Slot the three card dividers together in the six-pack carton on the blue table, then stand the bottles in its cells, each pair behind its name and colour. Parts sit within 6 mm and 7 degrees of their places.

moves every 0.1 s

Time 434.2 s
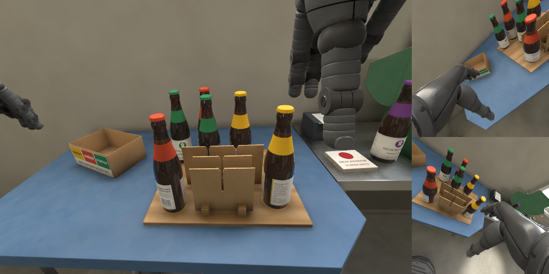C526 R522514291500600500524500597096t515488623i521606624m504606625r487607622l472604602e584497241 L411529321500600500476500403096t515512623i521394624m504394625r487393622l472396602e370538259 E514508

R501499499 L501498499
R501497498 L501496498
R500493497e499497502 L500492497e500497501
R500487496501500500500e498492502 L500487496501500500500e500493501
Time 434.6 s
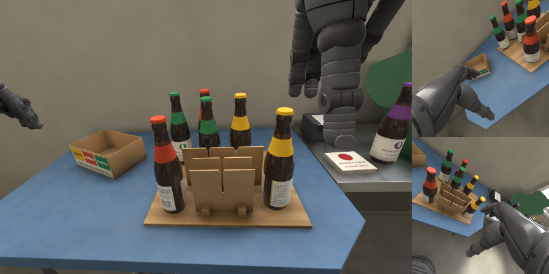C526 R522514292500600500524500597096t515488623i521606624m504606625r487607622l472604602e584499242 L412528321500600500476500403096t515512623i521394624m504394625r487393622l472396602e371539261 E514508

R500482495e498487501 L500482496e500487500
R500479496501500500500e498483499 L501479497e501482498
R501476498e497480497 L501475498501500500500e501477498
R501473499e495479497 L501472499e503476500
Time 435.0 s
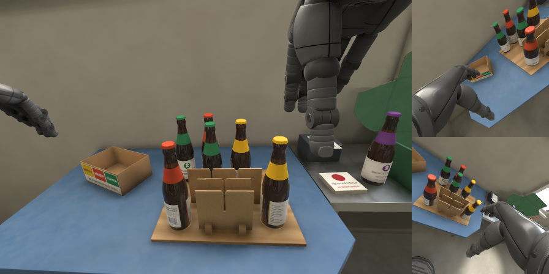C522 R524516299500600501524499597096t515488623i521606624m504606625r487607622l472604602e585504248 L414531329501600501476501403096t515512623i521394624m504394625r487393622l472396602e373544269 E514508

R501474499e495479497 L501474499e503477500
R501476499e496479496 L501476499e502477498
R501479499e498480496 L501478499e500478496
R501478498e497479496 L501477499e501478497
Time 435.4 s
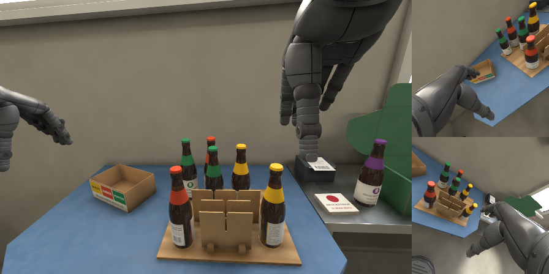C519 R526519306500600501525499597096t515488623i521606624m504606625r487607622l472604602e586507254 L416534337501600501476501403096t515512623i521394624m504394625r487393622l472396602e376546277 E514508

R501477499e497478495 L501477499e501477497
R501477499e497478495 L501477499e501477497
R501479499e497479496 L501478499e501478496
R501479499e497480496 L501478499e501478497
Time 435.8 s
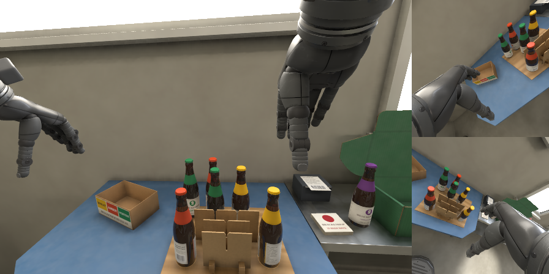C516 R528522314500600501525499597096t515488623i521606624m504606625r487607622l472604602e587510259 L418537345500600501475501403096t515512623i521394624m504394625r487393622l472396602e379549283 E514508

R501480500e497480496 L501479499e501479498
R501478500e497479496 L501478499e502479499
R501479499e497480497 L501479499500500500500e501479498
R501478499e497480497 L501478499e502479498
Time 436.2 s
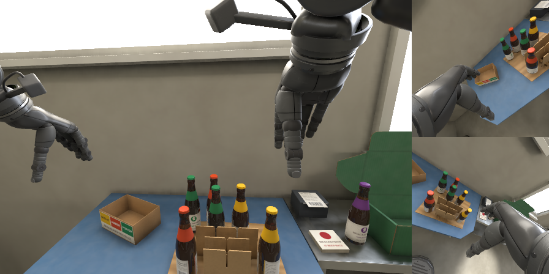C513 R530524320500600501525499597096t515488623i521606624m504606625r487607622l472604602e587512263 L420539351501600501475501403096t515512623i521394624m504394625r487393622l472396602e381551289 E514508

R501480499e498481497 L501479499e501480498
R501479499e498480497 L501479500e502480499
R501479500e498479497 L501479500e502480499
R502478500e497479497 L502478500e502479500
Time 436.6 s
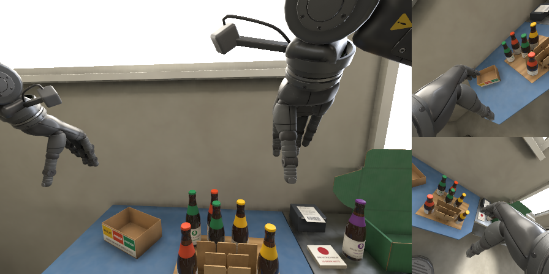C511 R531526325500600501525499597096t515488623i521606624m504606625r487607622l472604602e588514267 L421541356501600501475501403096t515512623i521394624m504394625r487393622l472396602e384552293 E514508

R502480499e497481498 L501479499e502480500
R501481499e498482499 L501480499e502482501
R501480500e498480499 L501479499500500500500e503481501
R501479500499500500500e497479499 L501479500e503480502
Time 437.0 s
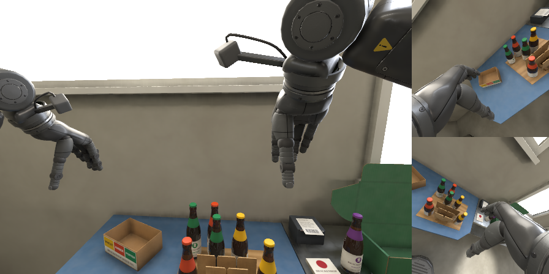C510 R533527329500600501525499597096t515488623i521606624m504606625r487607622l472604602e588516270 L422542360501600501475501403096t515512623i521394624m504394625r487393622l472396602e386554297 E514508

R502479500e498480499 L501479500e503481502
R502481499e499481500 L502481499499500500500e503483502
R501485499e501484501 L501485499e501486501
R501490499e501489501 L501489499
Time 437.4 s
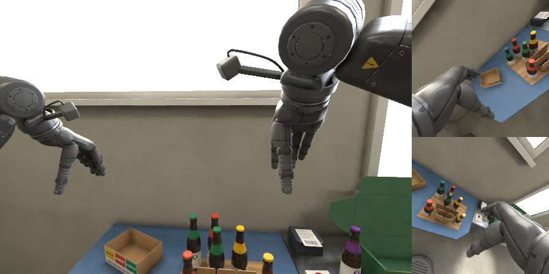C509 R533530332500600500525500597096t515488623i521606624m504606625r487607622l472604602e588517272 L423545363501600500475500403096t515512623i521394624m504394625r487393622l472396602e387556300 E514508

R501495499 L501494499e503498504
hold
hold
hold
R501498498
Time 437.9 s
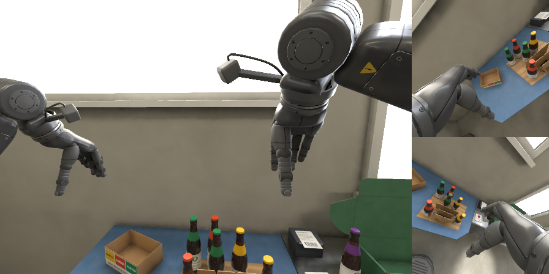C509 R533530332500600500525500597096t515488623i521606624m504606625r487607622l472604602e589517272 L423545363501600500475500403096t515512623i521394624m504394625r487393622l472396602e388557301 E514508

hold
B501502500
B502507499
B504514499
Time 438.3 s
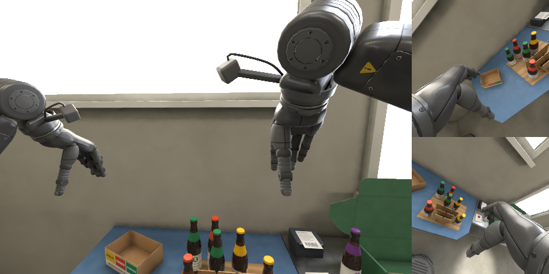C509 R533530332500600500525500597096t515488623i521606624m504606625r487607622l472604602e588517273 L423544363500600500475500403096t515512623i521394624m504394625r487393622l472396602e387557302 E514508

B506521499
L497500501500500500500 B508527498
B509533497
B511539497
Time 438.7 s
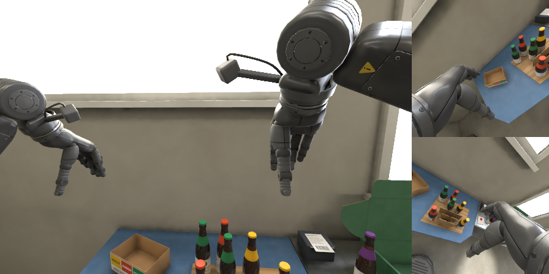C509 R533530332500600500525500597096t515488623i521606624m504606625r487607622l472604602e590517272 L423545363500600500475500403096t515512623i521394624m504394625r487393622l472396602e389557300 E514508

B512544497
B514548496
B515551496
B516554496
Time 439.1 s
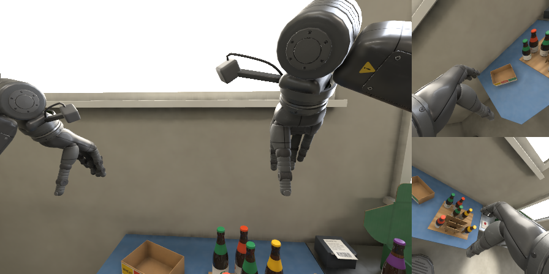C509 R533530332500600500525500597096t515488623i521606624m504606625r487607622l472604602e591517271 L423545363500600500475500403096t515512623i521394624m504394625r487393622l472396602e390557300 E514508

B516556496
B516558495
B517559495
B517559496
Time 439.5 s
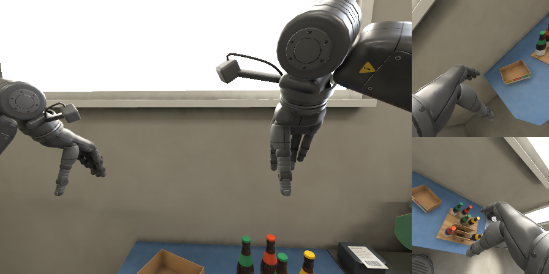C509 R533530332500600500525500597096t515488623i521606624m504606625r487607622l472604602e591517271 L423545363500600500475500403096t515512623i521394624m504394625r487393622l472396602e391557300 E514508

B516558496
B516555496
B516553496
B514550496
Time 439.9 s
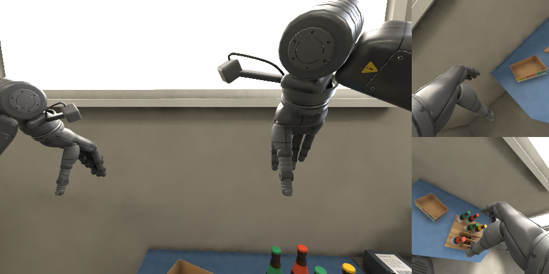C509 R534530332500600500525500597096t515488623i521606624m504606625r487607622l472604602e592517271 L424545363500600500475500403096t515512623i521394624m504394625r487393622l472396602e391557300 E514508

B513546496
B512541497
B510535497
B508529498
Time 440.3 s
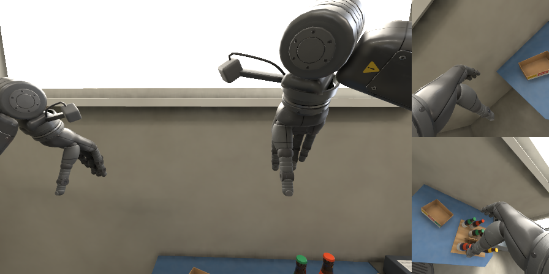C509 R534530332501600500525500597096t515488623i521606624m504606625r487607622l472604602e591517271 L424545363501600500475500403096t515512623i521394624m504394625r487393622l472396602e391556300 E514508

B507524498
B505517499
B503510499
hold
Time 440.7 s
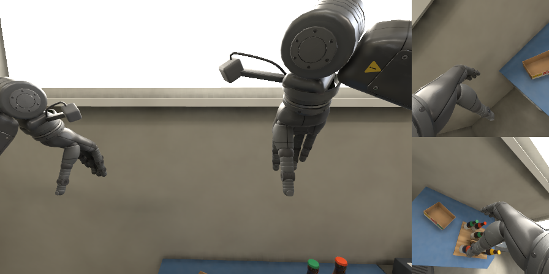C509 R534530332500600500525500597096t515488623i521606624m504606625r487607622l472604602e590517271 L424545363500600500475500403096t515512623i521394624m504394625r487393622l472396602e389556301 E514508

hold
hold
E490510
E467535
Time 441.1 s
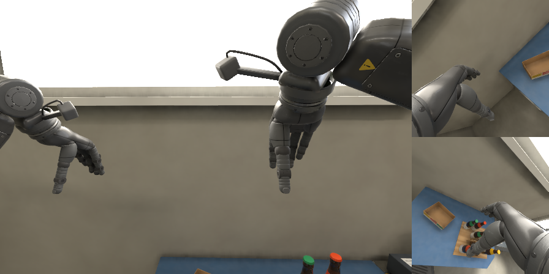C510 R531529333500600500523500597096t515488623i521606624m504606625r487607622l472604602e587516274 L420544362500600500477500403096t515512623i521394624m504394625r487393622l472396602e386556299 E513510

E437567
E412594
E402605
E412595
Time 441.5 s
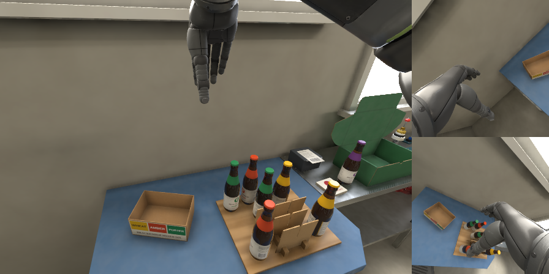C532 R492521338500600500487500599096t515488623i521606624m504606625r487607622l472604602e566508303 L378536326500600500513500401096t515512623i521394624m504394625r487393622l472396602e369548256 E493532

E439566
hold
hold
hold
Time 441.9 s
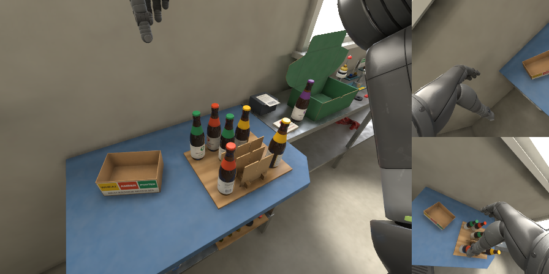C542 R475517337500600500472500596096t515488623i521606624m504606625r487607622l472604602e553504314 L364532307500600500528500404096t515512623i521394624m504394625r487393622l472396602e366544236 E484541

hold
hold
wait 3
Li501500500r500513502l500503502
Li502500500m501500500r501546492l502524507
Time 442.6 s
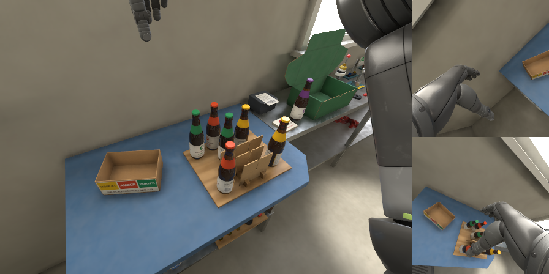C542 R474517337500600500472500596096t515488623i521606624m504606625r487607622l472604602e553504314 L364532307500600500528500404096t515512623i521394624m504394625r487395622l472396602e366544236 E483541

Lm502500500r502562468l506556494
Li502500500r502552450l507562465
Lr501522455l504540454
Lr501505476l502511463
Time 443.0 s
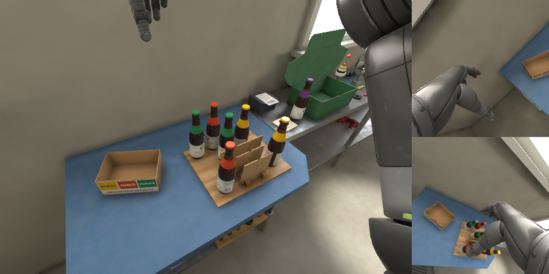C542 R474517337500600500472500596096t515488623i521606624m504606625r487607622l472604602e553504314 L364532307500600500529500404096t515512623i524395624m506394625r490460577l479462576e366544236 E483541

Ll501500487
Lr501500498l501500498
Lr500500498l500500498
Ri501500500r500487501l500497502 Lr500500498l500499497
Ri502500500m501500500r500460494l502476507 Lr500500498
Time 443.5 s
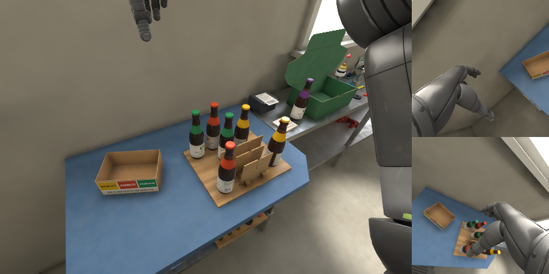C542 R474517337500600500472500596096t515488623i521606624m504606625r487604622l472604602e553504314 L364532307500600500528500404096t515512623i524395624m506394625r490460568l479461561e366544236 E483541

Rm502500500r502439468l506444494 Lr500500498
Ri502500500m502500500r503448450l507438465
Rr502474452l505460454
Rr501494473l502489463
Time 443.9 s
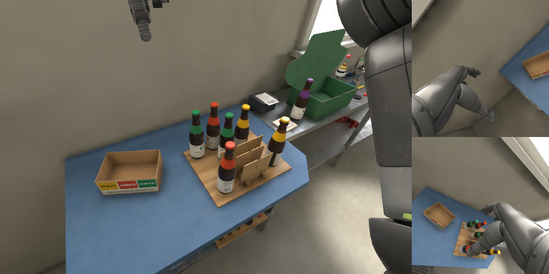C542 R474517337500600500472500596096t515488623i524605624m506606625r490540576l479538576e553504314 L364532307500600500529500404096t515512623i524395624m506394625r490460566l479461560e366544236 E483541

Rl500500487
Rt500501500i500497501m500499500r500500497l500501494 Lt500499500i500503501m500501500
R505504501t500506501i500490501m500493500e505500500 L504501501501500498500t500494501i500510501m500507500
R510511503500499500500t500511501i500485501m500488500e514500499 L508504504501501495500t500489501i500515501m500512500
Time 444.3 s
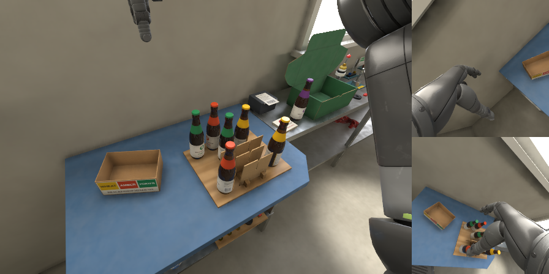C542 R475518337501600500472500596096t515490623i524602625m506605625r490540566l478539560e553504314 L364532307502600500528500404096t515511623i524398625m506396625r490460566l479461560e366544236 E483541

R518522506500498500500t500515501i500488500m500488500e525507503 L513510509503502491500t500486501i500512500m500512500
R526533510500497501500t500513501i500490500m500488500 L519515515504502486500t500487500i500510499m500512500
R530540513500497501500t500512500i500489500m500488500 L521519517505503484500t500488500i500511500m500512500
R530540513500497500500t500512500i500488500m500488500 L522520517505503484500t500487500i500512500m500512500
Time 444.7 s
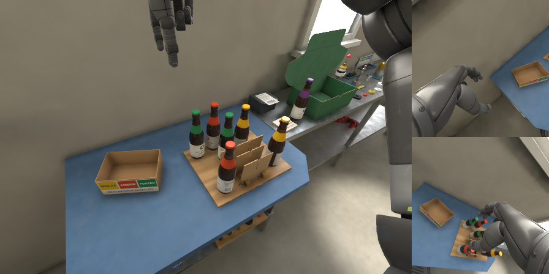C542 R484531341500600500468500595067t515506625i524586626m506589625r490540566l478539560e567511317 L372538313519598505525500403067t515494624i524414625m506411625r490460566l479461560e365549236 E483541

R531541512500496500500t500511500i500489500m500488500 L522521517505503483500t500486500i500513500m500512500
R531541512501496500500t500511500i500488500m500488500 L522521517505503482500t500488500i500512500m500512500
R532542513500496500500t500510500i500487500m500488500 L522521518505503481500t500490500i500512500m501512500
R533543513500496501500t500509500i500492500m500488500 L523522518506503481500t500491500i500507500m501512500
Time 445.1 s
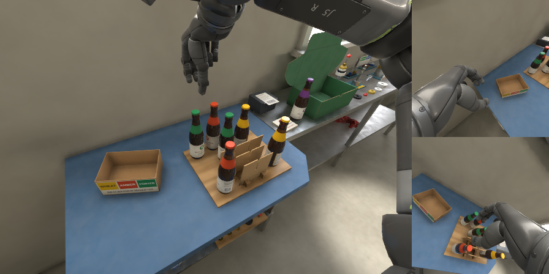C542 R496549347500600501463499593038t515519625i524571626m506574625r490540566l478539560e582523319 L381548321544589510521501402037t515480624i524430625m506426625r490460566l479461560e364557234 E483541

R533544514500497501500t500510500i500494500m500495500 L524522519506503482500t500491500i500505500m500505500
R532544513500497500500t500504500m500495500 L524522519505503482500t500497500i500503500m500505500
R532544513500497500500t500505500m500497500 L524523519505503482500t500496500m500503500e502519498
R532544513501497500500t500503499i500497499m500497499 L524524518506503482500t500498499m500503499
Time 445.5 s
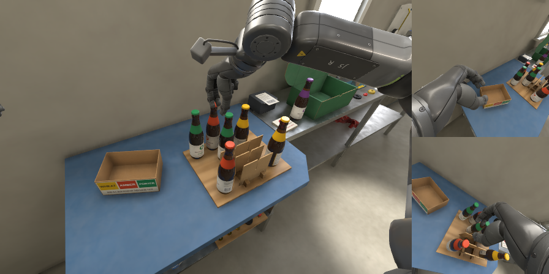C542 R510568353499600501458499591024t515527625i524565626m506566625r490540566l478539560e597537316 L392557330567573514517503401024t515473624i524435625m506434625r490460566l479461560e365566233 E483541

R530543512501498500500t500501500i500499500m500499500 L523523518506503482500t499500500m500501500
R528542512500498500500t500501500m500499500 L523522517505503482500t500498500i500502500m500502500
R527542512500498501500i500501500 L522521518505503483500t501492498i499505499m500504499r500499498l500500498
R527544512500498501500t500501500 L523523519505503483500t500499500i500499500m499500500r500499500l501500500
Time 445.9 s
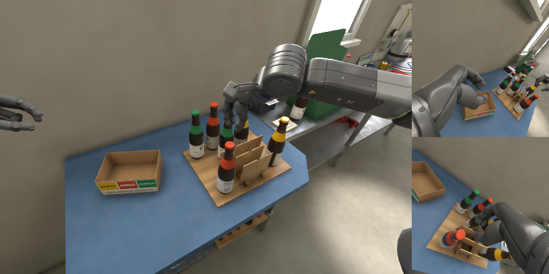C542 R522587359499600501455499589021t515529625i524564626m506565625r490540566l478539560e607548309 L402567338584552515513507401018t515470624i524437625m506437625r490460566l479461559e367576235 E483541

R527547512500498500500 L524524519505503482500i500498500m500499500l500500501
R526548513501498500500 L525524519505503481500r500500501l500500501
R522547511501498500500 L524524519506503482500
R518543510 L524524519506503482500
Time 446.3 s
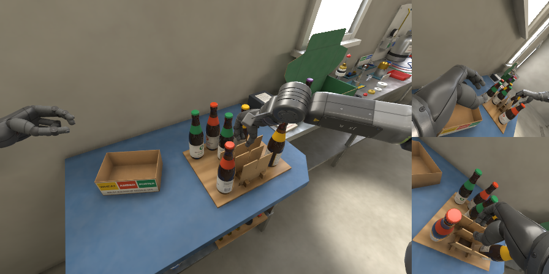C542 R532608364499600501452498588020t515529625i524564625m506564625r490540566l478539560e613555303 L412576346595526514511511401020t515471624i524435625m506436625r490459566l479461560e375591241 E483541

R512533507500499500500 L524524519505503482500
R507520504 L525524519505503482500e532532521
R503509501 L524523519505503482500e534529521
R501502499 L523523518505503483500
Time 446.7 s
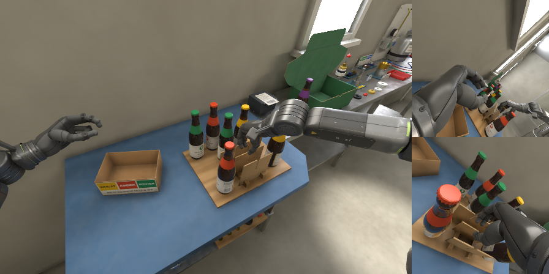C542 R535618366499600501451498587020t515529625i524564625m506564625r490540566l478539560e614558302 L423586355599499510510516402020t515471624i524435625m506436625r490459566l479461560e388605250 E483541

L523522517505503483500
L523520517505502484500
L519517514504502487500
L513511509503502491500
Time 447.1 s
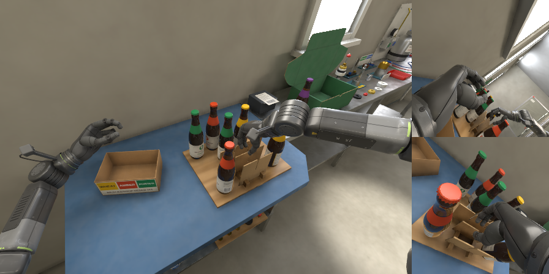C542 R535618366499600501452498587020t515529625i524564625m506564625r490540566l478539560e614558302 L432594362597476505510520403020t515471624i524435625m506436625r490459566l479461560e404612260 E483541

L506505504501501495500
hold
hold
hold
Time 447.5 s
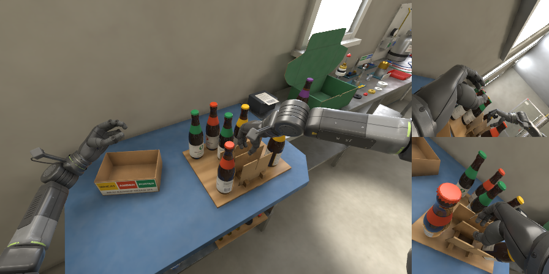C542 R535618366499600501452498587020t515529625i524564625m506564625r490540566l478539560e614558302 L434595363596472504510521403020t515471624i524435625m506436625r490459566l479461560e407613262 E483541

hold
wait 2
R498498498 L498498498
hold
hold
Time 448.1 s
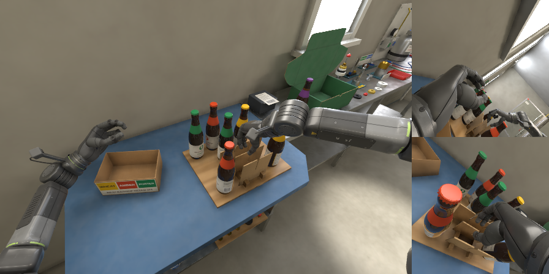C542 R535618366499600501452498587020t515529625i524564625m506564625r490540566l478539560e614558302 L433595363596472504510521403020t515471624i524435625m506436625r490459566l479461560e407613262 E483541

R500498499
hold
R500500500501499500500
R500504501501496500500
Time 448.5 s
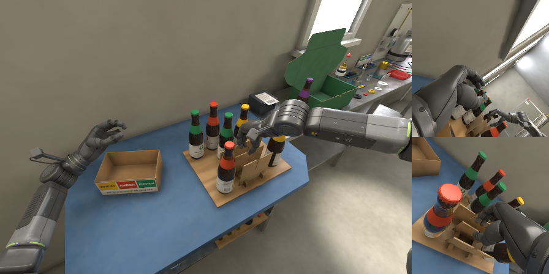C542 R535618366499600502450498587020t515529625i524564625m506564625r490540566l478539560e614558302 L433595363596472504510520403020t515471624i524435625m506436625r490459566l479461560e407613262 E483541

R500510501502495500500
R499515500
R499517499500499500500e497502503
R499514499
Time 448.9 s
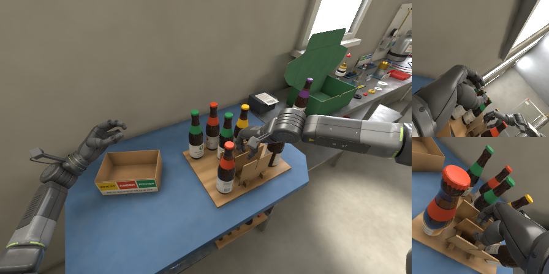C542 R535625367498600502447497585020t515529625i524564625m506564625r490540566l478539560e613560302 L433595363596472504510520403020t515471624i524435625m506436625r490459566l479461560e407613262 E483541

R500508499
R500504498
hold
hold
Rt500503500i498498500m499499500
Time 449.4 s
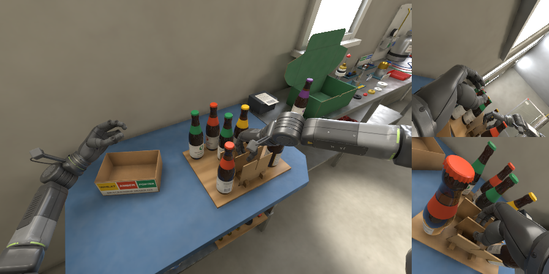C542 R535627367498600503447497585020t515529625i524564625m506564625r490540566l478539560e613561303 L433595363596472504510520403020t515471624i524435625m506436625r490459566l479461560e407613262 E483541

Rt500508500i498497500m498495499
Ri498497500
Rt501509499i499497500m499495499
Rt501508499i500496500m500495499
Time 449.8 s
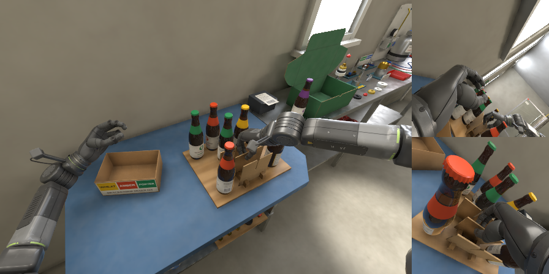C542 R535627367498600503447497585007t516538624i522561625m504559624r490540566l478539560e613561303 L433595363596472504510520403020t515471624i524435625m506436625r490459566l479461560e407613262 E483541

Ri500496500m500495499
Ri500495499m500495499
Rt500503499i499494499m500495499
Rt500505498i499494498m500494498
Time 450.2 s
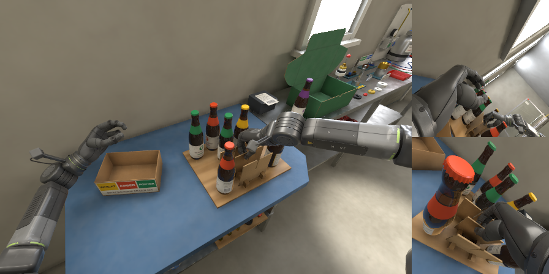C542 R535627367498600503447497585000t516541624i521556625m504555624r490540566l478539560e613561303 L433595363596472504510520403020t515471624i524435625m506436625r490459566l479461560e407613262 E483541

Rt500506497i499493498m501494497
Rt500508497i499493497m501493496
Rt500511496i499493497
R499497499t501514495i500493497m500493496
R499492498
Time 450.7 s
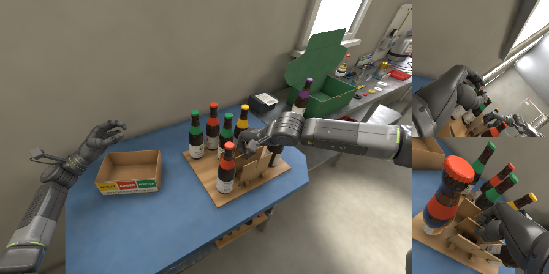C542 R535627367498600503447497585000t516540624i521554624m504553623r490540566l478539560e613561303 L433595363596472504510520403020t515471624i524435625m506436625r490459566l479461560e407613262 E483541

R499485498 L499499498501500500500
R499475498
R499466498500500502500 L499500499
R496458498499501505500
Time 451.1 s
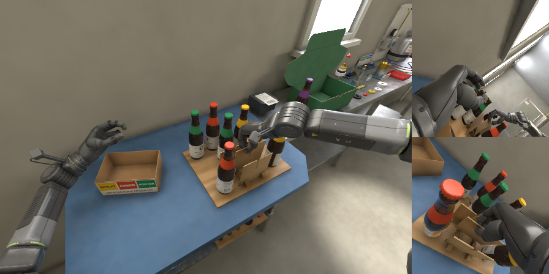C542 R535617366497600503447496585000t516540624i521554624m504553623r490540566l478539560e614558301 L433596363596472504510521403020t515471624i524435625m506436625r490459566l479461560e407613262 E483541

R491453498497503509500
R483451498496504513500
R476453498496504516500
R470458498496504516500
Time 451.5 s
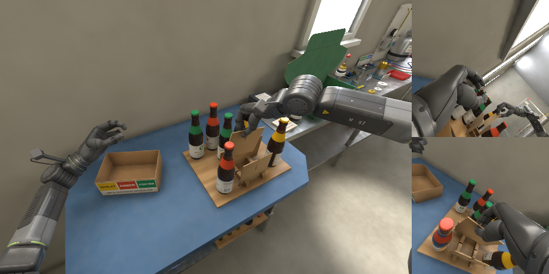C542 R528598366479598499452491588000t516540624i521554624m504553623r490540566l478539560e615555301 L433596363596472504510521403020t515471624i524435625m506436625r490459566l479461560e407613263 E483541

R466464497496504516500e492493510
R460468496497504517500e488493513
R456472495497504518500
R454476495497504518500
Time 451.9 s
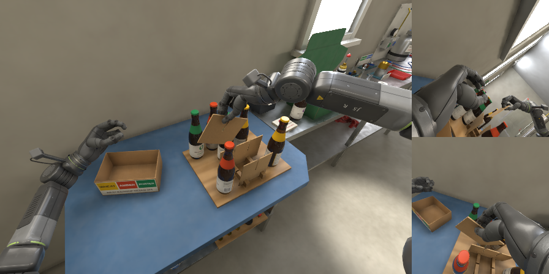C542 R511583365456590495461485591000t516540624i521554624m504553623r490540566l478539560e610552306 L433595363596472504510521403020t515471624i524435625m506436625r490459566l479461560e407613262 E483541

R454481495498504517500
R451485495498504517500
R449487495499503518500
R448490495499503519500
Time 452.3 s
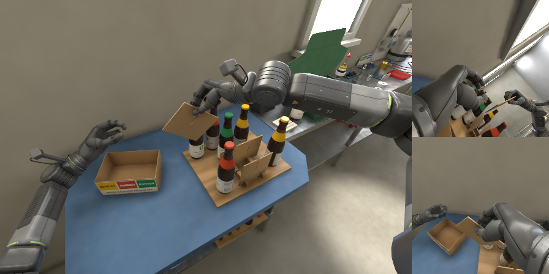C542 R489576363434575496470479593000t516540624i521554624m504553623r490540566l478539560e601555314 L433595363596472504510521403020t515471624i524435625m506436625r490459566l479461560e407613262 E483541

R448493494499503519500
R450495494499503518500
R455497495500502516500
R466498496500502513500
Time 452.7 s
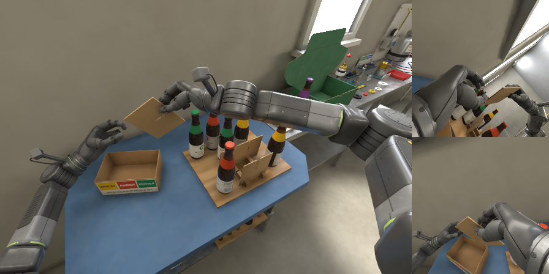C542 R468573362417556497479474594000t516540624i521554624m504553623r490540566l478539560e588566322 L433595363596472504510521403020t515471624i524435625m506436625r490459566l479461560e407613262 E483541

R478499497500501509500e482519505
R490499498e491508502
Re496502501
hold
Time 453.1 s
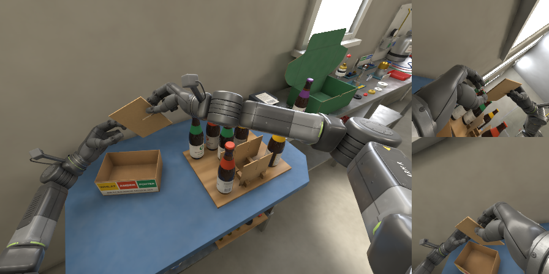C542 R461573361413549498482472594000t516540624i521554624m504553623r490540566l478539560e583571323 L433596363596472504510521403020t515471624i524435625m506436625r490459566l479461560e408613262 E483541

hold
L500498499
hold
hold
L500498499
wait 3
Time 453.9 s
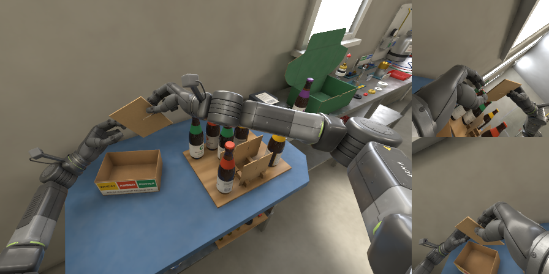C542 R461573361413550498482472594000t516540624i521554624m504553623r490540566l478539560e583571323 L433595363596472504510521403020t515471624i524435625m506436625r490459566l479461560e407613262 E483541

L506497498503498500500
L512494497505497500500
L517491497504497500500
L519488498
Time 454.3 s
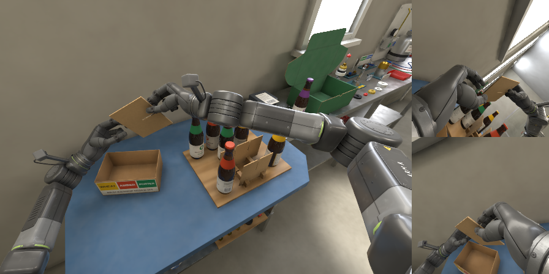C542 R462573361413550498482472594000t516540624i521554624m504553623r490540566l478539560e583571323 L437593362596472506514526404020t515471624i524435625m506436625r490459566l479461560e410615261 E483541

L516489499
L511492499
L505496499
hold
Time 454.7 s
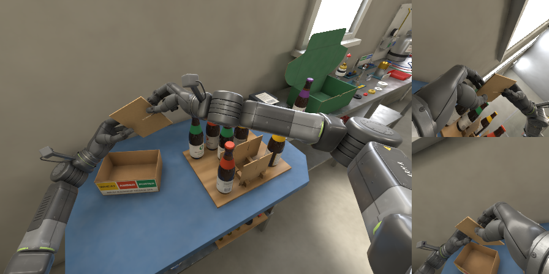C542 R461573361413550498482472594000t516540624i521554624m504553623r490540566l478539560e583571323 L442590362596472506514526404020t515471624i524435625m506436625r490459566l479461560e411616260 E483541

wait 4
L500500499
hold
hold
hold
Lt500494500i498503500m498505500
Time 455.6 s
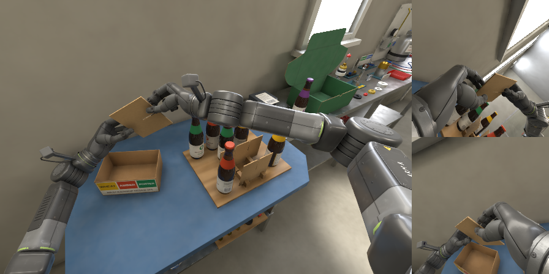C542 R461573361413550498482472594000t516540624i521554624m504553623r490540566l478539560e583571323 L442591362596472506514526404020t515471624i524435625m506436625r490459566l479461560e411616260 E483541

hold
Lt500493500i498503500
Lt501492499i499503500m499506498
Lt501492499i500504500m500506498
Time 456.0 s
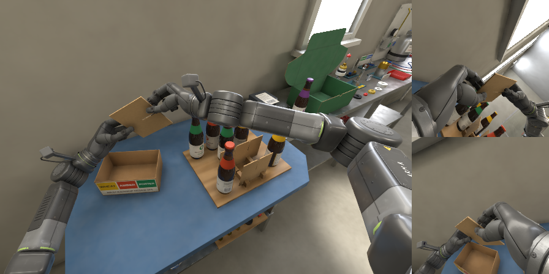C542 R461573361413550498482472594000t516540624i521554624m504553623r490540566l478539560e583571323 L442590362596472506514526404008t515463624i521439625m504441625r490459566l479461560e411616260 E483541

Li500504500m500506498
Li500505499m500505498
Lt501494499i499506498m500506498
Rt499504499i499494498m501497499 Lt501492498i499506498
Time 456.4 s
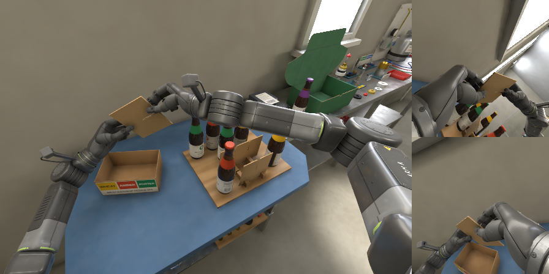C542 R461573361413550498482472594000t516540624i522554624m504552623r490540566l478539560e583571323 L442590362596472506514526404000t516460624i521444625m504446623r490459566l479461560e411616260 E483541

Rt499506498m501495498 Lt501489497i499506498m500506497
Rt499509497i499493497 Lt501488495i500506498m500507496
Rt499512496i499493497m500494497 Lt500488495
Rt500509497i499495498m500496498 Li500507497m501507496
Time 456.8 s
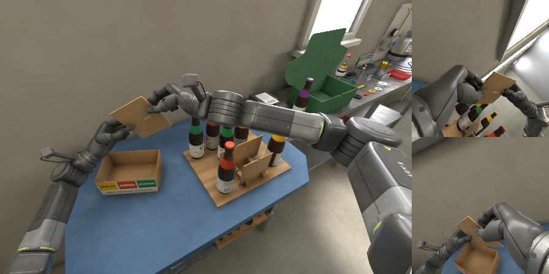C542 R461573361413550498482472594000t516539624i521554624m505551623r490540566l478539560e583571323 L442590362596472506514526404000t516459624i521445625m503447623r490459566l479461560e411616260 E483541

R501498498t500503499i500498499m500499499
Rt500499500i501501500m500501500
R501498499t500498500i501501500m500502500
R502498499t500498500i500502500m500502500
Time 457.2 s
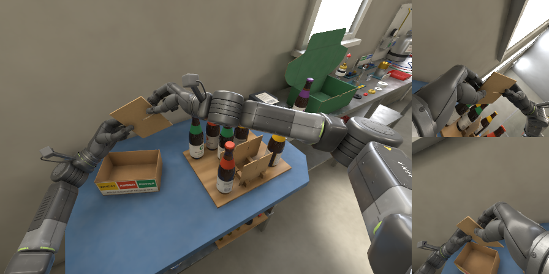C542 R462573361413550498482472594001t516538624i521555624m504553623r490540566l478539560e584571323 L442590362596472506514526404000t516459624i521445624m504447623r490459566l479461560e411616260 E483541

R507495499t500498500i499502500m500503500
R514491499t500494500i500506500m500506501
R527488499501500498500t500493500i501507501m501508502 L498497498501501503500
R539489499503500495500i502507501m501507502 L495495497503502506500
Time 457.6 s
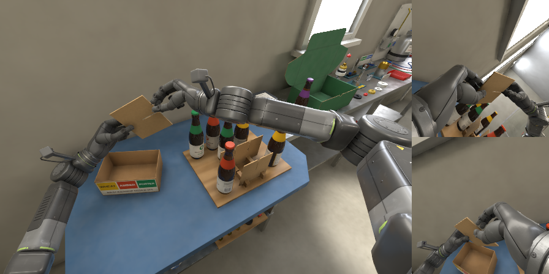C542 R468570361414550498482472594012t516533624i521561625m505559624r490540566l478539560e589568321 L442590362596473506513527404000t516459624i521445624m504447623r490459566l479461560e411616260 E483541

R548495500505500491500i502503501m501505501 L491492496506503510500
R551502502505500488500t499498500 L488491495508504513500e483482509
R551509504505500486500i501500500m501502500 L486490495509504515500e481478510
R551514506505500484500 L484490495509504516500
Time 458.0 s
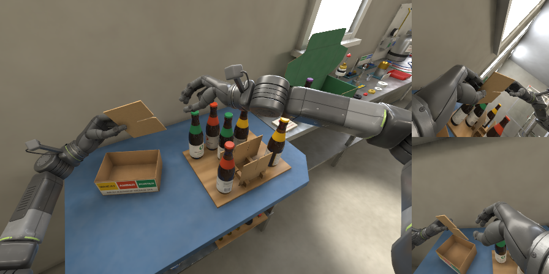C542 R489572363423564503478469592019t515529624i523564626m506564625r490540566l478539560e605559311 L437588361599490499503538407000t516459624i521445624m504447623r490459566l479461560e404609264 E483541

R549517506505500483500 L484490495509505517500
R547520507504499483500 L484490494509505517500
R545523509503499482500 L484489494509505517500
R543526511502499482500 L485490494509505516500
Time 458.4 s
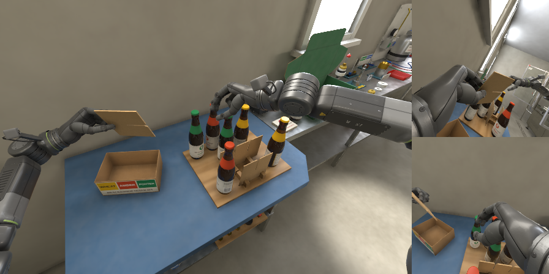C542 R511581366441580507469470590020t515529624i523564625m506564625r490540566l478539560e615555301 L430585358598516492485548414000t516459624i521445624m504447623r490459566l479461560e398599268 E483541

R539529512501499482500 L485490495509505516500
R537533513501498480500e505496495 L484490495509505517500
R532536513501498480500 L484490495508505517500
R528537514500498481500 L484490494508505516500
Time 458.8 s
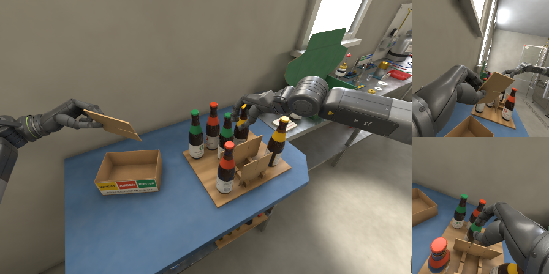C542 R528596372465593507460479589020t515529624i523564625m506564625r490540566l478539560e617554299 L424582357591540489467553422000t516459624i521445624m504447623r490459566l479461560e393588272 E483541

R521540515499498481500 L485490494508505516500
R516540515499497481500 L485490495509505516500
R510535513499497483500 L484491495509506517500
R506529510499498487500 L484490495508506517500
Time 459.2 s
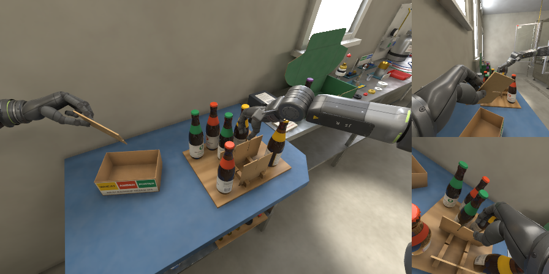C542 R536613379491599504453492588020t515529624i523564625m506564625r490540566l478539560e612556304 L417580355577562489448552432000t516459624i521445624m504447623r490459566l479461560e391578275 E483541

R502516506499499492500 L485490495508505516500
R501506502500499496500 L486490494509505516500
L485490494508506517500
L485489495508506517500
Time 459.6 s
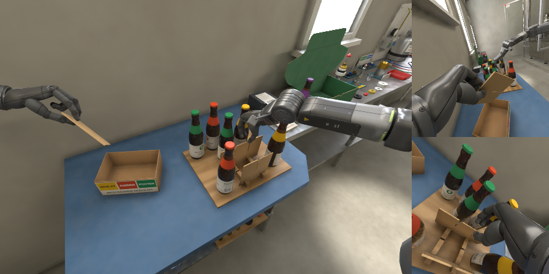C542 R538618380498600503451497587020t515529624i523564625m506564625r490540566l478539560e609557307 L410577353559580492431545443000t516459624i521445624m504447623r490459566l479461560e390568277 E483541

L485490495508506517500
L485491495508506516500
R499499499 L485490496508506516500
L485490496508506517500
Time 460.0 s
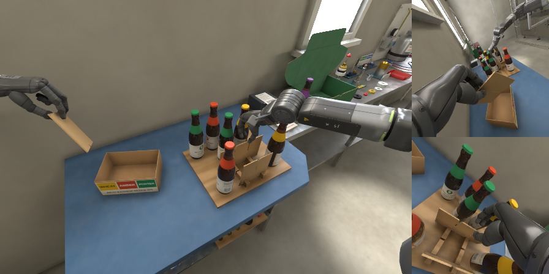C542 R537618381498600503451497587020t515529624i523564625m506564625r490540566l478539560e609557307 L402573352538593498417533454000t516459624i521445624m504447623r490459566l479461560e389560277 E483541

L485490496509507517500
L485490495509507516500
L485490496508507516500
L485490496508506516500
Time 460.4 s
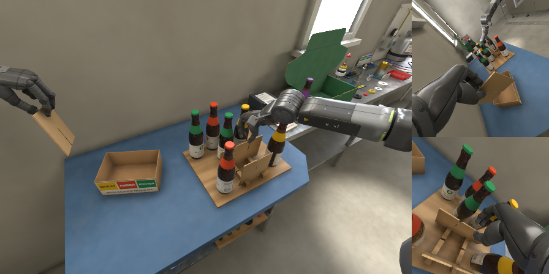C542 R537618381498600503451496587020t515529624i523564625m506564625r490540566l478539560e609557307 L395570351515599507407516466000t516459624i521445624m504447623r490459566l479461560e388554277 E483541

L484489496508507516500e495486494
L483490496508507515500
L486490497507506512500
L489493497505504509500
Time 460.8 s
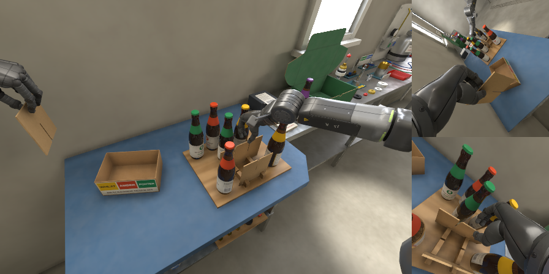C542 R537618381498600503451496587020t515529624i523564625m506564625r490540566l478539560e609557307 L387566351494598518403499476000t516459624i521445624m504447623r490459566l479461560e385550274 E483541

L494496498503502505500
R500499499
hold
hold
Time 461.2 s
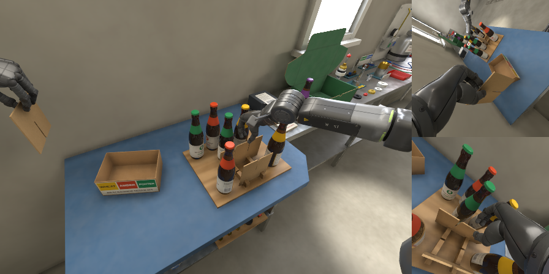C542 R537618381498600503451496587020t515529624i523564625m506564625r490540566l478539560e609557307 L386565351490597521403495478000t516459624i521445624m504447623r490459566l479461560e385549273 E483541

R500503499500497500500
R500508499500495499500
R500514499500496499500
R500516499
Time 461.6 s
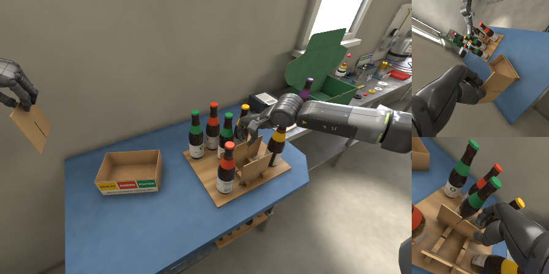C542 R537623381499600503446497584020t515529624i523564625m506564625r490540566l478539560e609558308 L386565351490597521403495478000t516459624i521445624m504447623r490459566l479461560e385549273 E483541

R500515499
R500510499
R500504499
hold
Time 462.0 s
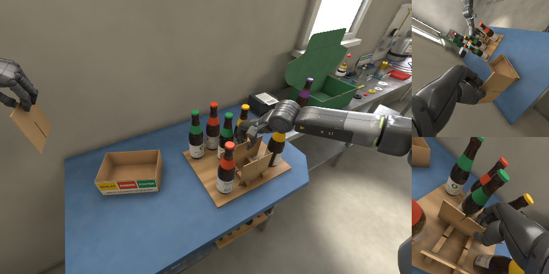C542 R537627381499600503446497584020t515529624i523564625m506564625r490540566l478539560e608560308 L386565351490597521403495478000t516459624i521445624m504447623r490459566l479461560e385549273 E483541

R500499499
hold
Rt501507500i498497500m498496500
Rt500507500
Rt500507500i499497500m498496500
Rt501509499i500496500m499495499
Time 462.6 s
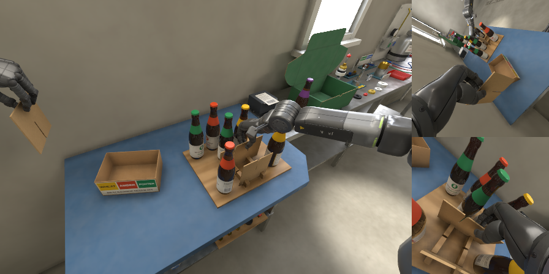C542 R537627381499600503446497584010t515536624i522561625m504560625r490540566l478539560e608560308 L386565351490597521403495478000t516459624i521445624m504447623r490459566l479461560e385549273 E483541

Rt501508499i500495500m500495499
Rt501506499i499495499m500495499
Ri499494498m500495498
Rt500503499i499493498m500494498
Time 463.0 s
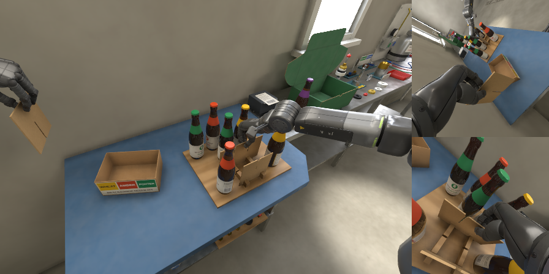C542 R537627381499600503446497584000t516541624i521556625m504555624r490540566l478539560e608560308 L386565351490597521403495478000t516459624i521445624m504447623r490459566l479461560e385549273 E483541

Rt500506498i499493497m500494497
Rt500508497i499493497m500494497
Rt500509496i500493497m501493496
Rt500511496
Rt501513495
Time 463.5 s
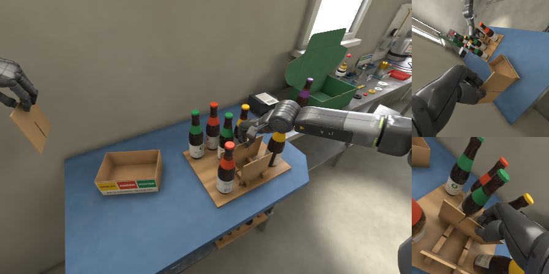C542 R537627381499600503446497584000t516540624i521554624m504553623r490540566l478539560e608560308 L386565351490597521403495478000t516459624i521445624m504447623r490459566l479461560e385549273 E483541

R500498499
R500492499
R500484498
R499473496
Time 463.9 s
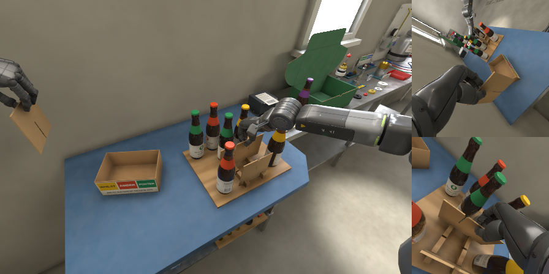C542 R537624380499600503446497584000t516540624i522554624m505553623r490540566l478539560e609559307 L386565351490597521403495478000t516459624i521445624m504447623r490459566l479461560e385549273 E483541

R498464494
R493460487500502501500
R487460479501503501500e504486496
R478463474501503501500
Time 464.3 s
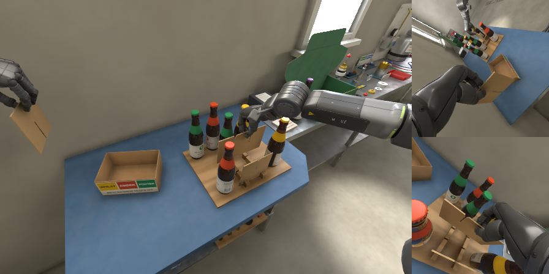C542 R535609376498600504448496586000t516540624i522554624m505553623r490540566l478539560e611554305 L386565351490597521403495478000t516459624i521445624m504447623r490459566l479461560e385549273 E483541

R468466473501503501500
R459471475501504501500
R454475480501504501500
R450480484500504501500
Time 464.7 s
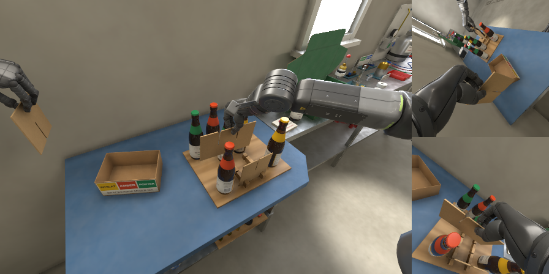C542 R518596366496600505453493588000t516540624i522554624m505553623r490540566l478539560e605550311 L386565351490597521403495478000t516459624i521445624m504447623r490459566l479461560e385549274 E483541

R447484488500503500500e459487529
R444487490500503500500e452486529
R442489492500503500500e447487527
R442493493499503500500
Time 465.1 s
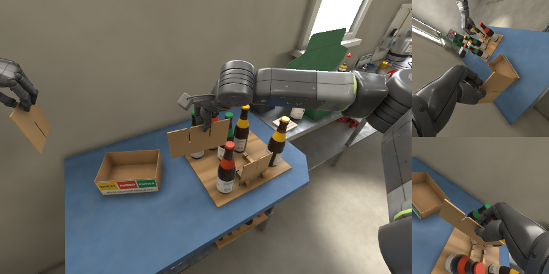C542 R495591362497600505458494590000t516540624i522554624m505553623r490540566l478539560e586545323 L386565351490597520403495478000t516459624i521445624m504447623r490459566l479461560e385549273 E483541

R443494495500503500500
R444498497499503499500
R445499498499503499500
R445502499499502499500
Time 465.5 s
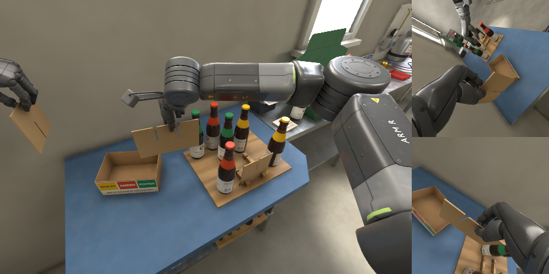C542 R471590361498600504462496592000t516540624i522554624m505553623r490540566l478539560e561542330 L386565351490597521403495478000t516459624i521445624m504447623r490459566l479461560e385549273 E483541

R446505500499502499500
R446508501498502499500
R447511502498502499500
R450515503498502498500
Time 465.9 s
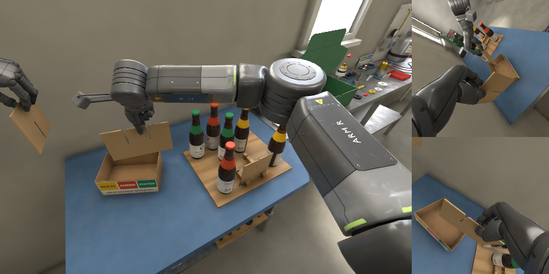C542 R447593361501600500465500594000t516540624i522554624m505553623r490540566l478539560e535544329 L386565351491597521403495478000t516459624i521445624m504447623r490459566l479461560e385549273 E483541

R456517504498502498500
R468515503
R482511502500500500500
R494505502
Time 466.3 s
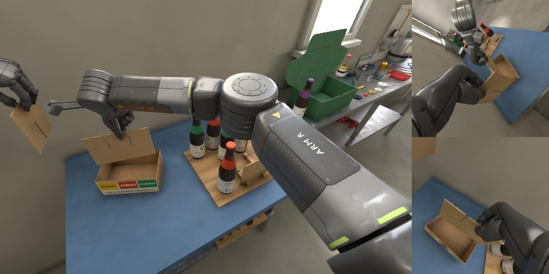C542 R433600362503600498466503594000t516540624i522554624m505553623r490540566l478539560e518548323 L386565351491597521403495478000t516459624i521445624m504447623r490459566l479461560e386549273 E483541

hold
hold
hold
hold
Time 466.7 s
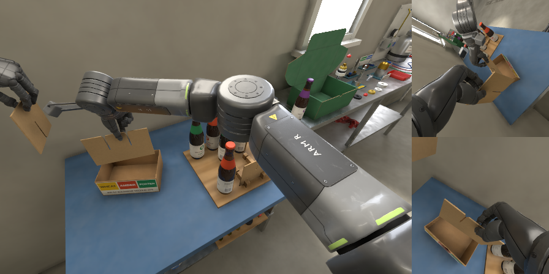C542 R432600363503600498466503594000t516540624i522554624m505553623r490540566l478539560e517549323 L386565351491597521403495478000t516459624i521445624m504447623r490459566l479461560e385549273 E483541

hold
R501499499500501500500
R502498499
R502498499500500500500
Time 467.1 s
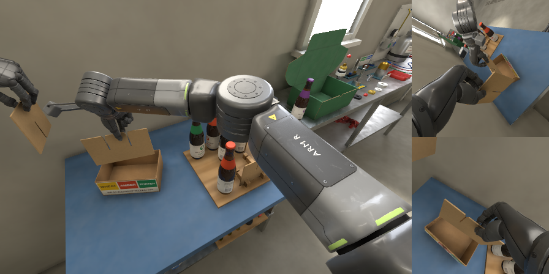C542 R432600363503600498467503594000t516540624i522554624m505553623r490540566l478539560e517549323 L386565351491597521403495478000t516459624i521445624m504447623r490459566l479461560e386549273 E483541

hold
hold
R502504499501500499500
R503510499502500498500
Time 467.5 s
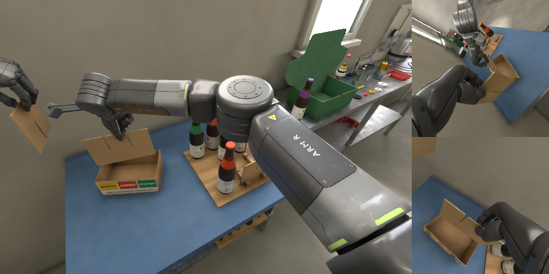C542 R432602363504600499467503594000t516540624i522554624m505553623r490540566l478539560e517549323 L386565351491597521403495478000t516459624i521445624m504447623r490459566l479461560e385549273 E483541

R502512499
R502511499e498512500
R502509500e499514500
R502508500e498514500
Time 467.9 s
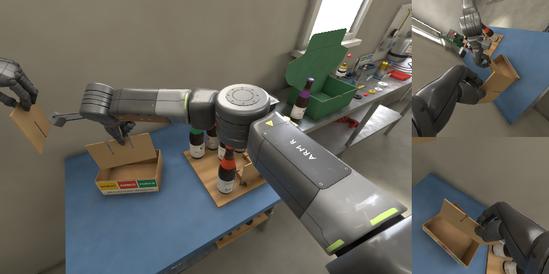C542 R432606363505600500467502594000t516540624i522554624m505553623r490540566l478539560e517553323 L386565351491597521403495478000t516459624i521445624m504447623r490459566l479461560e386549273 E483541

R501508499e497509499 L502498499
R500512498
R502513499500502502500
R505517500499504503500
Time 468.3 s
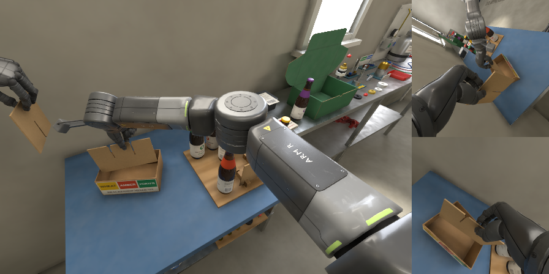C542 R433612363504600499469502595000t516540624i522554624m505553623r490540566l478539560e517556323 L386565351491597521403495478000t516459624i521445624m504447623r490459566l479461560e386549273 E483541

R507521500499507504500
R506524499499509504500
R505527499500509503500
R503526499500508501500e493521494
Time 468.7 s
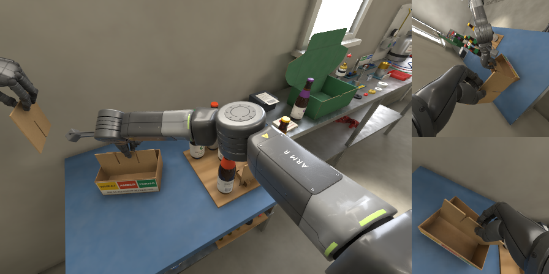C542 R434623363499600498480502598000t516540624i522554624m505553623r490540566l478539560e518562323 L386565351491597521403495478000t516459624i521445624m504447623r490459566l479461560e386549273 E483541

R501521498500505500500e493522493
R501513498e496516495
R502506499
R502501500
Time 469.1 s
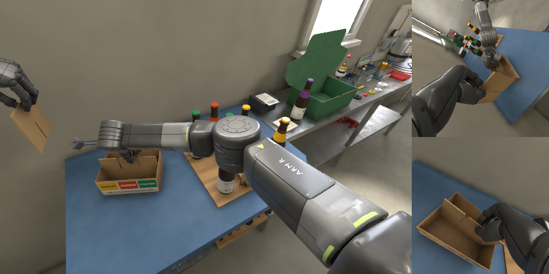C542 R434629363499600498483502599000t516541624i522554624m505553623r490540566l478539560e516569322 L386565351491597521403495478000t516459624i521445624m504447623r490459566l479461560e386549273 E483541

hold
hold
Rt499502500i499496499m500498500
Rt500501500i500499500m500499500
Rt500499500i500501500m500501500
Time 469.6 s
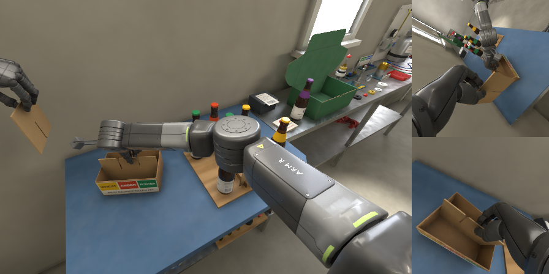C542 R434629363499600498483502599000t516539624i521554625m505553623r490540566l478539560e516569322 L386565351491597521403495478000t516459624i521445624m504447623r490459566l479461560e386549273 E483541

Ri500502500
Rt500499499i500502500m500502500
Ri500502500m500502500
Rt500499500m500502500
Rt500498500
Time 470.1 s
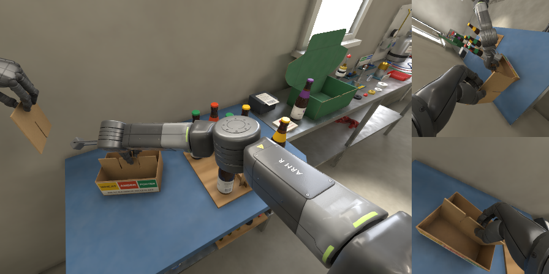C542 R434629363499600498483502599004t516538624i521557624m505556623r490540566l478539560e516569321 L386565351491597521403495478000t516459624i521445624m504447623r490459566l479461560e386549273 E483541

Rt500497500i501501500m501502501 L502499499
R503498499500501501500t499497501i502502501m501503502 L506502501500501500500
R506498500500501502500t499497501m501503502 L511506503501502500500
R511499500500502503500 L521513508501504500500
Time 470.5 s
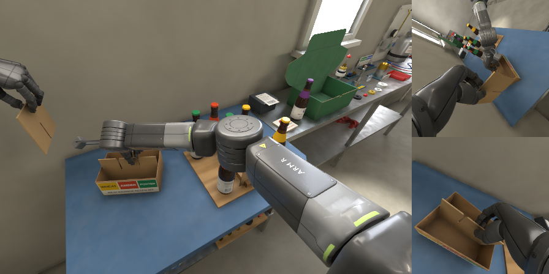C542 R435629363497600498484501599010t515534625i523559625m506559625r490540566l478539560e518569322 L389568352491597522402496480000t516459624i521445624m504447623r490459566l479461560e386550274 E483541

R515499500500503505500i500501500m501502501 L530519513502505500500
R518499501499503506500i500501500 L538525516502504500500
R520498501499503506500 L541529514501502500500
R520498500499503506500 L542531511500500500500
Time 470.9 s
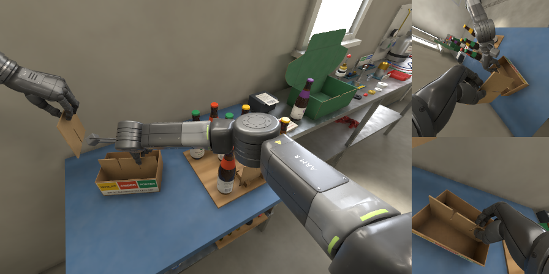C542 R442629363489599498489501599012t515534625i523560625m507560626r490540566l478539560e527570326 L404579359492597523401496485000t516459624i521445624m504447623r490459566l479461560e389559277 E483541

R518499500500503506500 L540529507500498500500
R514499500500503504500 L539527505499496500500
R511499500500502503500 L536526504498495500500e506516503
L527519503499496500500
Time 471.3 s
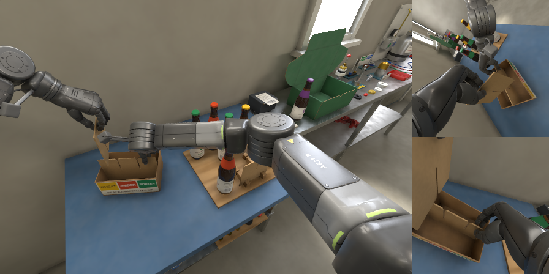C542 R447628364483599498492500600012t515534625i523560625m507560626r490540566l478539560e535571328 L419591361490597521402495479000t516459624i521445624m504447623r490459566l479461560e391567278 E483541

R503500499 L517511501500497500500
L508504500
hold
hold
hold
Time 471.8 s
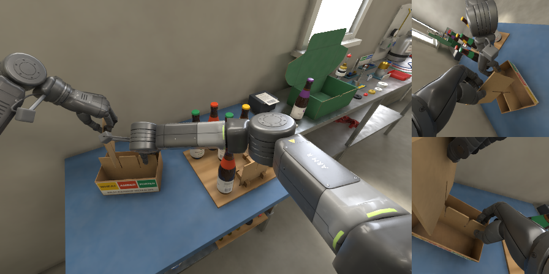C542 R447629364483599498492501600012t515534625i523560625m507560626r490540566l478539560e536571328 L422593361490597521403495477000t516459624i521445624m504447623r490459566l479461560e392569278 E483541

hold
L502498499
hold
L502498499
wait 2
L501503502500503499500
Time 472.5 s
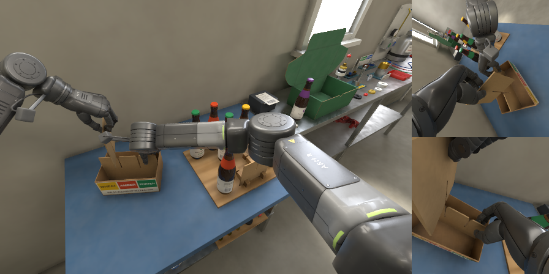C542 R447629364483599498492501600012t515534625i523560625m507560626r490540566l478539560e536571328 L422593361490597521403495477000t516459624i521445624m504447623r490459566l479461560e392569278 E483541

L500508504501506499500
L500511503
L500513501
L501514499
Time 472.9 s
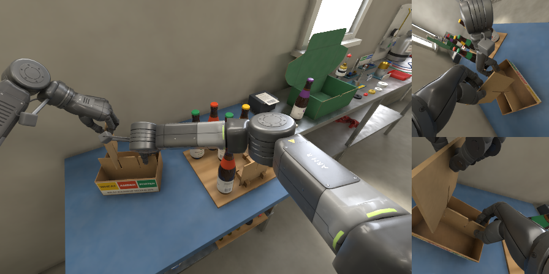C542 R447629364483599498492501600012t515534625i523560625m507560626r490540566l478539560e536571328 L422598363492597522402496482000t516459624i521445624m504447623r490459566l479461560e393571279 E483541

L501514498
L501513498
L501513497
L502512496
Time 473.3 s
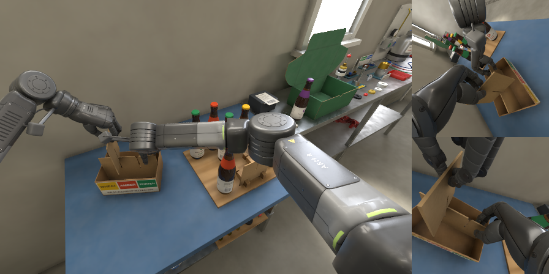C542 R447629364483599498492501600012t515534625i523560625m507560626r490540566l478539560e536571328 L422604363492597522402496482000t516459624i521445624m504447623r490459566l479461560e393575278 E483541

L501511496
L501508497
hold
hold
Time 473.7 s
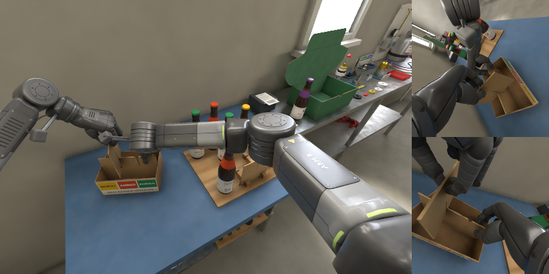C542 R447629364483599498492501600012t515534625i523560625m507560626r490540566l478539560e536571328 L422607362492597522402496482000t516459624i521445624m504448623r490459566l479461560e393577277 E483541

hold
L500506499499501500500
L500513499499502500500
L500517499499505500500
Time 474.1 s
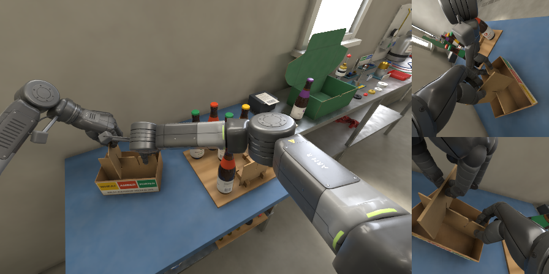C542 R447629364483599498492501600012t515534625i523560625m507560626r490540566l478539560e536571328 L422609362493597522401496484000t516459624i521445624m504448623r490459566l479461560e393577277 E483541

L501517499500509500500
L501518499500512500500
L501519499500513501500
L501519499500511501500
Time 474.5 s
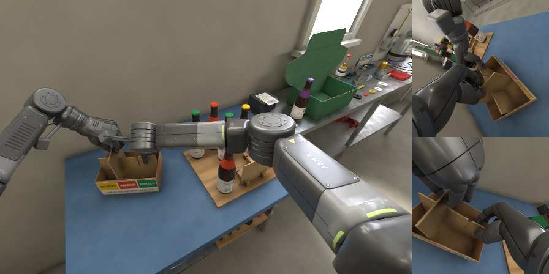C542 R447629364483599498492501600012t515534625i523560625m507560626r490540566l478539560e536571328 L422616362496597523400496499000t516459624i521445624m504448622r490459566l479461560e396579279 E483541

L501518499500508500500
L501512499499504500500
hold
hold
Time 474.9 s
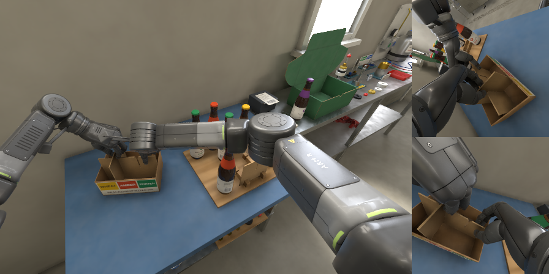C542 R447629364483599498492501600012t515534625i523560625m507560626r490540566l478539560e536571328 L422621362498597522400496506000t516459624i521445624m504448622r490459566l479461560e399580280 E483541

hold
Lt499498500i500502500m500501500
L501499499t500499500i500501500m500501500
Lt500501500i500499500m500499500
L501499498t500501500i500498500m500498500
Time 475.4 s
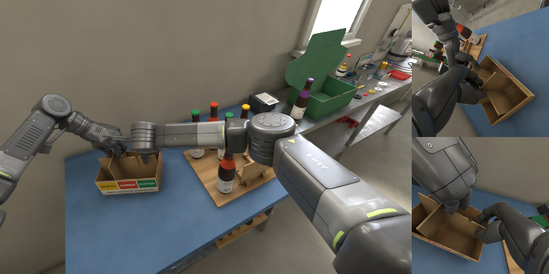C542 R447629364483599498492501600012t515534625i523560625m507560626r490540566l478539560e536571328 L422621362498597522400496506000t516461625i521445625m504447623r490459566l479461560e399580280 E483541

Lt500502500i500497500m500497500
L501498497i500497500
L502498492i500498500
L502498486500501500500t500504499i501499500m501498501
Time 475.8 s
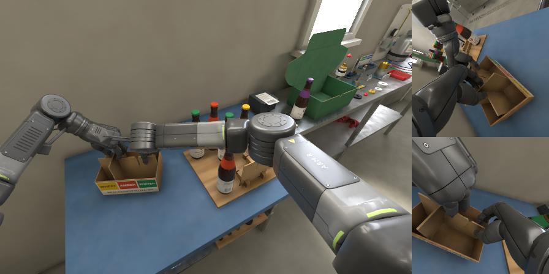C542 R447629364483599498492501600012t515534625i523560625m507560626r490540566l478539560e536571328 L422621360497598522400496506005t516463625i521441624m504444623r490459566l479461560e397580279 E483541

L502499480t500504500i502499501m501497502e485506485
L503500478i502499501m502496502
L503500484
Li501499500m501498501
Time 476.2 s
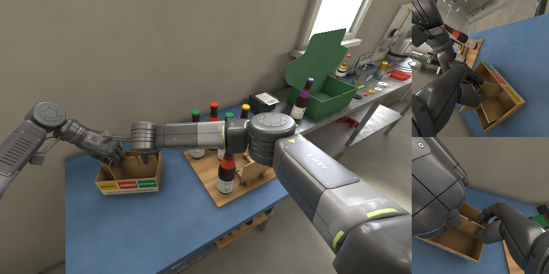C542 R447629364483599498492501600012t515534625i523560625m507560626r490540566l478539560e536571328 L423622353498597522400496507011t515467624i523440626m506441625r490459566l479461560e392583273 E483541

R502499500 Li500499500
Lm500499500
L501499499
hold
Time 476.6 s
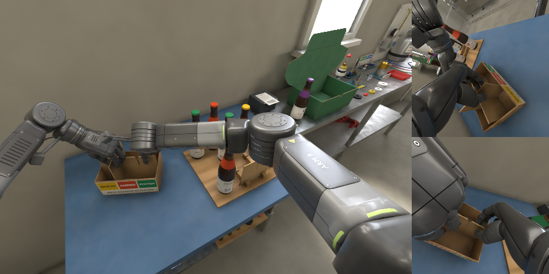C542 R447629364483599498492501600012t515534625i523560625m507560626r490540566l478539560e536571328 L423622353498598522400496507013t515467625i523439625m506440625r490459566l479461560e391583272 E483541

L500498499t500494500i500505500m500505500
L501497500500500499500
Li500506500
Lt500495500i500506500m500505500
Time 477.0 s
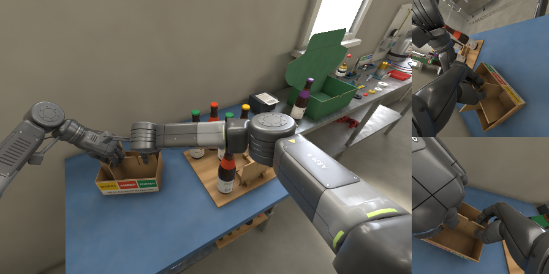C542 R447629364483599498492501600012t515534625i523560625m507560626r490540566l478539560e536571328 L423621353499598522400497507003t516462625i524444626m506444625r490459566l479461560e392583273 E483541

L501499499t499495500i500506500m500505500
Lt499500499i500501499m500505500
L501503500499500500500t500492497i499504498m500501499r500500499l500500499
L501508500497500500500t501484494i498506497m500503497r500500497l501500497
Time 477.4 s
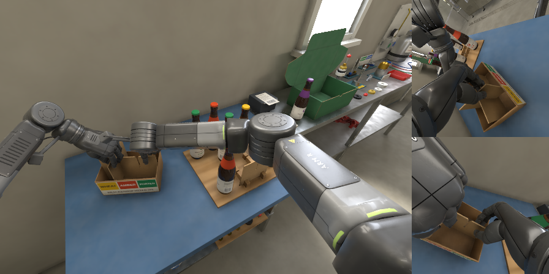C542 R447629364483599498492501600012t515534625i523560625m507560626r490540566l478539560e536571328 L423622353499598521400497507000t515462625i524446626m506448626r490459566l478461560e392583273 E483541

L501511500496500500500t502479492i498508497m500505496
L501513500t502482493r500500497
L502513499i498510496m499507496r500500497l501500497
L502513499
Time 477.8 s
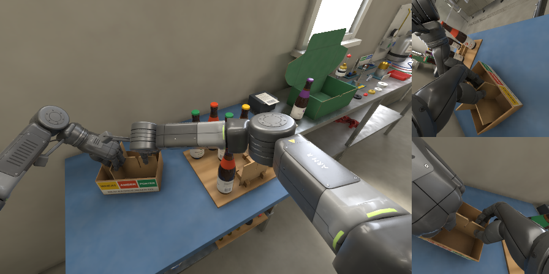C542 R447629364483599498492501600012t515534625i523560625m507560626r490540566l478539560e536571328 L423627353499598518400498507000t516459624i524446626m507447624r490460563l479461556e394585274 E483541

L501510499m499506497r500500497
L501506499r500500497l500500498
hold
hold
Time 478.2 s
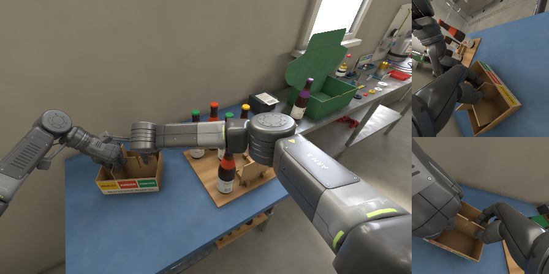C542 R447629364483599498492501600012t515534625i523560625m507560626r490540566l478539560e536571328 L423629353499598518400498507000t516460624i524446626m506447624r490460559l479461553e394586274 E483541

Lr500499498l500499498
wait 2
Lr499499499l500499499
L501500499500499500500
L502502499500497500500
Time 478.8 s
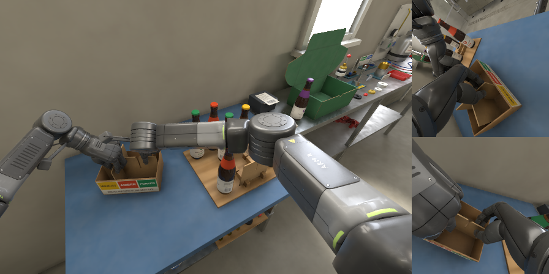C542 R447629364483599498492501600012t515534625i523560625m507560626r490540566l478539560e536571328 L423629353499598518400498506000t516460624i524446626m506447624r490458557l478459551e394586274 E483541

L503503499500495500500r500499499l500499500
hold
hold
R501498500 L502500499t502484494i498509497m500505498r500499499
Rt500496500i500504500m500504500 L502499499t501493498i499504499m500502499
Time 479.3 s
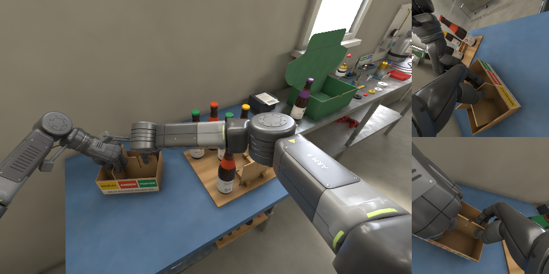C542 R447629364483599498492501600012t515534625i523560625m507560626r490540566l478539560e536571328 L423630353498598518400498502000t515460624i524446626m506447624r490458556l478458551e393587273 E483541

L501498499t500501500i500499500m500499500r500501500
R501498499 L501498499r500501500
R501497499 Lt500501500i500498500m500498500
R501496499 L502496499t500502500i500498500m500498500
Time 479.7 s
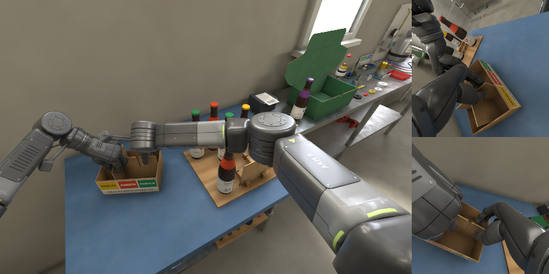C542 R447628364483599498492501600019t515530625i523564625m507564626r490540566l478539560e536571328 L423630353498598518400498502002t515462625i524445626m506446625r490458556l478458551e393586273 E483541

R502491499 L502490499t500504500i500496500m500496500
R504483499 L501484499500499500500t500509499i500491499m500492500r500502503l501502503
R512473500 L502479499498498497500t500507500i500492500r500501506l500501503
R521466501500499501500 L503477500496496493500t500505500i500495500m500494501r500501505l501502505
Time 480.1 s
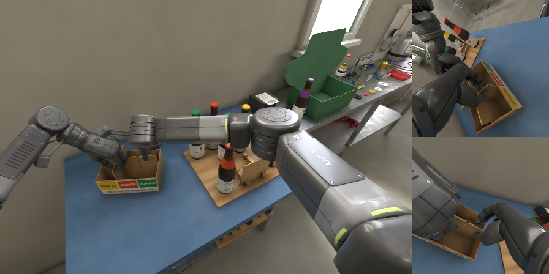C542 R449622364483599498492500600020t515530625i523564625m507564626r490540566l478539560e538568329 L423624353500599517400500501016t515469624i524437625m506439625r490460559l478460553e393585273 E483541

R534466503500496500500 L504480501494494489500l500501503
R544469504500494499500 L504485501493492487500r500500502
R550473504501493499500 L504488500492492485500r500500502l500500502
R552476503501492498500 L504489500492492484500r500500502
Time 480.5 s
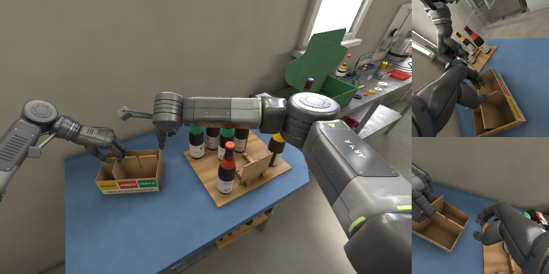C542 R466609366484599498485499599020t515530625i523564625m507564626r490540566l478539560e557560331 L425617353517598508402518490019t515470624i524436626m506436625r490460563l478461556e394584275 E483541

R552479503501492498500 L504489500491492485500r500500502
R553482503501492498500 L504489501491493485500r500500502l500500502
R554485502502492497500 L504489501492493485500r500500502
R555487500502492497500 L504490500492493484500
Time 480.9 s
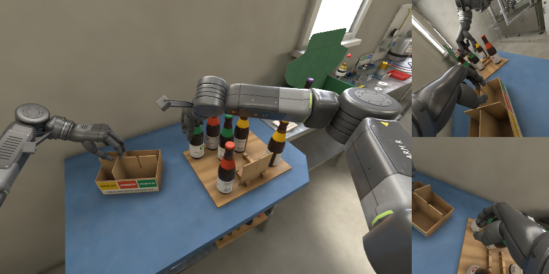C542 R488601367487599499473498596020t515530625i523564625m507564626r490540566l478539560e579556326 L427613353539592498410537476020t515470624i524436626m506436625r490460565l478461559e396584276 E483541

R554490499501492497500 L505490500491493484500l501500501
R555494498501493497500 L505490501491494484500
R554500496501493497500 L505489501491494485500
R555505494502493497500 L505490501491494484500
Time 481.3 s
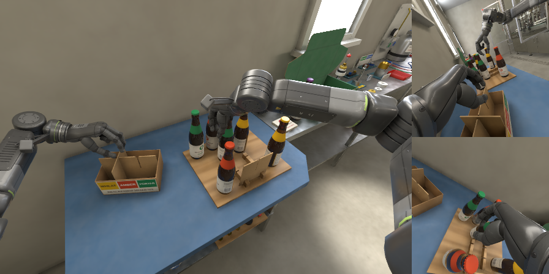C542 R512599366492600500462497593020t515530625i523564625m507564626r490540566l478539560e599555315 L430608354560580491424552462020t515470624i524436626m506436625r490460566l479461560e398586278 E483541

R552512491502493497500 L505490501491495484500
R549519489501493496500 L505490501491495484500
R543527485501494496500 L506490501491495484500e503505500
R536532483501496497500 L506492502490495484500
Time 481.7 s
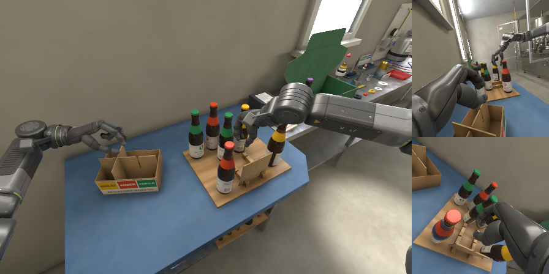C542 R533607362496600502453497588020t515530625i523564625m507564626r490540566l478539560e615557301 L433604355577562487441562449020t515470624i524436626m506436625r490460566l479461560e400588278 E483541

R526530484 L505491503490495484500
R517524488 L506491503490495484500
R508514492500500499500 L506491503490496484500
R503505496 L507492503490496485500
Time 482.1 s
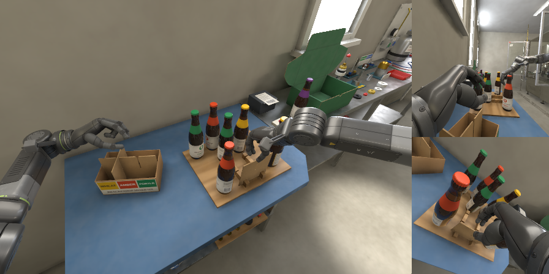C542 R541618357498600502452497588020t515530625i523564625m507564626r490540566l478539560e620559293 L436599357590540485460565435020t515470624i524436626m506436625r490460566l479461560e403592278 E483541

L507492504489497485500
R499499499 L507492504489497484500
L508491505489497484500
L508491505488497485500
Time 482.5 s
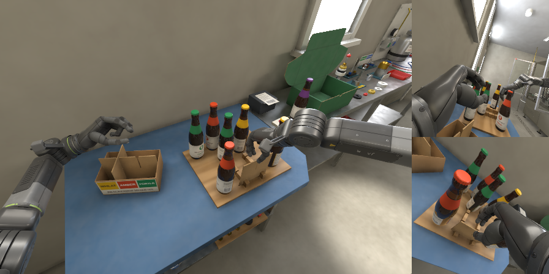C542 R541618357498600502452498588020t515530625i523564625m507564626r490540566l478539560e620559293 L440595359598516485478561424020t515470624i524436626m506436625r490460566l479461560e406598276 E483541

L507491505488497486500
L507491505488497485500
L508491505487497485500
L508490505487497486500
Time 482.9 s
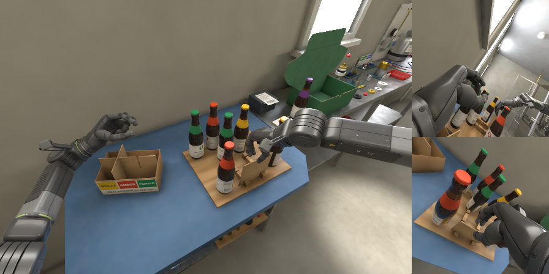C542 R541618357498600502452498588020t515530625i523564625m507564626r490540566l478539560e620559293 L443591362599492488493548413020t515470624i524436626m506436625r490460566l479461560e409604273 E483541

L507489505486498487500
L507488505486498488500
L507488505487498489500
L506489504489499491500
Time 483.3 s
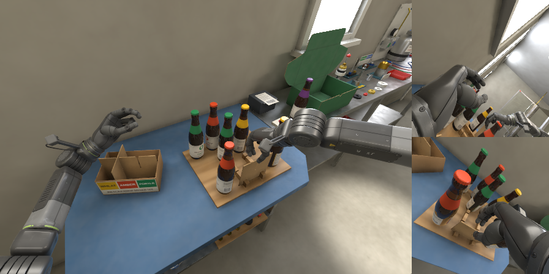C542 R541618357498600502452498588020t515530625i523564625m507564626r490540566l478539560e620559293 L446586365596473495503530405020t515470624i524436626m506436625r490460566l479461560e411610269 E483541

L504491502493500495500
L502495501497500498500
hold
hold
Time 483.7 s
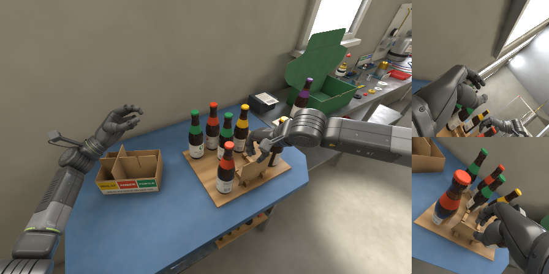C542 R541618357498600502452498588020t515530625i523564625m507564626r490540566l478539560e620559293 L448583366595468497504523403020t515470624i524436626m506436625r490460566l479461560e411611268 E483541

L499499498500500500500
hold
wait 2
R499499499 L498499499
R498499499 L497499499
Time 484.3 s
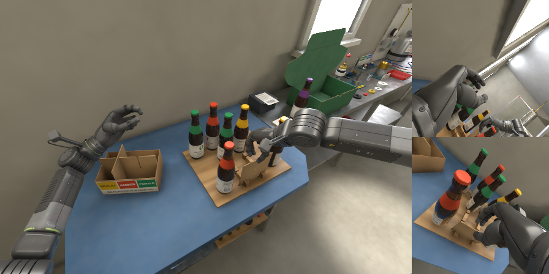C542 R541618357498600502452498588020t515530625i523564625m507564626r490540566l478539560e620559293 L447584366595468497504523403020t515470624i524436626m506436625r490460566l479461560e411611268 E483541

hold
L499499498
hold
hold
R499502498501496500500
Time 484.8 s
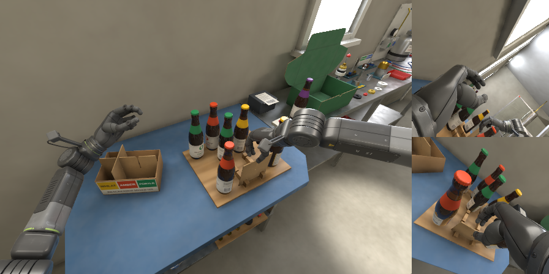C542 R541618357498600502451497587020t515530625i523564625m507564626r490540566l478539560e620559294 L447584366595468497504523403020t515470624i524436626m506436625r490460566l479461560e411611268 E483541

R499507497501494500500
R499513497501495500500
R499517498
R499515499
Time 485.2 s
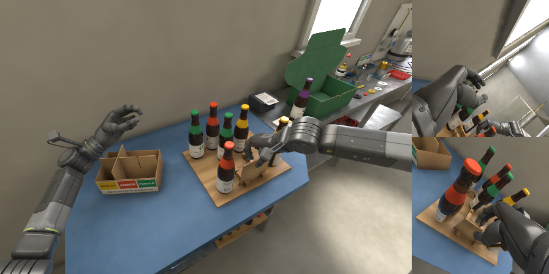C542 R541625357498600503446497584020t515530625i523564625m507564626r490540566l478539560e620560294 L447584366595468497504523403020t515470624i524436626m506436625r490460566l479461560e411611268 E483541

R499510499
hold
R500500498
hold
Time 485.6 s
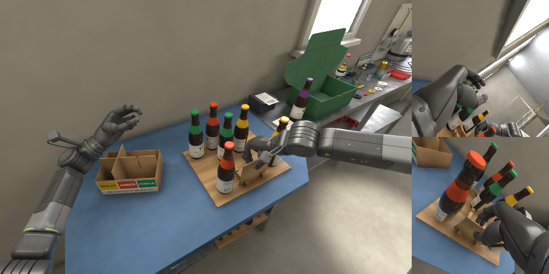C542 R541627357498600503446496584020t515530625i523564625m507564626r490540566l478539560e620561294 L447584366595468497504523403020t515470624i524436626m506436625r490460566l479461560e411611268 E483541

hold
R499499499t500506500i498497500m498496500
Rt501508500m498495499
Rt501508499i499497500m498495499
Rt501509498i500496499m499494498
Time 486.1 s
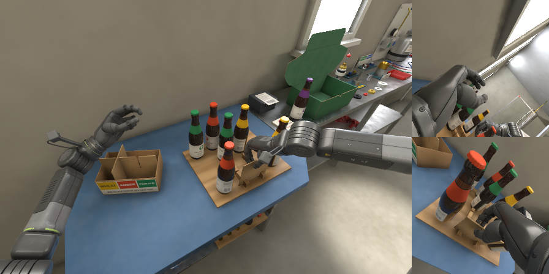C542 R541627357498600503446496584009t515536625i522561625m505560625r490540566l478539560e620561294 L447584366595468497504523403020t515470624i524436626m506436625r490460566l479461560e411611268 E483541

Ri500496499m499494498
Ri499496499m500495498
Rt500503500i499496500m500495499
Rt500505499i500496499m501495498
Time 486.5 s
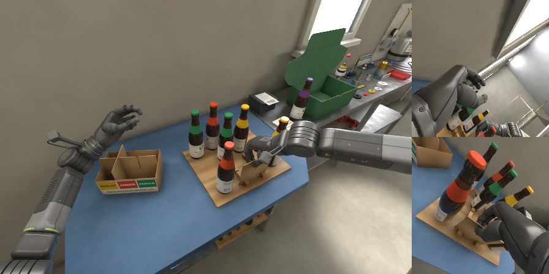C542 R541627357498600503446496584001t516541623i521557625m504555624r490540566l478539560e620561294 L447584366595468497504523403020t515470624i524436626m506436625r490460566l479461560e411611268 E483541

Rt500507499i500496499m500495498
Rt500509498i500494498m501494497
Rt500511497m500493497
Rt500512496
R500498499t500510496m500493496
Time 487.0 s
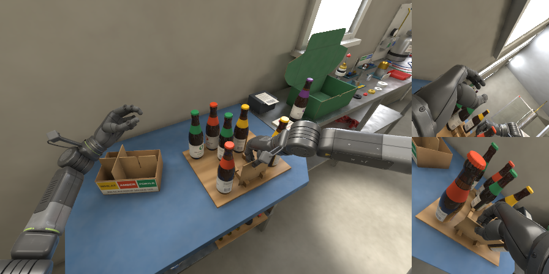C542 R541627357498600503446496584000t516542624i522556625m504554624r490540566l478539560e620561294 L447584366595468497504523403020t515470624i524436626m506436625r490460566l479461560e411611268 E483541

R500493499 L499498499
R499485499 L498498499
R499472498 L498498499500499499500
R499462499500501502500 L498498498
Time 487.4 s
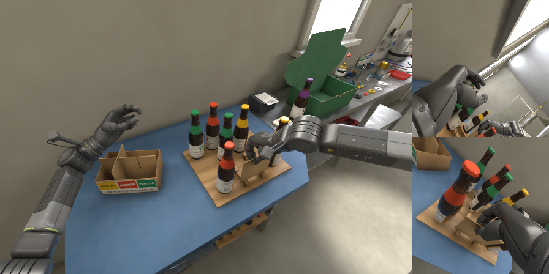C542 R541621357498600503446496584000t516541624i522555625m504554623r490540566l478539560e620560293 L447583366595467497505523403020t515470624i524436626m506436625r490460566l479461560e411611267 E483541

R498459503501502505500
R496457508501502509500
R492455512502503514500
R486454514502504517500
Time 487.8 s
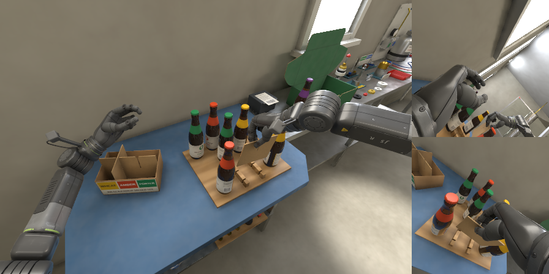C542 R539603361485599505450488586000t516541624i522556625m504553623r490540566l478539560e622557291 L447583366594467497505523403020t515470624i524436626m506436625r490460566l479461560e411611267 E483541

R479456513501504518500e498494505
R471459511501503519500e494494510
R464463507500503519500
R460468503499503519500
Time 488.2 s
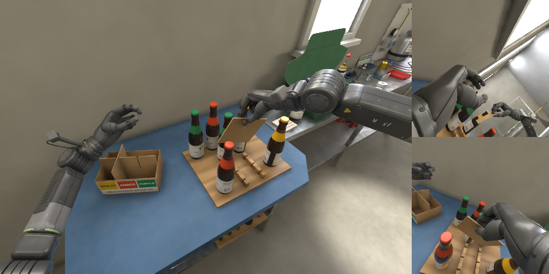C542 R526585366459591507460475588000t516541624i522556625m504553623r490540566l478539560e619555295 L447583366594467497505523403020t515470624i524436626m506436625r490460566l479461560e411611267 E483541

R455473500499503519500
R453477498498503519500
R451480496497502519500
R452481495497502519500
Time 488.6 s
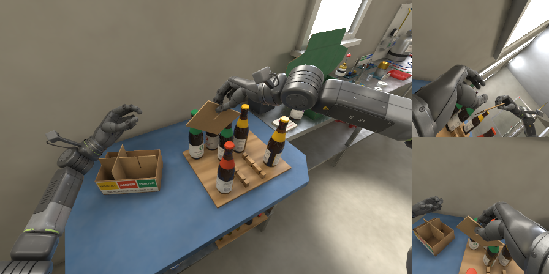C542 R506575366436577507471468590000t516541624i522556625m504553623r490540566l478539560e613556303 L447583366594467497505523403020t515470624i524436626m506436625r490460566l479461560e411611267 E483541

R453483494496502519500
R456483494496502518500
R456482493495502517500
R458482494495502516500e471515521
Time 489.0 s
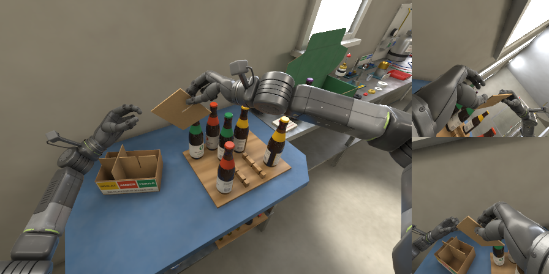C542 R486567364418558504482468593000t516541624i522556625m504553623r490540566l478539560e603563313 L447583366594467497505523403020t515470624i524436626m506436625r490460566l479461560e411611267 E483541

R468485495496502513500
R480488496497501509500
R490494497498501505500
hold
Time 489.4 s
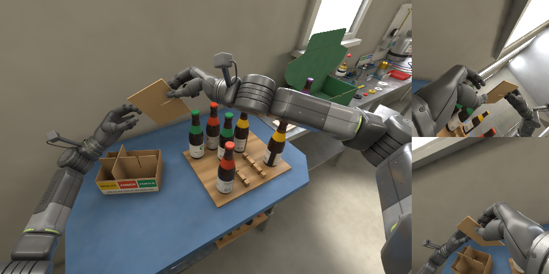C542 R476562362411546503488470595000t516541624i522556625m504553623r490540566l478539560e596567317 L447583366594467497505523403020t515470624i524436626m506436625r490460566l479461560e412611267 E483541

R500499499
hold
L501499499
L506498498501500499500
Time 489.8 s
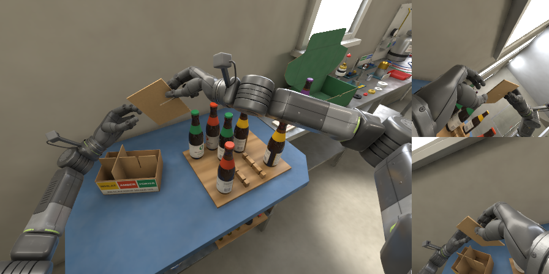C542 R476562363411546503488471595000t516541624i522556625m504553623r490540566l478539560e595567317 L447583366594467497505523403020t515470624i524436626m506436625r490460566l479461560e411611267 E483541

L512497496502500498500
L517493496
L518490497
L515490498
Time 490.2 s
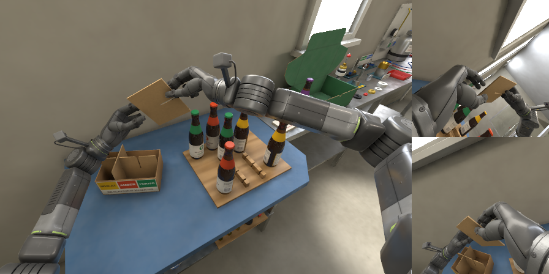C542 R476562363411546503488470595000t516541624i522556625m504553623r490540566l478539560e595567317 L453581365594466497506524403020t515470624i524436626m506436625r490460566l479461560e414613267 E483541

L510493498
L505496498
hold
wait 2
Lt500493500i498503500m498505499
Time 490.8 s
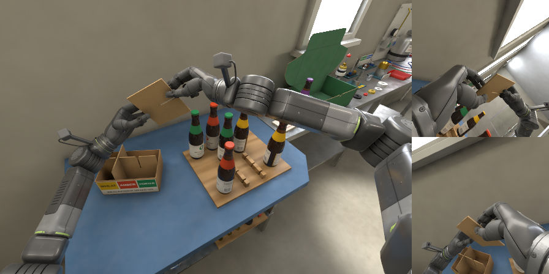C542 R476562363411546503488471595000t516541624i522556625m504553623r490540566l478539560e595567317 L456579365594466497506524403020t515470624i524436626m506436625r490460566l479461560e415614266 E483541

hold
Lt500492500i498503500m499505499
Lt501491499i499504500m499505499
Li499505499m500505499
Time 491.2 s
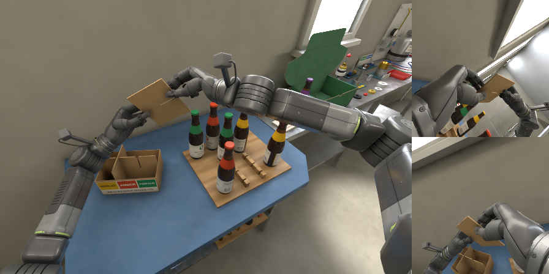C542 R476562363411546503488470595000t516541624i522556625m504553623r490540566l478539560e595567317 L456579365594466497506524403006t516462624i522439626m504442624r490460566l479461560e415614266 E483541

Li499505499m500505499
Lt500497499i499506498m500506498
Lt500495498i500506498m500506497
Li500506498m500507497
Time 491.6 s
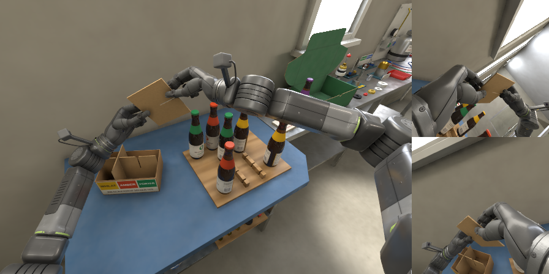C542 R476562363411546503488471595000t516541624i522556625m504553623r490540566l478539560e595567317 L456579365594466497506524403000t516460624i521444625m504446624r490460566l479461560e415614266 E483541

Lt500493497i500506498m501507496
Lt500490496
Lt500487495i499506498m501507496
Rt499502499i499495498m500498499 Lt500485494
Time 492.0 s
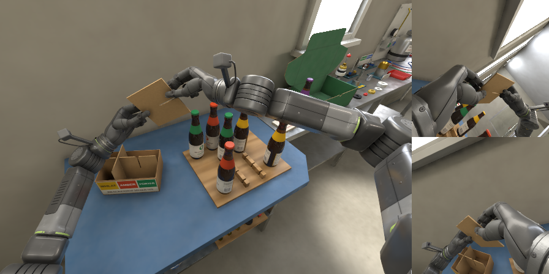C542 R476562363411546503488471595000t516541624i522556625m504553623r490540566l478539560e595567317 L456579365594466497506524403000t516460624i521446624m505447623r490460566l479461560e415614266 E483541

R500498498t500501500i500498500m500499500
Rt500499500i500501500m500501500
R501498498i500502500m500502500
R502498498t500499500i500502500m500503500
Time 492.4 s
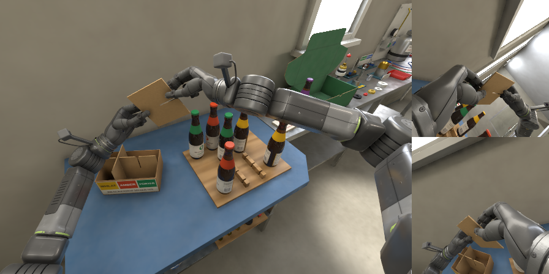C542 R476562362411546503488471595002t516539625i521557625m504554623r490540566l478539560e595567317 L456579365594465497506524403000t516459623i521445625m505447623r490460566l479461560e415614266 E483541

R506495498t500498500i500503500m500503500
R512491499500500499500t500493500i500506500m500506501
R521488501500500496500t499487500i501512500m501513502 L499498499502501502500
R527488503501500493500t499483500i501516500m501518502 L498498498504502505500
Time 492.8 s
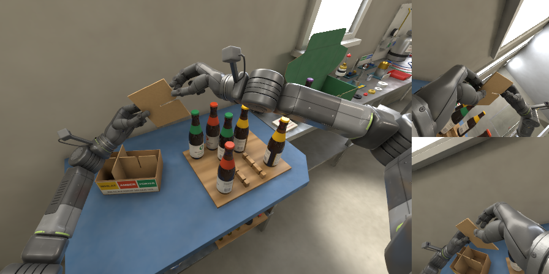C542 R482559363412548503488471595014t516533625i522563625m504561624r490540566l478539560e600563315 L456579365594466496505525403000t516459623i521445625m505448623r490460566l479461560e415613267 E483541

R526493509501500488500t499485500i502513500m502515501 L496498498506503509500
R522499515501501484500i501506500m501508500 L494500498508504513500
R517503519501501481500 L492499499509505515500
R514506522500501480500 L491499499509506516500
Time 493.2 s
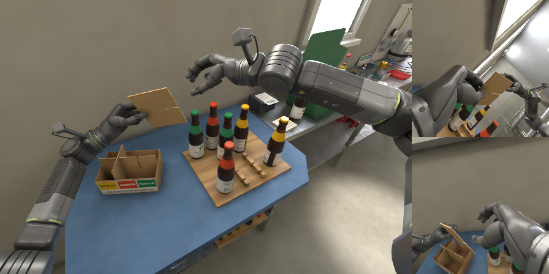C542 R492559369424565505483473595041t515519625i523575625m506575625r490540566l478539560e603555313 L454580365598484488494535407000t516459623i521445625m505448623r490460566l479461560e411607272 E483541

R513508523500501481500m501500500 L492499499510506516500
R513509524501501481500i501500500 L493499498510506516500
R512510524501501480500 L494499498510506516500
R511510525501501480500 L494499498510506516500
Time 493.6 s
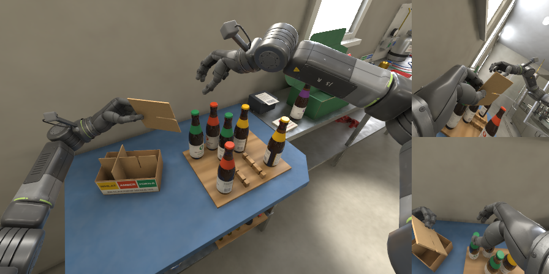C542 R499564380446584506477479595042t515518625i524575625m507575625r490540566l478539560e598550316 L451581364597509479477545414000t516459623i521445625m505448623r490460566l479461560e408596278 E483541

R509511526501501480500 L494499498510506516500
R508513527501501480500 L494500498510505516500
R508513528501501481500 L494500498510505515500
R507514528501502481500 L495500498510506515500
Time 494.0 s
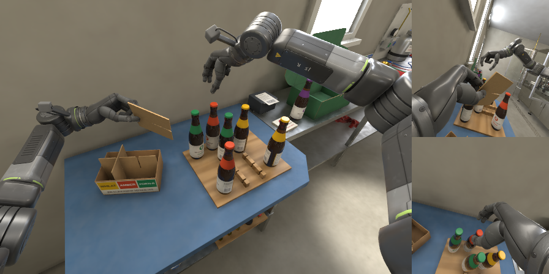C542 R504571392472596506472486595042t515518625i524575625m507575625r490540566l478539560e588546322 L449583364590535474459549423000t516459623i521445625m505448623r490460566l479461560e407586283 E483541

R506514528501502482500 L496499498510506516500
R505514526501501483500 L496499498510506516500
R503510518501501488500 L495500498509505516500
R501505510501500493500 L496500497510506516500
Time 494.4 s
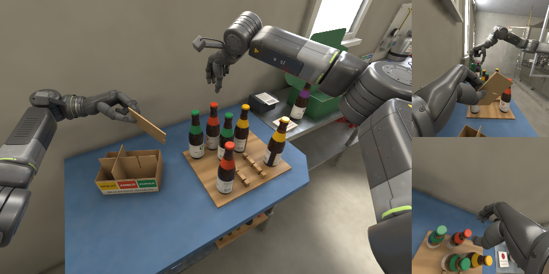C542 R507577403495600507471492595042t515518625i524575625m507575625r490540566l478539560e577544326 L447584363577558474442548435000t516459623i521445625m505448623r490460566l479461560e408577287 E483541

R501501503501500497500 L496501497510506516500
L497501497510506515500
L497501497510505516500
R500499499 L497501497510505516500
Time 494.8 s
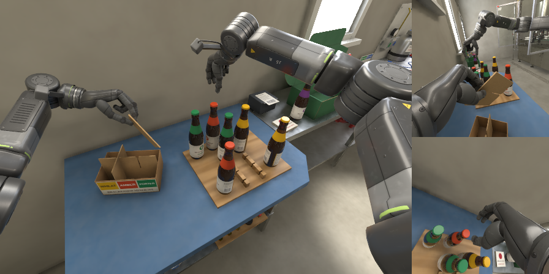C542 R507577404498600508471492595042t515518625i524575625m507575625r490540566l478539560e576544326 L444586363559578478426541447000t516459623i521445625m505448623r490460566l479461560e407571288 E483541

L497502497510506515500
L497502497510506515500
L497502497510506516500e494490499
L497502497510505516500
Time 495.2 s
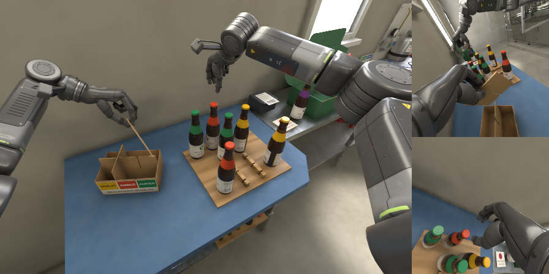C542 R508578404498600508471492595042t515518625i524575625m507575625r490540566l478539560e576544326 L442588363538592486414529459000t516459623i521445625m505448623r490460566l479461560e405568288 E483541

L497502497510505515500
L497504497510506515500
L498504497510506515500
L499504497510506515500
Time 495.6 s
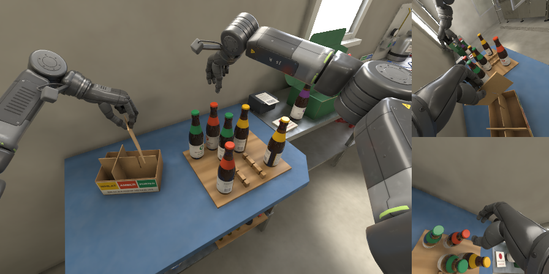C542 R508578404498600508471492595042t515518625i524575625m507575625r490540566l478539560e576544326 L440590363515599498406514470000t516459623i521445625m505448623r490460566l479461560e402567286 E483541

L499505497509505515500
L499505497509505514500
L499504497507504511500
L499502497504502507500
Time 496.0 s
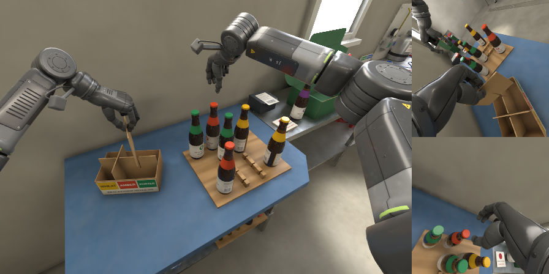C542 R508578404498600508471492595042t515518625i524575625m507575625r490540566l478539560e576544326 L439593363495599510403498478000t516459623i521445625m505448623r490460566l479461560e399567285 E483541

L499501498502501503500
hold
hold
hold
hold
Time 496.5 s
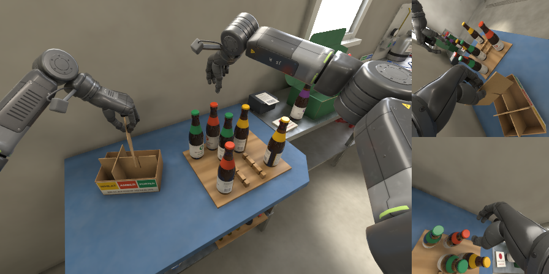C542 R507578404498600508471492595042t515518625i524575625m507575625r490540566l478539560e576544326 L439593363493599512402496479000t516459623i521445625m505448623r490460566l479461560e399567284 E483541

hold
hold
L501498499
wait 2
L500499498
hold
L499501499501502498500
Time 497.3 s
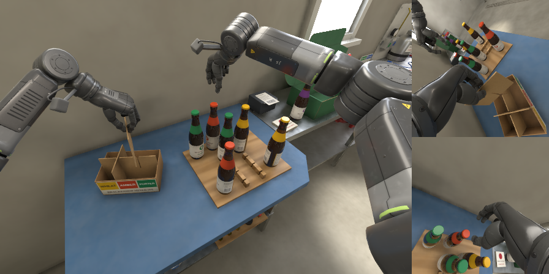C542 R507578404498600508471492595042t515518625i524575625m507575625r490540566l478539560e576544326 L439593363493599512402496479000t516459623i521445625m505448623r490460566l479461560e399567284 E483541

L498505500501506496500
L498510500501507496500
L499512499
L499513498500501499500
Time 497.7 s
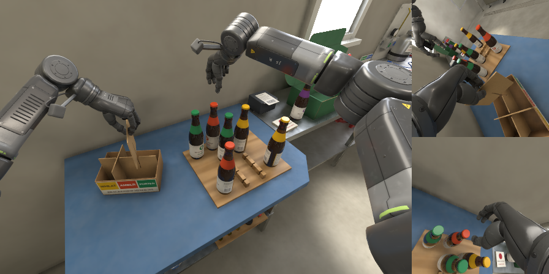C542 R508578404498600508471492595042t515518625i524575625m507575625r490540566l478539560e576544326 L439597363498599513401500486000t516459623i521445625m505448623r490460566l479461560e400570284 E483541

L499514498
L500514499
L500513499
L500512499
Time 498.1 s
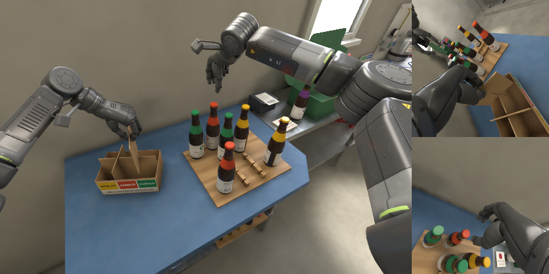C542 R507577404498600508471492595042t515518625i524575625m507575625r490540566l478539560e576544326 L439603363499599513401501486000t516459623i521445625m505448623r490460566l479461560e400573284 E483541

L500512499t498497499m500503499
L500509498t498494499i500507497m500505498
L500504498t498492499
Lt498492498i500507497m500506497
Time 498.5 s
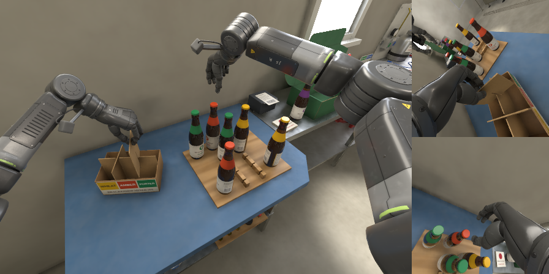C542 R508577404498600508471492595042t515518625i524575625m507575625r490540566l478539560e576544326 L439607363499599513401501486000t515461625i521447624m504448623r490460566l479461560e400575283 E483541

Lt499487496i500507497m500506497
Lt500485494
L500502499500498501500
L501508499500494502500
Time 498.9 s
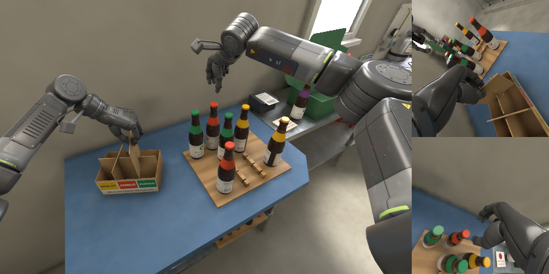C542 R507578404498600508471492595042t515518625i524575625m507575625r490540566l478539560e576544326 L439608363497599513401500484000t515460625i522447624m504448623r490460566l479461560e400575283 E483541

L501510499501494502500
L501506499
L500501499500499500500
hold
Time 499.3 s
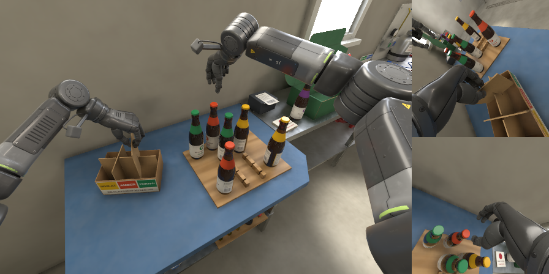C542 R507578404498600508471492595042t515518625i524575625m507575625r490540566l478539560e576544326 L439610363496599513402498479000t515460624i522447624m504448623r490460566l479461560e399577282 E483541

hold
L500507499501504500500
L499514499501508501500
L499518498501512501500
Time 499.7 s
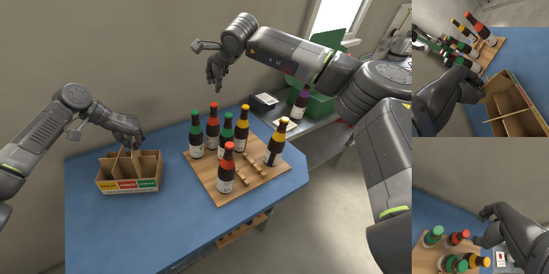C542 R507577404498600508471492595042t515518625i524575625m507575625r490540566l478539560e576544326 L439614364496599515401498487000t515460624i522447624m504448623r490460566l479461560e400578283 E483541

L500518498501513500500
L500518499500511500500
L500517499500508500500
L499511498
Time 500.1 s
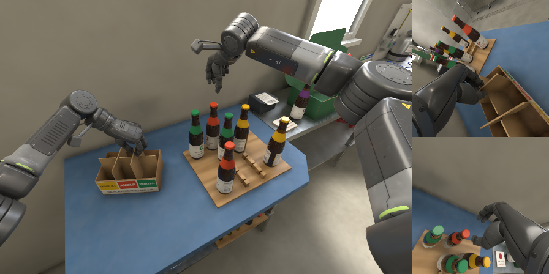C542 R507578404498600508471492595042t515518625i524575625m507575625r490540566l478539560e576544326 L439621363498599516400498502000t515460624i522447624m504448623r490460566l479461560e404579284 E483541

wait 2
L500499499
Lt499497499i499503499m500501499
Lt500499500i500501500m500501500
L500498499t500501500i500499500m500499500
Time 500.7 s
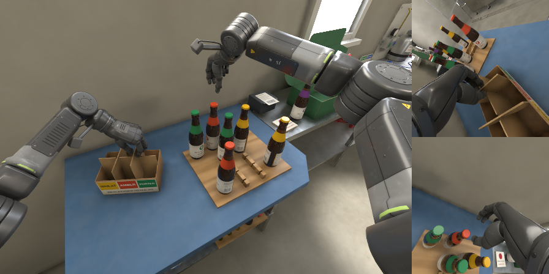C542 R507578404498600508471492595042t515518625i524575625m507575625r490540566l478539560e576544326 L439621363498599515400498502000t515462625i522446624m504448623r490460566l479461560e405580284 E483541

L500498498i500499500m500499500
L500499498t500501500i500498500m500498500
L500499498t500502500i500497500m500497500
L500498497t500503499i500496500m500497500
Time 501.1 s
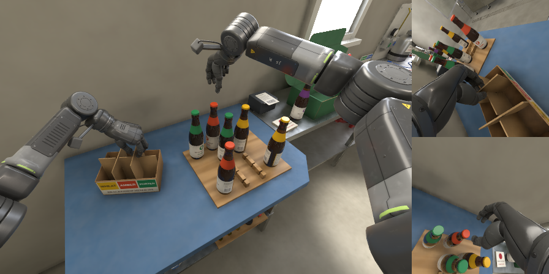C542 R507578404498600508471492595042t515518625i524575625m507575625r490540566l478539560e576544326 L439621363498599515400498502004t515464625i522444624m504445623r490460566l479461560e405580284 E483541

L501498492500500501500i500498500m500499500e493499496
L501499486500500502500t500503500m500498501
L501499480500500502500i501499501m501497502
L502500477500500502500i502498501m502496502
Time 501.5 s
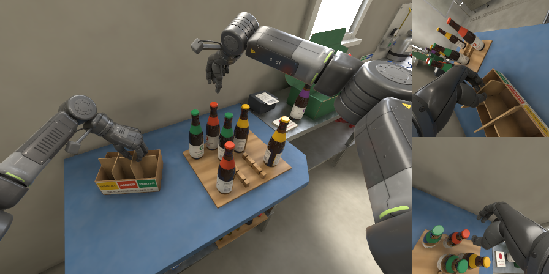C542 R508577404498600508471492595042t515518625i524575625m507575625r490540566l478539560e576544326 L439621357495599515400495502010t515467625i522442625m504442624r490460566l479461560e400581281 E483541

L502500483
Lm501498501
Li500499500
Lm501499500
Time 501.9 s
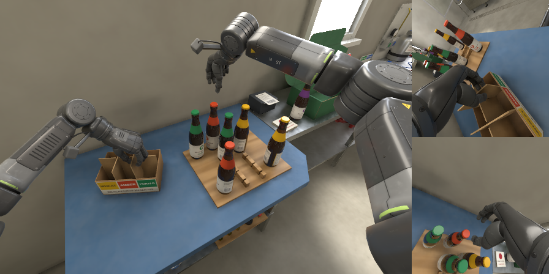C542 R507577404498600508471492595042t515518625i524575625m507575625r490540566l478539560e576544326 L440622354495599515400494501012t515467625i524440625m506440626r490460566l479461560e397582278 E483541

hold
hold
L500497498500499501500t500493499i500504500m500505500
L499496498
L499498499t500494500i500504500m500505500
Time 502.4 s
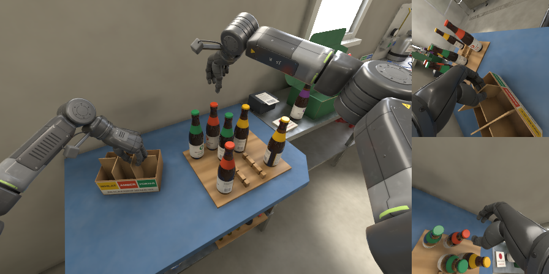C542 R507577404498600508471492595042t515518625i524575625m507575625r490540566l478539560e576544326 L440621354494599515400494501005t515463624i523442625m506443625r490460566l479461560e397582278 E483541

Lt500496500i500504500m500505500
Lt500498500i500504500m500505500
L500500499i500501500m500501500
L500505499499500500500t501492497i499502499m499502498r500500499l500500499
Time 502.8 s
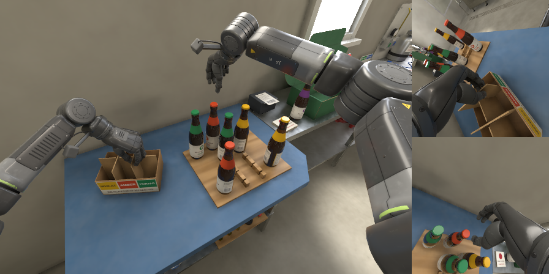C542 R508577404498600508471492595042t515518625i524575625m507575625r490540566l478539560e576544326 L440621354494599515400494501001t515462625i524445626m507447626r490460566l479461560e397582278 E483541

L500510499497500500500t501485495i499504498m499504497r500500497l500500497
L500513499t502482493i499507497m499506496
L500514499499500500500t501484494r500500497
L500514499i498508497m500507497r500500497l501499498
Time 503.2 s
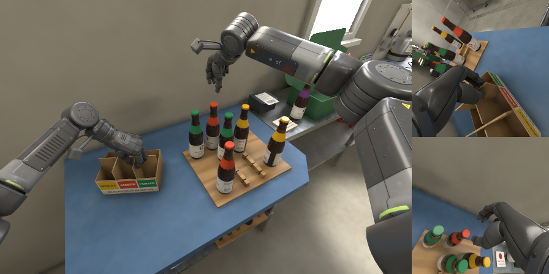C542 R507577404498600508471492595042t515518625i524575625m507575625r490540566l478539560e576544327 L440626354494599512400494501000t516459624i524445625m506447624r490460563l479460557e398584279 E483541

L499512499l501499498
L499508499r500500497l501499498
Lr500500497l500500498
hold
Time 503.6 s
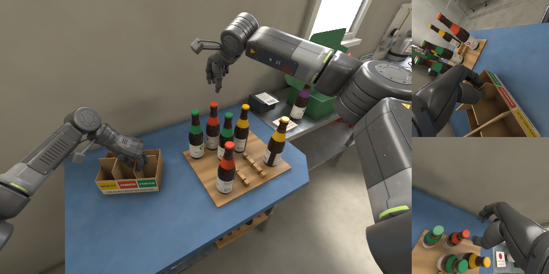C542 R507577404498600508471492595042t515518625i524575625m507575625r490540566l478539560e576544326 L440629354494599512400494501000t516459624i523445625m506447625r490460560l479459554e399585278 E483541

Lr500499497l500500498
R500497499 Lt500488496i499506498m499505498r500499498
R500490499 L500498499t500496499i500502499m500502499r500500501l501500500
R499481499 L500497499t500501500i500499500m500499500l500500501
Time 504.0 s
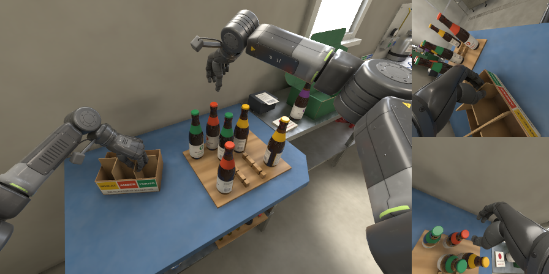C542 R507575404498600508471492595042t515518625i524575625m507575625r490540566l478539560e575543326 L440629354494599512400494501000t515460624i523444625m506446625r491459558l479460553e399585278 E483541

R499470498 L500497499t500501500
R499464498 L500497499t500502500i500498500m500498500
R500471498 L500497498t500502500i500497500m500497500
R500484498 L500495498t500506500i500494500m500493500r500500501l500500501
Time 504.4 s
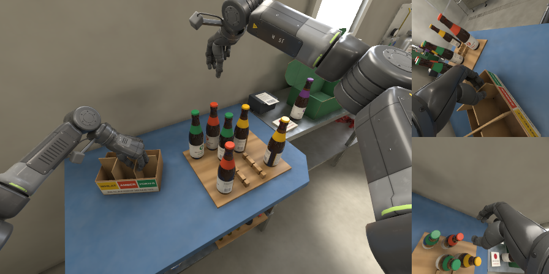C542 R507563404498600508471492595042t515518625i524575625m507575625r490540566l478539560e573538326 L440628354494599512400494501005t515462624i523442625m506444625r491460559l479460554e399585278 E483541

R500493499 L500491499t500511500i500489500m500488500r500500503l500500502
L502483500t500516500i500485500m500485500r500500504
L508472499499500499500t500515500i500487500m500486500
L517463498499499499500r499500503l500500502
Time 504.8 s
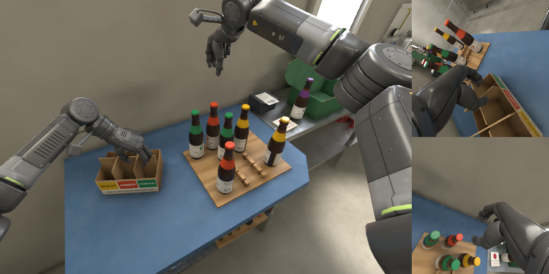C542 R507562404498600508471492595042t515518625i524575625m507575625r490540566l478539560e573537326 L442619354495599511400495501037t515478624i523426625m506427625r491460563l478460556e399582279 E483541

L528459497498497498500
L536460497497494497500r500500502e509484512
L541462497497492496500r500500502l500500502
L544465497497491496500
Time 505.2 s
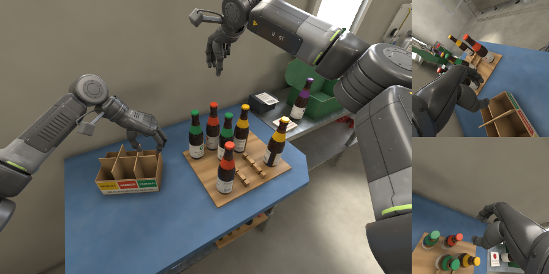C542 R507562404498600508471492595042t515518625i524575625m507575625r490540566l478539560e573537326 L458603353498600507400499492042t515481624i523425625m506425625r490460566l478460558e402576284 E483541

L546469497497490497500
L548470496498490497500l501501501
L549474496498490497500
L550477496499489496500
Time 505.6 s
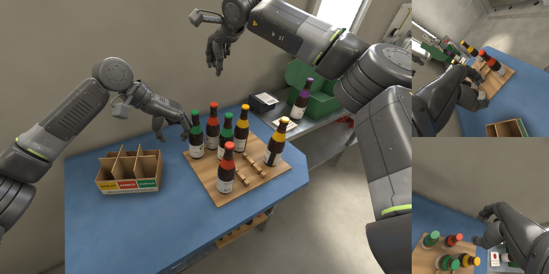C542 R507562404498600508471492595042t515518625i524575625m507575625r490540566l478539560e573537326 L479592352501600504403502477042t515481624i523425625m506425625r490460566l479461559e410572289 E483541

L552482495499488496500e521491511
L552487495499488497500
L553493495500488497500
L553500495500488497500
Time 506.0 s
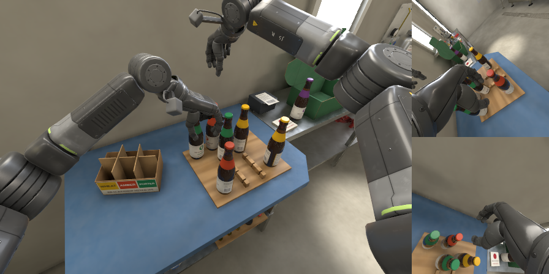C542 R507563404498600508471492595042t515518625i524575625m507575625r490540566l478539560e572537326 L502588351505600503409506460042t515481624i523425625m506425625r490460566l479461559e420569294 E483541

L547507495500488497500
L540511495501489497500e520501505
L525509496501493498500e510496503
L511505497501497499500e504494502
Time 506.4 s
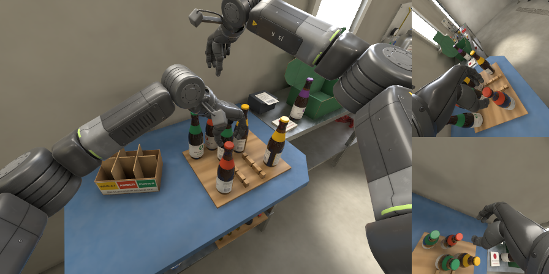C542 R507563404498600508471492595042t515518625i524575625m507575625r490540566l478539560e572537326 L516592350507600504415509449042t515481624i523425625m506425625r490460566l479461559e428569296 E483541

L503501498
hold
hold
hold
R507502495 L499514499500499500500t500497500i500502500m500502500e495499499
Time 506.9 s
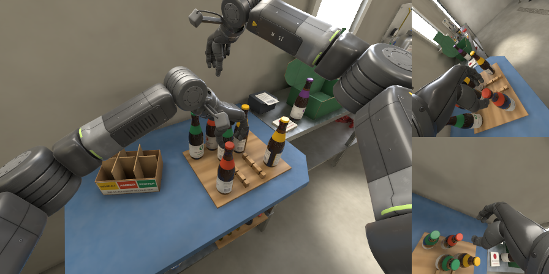C542 R507563404498600508471492595042t515518625i524575625m507575625r490540566l478539560e572537326 L517592350508600505415509448042t515481624i523425625m506425625r490460566l479461559e428568296 E483541

R516506492 L498528499t500491500i500508500m500508500e493503498
R530511487 L498524499t500488500i500511500m500512500
R540514483 L499512498t500488500i500512500m500512500
R547516480 L500504498t500499500i500501500m500500499
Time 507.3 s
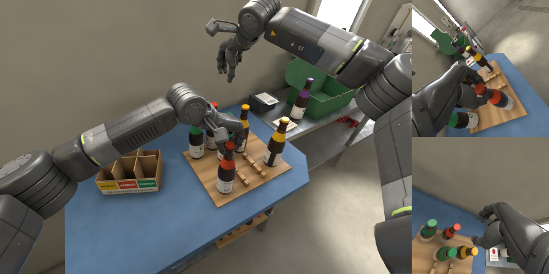C542 R519567400498600508471491595042t515518625i524575625m507575625r490540566l478539560e585541322 L517601350508600505415509448024t515473625i523434626m506435625r490460566l479461559e427570296 E483541

R549516479e546511476 Lt501490496i500502498m500501498r500500498l500500499
R548517480e542509474 Lt502477492i499507497m499506496r500500497l500500497
R547517480 Lt503471488i498512495m499512495
R547518480 Lt503475490i498513496r500500497
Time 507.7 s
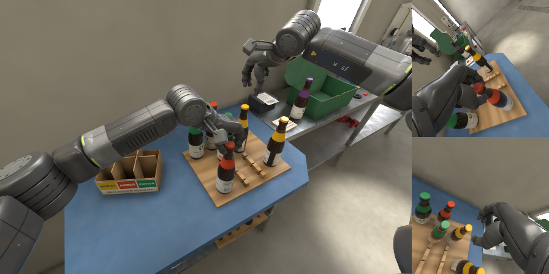C542 R540575392498600508471491595042t515518625i524575625m507575625r490540566l478539560e604545311 L516602350508600505415509448021t515470623i524433625m506434624r490460564l479461557e426570296 E483541

R547519481 Lt503474490i498515496m500514495r500500497l501499498
R546523481 L499496499l501499498
R543526482 L499492499r500500497l501499498
R535525485 L496484500r500500497l500500498
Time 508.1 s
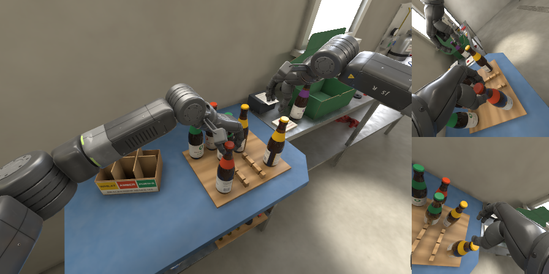C542 R559585384497600508471491595042t515518625i524575625m507575625r490540566l478539560e617551297 L516601350507600504415509448021t515470624i524434625m506434624r490460561l479460555e426570296 E483541

R526522488 L492474501
R514514492 L484465502499500499500r500499497l500500498
R505506496 L476462504498501499500
R500501498 L467461506
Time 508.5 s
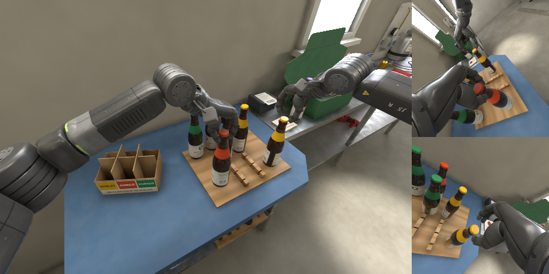C542 R567592381497600508471491595042t515518625i524575625m507575625r490540566l478539560e621553291 L510589351508600503415509448021t515470624i524434625m506434624r490459558l479460552e422564296 E483541

L461463508499501499500r500499499l500499499
L456465509498501499500
L454468509
L452471510r499499499e483485494
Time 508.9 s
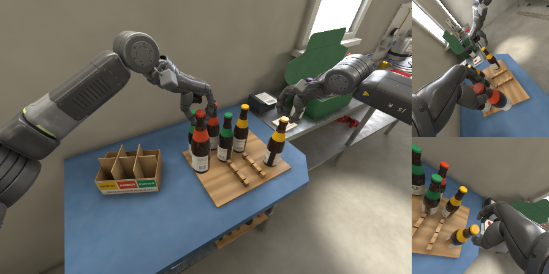C542 R567593381498600508471492595042t515518625i524575625m507575625r490540566l478539560e621553290 L493575355509600501415508449021t515470624i524434625m506434624r490459557l478459552e415558294 E483541

L450473510499501500500e484486493
L449477510e486486494
L448479511500500500500
L447483512
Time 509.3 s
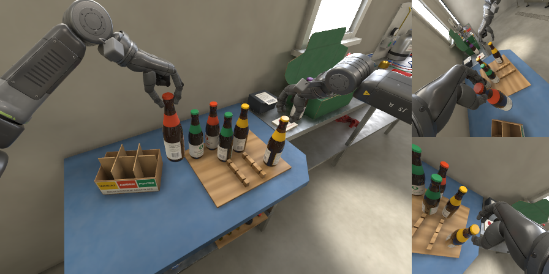C542 R567592381498600508471492595042t515518625i524575625m507575625r490540566l478539560e622553290 L471566360509600500414508449021t515470624i524434625m506434624r490458556l478458551e408553291 E483541

L447485512
L447491511501499501500
L448494511
L450501511501499502500
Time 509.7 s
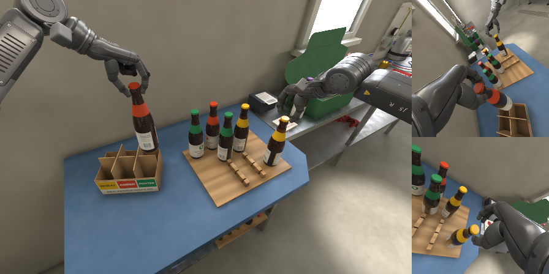C542 R568592381498600508471492595042t515518625i524575625m507575625r490540566l478539560e622553290 L449562366509600501415508449021t515470624i524434625m506434624r490458556l478458551e404550289 E483541

L453506511502499502500
L462509509
L470510507501499501500
L481507504501499501500
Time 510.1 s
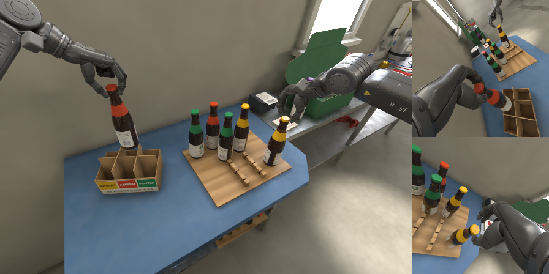C542 R568592381498600508471492595042t515518625i524575625m507575625r490540566l478539560e622553290 L432567371507600503415508448021t515470624i524434625m506434624r490458556l478458551e404549288 E483541

L490504501
L495500499
hold
hold
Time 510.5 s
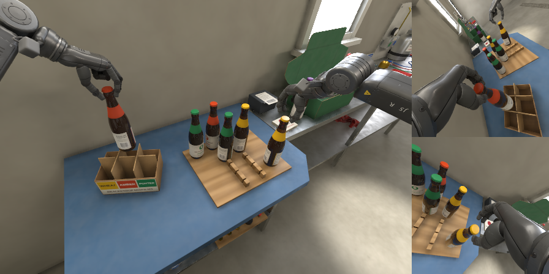C542 R568592381498600508471492595042t515518625i524575625m507575625r490540566l478539560e622553290 L429569372507600503415508447021t515470624i524434625m506434624r490458556l478458551e404549288 E483541

L500498498
L500498498501500500500
L500501498
L500505499501500499500
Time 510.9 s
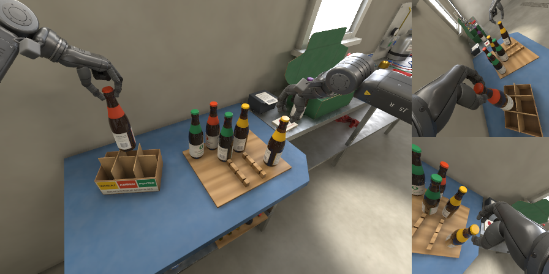C542 R568592381498600508471492595042t515518625i524575625m507575625r490540566l478539560e622553290 L430569372507600504415508447021t515470624i524434625m506434624r490458556l478458551e403550288 E483541

L500511499
L500513498
L499508498
hold
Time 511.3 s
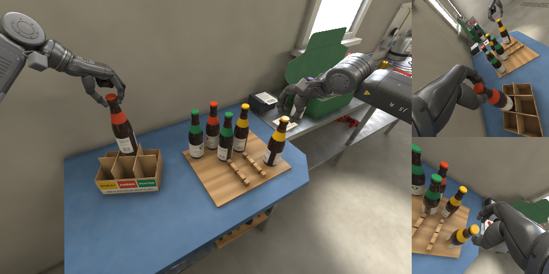C542 R568592381498600508471492595042t515518625i524575625m507575625r490540566l478539560e622553290 L430575372507600504415509447021t515470624i524434625m506434624r490458556l478458551e402554287 E483541

hold
hold
hold
L500506494
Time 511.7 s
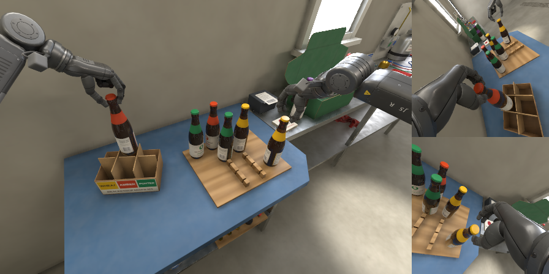C542 R568592381498600508471492595042t515518625i524575625m507575625r490540566l478539560e622553290 L430575372507600504415509447021t515470624i524434625m506434624r490458556l478458551e402554287 E483541

L500514490
L498520492
L498521496
L499529499t504473490i498515495r500499499e498514497
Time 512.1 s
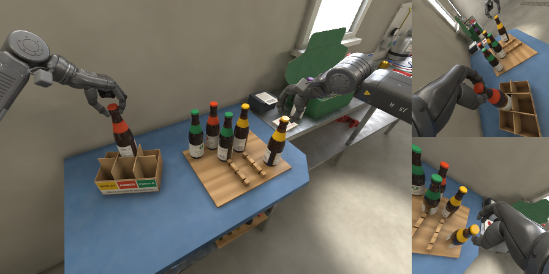C542 R568592381498600508471492595042t515518625i524575625m507575625r490540566l478539560e622553290 L430583370508600504415509447021t515470624i524434625m506434624r490458556l478458551e398561285 E483541

L499536501e500517497
L499537500e500518497
L499532499
L499519498
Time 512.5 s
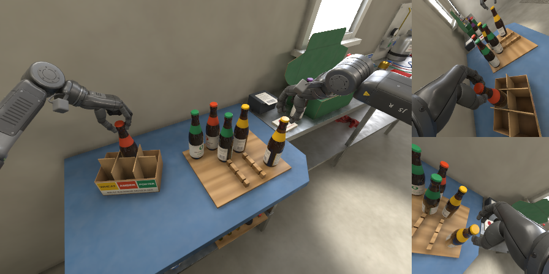C542 R568593381498600508471492595042t515518625i524575625m507575625r490540566l478539560e622553290 L429600371507600504415509447021t516470624i524435625m506435624r490457556l478458551e398569283 E483541

L499509498
L500502498
L500499498
hold
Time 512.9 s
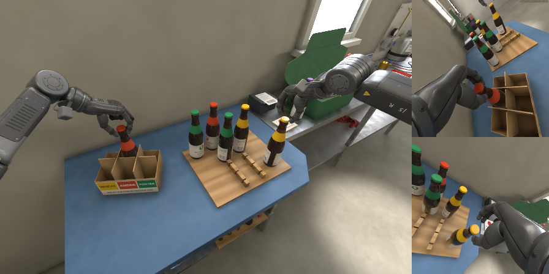C542 R568592381498600508471492595042t515518625i524575625m507575625r490540566l478539560e622553290 L430603371508600505415509447021t516470624i524435625m506435624r490457556l478458551e398571283 E483541

hold
R499513499501501500500t500504499i500498500m500498500 Lt502479493i498511497m500509497
R498525498t500509499i500492500m500492500 Lt501493498i499504499m500503499
R499523498t500512500i500489500m500489500 L499497499t500501500i500499500m500499500
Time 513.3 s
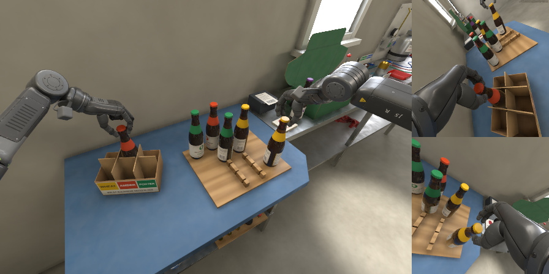C542 R567598381498600509472491596036t515521624i524573625m507573625r490540566l478539560e622554290 L429603371508600505415509447022t516471624i523434625m507435625r490457556l478458551e398571283 E483541

R500512499t500510500i500489500m500489500 Lt500501500i500499500m500499500
Rt500509500i500495500 L500496498t500501500i500498500m500498500
R499500498t500500499i499500500m499500500 L499494498t500501500i500498500m500498500
Rt501511496i498495498m499495497r500500499l501500499 L499489498t500506500i500494500m500494500r500501501l500501501
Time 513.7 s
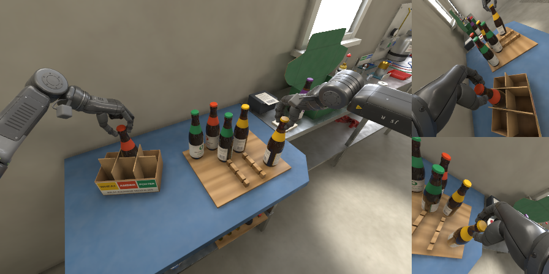C542 R567601381497600509472491596024t515527625i524566626m507566626r490540566l478539560e622555290 L429602371508600505415509447027t516473624i524432625m506432625r490457556l478458551e398570283 E483541

Rt502522492i498489496m499489495r500500497l501500497 L498484497t500509500i500493500m500491500r500501502l500501504
Rt503530489i498484495m500485494 L491475493r500502506l500501503
Ri498485495r500500497 L481467488m500497500r500501504l501502504
R499496499r500500497l501501497 L469467481499500499500l501502503
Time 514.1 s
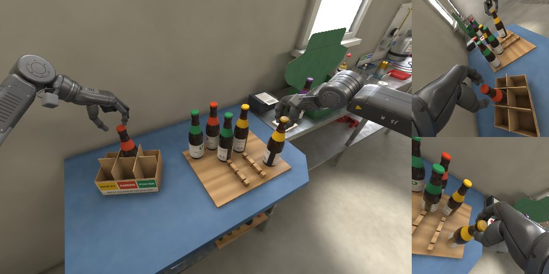C542 R567601381498600509472491596021t515529624i524564625m507565625r490540563l479539557e622555290 L426592369507600505415509447042t516482624i524425625m507423625r490459560l478460555e395566282 E483541

R499492499m499485494 L460474476498500499500r500502503l501501503
R495485498500500500500r500500497 L455482473r500502503l501501502e477491481
R489477497499499501500r500501497l500500498 L453489472499500500500t499500500r500501503l501500502e477493479
R479472495498499502500 L451496470
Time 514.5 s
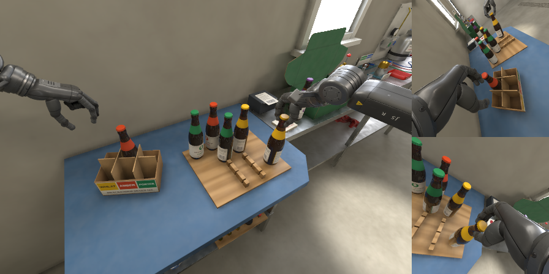C542 R565598380497600507472492596021t515529624i524564625m506565625r490540560l479540554e621554291 L408584358508600503416508447043t515482624i524425625m506424625r490461564l479462558e385562274 E483541

R470468493496499502500r500501497l500500498 L451502469r500499502
R461470491495498502500 L453509469l500499501
R455473490495497503500e483490522 L454512470
R451477489495496504500m500486494r500501499l500501499e481489523 L456514468500500500500
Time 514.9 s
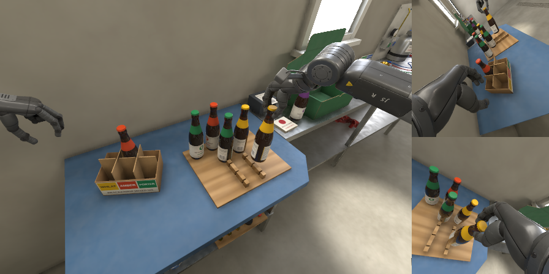C542 R550587377494600501469497595021t515529624i524564625m506565625r490541557l479540552e616551299 L388587346508600503415508447043t515482624i524425625m506424625r490460565l479461559e377565264 E483541

R450478489495495504500e479490524 L458515468501500500500r500500501
R448481488496495503500e477490524 L464514470
R447480488496495503500r500501499l500501499 L472511475501500500500
R448482488497495503500 L484507485
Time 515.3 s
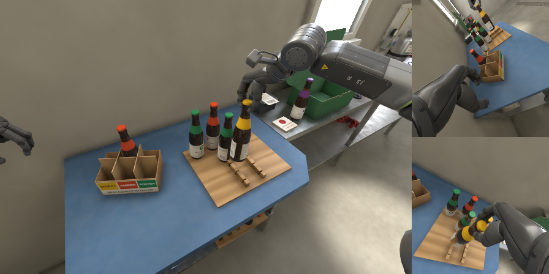C542 R528579373489599494463502593021t515528624i524564625m507565625r490542557l478541551e607546309 L372593334508600504416509447043t515482624i524425625m506424625r490460566l479461559e372567253 E483541

R448483488498495503500 L493502493
R448484488498494503500 L499500497500500501500
R449484489498494503500
R448485488499494503500e464488519
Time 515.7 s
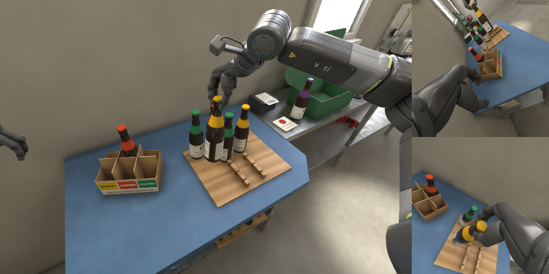C542 R506573368486598489455503589021t515528624i524564625m507565625r490543556l478542551e594543318 L371594332508600504415509447043t515482624i524425625m506424625r490460566l479461560e371568251 E483541

R447485487500493502500e463488517 L501498499
R446486487501493502500e460489516
R447487488501493502500
R448488488502493501500
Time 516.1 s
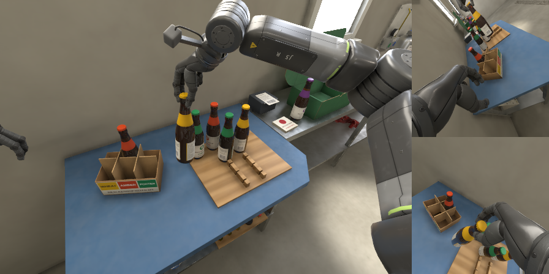C542 R483568363485598488446502584021t515528624i524564625m507565625r490543556l478542551e577538325 L371594332508600504415509447043t515482624i524425625m506424625r490460566l479461560e371568252 E483541

R448489488503492501500
R447489488503492501500
R447490488503493500500
R447491488504494499500
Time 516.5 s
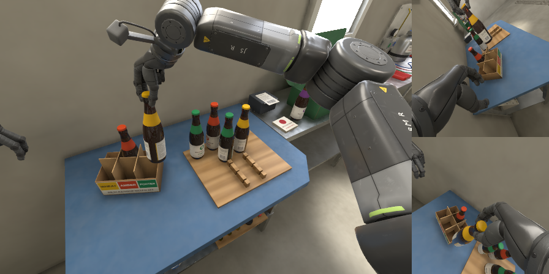C542 R459565359487599491437499577021t515528624i524564625m507565625r490543556l478542551e558535328 L371594332508600504415509447043t515482624i524425625m506424625r490460566l479461560e372568251 E483541

R447493488504495499500
R447495489505496499500
R448498490506497498500
R449502490506497498500
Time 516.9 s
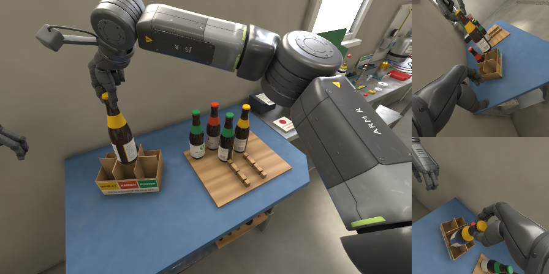C542 R436564355490599497432496573021t515528624i524564625m507565625r490543556l478542551e535532326 L371594332508600504415509447043t515482624i524425625m506424625r490460566l479461560e372568251 E483541

R452505490506497498500
R460507493506497498500
R468507495505498498500
R480505497504499499500
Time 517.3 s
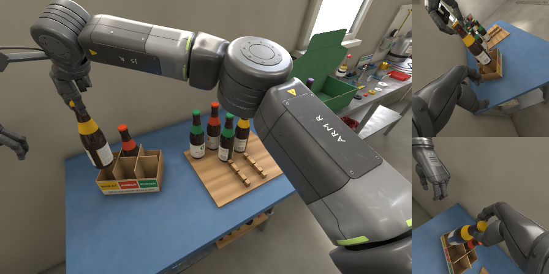C542 R418568352494600504428493569021t515528624i524564625m507565625r490543556l478542551e517533320 L371594332508600504415509447043t515482624i524425625m506424625r490460566l479461560e372568252 E483541

R489503498
R497500499
hold
hold
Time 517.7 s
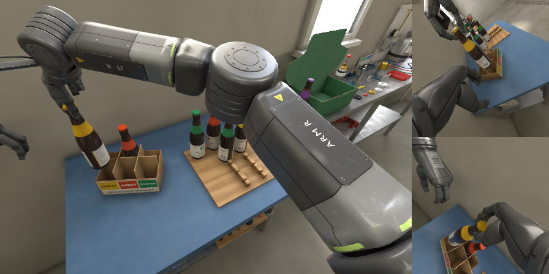C542 R414569352494600505428492569021t515528624i524564625m507565625r490543556l478542551e513534318 L371594332508600504415509447043t515482624i524425625m506424625r490460566l479461560e372568252 E483541

hold
hold
hold
L502498499
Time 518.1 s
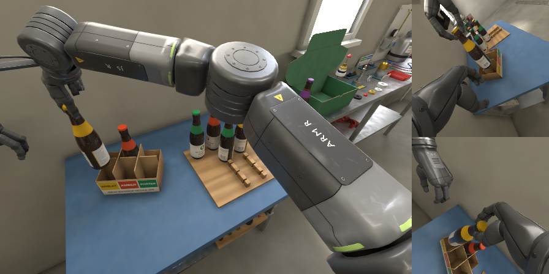C542 R414569352494600505428492569021t515528624i524564625m507565625r490543556l478542551e513534318 L371594332508600504415509447043t515482624i524425625m506424625r490460566l479461560e372568252 E483541

R504497499 L503498499
hold
hold
hold
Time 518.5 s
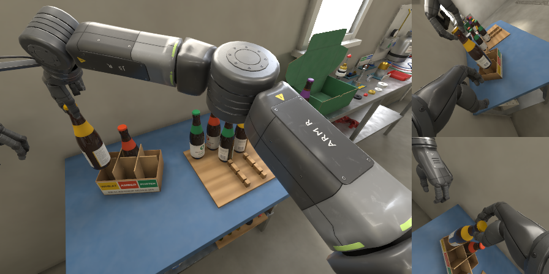C542 R415569352494600505428492569021t515528624i524564625m507565625r490543556l478542551e513534318 L372594332508600504415509447043t515482624i524425625m506424625r490460566l479461560e372568252 E483541

R503500498
R503503496500499499500
R503509497
R503514498
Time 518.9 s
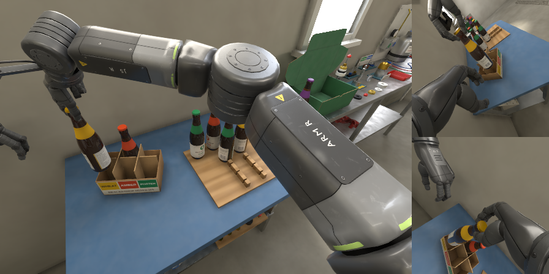C542 R415572351495600505427493568021t515528624i524564625m507565625r490543556l478542551e514535319 L372594332508600504415509447043t515482624i524425625m506424625r490460566l479461560e372568252 E483541

R505518502
R506518505
R505519504
R502521501
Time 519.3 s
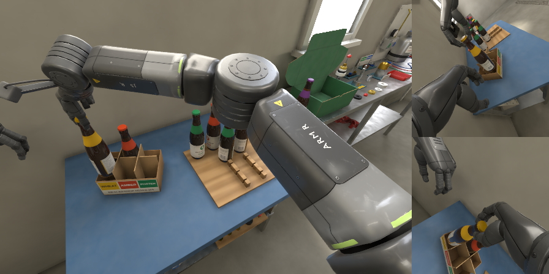C542 R416581353495600505428493569021t515528624i524564625m507565625r490543556l478542551e516539321 L372594332508600504415509447043t515482624i524425625m506424625r490460566l479461560e372568252 E483541

R500529497
R499536496
R500536497e496527502
R501530498e498526501 Le500498501
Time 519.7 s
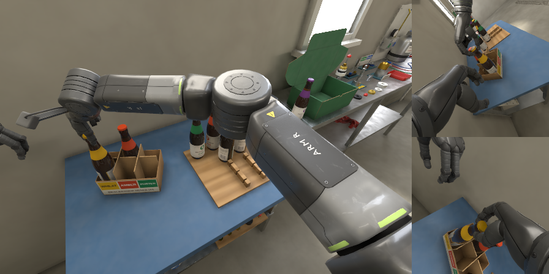C542 R416595352495600505427493568021t515528624i524564625m507565625r490543556l478542551e515547322 L372593332508600505415509447043t515482624i524425625m506424625r490460566l479461560e372567252 E483541

R503520499
R502507499501500501500
R502505498
hold
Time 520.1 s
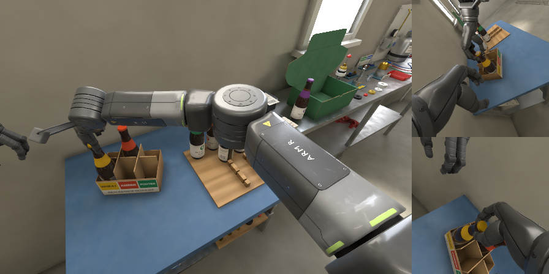C542 R416603352495600506428492568021t515528624i524564625m507565625r490543556l478542551e515552322 L372594332508600504415509447043t515482624i524425625m506424625r490460566l479461560e372567251 E483541

hold
hold
R502499499t502522493i498490497m499489496 L505491504
R502498499t501508498i499497499m500496499 L508482508
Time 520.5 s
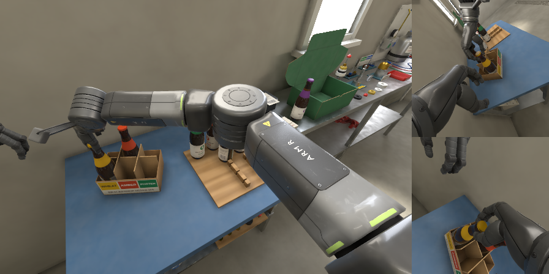C542 R416603352495600506428492568021t515528624i524564625m506565625r490543556l478542551e516552322 L372593333508600504416509447043t515482624i524425625m506424625r490460566l479461560e372567252 E483541

Rt500499500i500501500m500501500 L513471515501499501500
R502497499t500499500i500501500 L518462521
R502496499t500498500i500502500m500502500 L523456525501499501500
R502494499t500498500i500502500m500502500 L527456526501498501500
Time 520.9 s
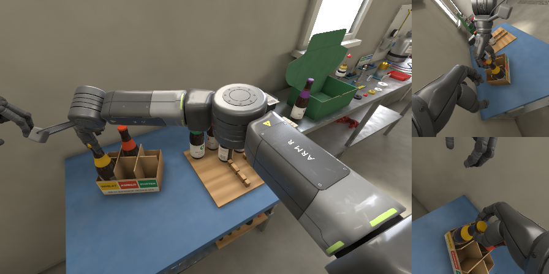C542 R416602352495600506428492569025t514526624i524566625m506567625r490543556l478542551e515552322 L378579342507600506416509446043t515482624i524425625m506424625r490460566l479461560e377560262 E483541

R502489499t500494500i500506500m500505500r500499501l500499501 L530459526501497501500
R504482499t500492500i500509500m500510499r500497503 L534463526502497500500
R511471499m500510499r500498506l501498505 L538467525502497500500e519480523
R519463500l501499504 L541472525502497500500
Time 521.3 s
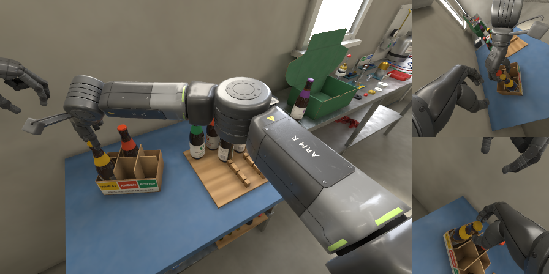C542 R417595352495600506428492569041t514519624i524574625m506576625r490540559l478540552e517548323 L392563353506600508418510443043t515482624i524425625m506424625r490460566l479461560e384550272 E483541

R530459501t501499500i500501500m500500501l501498504 L545477525502497500500
R539461502r500500502l500499505 L548483523502496500500
R545464503m500497500r500500502 L552488522502496500500e518494514
R547468502r500500502 L552494521502496499500
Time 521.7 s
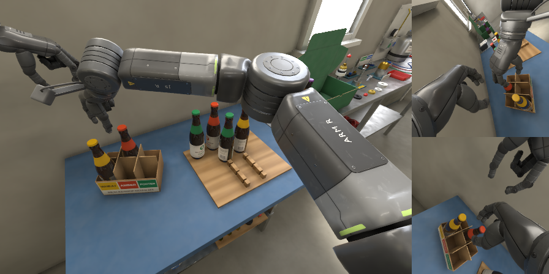C542 R432579353494600506428492569043t515518624i524576625m506576626r490540563l478539558e532539327 L411556364506599510421511439043t515482624i524425625m506424625r490460566l479461560e392546279 E483541

R549470502r500500502 L552499519502495498500
R551472503r500500502 L553503518502495498500
R551475502 L552508517502495499500
R552476502 L552512516502494498500
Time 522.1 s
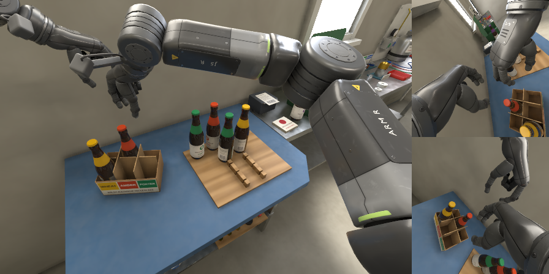C542 R452567355494600506428492568042t515518624i524575625m506576625r490540565l478539560e551534328 L433557372507599513426514434043t515482624i524425625m506424625r490460566l479461560e399549285 E483541

R553476503 L552515515502493498500e516509511
R552477503 L551518514502493498500e516508510
R552477503 L549521513502494497500
R552477503 L548523513503493497500
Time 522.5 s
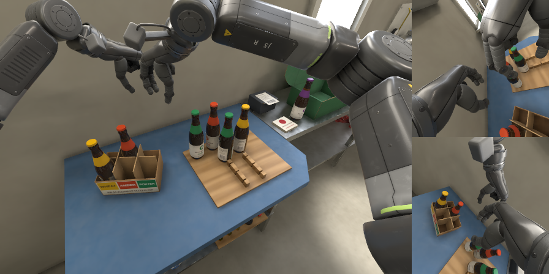C542 R474558356494600506428492568042t515518624i524575625m506576625r490540566l478539560e570533326 L454565379509598516433518427043t515482624i524425625m506424625r490460566l479461560e406553290 E483541

R552477502 L546527513503492497500
R550477502 L545528512502492497500
R547477502 L543530512502492497500
R541479502 L542531512503492497500
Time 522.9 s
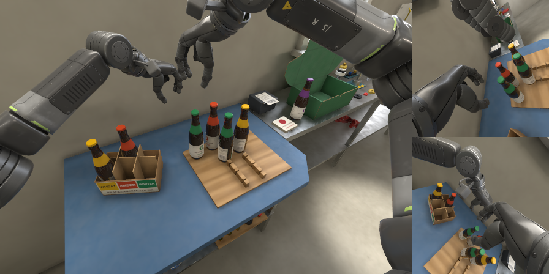C542 R496548358494600506428492568042t515518624i524575625m506576625r490540566l478539560e586533320 L474578385511597520443522421043t515482624i524425625m506424625r490460566l479461560e415559294 E483541

R528484500 L538532512503492496500
R516489499 L534531511502493496500
R505495499 L524523508502494497500
L513514505e513503503
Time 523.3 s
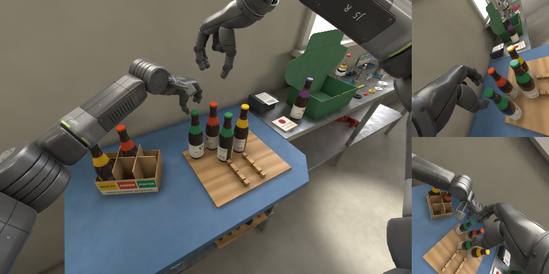C542 R504544358494600506428492569042t515518624i524575625m506576625r490540566l478539560e591533317 L488590391513596524453527416043t515482624i524425625m506424625r490460566l479461560e425566296 E483541

L505506501
R499499498 L501500499500499500500
hold
L499498498
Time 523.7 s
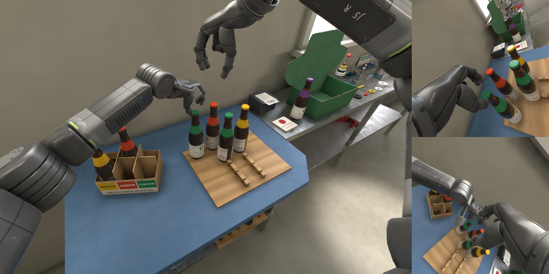C542 R504544358495600506428492569042t515518624i524575625m506576625r490540566l478539560e591533317 L490592391513596524454528415043t515482624i524425625m506424625r490460566l479461560e427566297 E483541

hold
hold
R497499499 L498499499
R496499498 L497499498
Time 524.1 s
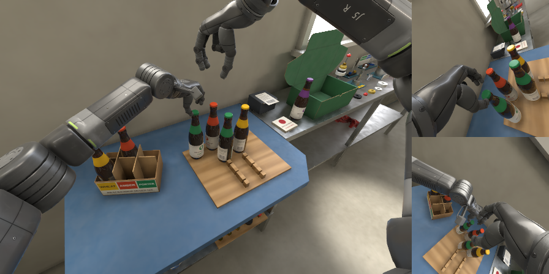C542 R504544358495600506428492568042t515518624i524575625m506576625r490540566l478539560e591533317 L490592391513596524454527415043t515482624i524425625m506424625r490460566l479461560e427566297 E483541

R497499498 L497499498
hold
hold
hold
R500504505500503499500 L499513498t500495500i500505500m500505500
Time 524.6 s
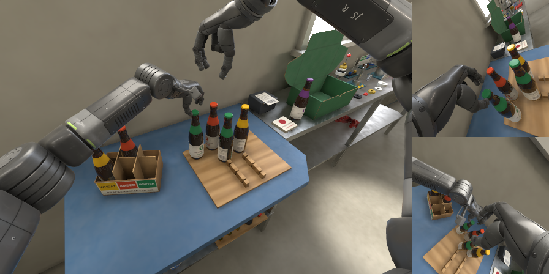C542 R504544358495600506428492569042t515518624i524575625m506576625r490540566l478539560e591533317 L490592391513596524454528415043t515482624i524425625m506424625r490460566l479461560e426566296 E483541

R501511513500506499500 L499526498t500489500i500511500m500511500
R502521524499511498500 L498524498t500488500i500512500m500511500
R503527533499515498500 L498512499t500489500i500511500m500512500
R503532539499516498500 L499504499t500499500i500501500m499500500
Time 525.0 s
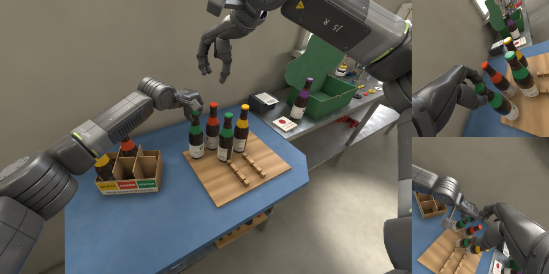C542 R505552368498600505438495579042t515518624i524575625m506576625r490540566l478539560e589535319 L489601391513596524454528415024t515473625i524434626m507434626r490460566l479461560e426571296 E483541

R503535541500516499500 Lt501490497i499505498m500504498r500499498l500500499
R503536541501516499500 L499501498500500500500t502479493i498511496m499509495r500500497l500500497
R502537540502514499500e487510508 Lt503471488i497516494m500514493
R501538538502512500500 Lt503473489r500500497l501499497
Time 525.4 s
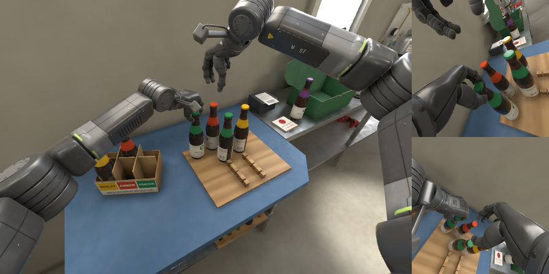C542 R507568386501600505457496590042t515518624i524575625m506576625r490540566l478539560e583539323 L489602391513596524454528415022t515471624i524434625m506434625r490460564l478461557e426571295 E483541

R501539536502510501500 Lt503472489i497518494m500515494r500500497l501499498
R500540533502508502500 L499496499l501499498
R499540529502507502500 L498492498r500500497l500500498
R499533520502505502500 L495485497l500500498
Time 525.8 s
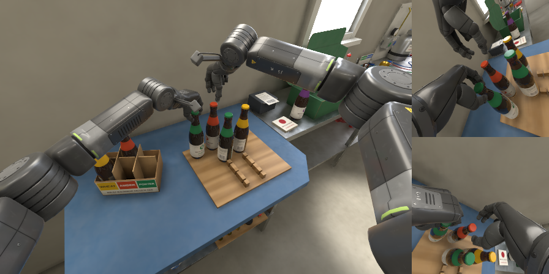C542 R507586401499600506469494595042t515518624i524575625m506576625r490540566l478539560e578547326 L489601391513596524454527415021t515472624i524435625m507435625r490460561l479460555e426571295 E483541

R499522511502502502500 L491477495501500498500
R499511503 L483469490500499498500i498516495r500499497l500499498
R499502499 L474464487499499498500
R499498498501501500500 L467461486499499498500
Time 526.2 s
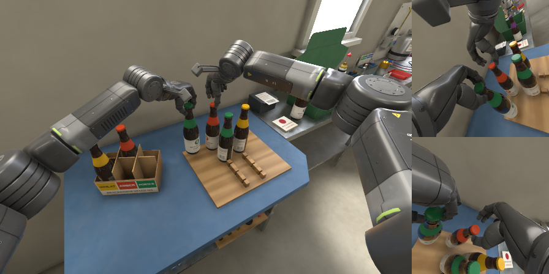C542 R507592404498600508471492595042t515518624i524575625m506576625r490540566l478539560e577550326 L482590388515596524456528415021t515472624i524436625m507436625r490459557l478459552e418567293 E483541

L462462484499499498500m499513495r500499499l500499499e470483491
L460463483499499499500
L458465482498500500500
L459470481498501501500r499499499l500500499
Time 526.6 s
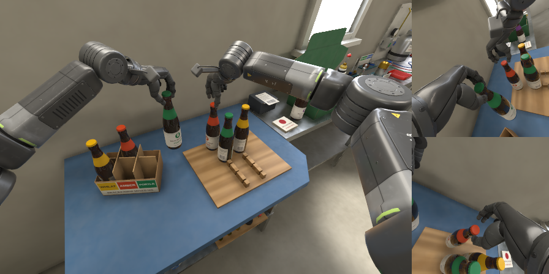C542 R507593404498600508472491596042t515518624i524575625m506576625r490540566l478539560e577550326 L466576382516596522457527414021t514472624i524436625m507436625r490458557l478458551e406561289 E483541

L460475480498501503500
L464483480499502503500
L470489483499502503500
L478494488499501503500
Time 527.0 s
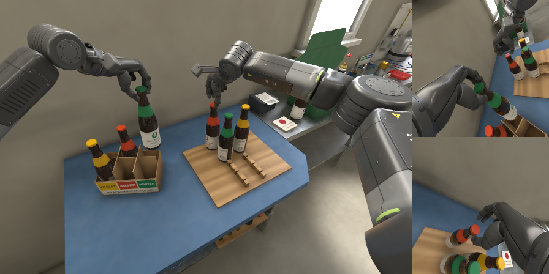C542 R507593404498600508472491596042t515518624i524575625m506576625r490540566l478539560e577550326 L451569374512597520454524414021t514472624i524436625m507436625r490458556l478458551e396559283 E483541

L487496491
L495497495
L498497497
hold
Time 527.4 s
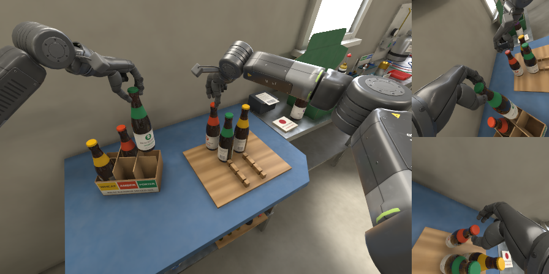C542 R507593404498600508472491596042t515518624i524575625m506576625r490540566l478539560e577550326 L447569372511597520454523414021t514472624i525436625m507436625r490458556l478458551e393559281 E483541

Lt505470488i497516494r500499500
hold
hold
R500498498 L501497499
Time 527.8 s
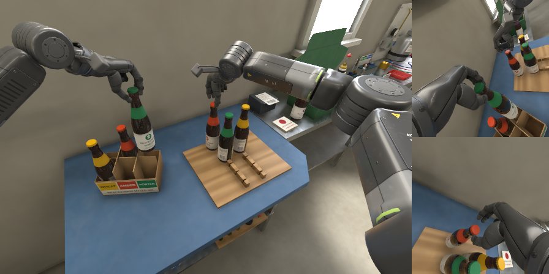C542 R507593404498600508472491596042t515518624i524575625m506576625r490540566l478539560e577550326 L447569372511597520454522414021t515472624i524436625m507436625r490457556l478458551e393559281 E483541

R501498498
L501497498
hold
hold
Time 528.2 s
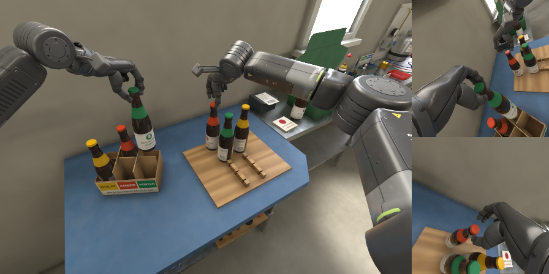C542 R508592404498600508472491596042t515518624i524575625m506576625r490540566l478539560e577550326 L448569372511597520454523414021t515472624i524436625m507436625r490457556l478458551e394559281 E483541

hold
L499501499501500500500
L499505500
L499510500501500499500e498505498
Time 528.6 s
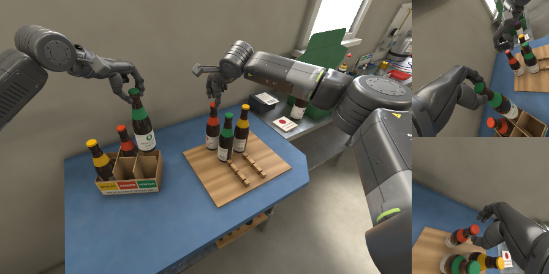C542 R508592404498600508472491596042t515518624i524575625m506576625r490540566l478539560e577550326 L447571373511597520454523414021t515472624i524436625m507436625r490457556l478458551e393560281 E483541

L499514499
L497517496
L495518493
L495520494
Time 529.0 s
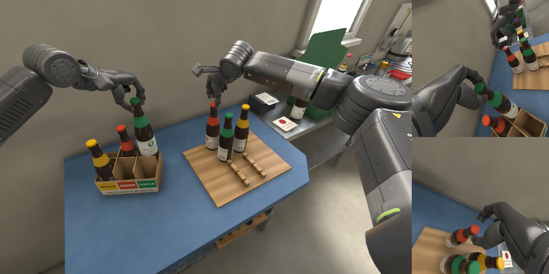C542 R508592404498600508472491596042t515518624i524575625m506576625r490540566l478539560e577550326 L446579372512597521454524414021t515472624i524436625m507436625r490457556l478458551e391564278 E483541

L498522496
L500529499
L502536501
L501537500
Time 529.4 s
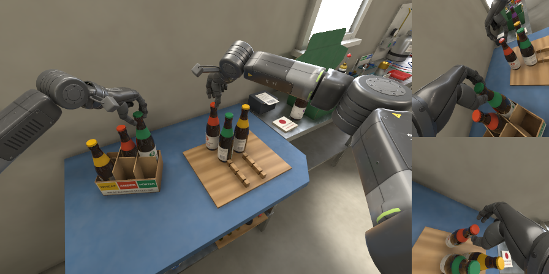C542 R508592404498600508472491596042t515518624i524575625m506576625r490540566l478539560e577550326 L446592372512597521454524414021t515472624i524436625m507436625r490457556l478458551e391572276 E483541

L501531498
L500519498e500508497
L500509498e500502499
R500498498 L499502498
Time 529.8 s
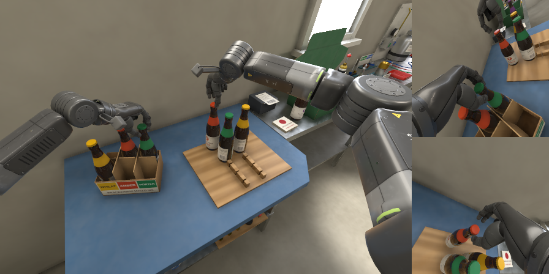C542 R508592404498600508472491596042t515518624i524575625m506576625r490540566l478539560e577550326 L446603372512597521454524415021t515472624i524436625m507436625r490457556l478458551e391576275 E483541

hold
hold
hold
R500513499500499500500t500503500i500497500m500498500 L500499499t503477492i497512496m499510496
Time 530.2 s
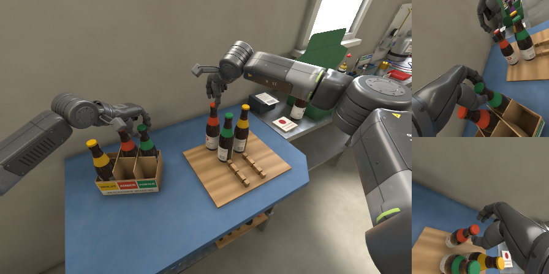C542 R507593404498600508472491596042t515518624i524575625m506576625r490540566l478539560e577550327 L446603372512597521454524415021t515472624i524436625m507436625r490457556l478458551e390576275 E483541

R500526499t500508500i500492500m500492500 Lt501492498i499504499m500503499
R500524499t500512500i500488500m500489500 L500498499t500501500i500499500m500499500
R500512499t500511500i500488500m500489500 L500497499t500501500
R500504499i500495500 L500496499t500501500i500498500m500498500
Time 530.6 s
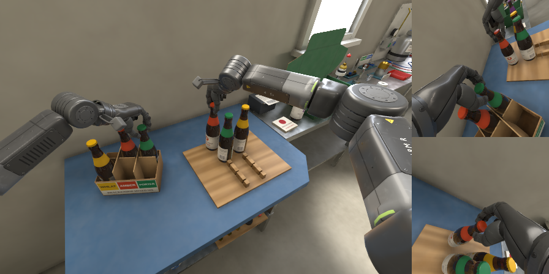C542 R507602404498600508471491595023t515527625i524564626m506566625r490540566l478539560e577554327 L446603372512597521454524415026t515475624i524434626m507435625r490457556l478458551e390576275 E483541

Rt501507498i499498499m500498499l501500499 L500494499t500501500i500498500m500497500
Rt502519493i498494497m499494496r500500497l501501498 L500489498t500504500i500494500m500494500r500501501l500501501
Rt503529488i497487495m499488494l501500497 L498484498t500508500i500491500m500491500r500501502
L490474496t500508500r500502506l501502505
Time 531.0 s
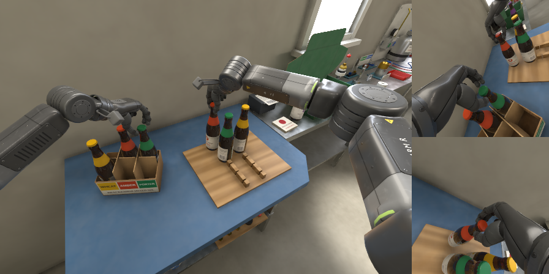C542 R507602404498600508471492595021t515530623i523565625m506566624r490540563l479539557e577554327 L445598372512597521454524415038t515480624i524427626m507427625r490458557l478459552e390575276 E483541

Rt503528489i498484495m500485494r500500497l500500497 L480467492t500504500r500501504l501501504
R499496499 L467470487500501500500i499499500r500501507l501501506
R499492498r500500497l501501498 L456478484t500498500
R496484496i498485495r500500497l501501498 L450488483r500501504l501501504
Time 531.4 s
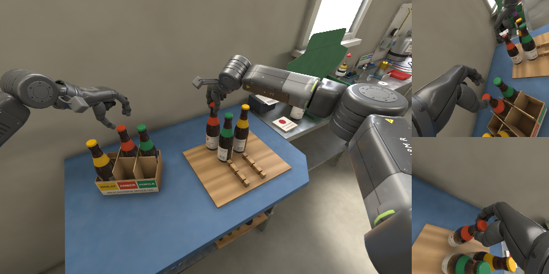C542 R507601404498600508471492595021t515529624i524564625m506565625r491540560l479540555e577554326 L430587367512597521453524415043t515482624i524425626m507425625r490459565l478460558e384570270 E483541

R493474494500501500500 L447495482t500499500r500500502l500500502
R488465488500501499500r500501497l500500498 L447503482l500500501e481500474
R483460481500500498500 L448509483e484501476
R477458475499499497500r499501498l500501498 L453514485
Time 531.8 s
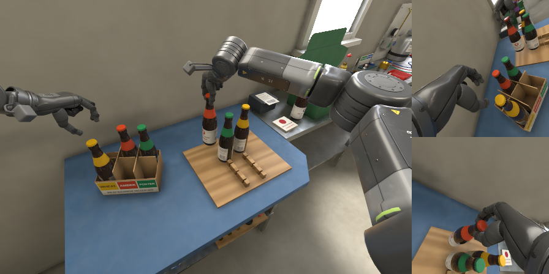C542 R502587398500600507472493596021t515529624i524564625m507565625r491541557l479540552e576548327 L408589360512597521453524415042t515482624i523425626m507425625r490460566l478461559e376570259 E483541

R473460471499498497500 L460517488
R470465468499497498500 L474513493500499500500
R468468466499496498500r500502499l499501499 L487507496
R466471465498494498500 L496502498
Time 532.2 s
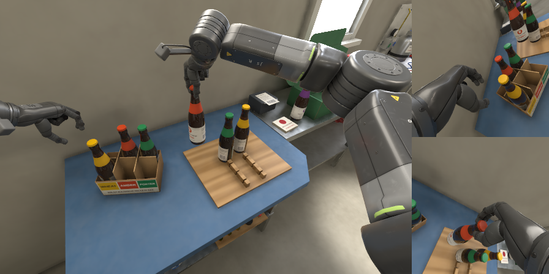C542 R489574385503600506467495594021t516529624i524564625m507565625r490542556l478542551e569540328 L399594358512597521454524415042t515482624i523425626m507425625r490460566l478461559e373572254 E483541

R465474464498493499500
R463477464499492500500
R461479464500492500500
R460483465499491500500
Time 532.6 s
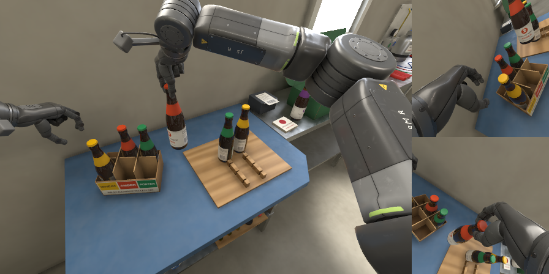C542 R472565370503600505456497590021t516529624i524564625m507565625r490543556l478542551e559534328 L398594358512597521454524414042t515482624i523425626m507425625r490460566l478461559e373572253 E483541

R458485466499490501500
R456491470500489502500
R455495473500489502500
R454501477500488503500
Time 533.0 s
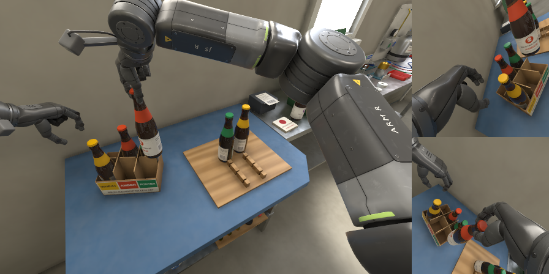C542 R453563358501600505442496582021t516529624i524564625m507565625r490543556l478542551e546532327 L399594358512597521454524414042t515482624i523425626m507425625r490460566l478461559e374572254 E483541

R455505481500488503500
R459509487501488503500
R466509491501490503500
R476508495501492503500
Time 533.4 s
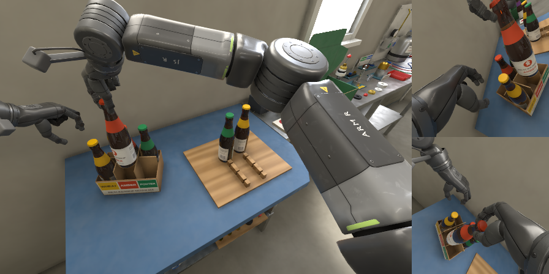C542 R435568353496600505430494571021t516529624i524564625m507565625r490543556l478542551e534535326 L399594358512597521454524414042t515482624i523425626m507425625r490460566l478461559e374572254 E483541

R485505497500495502500
R493501499500497501500
hold
R501498499
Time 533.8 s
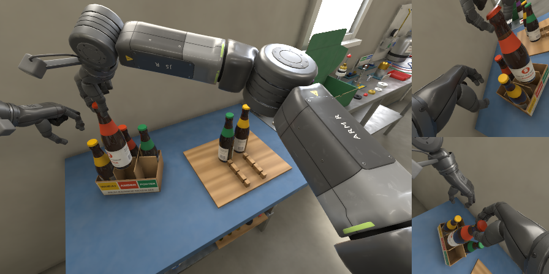C542 R432569353495600505427493568021t516529624i524564625m507565625r490543556l478542551e531537326 L399594358512597521454524415042t515482624i523425626m507425625r490460566l478461559e374572254 E483541

hold
hold
hold
hold
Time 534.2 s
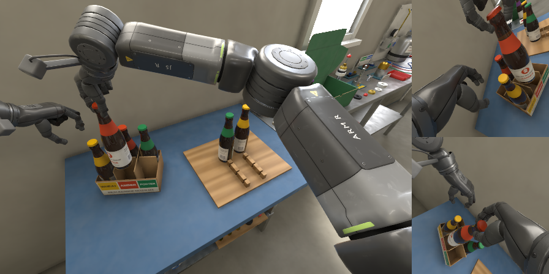C542 R432570353495600505427493568021t516529624i524564625m507565625r490543556l478542551e530537326 L399594358512597521454524414042t515482624i523425626m507425625r490460566l478461559e374572254 E483541

hold
R504497500 L503498499
hold
hold
hold
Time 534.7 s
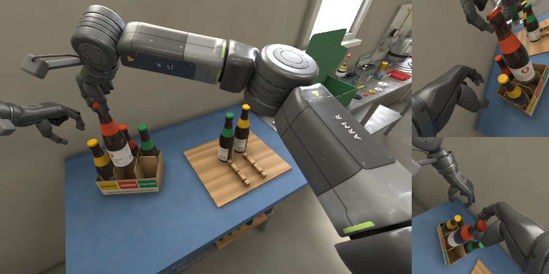C542 R432570353495600505427493568021t516529624i524564625m507565625r490543556l478542551e531537326 L399594358512597521454524414042t515482624i523425626m507425625r490460566l478461559e374572254 E483541

hold
R501500498
R501504498
R501509498
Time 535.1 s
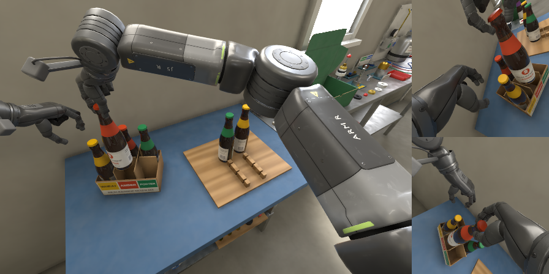C542 R432571353495600505427493568021t516529624i524564625m507565625r490543556l478542551e531538326 L399594358512597521454524414042t515482624i523425626m507425625r490460566l478461559e374572254 E483541

R502512499
R502507499
R502501499
hold
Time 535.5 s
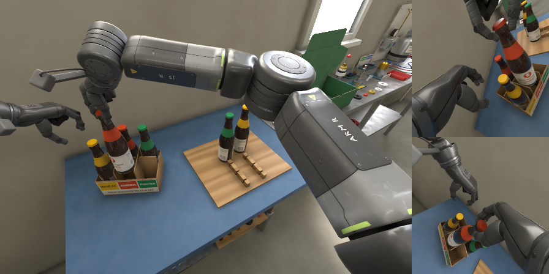C542 R432575353495600505427493568021t516529624i524564625m507565625r490543556l478542551e531540327 L399594358512597521454524414042t515482624i523425626m507425625r490460566l478461559e374572254 E483541

hold
R501506501
R501516504
R501521503
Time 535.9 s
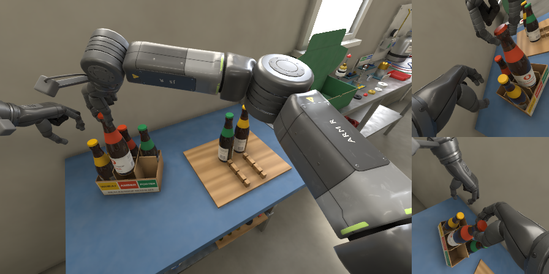C542 R432579354495600505427493568021t516529624i524564625m507565625r490543556l478542551e531542327 L399594358512597521454524414042t515482624i523425626m507425625r490460566l478461559e374572254 E483541

R502521501
R501529498
R501536496
R501536496
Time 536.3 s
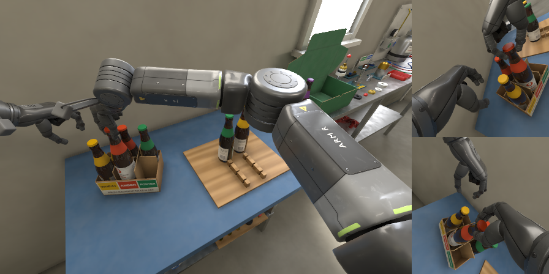C542 R432592354495600505427493568021t516529624i524564625m507565625r490543556l478542551e532548328 L399594358512597521454524414042t515482624i523425626m507425625r490460566l478461559e374572254 E483541

R502530498
R502520499
R502510499
R502502498
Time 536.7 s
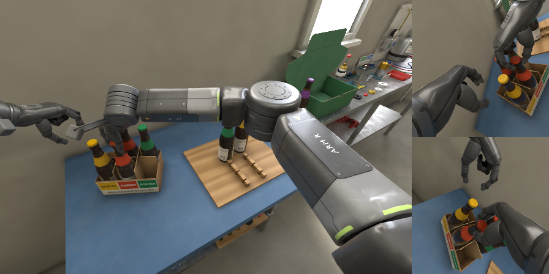C542 R432603354495600505427493568021t516529624i524564625m507565625r490543556l478542551e532554328 L399594358512597521454524414042t515482624i523425626m507425625r490460566l478461559e374572254 E483541

hold
hold
R501498500
hold
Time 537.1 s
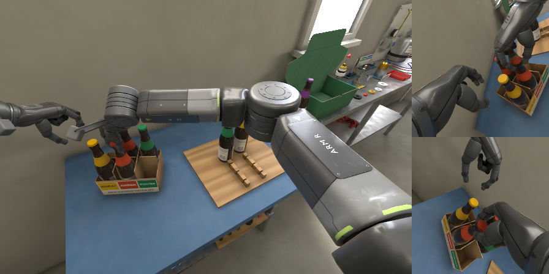C542 R432603354495600505427493568021t516529624i524564625m507565625r490543556l478542551e532554329 L399594358512597521454524414042t515482624i523425626m507425625r490460566l478461559e374572254 E483541

R501500499t501521493i498489497m499489496 L502497500
R502499499t500507498i499496499m500496499 L502490499501501500500
R502498499t500499500i500501500m500501500 L503480499503502499500
Rt500499500i500501500 L505466500505502498500
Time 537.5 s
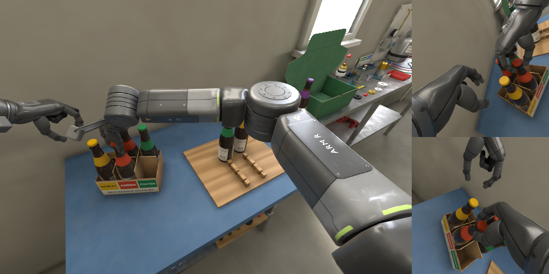C542 R432603354495600505427493568023t515528624i524565625m506566625r490543556l478542551e532554329 L399590358513597522453526416042t515482624i523425626m507425625r490460566l478461559e374571254 E483541

R501497500t500499500i500502500m500502500 L508454501506503497500
R501496499t500499500i500502500m500502500 L513447502507504497500
R502494499t500495500i500506500m500506500r500499502l500499501 L518447504506504497500e504482513
R502490499t500491500i500508500m500508500 L524449506506503498500e506481516
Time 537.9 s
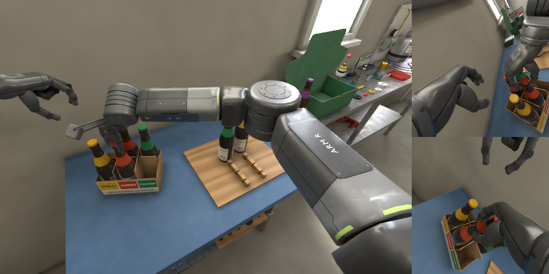C542 R432602354495600505427493568028t515525624i524568625m507569625r490543556l478542551e532553329 L404570360518593530450536421042t515482624i523425626m507425625r490460566l478461559e375566258 E483541

R504483499t500492500m500506500r500498506l500499504 L529453508506503498500e508483517
R512474498t500496500r500499504l502497505 L536459510505503498500
R522466498i499502500l501499506 L541463512504502498500
R534464498501499501500r500498503 L547470513504502498500
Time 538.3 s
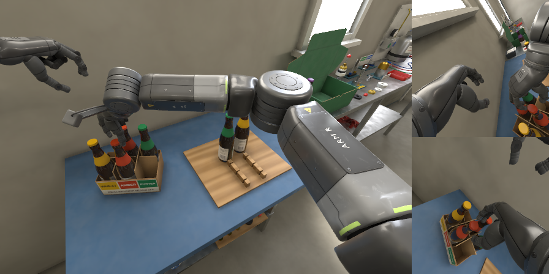C542 R436592354495600505427493568042t515518624i524575625m507575625r490541561l479539556e537548329 L418552365522591536448542426042t515482624i523425626m507425625r490460566l478461559e379558266 E483541

R542464498r500498503l500501503 L550477514504501498500
R547468499r500499503 L552485515503501499500
R549470500r500500502 L553491515502501499500e521492522
R550472501 L554498515
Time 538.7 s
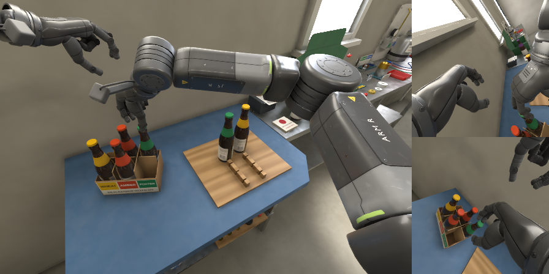C542 R454578353494600506427491568042t515518624i523575625m507575625r490539564l478540559e555542330 L439545371525589539448546428042t515482624i523425626m507425625r490460566l478461559e387555276 E483541

R551473502500499499500r500501501l501499501 L554502515502500499500
R551475503r500501501 L554507514
R552476504 L553512514500500500500
R552477504 L551515513499499501500
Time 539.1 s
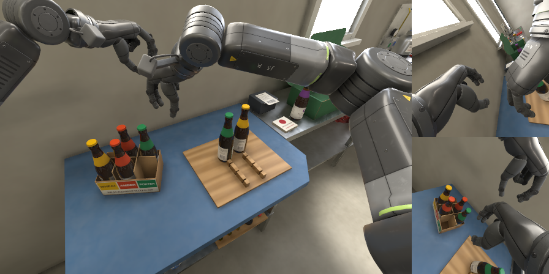C542 R476568355494600506426491567042t515518624i523575625m507575625r490540566l479539560e574539326 L462548378526588540448547429042t515482624i523425626m507425625r490460566l478461559e398554285 E483541

R552477505 L551519511e529499518
R551477505 L549522510499499501500
R549475505 L548524509498498501500
R548474505499501500500 L546527508497498501500
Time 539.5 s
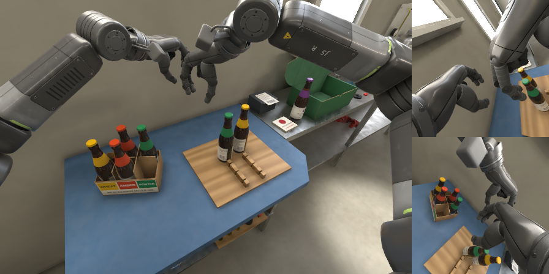C542 R498558357494600506426491567042t515518624i523575625m507575625r490540566l479539560e590539319 L483558383523590538449544426042t515482624i523425626m507425625r490460566l478461559e411555292 E483541

R547472505 L545530508497498501500
R543472503 L543532507496497502500
R538473502500501499500 L542534505496497502500e537502510
R526480501 L539536503495497502500e533490507
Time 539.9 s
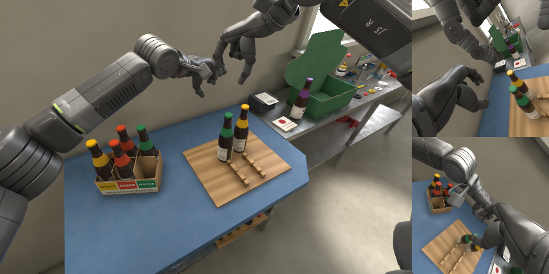C542 R517547359494600506427492568042t515518624i523575625m507575625r490540566l479539560e600538312 L502572386520592533450538422042t515482624i523425626m507425625r490460566l478461559e427557297 E483541

R513488500 L537537502495496503500e535486505
R504494499 L532536501495496503500e537491504
L529533500495497502500
L520523499496498502500
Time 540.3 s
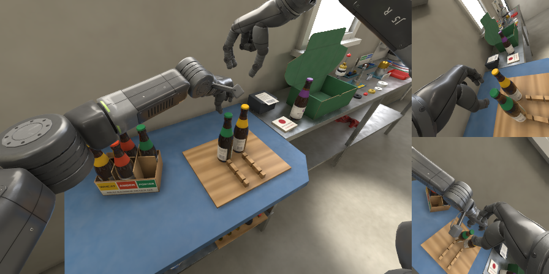C542 R521544360494600505427492568042t515518624i523575625m507575625r490540566l479539560e601537311 L516588387514595526453530417042t515482624i523425626m507425625r490460566l478461559e441554299 E483541

L511513498498498501500
L503505498499499500500
R498499498
hold
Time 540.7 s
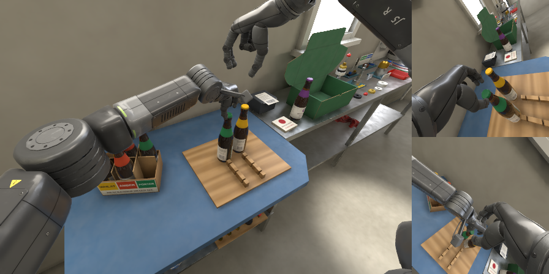C542 R520544360494600505427492568042t515518624i523575625m507575625r490540566l479539560e601537311 L519592387513596524454527415042t515482624i523425626m507425625r490460566l478461559e445556299 E483541

hold
hold
hold
R498499498
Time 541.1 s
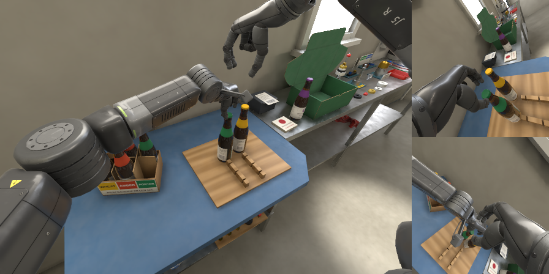C542 R520544360494600505427492568042t515518624i523575625m507575625r490540566l479539560e601537311 L519592387513596524454527415042t515482624i523425626m507425625r490460566l478461559e446556299 E483541

R497499498 L498498498
L497498498
hold
hold
hold
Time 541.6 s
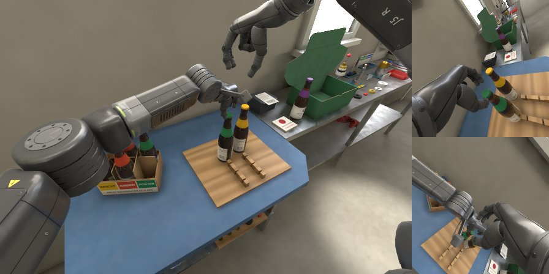C542 R520544360494600505427492568042t515518624i523575625m507575625r490540566l479539560e601537311 L519592387513596524454527415042t515482624i523425626m507425625r490460566l478461559e445555299 E483541

R503495504501502501500 L499513498t500494500i500506500m500505500
R508491512502506502500 L499526498501500500500t500489500i500512500m500511500
R515486524504510504500 L499524499t500488500i500513500m500512500
R521485534505513506500 L499512499t500489500m500512500
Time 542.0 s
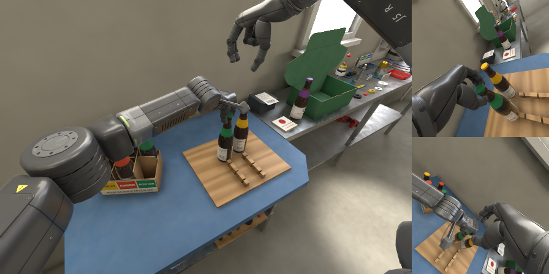C542 R523541366492599509433488574042t515518624i523575625m507575625r490540566l479539560e601537311 L519600387513596525454528416026t515474625i524434626m507433625r490460566l478461559e445560299 E483541

R525490540506515506500e505500496 L499504498t500499500i500502500m500501500
R525500543505515506500 Lt501488496i499506497m499504497r500500499l501500499
R522513542505514505500 L499501499t502476492i498512496m499509495r500500497l501500497
R518526539505513504500 Lt504469487i498516494m499514493
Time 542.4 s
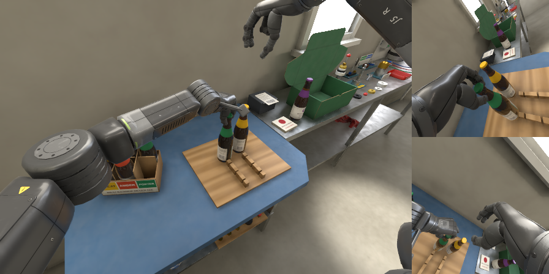C542 R534541384486597518452477585042t515518624i523575625m507575625r490540566l479539560e603539310 L519601387513596525454528416022t515472624i524435625m506435625r490460565l479461558e445561299 E483541

R512537531504512503500 Lt504471489r500500497
R508545524503511502500 Lt504470488i497517494m500514494r500500497l500500498
R503549517503510501500 L499496498l501500498
R501552512503509501500 L498492498r500500497l501499498
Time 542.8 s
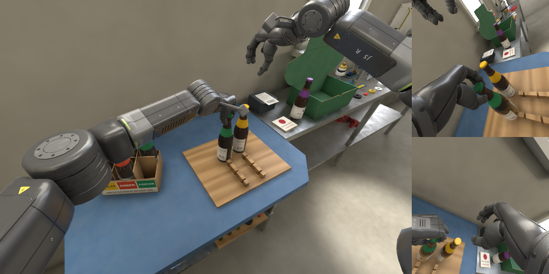C542 R538560396486596525467472590042t515518624i523575625m507575625r490540566l479539560e605546310 L519601387513596524454528416021t515471624i524435625m506435625r490460561l479461555e445561299 E483541

R497553508502508500500 L495484498500500499500r500500497l500499498
R496552505501506498500 L491475496500500497500
R494549502500502497500 L483468492499500496500r500499497l500500498e478485499
R494544500499500497500e497510503 L474463489498501495500
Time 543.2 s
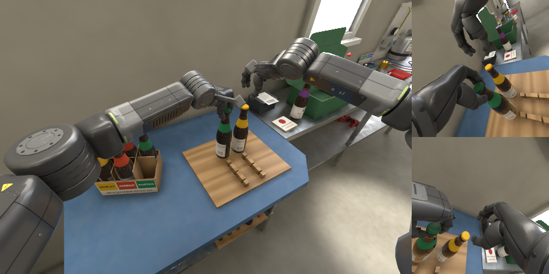C542 R537583399490596527474471592042t515518624i523575625m507575625r490540566l479539560e605554310 L515594386516596523455528415021t515472624i523436625m506435624r490460558l479460553e439557299 E483541

R495530500499499498500 L466461485498501493500t503470488l500499498e459483495
R497516500500499498500 L461463481498501493500e455487492
R498506499 L458467478498501494500r500499499e453489488
L458470475497501495500e454490484
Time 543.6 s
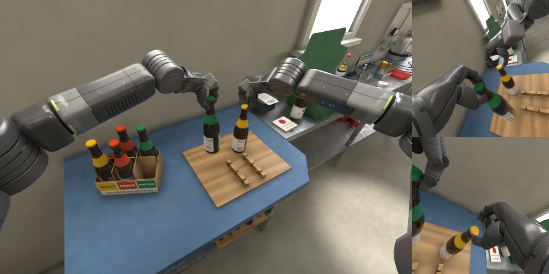C542 R536592400492596526472473592042t515518624i523575625m507575625r490540566l479539560e605555311 L500579379525595521456530415021t515472624i523436625m506435624r490459557l478459551e419551295 E483541

L456473472e457492483
L456474471t504470488m499513495r499499499e457492479
L454481471498500501500e460494477
L453484472498500502500e463495476
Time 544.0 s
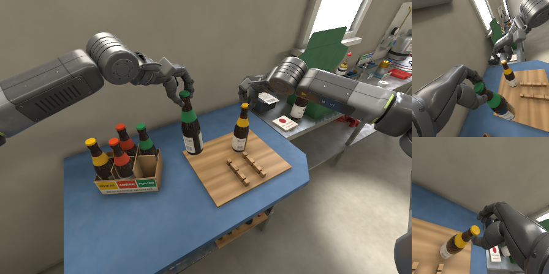C542 R537592400493596526472473592042t515518624i523575625m507575625r490540566l479539560e605555311 L482570367526595518457528414021t514472624i523436625m506435624r490458556l478459551e401548286 E483541

L451485474500500504500e465494473
L450493475500500506500e467495472
L453496478500500507500e472497474
L457498482500500507500e477497476
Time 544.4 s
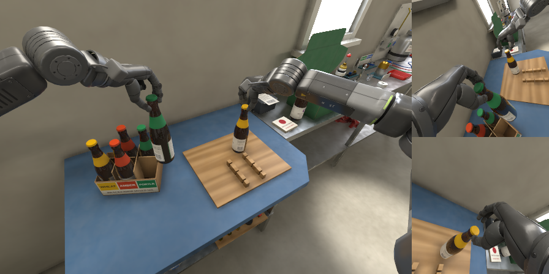C542 R537593400492596526472473592042t515518624i523575625m507575625r490540566l479539560e605556311 L462568358519596519455525414021t514472624i523436625m506435625r490457556l478459551e386546275 E483541

L465500487501499506500
L474501491501499505500
L484501494500500504500
L491499497
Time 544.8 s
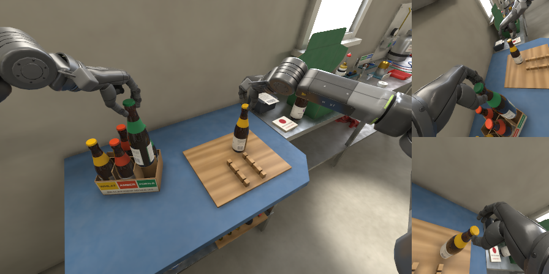C542 R537592400492596526472473592042t515518624i523575625m507575625r490540566l479539560e605555311 L450569354511597520454523414021t515472624i523436625m506435625r490457556l478459551e381546268 E483541

L496498498500500501500
hold
hold
hold
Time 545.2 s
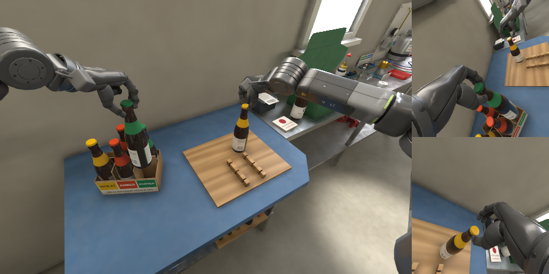C542 R537592400492596526472473592042t515518624i523575625m507575625r490540566l479539560e605555311 L449569354510598520454522414021t515472624i523436625m506435625r490457556l478459551e380546268 E483541

hold
L501501499501500499500
L502505499502500499500
L501510499
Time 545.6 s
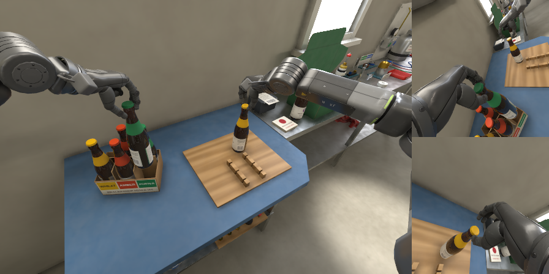C542 R537592400492596526472473592042t515518624i523575625m507575625r490540566l479539560e605555311 L449570354511597521454524415021t515472624i523436625m506435625r490457556l478459551e380547267 E483541

L499514499
L495518501
L492519503
L494519502
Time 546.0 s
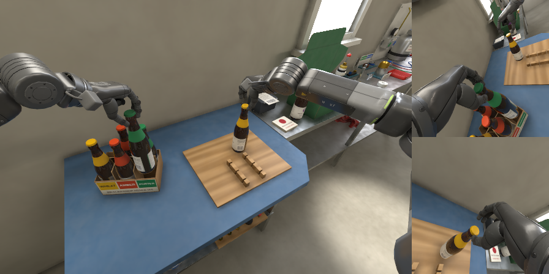C542 R537592400492596526472473592042t515518624i523575625m507575625r490540566l479539560e605555311 L448579355511597521454524415021t515472624i523436625m506436625r490457556l478459551e379551267 E483541

L498521500
L501529497e498513497
L502536496e499514498
L501536497
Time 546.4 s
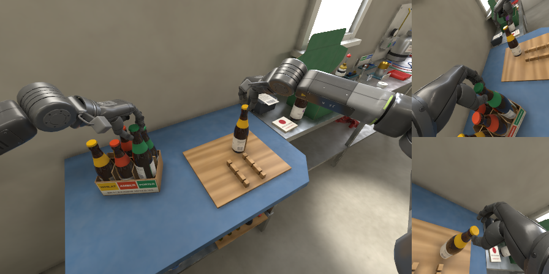C542 R537593400492596526472473592042t515518624i523575625m507575625r490540566l479539560e605556311 L448592356511597521454524415021t515472624i523436625m506436625r490457556l478459551e378558266 E483541

L500532497
L499519498
L499511498
hold
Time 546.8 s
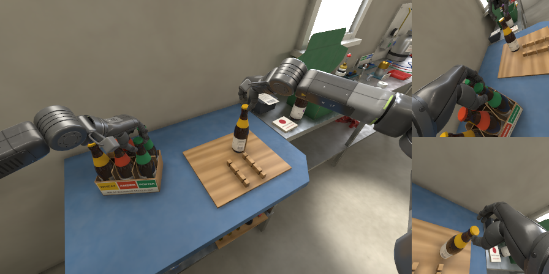C542 R537593400492596526472473592042t515518624i523575625m507575625r490540566l479539560e605556311 L448603355511597521454524415021t515472624i523436625m506435625r490457556l478459551e379563265 E483541

L500499498
hold
hold
R500513499t500505500i500495500m500495500 L500499499t501484496i499509498m500507498
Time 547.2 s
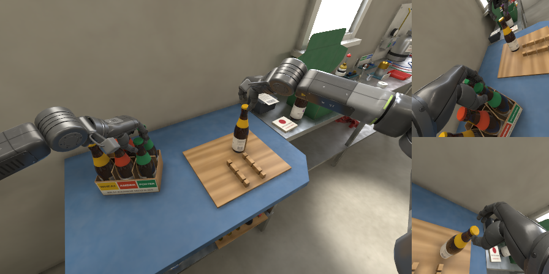C542 R537593401492596526472473592042t515518624i523575625m507575625r490540566l479539560e605556311 L448603355511597521454524415021t515472624i523436625m506435625r490457556l478459551e378563266 E483541

R500526499t500511500i500489500m500489500 Lt500501500i500501500m500501500
R500524498t500512500i500488500m500489500 L500498499i500499500m500499500
R500512499t500511500i500488500m500489500 L500497499t500501500i500498500m500498500
R500504499t500498500i500498500m500501500 Lt500500499i500497500m500497500
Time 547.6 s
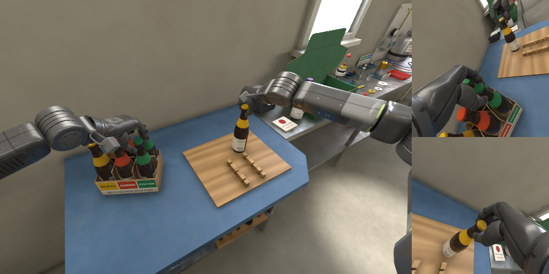C542 R537601401492596526472473592024t515526625i524565626m507566626r490540566l479539560e605559311 L448602355511597521454524415026t515475625i523434626m506434625r490457556l478459551e379563266 E483541

Rt501511497i499496499m499495498r500500499l500500499 L499495498t500501500i500497500m500497500
Rt502522492i498491496m499490495r500500497l500500497 L499489498t501508500i500492500m500492500r500500503l500500502
Rt503527490i498488495m499487494 L499483497t501509500r500501504l500501503
Rt503524492r500500497 L499474490500501500500i500494500r500502507l501503504
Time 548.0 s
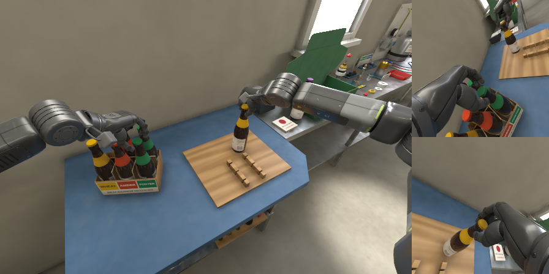C542 R537602400492596526472473592021t515529624i524565625m506566625r490540563l479539557e605559311 L448597355511597521454524415041t515482624i523426626m506426625r490458559l478459553e378561265 E483541

R500498498t503524492i498486496m500486495r500500497l501501497 L497468480499501500500t500502500l501502505
R500495498 L495472465499502500500t500499500m501499500r500500504l500500503e485484478
R499491498r500500497 L494482453499502500500r500500502l500500503
R497483498501500501500t502525491r500500497l500500498 L495495446r500500502
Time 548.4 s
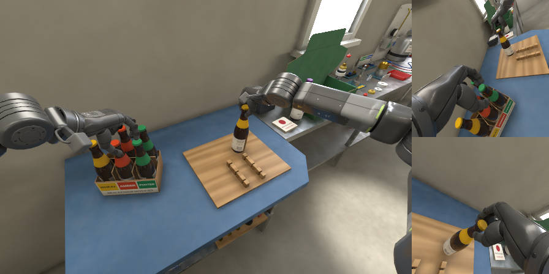C542 R537601400492596526472473592021t516528624i523564625m506564625r491540560l479540555e605559311 L446588339512597520452523416043t515482624i523425626m507425625r490459564l478461558e372556257 E483541

R493472498503499502500t502529489i498486495m499486494l500500498 L498505444l501500502
R489462498504498502500t502530488i498485494r499501498l500500498 L501511445500499500500r500500502
R484455497505497502500i498485495r499501498l500501498 L503513450l501500501
R478451496506496503500 L503511462500499499500
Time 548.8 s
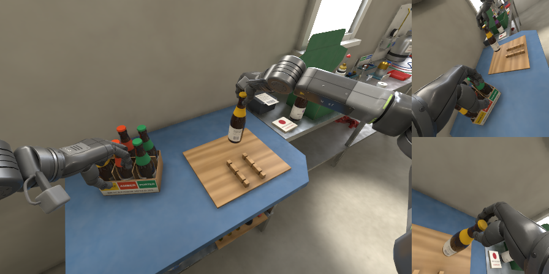C542 R532586400489594531470467590021t515528624i524564625m506564625r490541557l479540552e604556312 L447593318511597521453524415043t515482624i523425626m507425625r490459566l479461559e366558242 E483541

R472451495506495503500 L503507475500499499500
R467454495506495503500r500502499l500501499 L502504487500499500500
R464457494506495503500
R460459493506495503500
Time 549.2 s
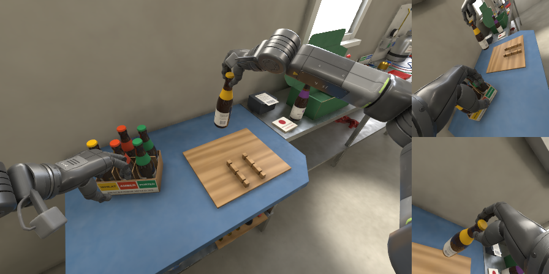C542 R517568399482591537466459584021t515528624i524564625m506565625r490542556l478542551e599551316 L447595314511597521454524415043t515482624i523425626m507425625r490459566l479461560e365559238 E483541

R457462492506494502500
R455465491505494501500
R454468490504495501500
R452472490503495501500
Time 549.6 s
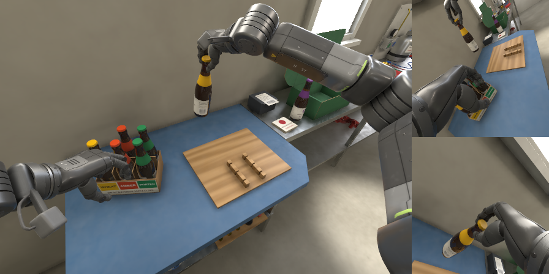C542 R498555396478588541459453579021t515528624i524564625m506565625r490542556l478542551e588546322 L447595313511597521454524415043t515482624i523425626m507425625r490459566l479461560e365559238 E483541

R450475490503495500500e464483513
R449478490503495500500 Le499497500
R449481489502495500500
R448484488501495499500
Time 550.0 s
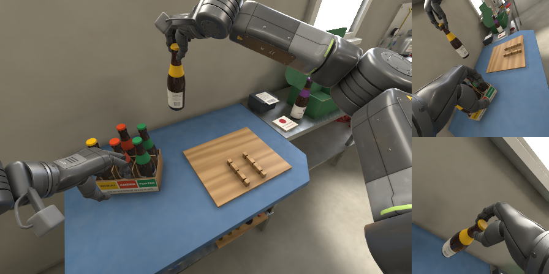C542 R475546392475588541453452574021t515529624i524564626m506565625r490543556l478542551e573539327 L447593313511597521454524415043t515482624i523425626m507425625r490459566l479461560e365557238 E483541

R447486488500495498500
R447491488500495498500
R447494487499495498500t501529489m500485493
R448498486498495498500
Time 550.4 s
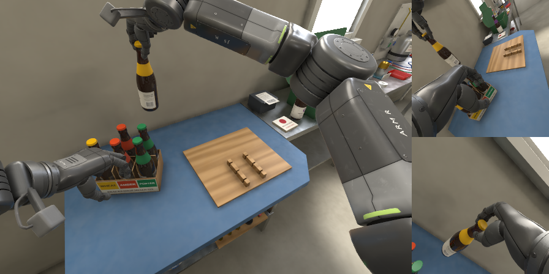C542 R452543387476590537446456572021t515528624i524564625m506565625r490543556l478542551e552534328 L448593313511597521454524415043t515482624i523425626m507425625r490459566l479461560e366557238 E483541

R449502485498495498500
R450507484497495497500
R451512483496495497500
R456518483495495497500
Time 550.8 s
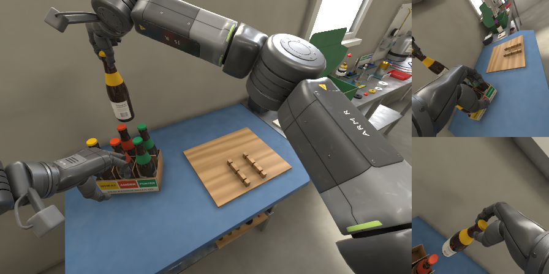C542 R430549380478593530438463570021t515528624i524564625m507565625r490543556l478542551e532533326 L448593313512597521454524415043t515482624i523425626m507425625r490459566l479461560e366557238 E483541

R460524483495495496500e459505487
R466528483494495496500e462506487
R473529484494495497500e470507488
R481528486495496497500e477510490
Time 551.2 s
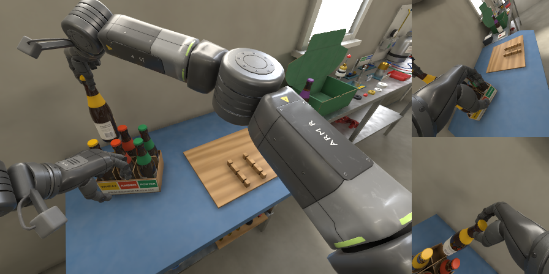C542 R416563374482596519431473568021t515528624i524564625m507565625r490543556l478542551e516537321 L448594313512597521454524414043t515482624i523425626m507425625r490459566l479461560e366558238 E483541

R487523488496497497500e481512492
R493514492497498498500e487510494
R497507495e491506497
R501501497e496502499
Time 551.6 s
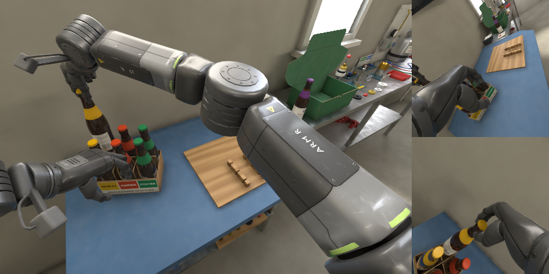C542 R413570371484598515429478567021t515528624i524564625m507565625r490543556l478542551e511541319 L448594313512597521454524415043t515482624i523425626m507425625r490459566l479461560e366558239 E483541

Re499499499
R503497498500500500500
hold
R502497499
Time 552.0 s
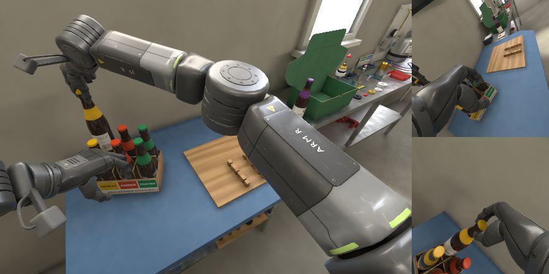C542 R413570371484598515429478567021t515528624i524563625m507565625r490543556l478542551e511541319 L448594313512597521454524415043t515482624i523425626m507425625r490459566l479461560e366558238 E483541

hold
L502499499
L503499500
hold
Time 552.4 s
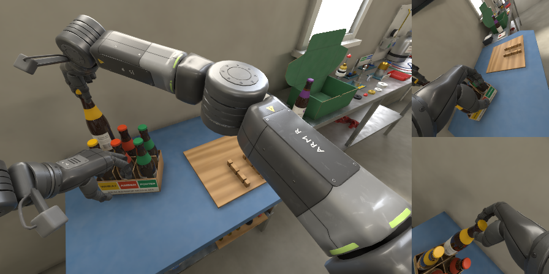C542 R413570371484598515429478567021t515528624i524563625m507565625r490543556l478542551e511541319 L448594314512597521454524415043t515482624i523425626m507425625r490459566l479461560e366558239 E483541

hold
hold
R501500499
R501504500500500501500
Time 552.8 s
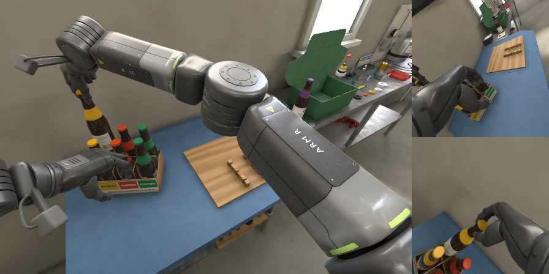C542 R413570371484597515429478567021t514528624i524563625m507565625r490543556l478542551e511541319 L448594314512597521454524415043t515482624i523425626m507425625r490459566l479461560e366558239 E483541

R501510500t503530488
R503514499
R505518495
R507519492
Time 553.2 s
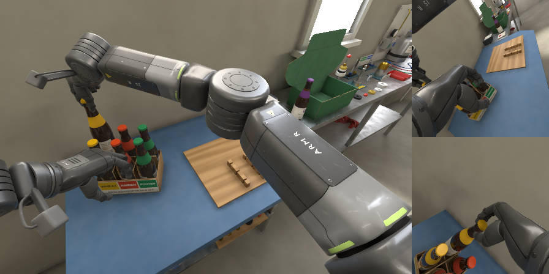C542 R413578371483597515429477567021t515528624i524564625m507565625r490543556l478542551e513544320 L448594314512597521454524415043t515482624i523425626m507425625r490459566l479461560e366558239 E483541

R506519493
R504521496
R501528498
R500536500
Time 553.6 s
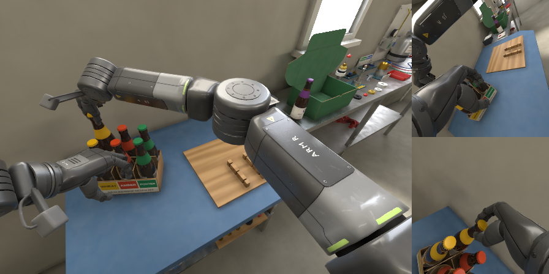C542 R414590370483597515429477567021t515528624i524563625m507564625r490543556l478542551e515550322 L448594314512597521454524415043t515482624i523425626m507425625r490459566l479461560e366558239 E483541

R500536500
R501530500
R502519499
R502510498
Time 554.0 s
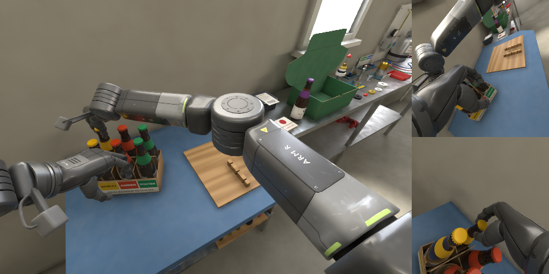C542 R414603370483597515429477567021t515528624i524563625m507565625r490543556l478542551e515557322 L448594314512597521454524415043t515482624i523425626m507425625r490459566l479461560e366558239 E483541

R502502498
hold
Rt504529488i498485494
hold
R501499499t503523492i498489496m499489495
Rt501508498i499497499m500496499
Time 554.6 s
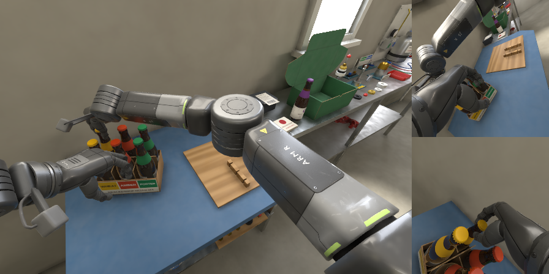C542 R413603370483597515429477567021t515528624i524563625m506564625r490543556l478542551e515557322 L448594314512597521454524415043t515482624i523425626m507425625r490459566l479461560e366558239 E483541

R501498499t499500500i500501500m500501500
R501497499t500499500i500502500m500502500
R501497499t500499500i500502500m500502500
R502496499t500499500i500503500m500502500
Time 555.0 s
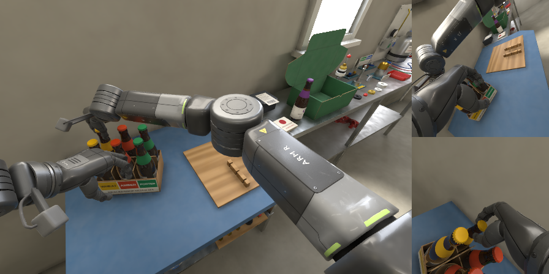C542 R413603370483597515429477567026t514525624i524566625m506567625r490543556l478542551e514557322 L448594314512597521454524415043t515482624i523425626m507425625r490459566l479461560e366558239 E483541

R502494499t500496500i500506500m500505500r500499501l500499501
R502489499t501492500i500509500m500509500r500497503
R502482497t501492499m500507500r500498506l501498505
R504471491t501495500l501499504
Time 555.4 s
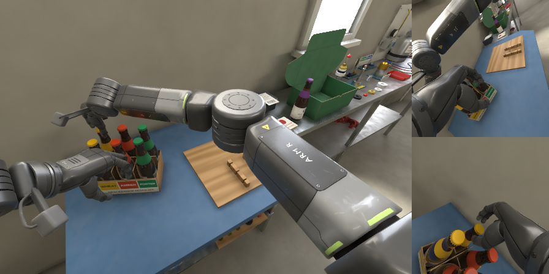C542 R414597369483597515429477567042t515517624i524574625m506575625r490540560l478540554e515555322 L448594314512597521454524415043t515482624i523425626m507425625r490459566l479461560e366558239 E483541

R506463484t500499500l501498504
R510460473t500502500r500500502l500499504
R513461463t500502500r500500502l500500504
R515464458r500500502
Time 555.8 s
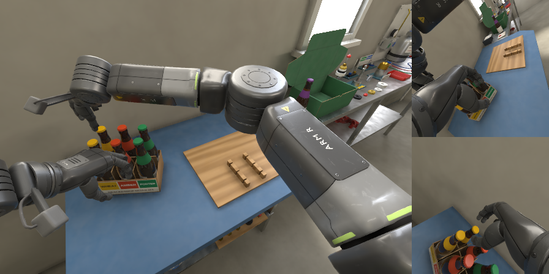C542 R417581357483597516429477567042t515518624i524575625m506575625r490540563l478539559e521545325 L448594314512597521454524415043t515482624i523425626m507425625r490459566l479461560e366558239 E483541

R515467456r500500502
R515469454r500500502
R514470454r500500502
R512474460
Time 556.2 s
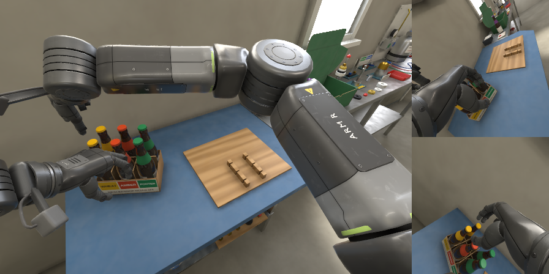C542 R423568338483597516430477567042t515518624i524575625m506575625r490540566l478539560e527535325 L448594314512597521454524415043t515482624i523425626m507425625r490459566l479461560e366558239 E483541

R510479469
R507488482
R504494492
hold
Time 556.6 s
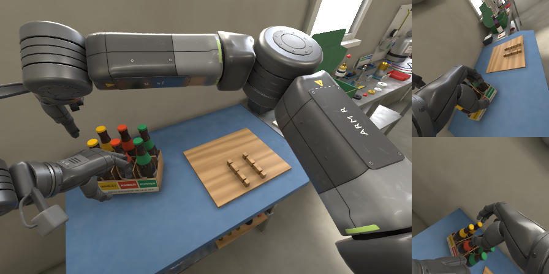C542 R425564332483597516429477567042t515518624i524575625m506575625r490540566l478539560e528530324 L448594314512597521454524415043t515482624i523425626m507425625r490459566l479461560e366558239 E483541

hold
hold
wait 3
R502499500
R503499500
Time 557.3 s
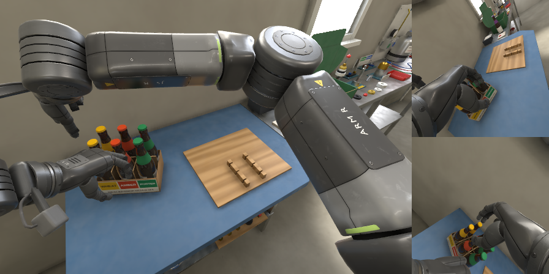C542 R425564332483597515429477567042t515518624i524575625m506575625r490540566l478539560e528530324 L448594314512597521454524415043t515482624i523425626m507425625r490459566l479461560e366558239 E483541

hold
hold
hold
hold
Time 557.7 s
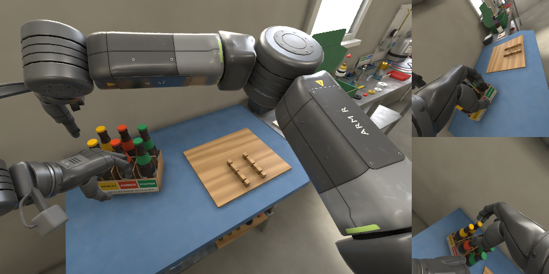C542 R425564332483597515429477567042t515518624i524575625m506575625r490540566l478539560e529530324 L448594314512597521454524415043t515482624i523425626m507425625r490459566l479461560e366558239 E483541

hold
hold
hold
hold
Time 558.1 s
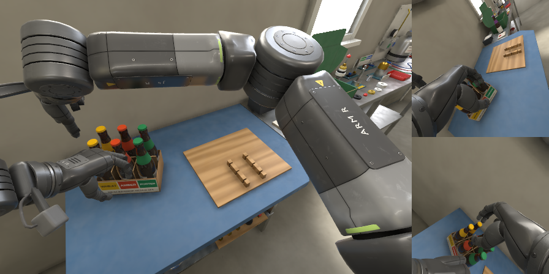C542 R425564332483597515429477567042t515518624i524575625m506575625r490540566l478539560e529530324 L448594314512597521454524415043t515482624i523425626m507425625r490459566l479461560e366558239 E483541

done
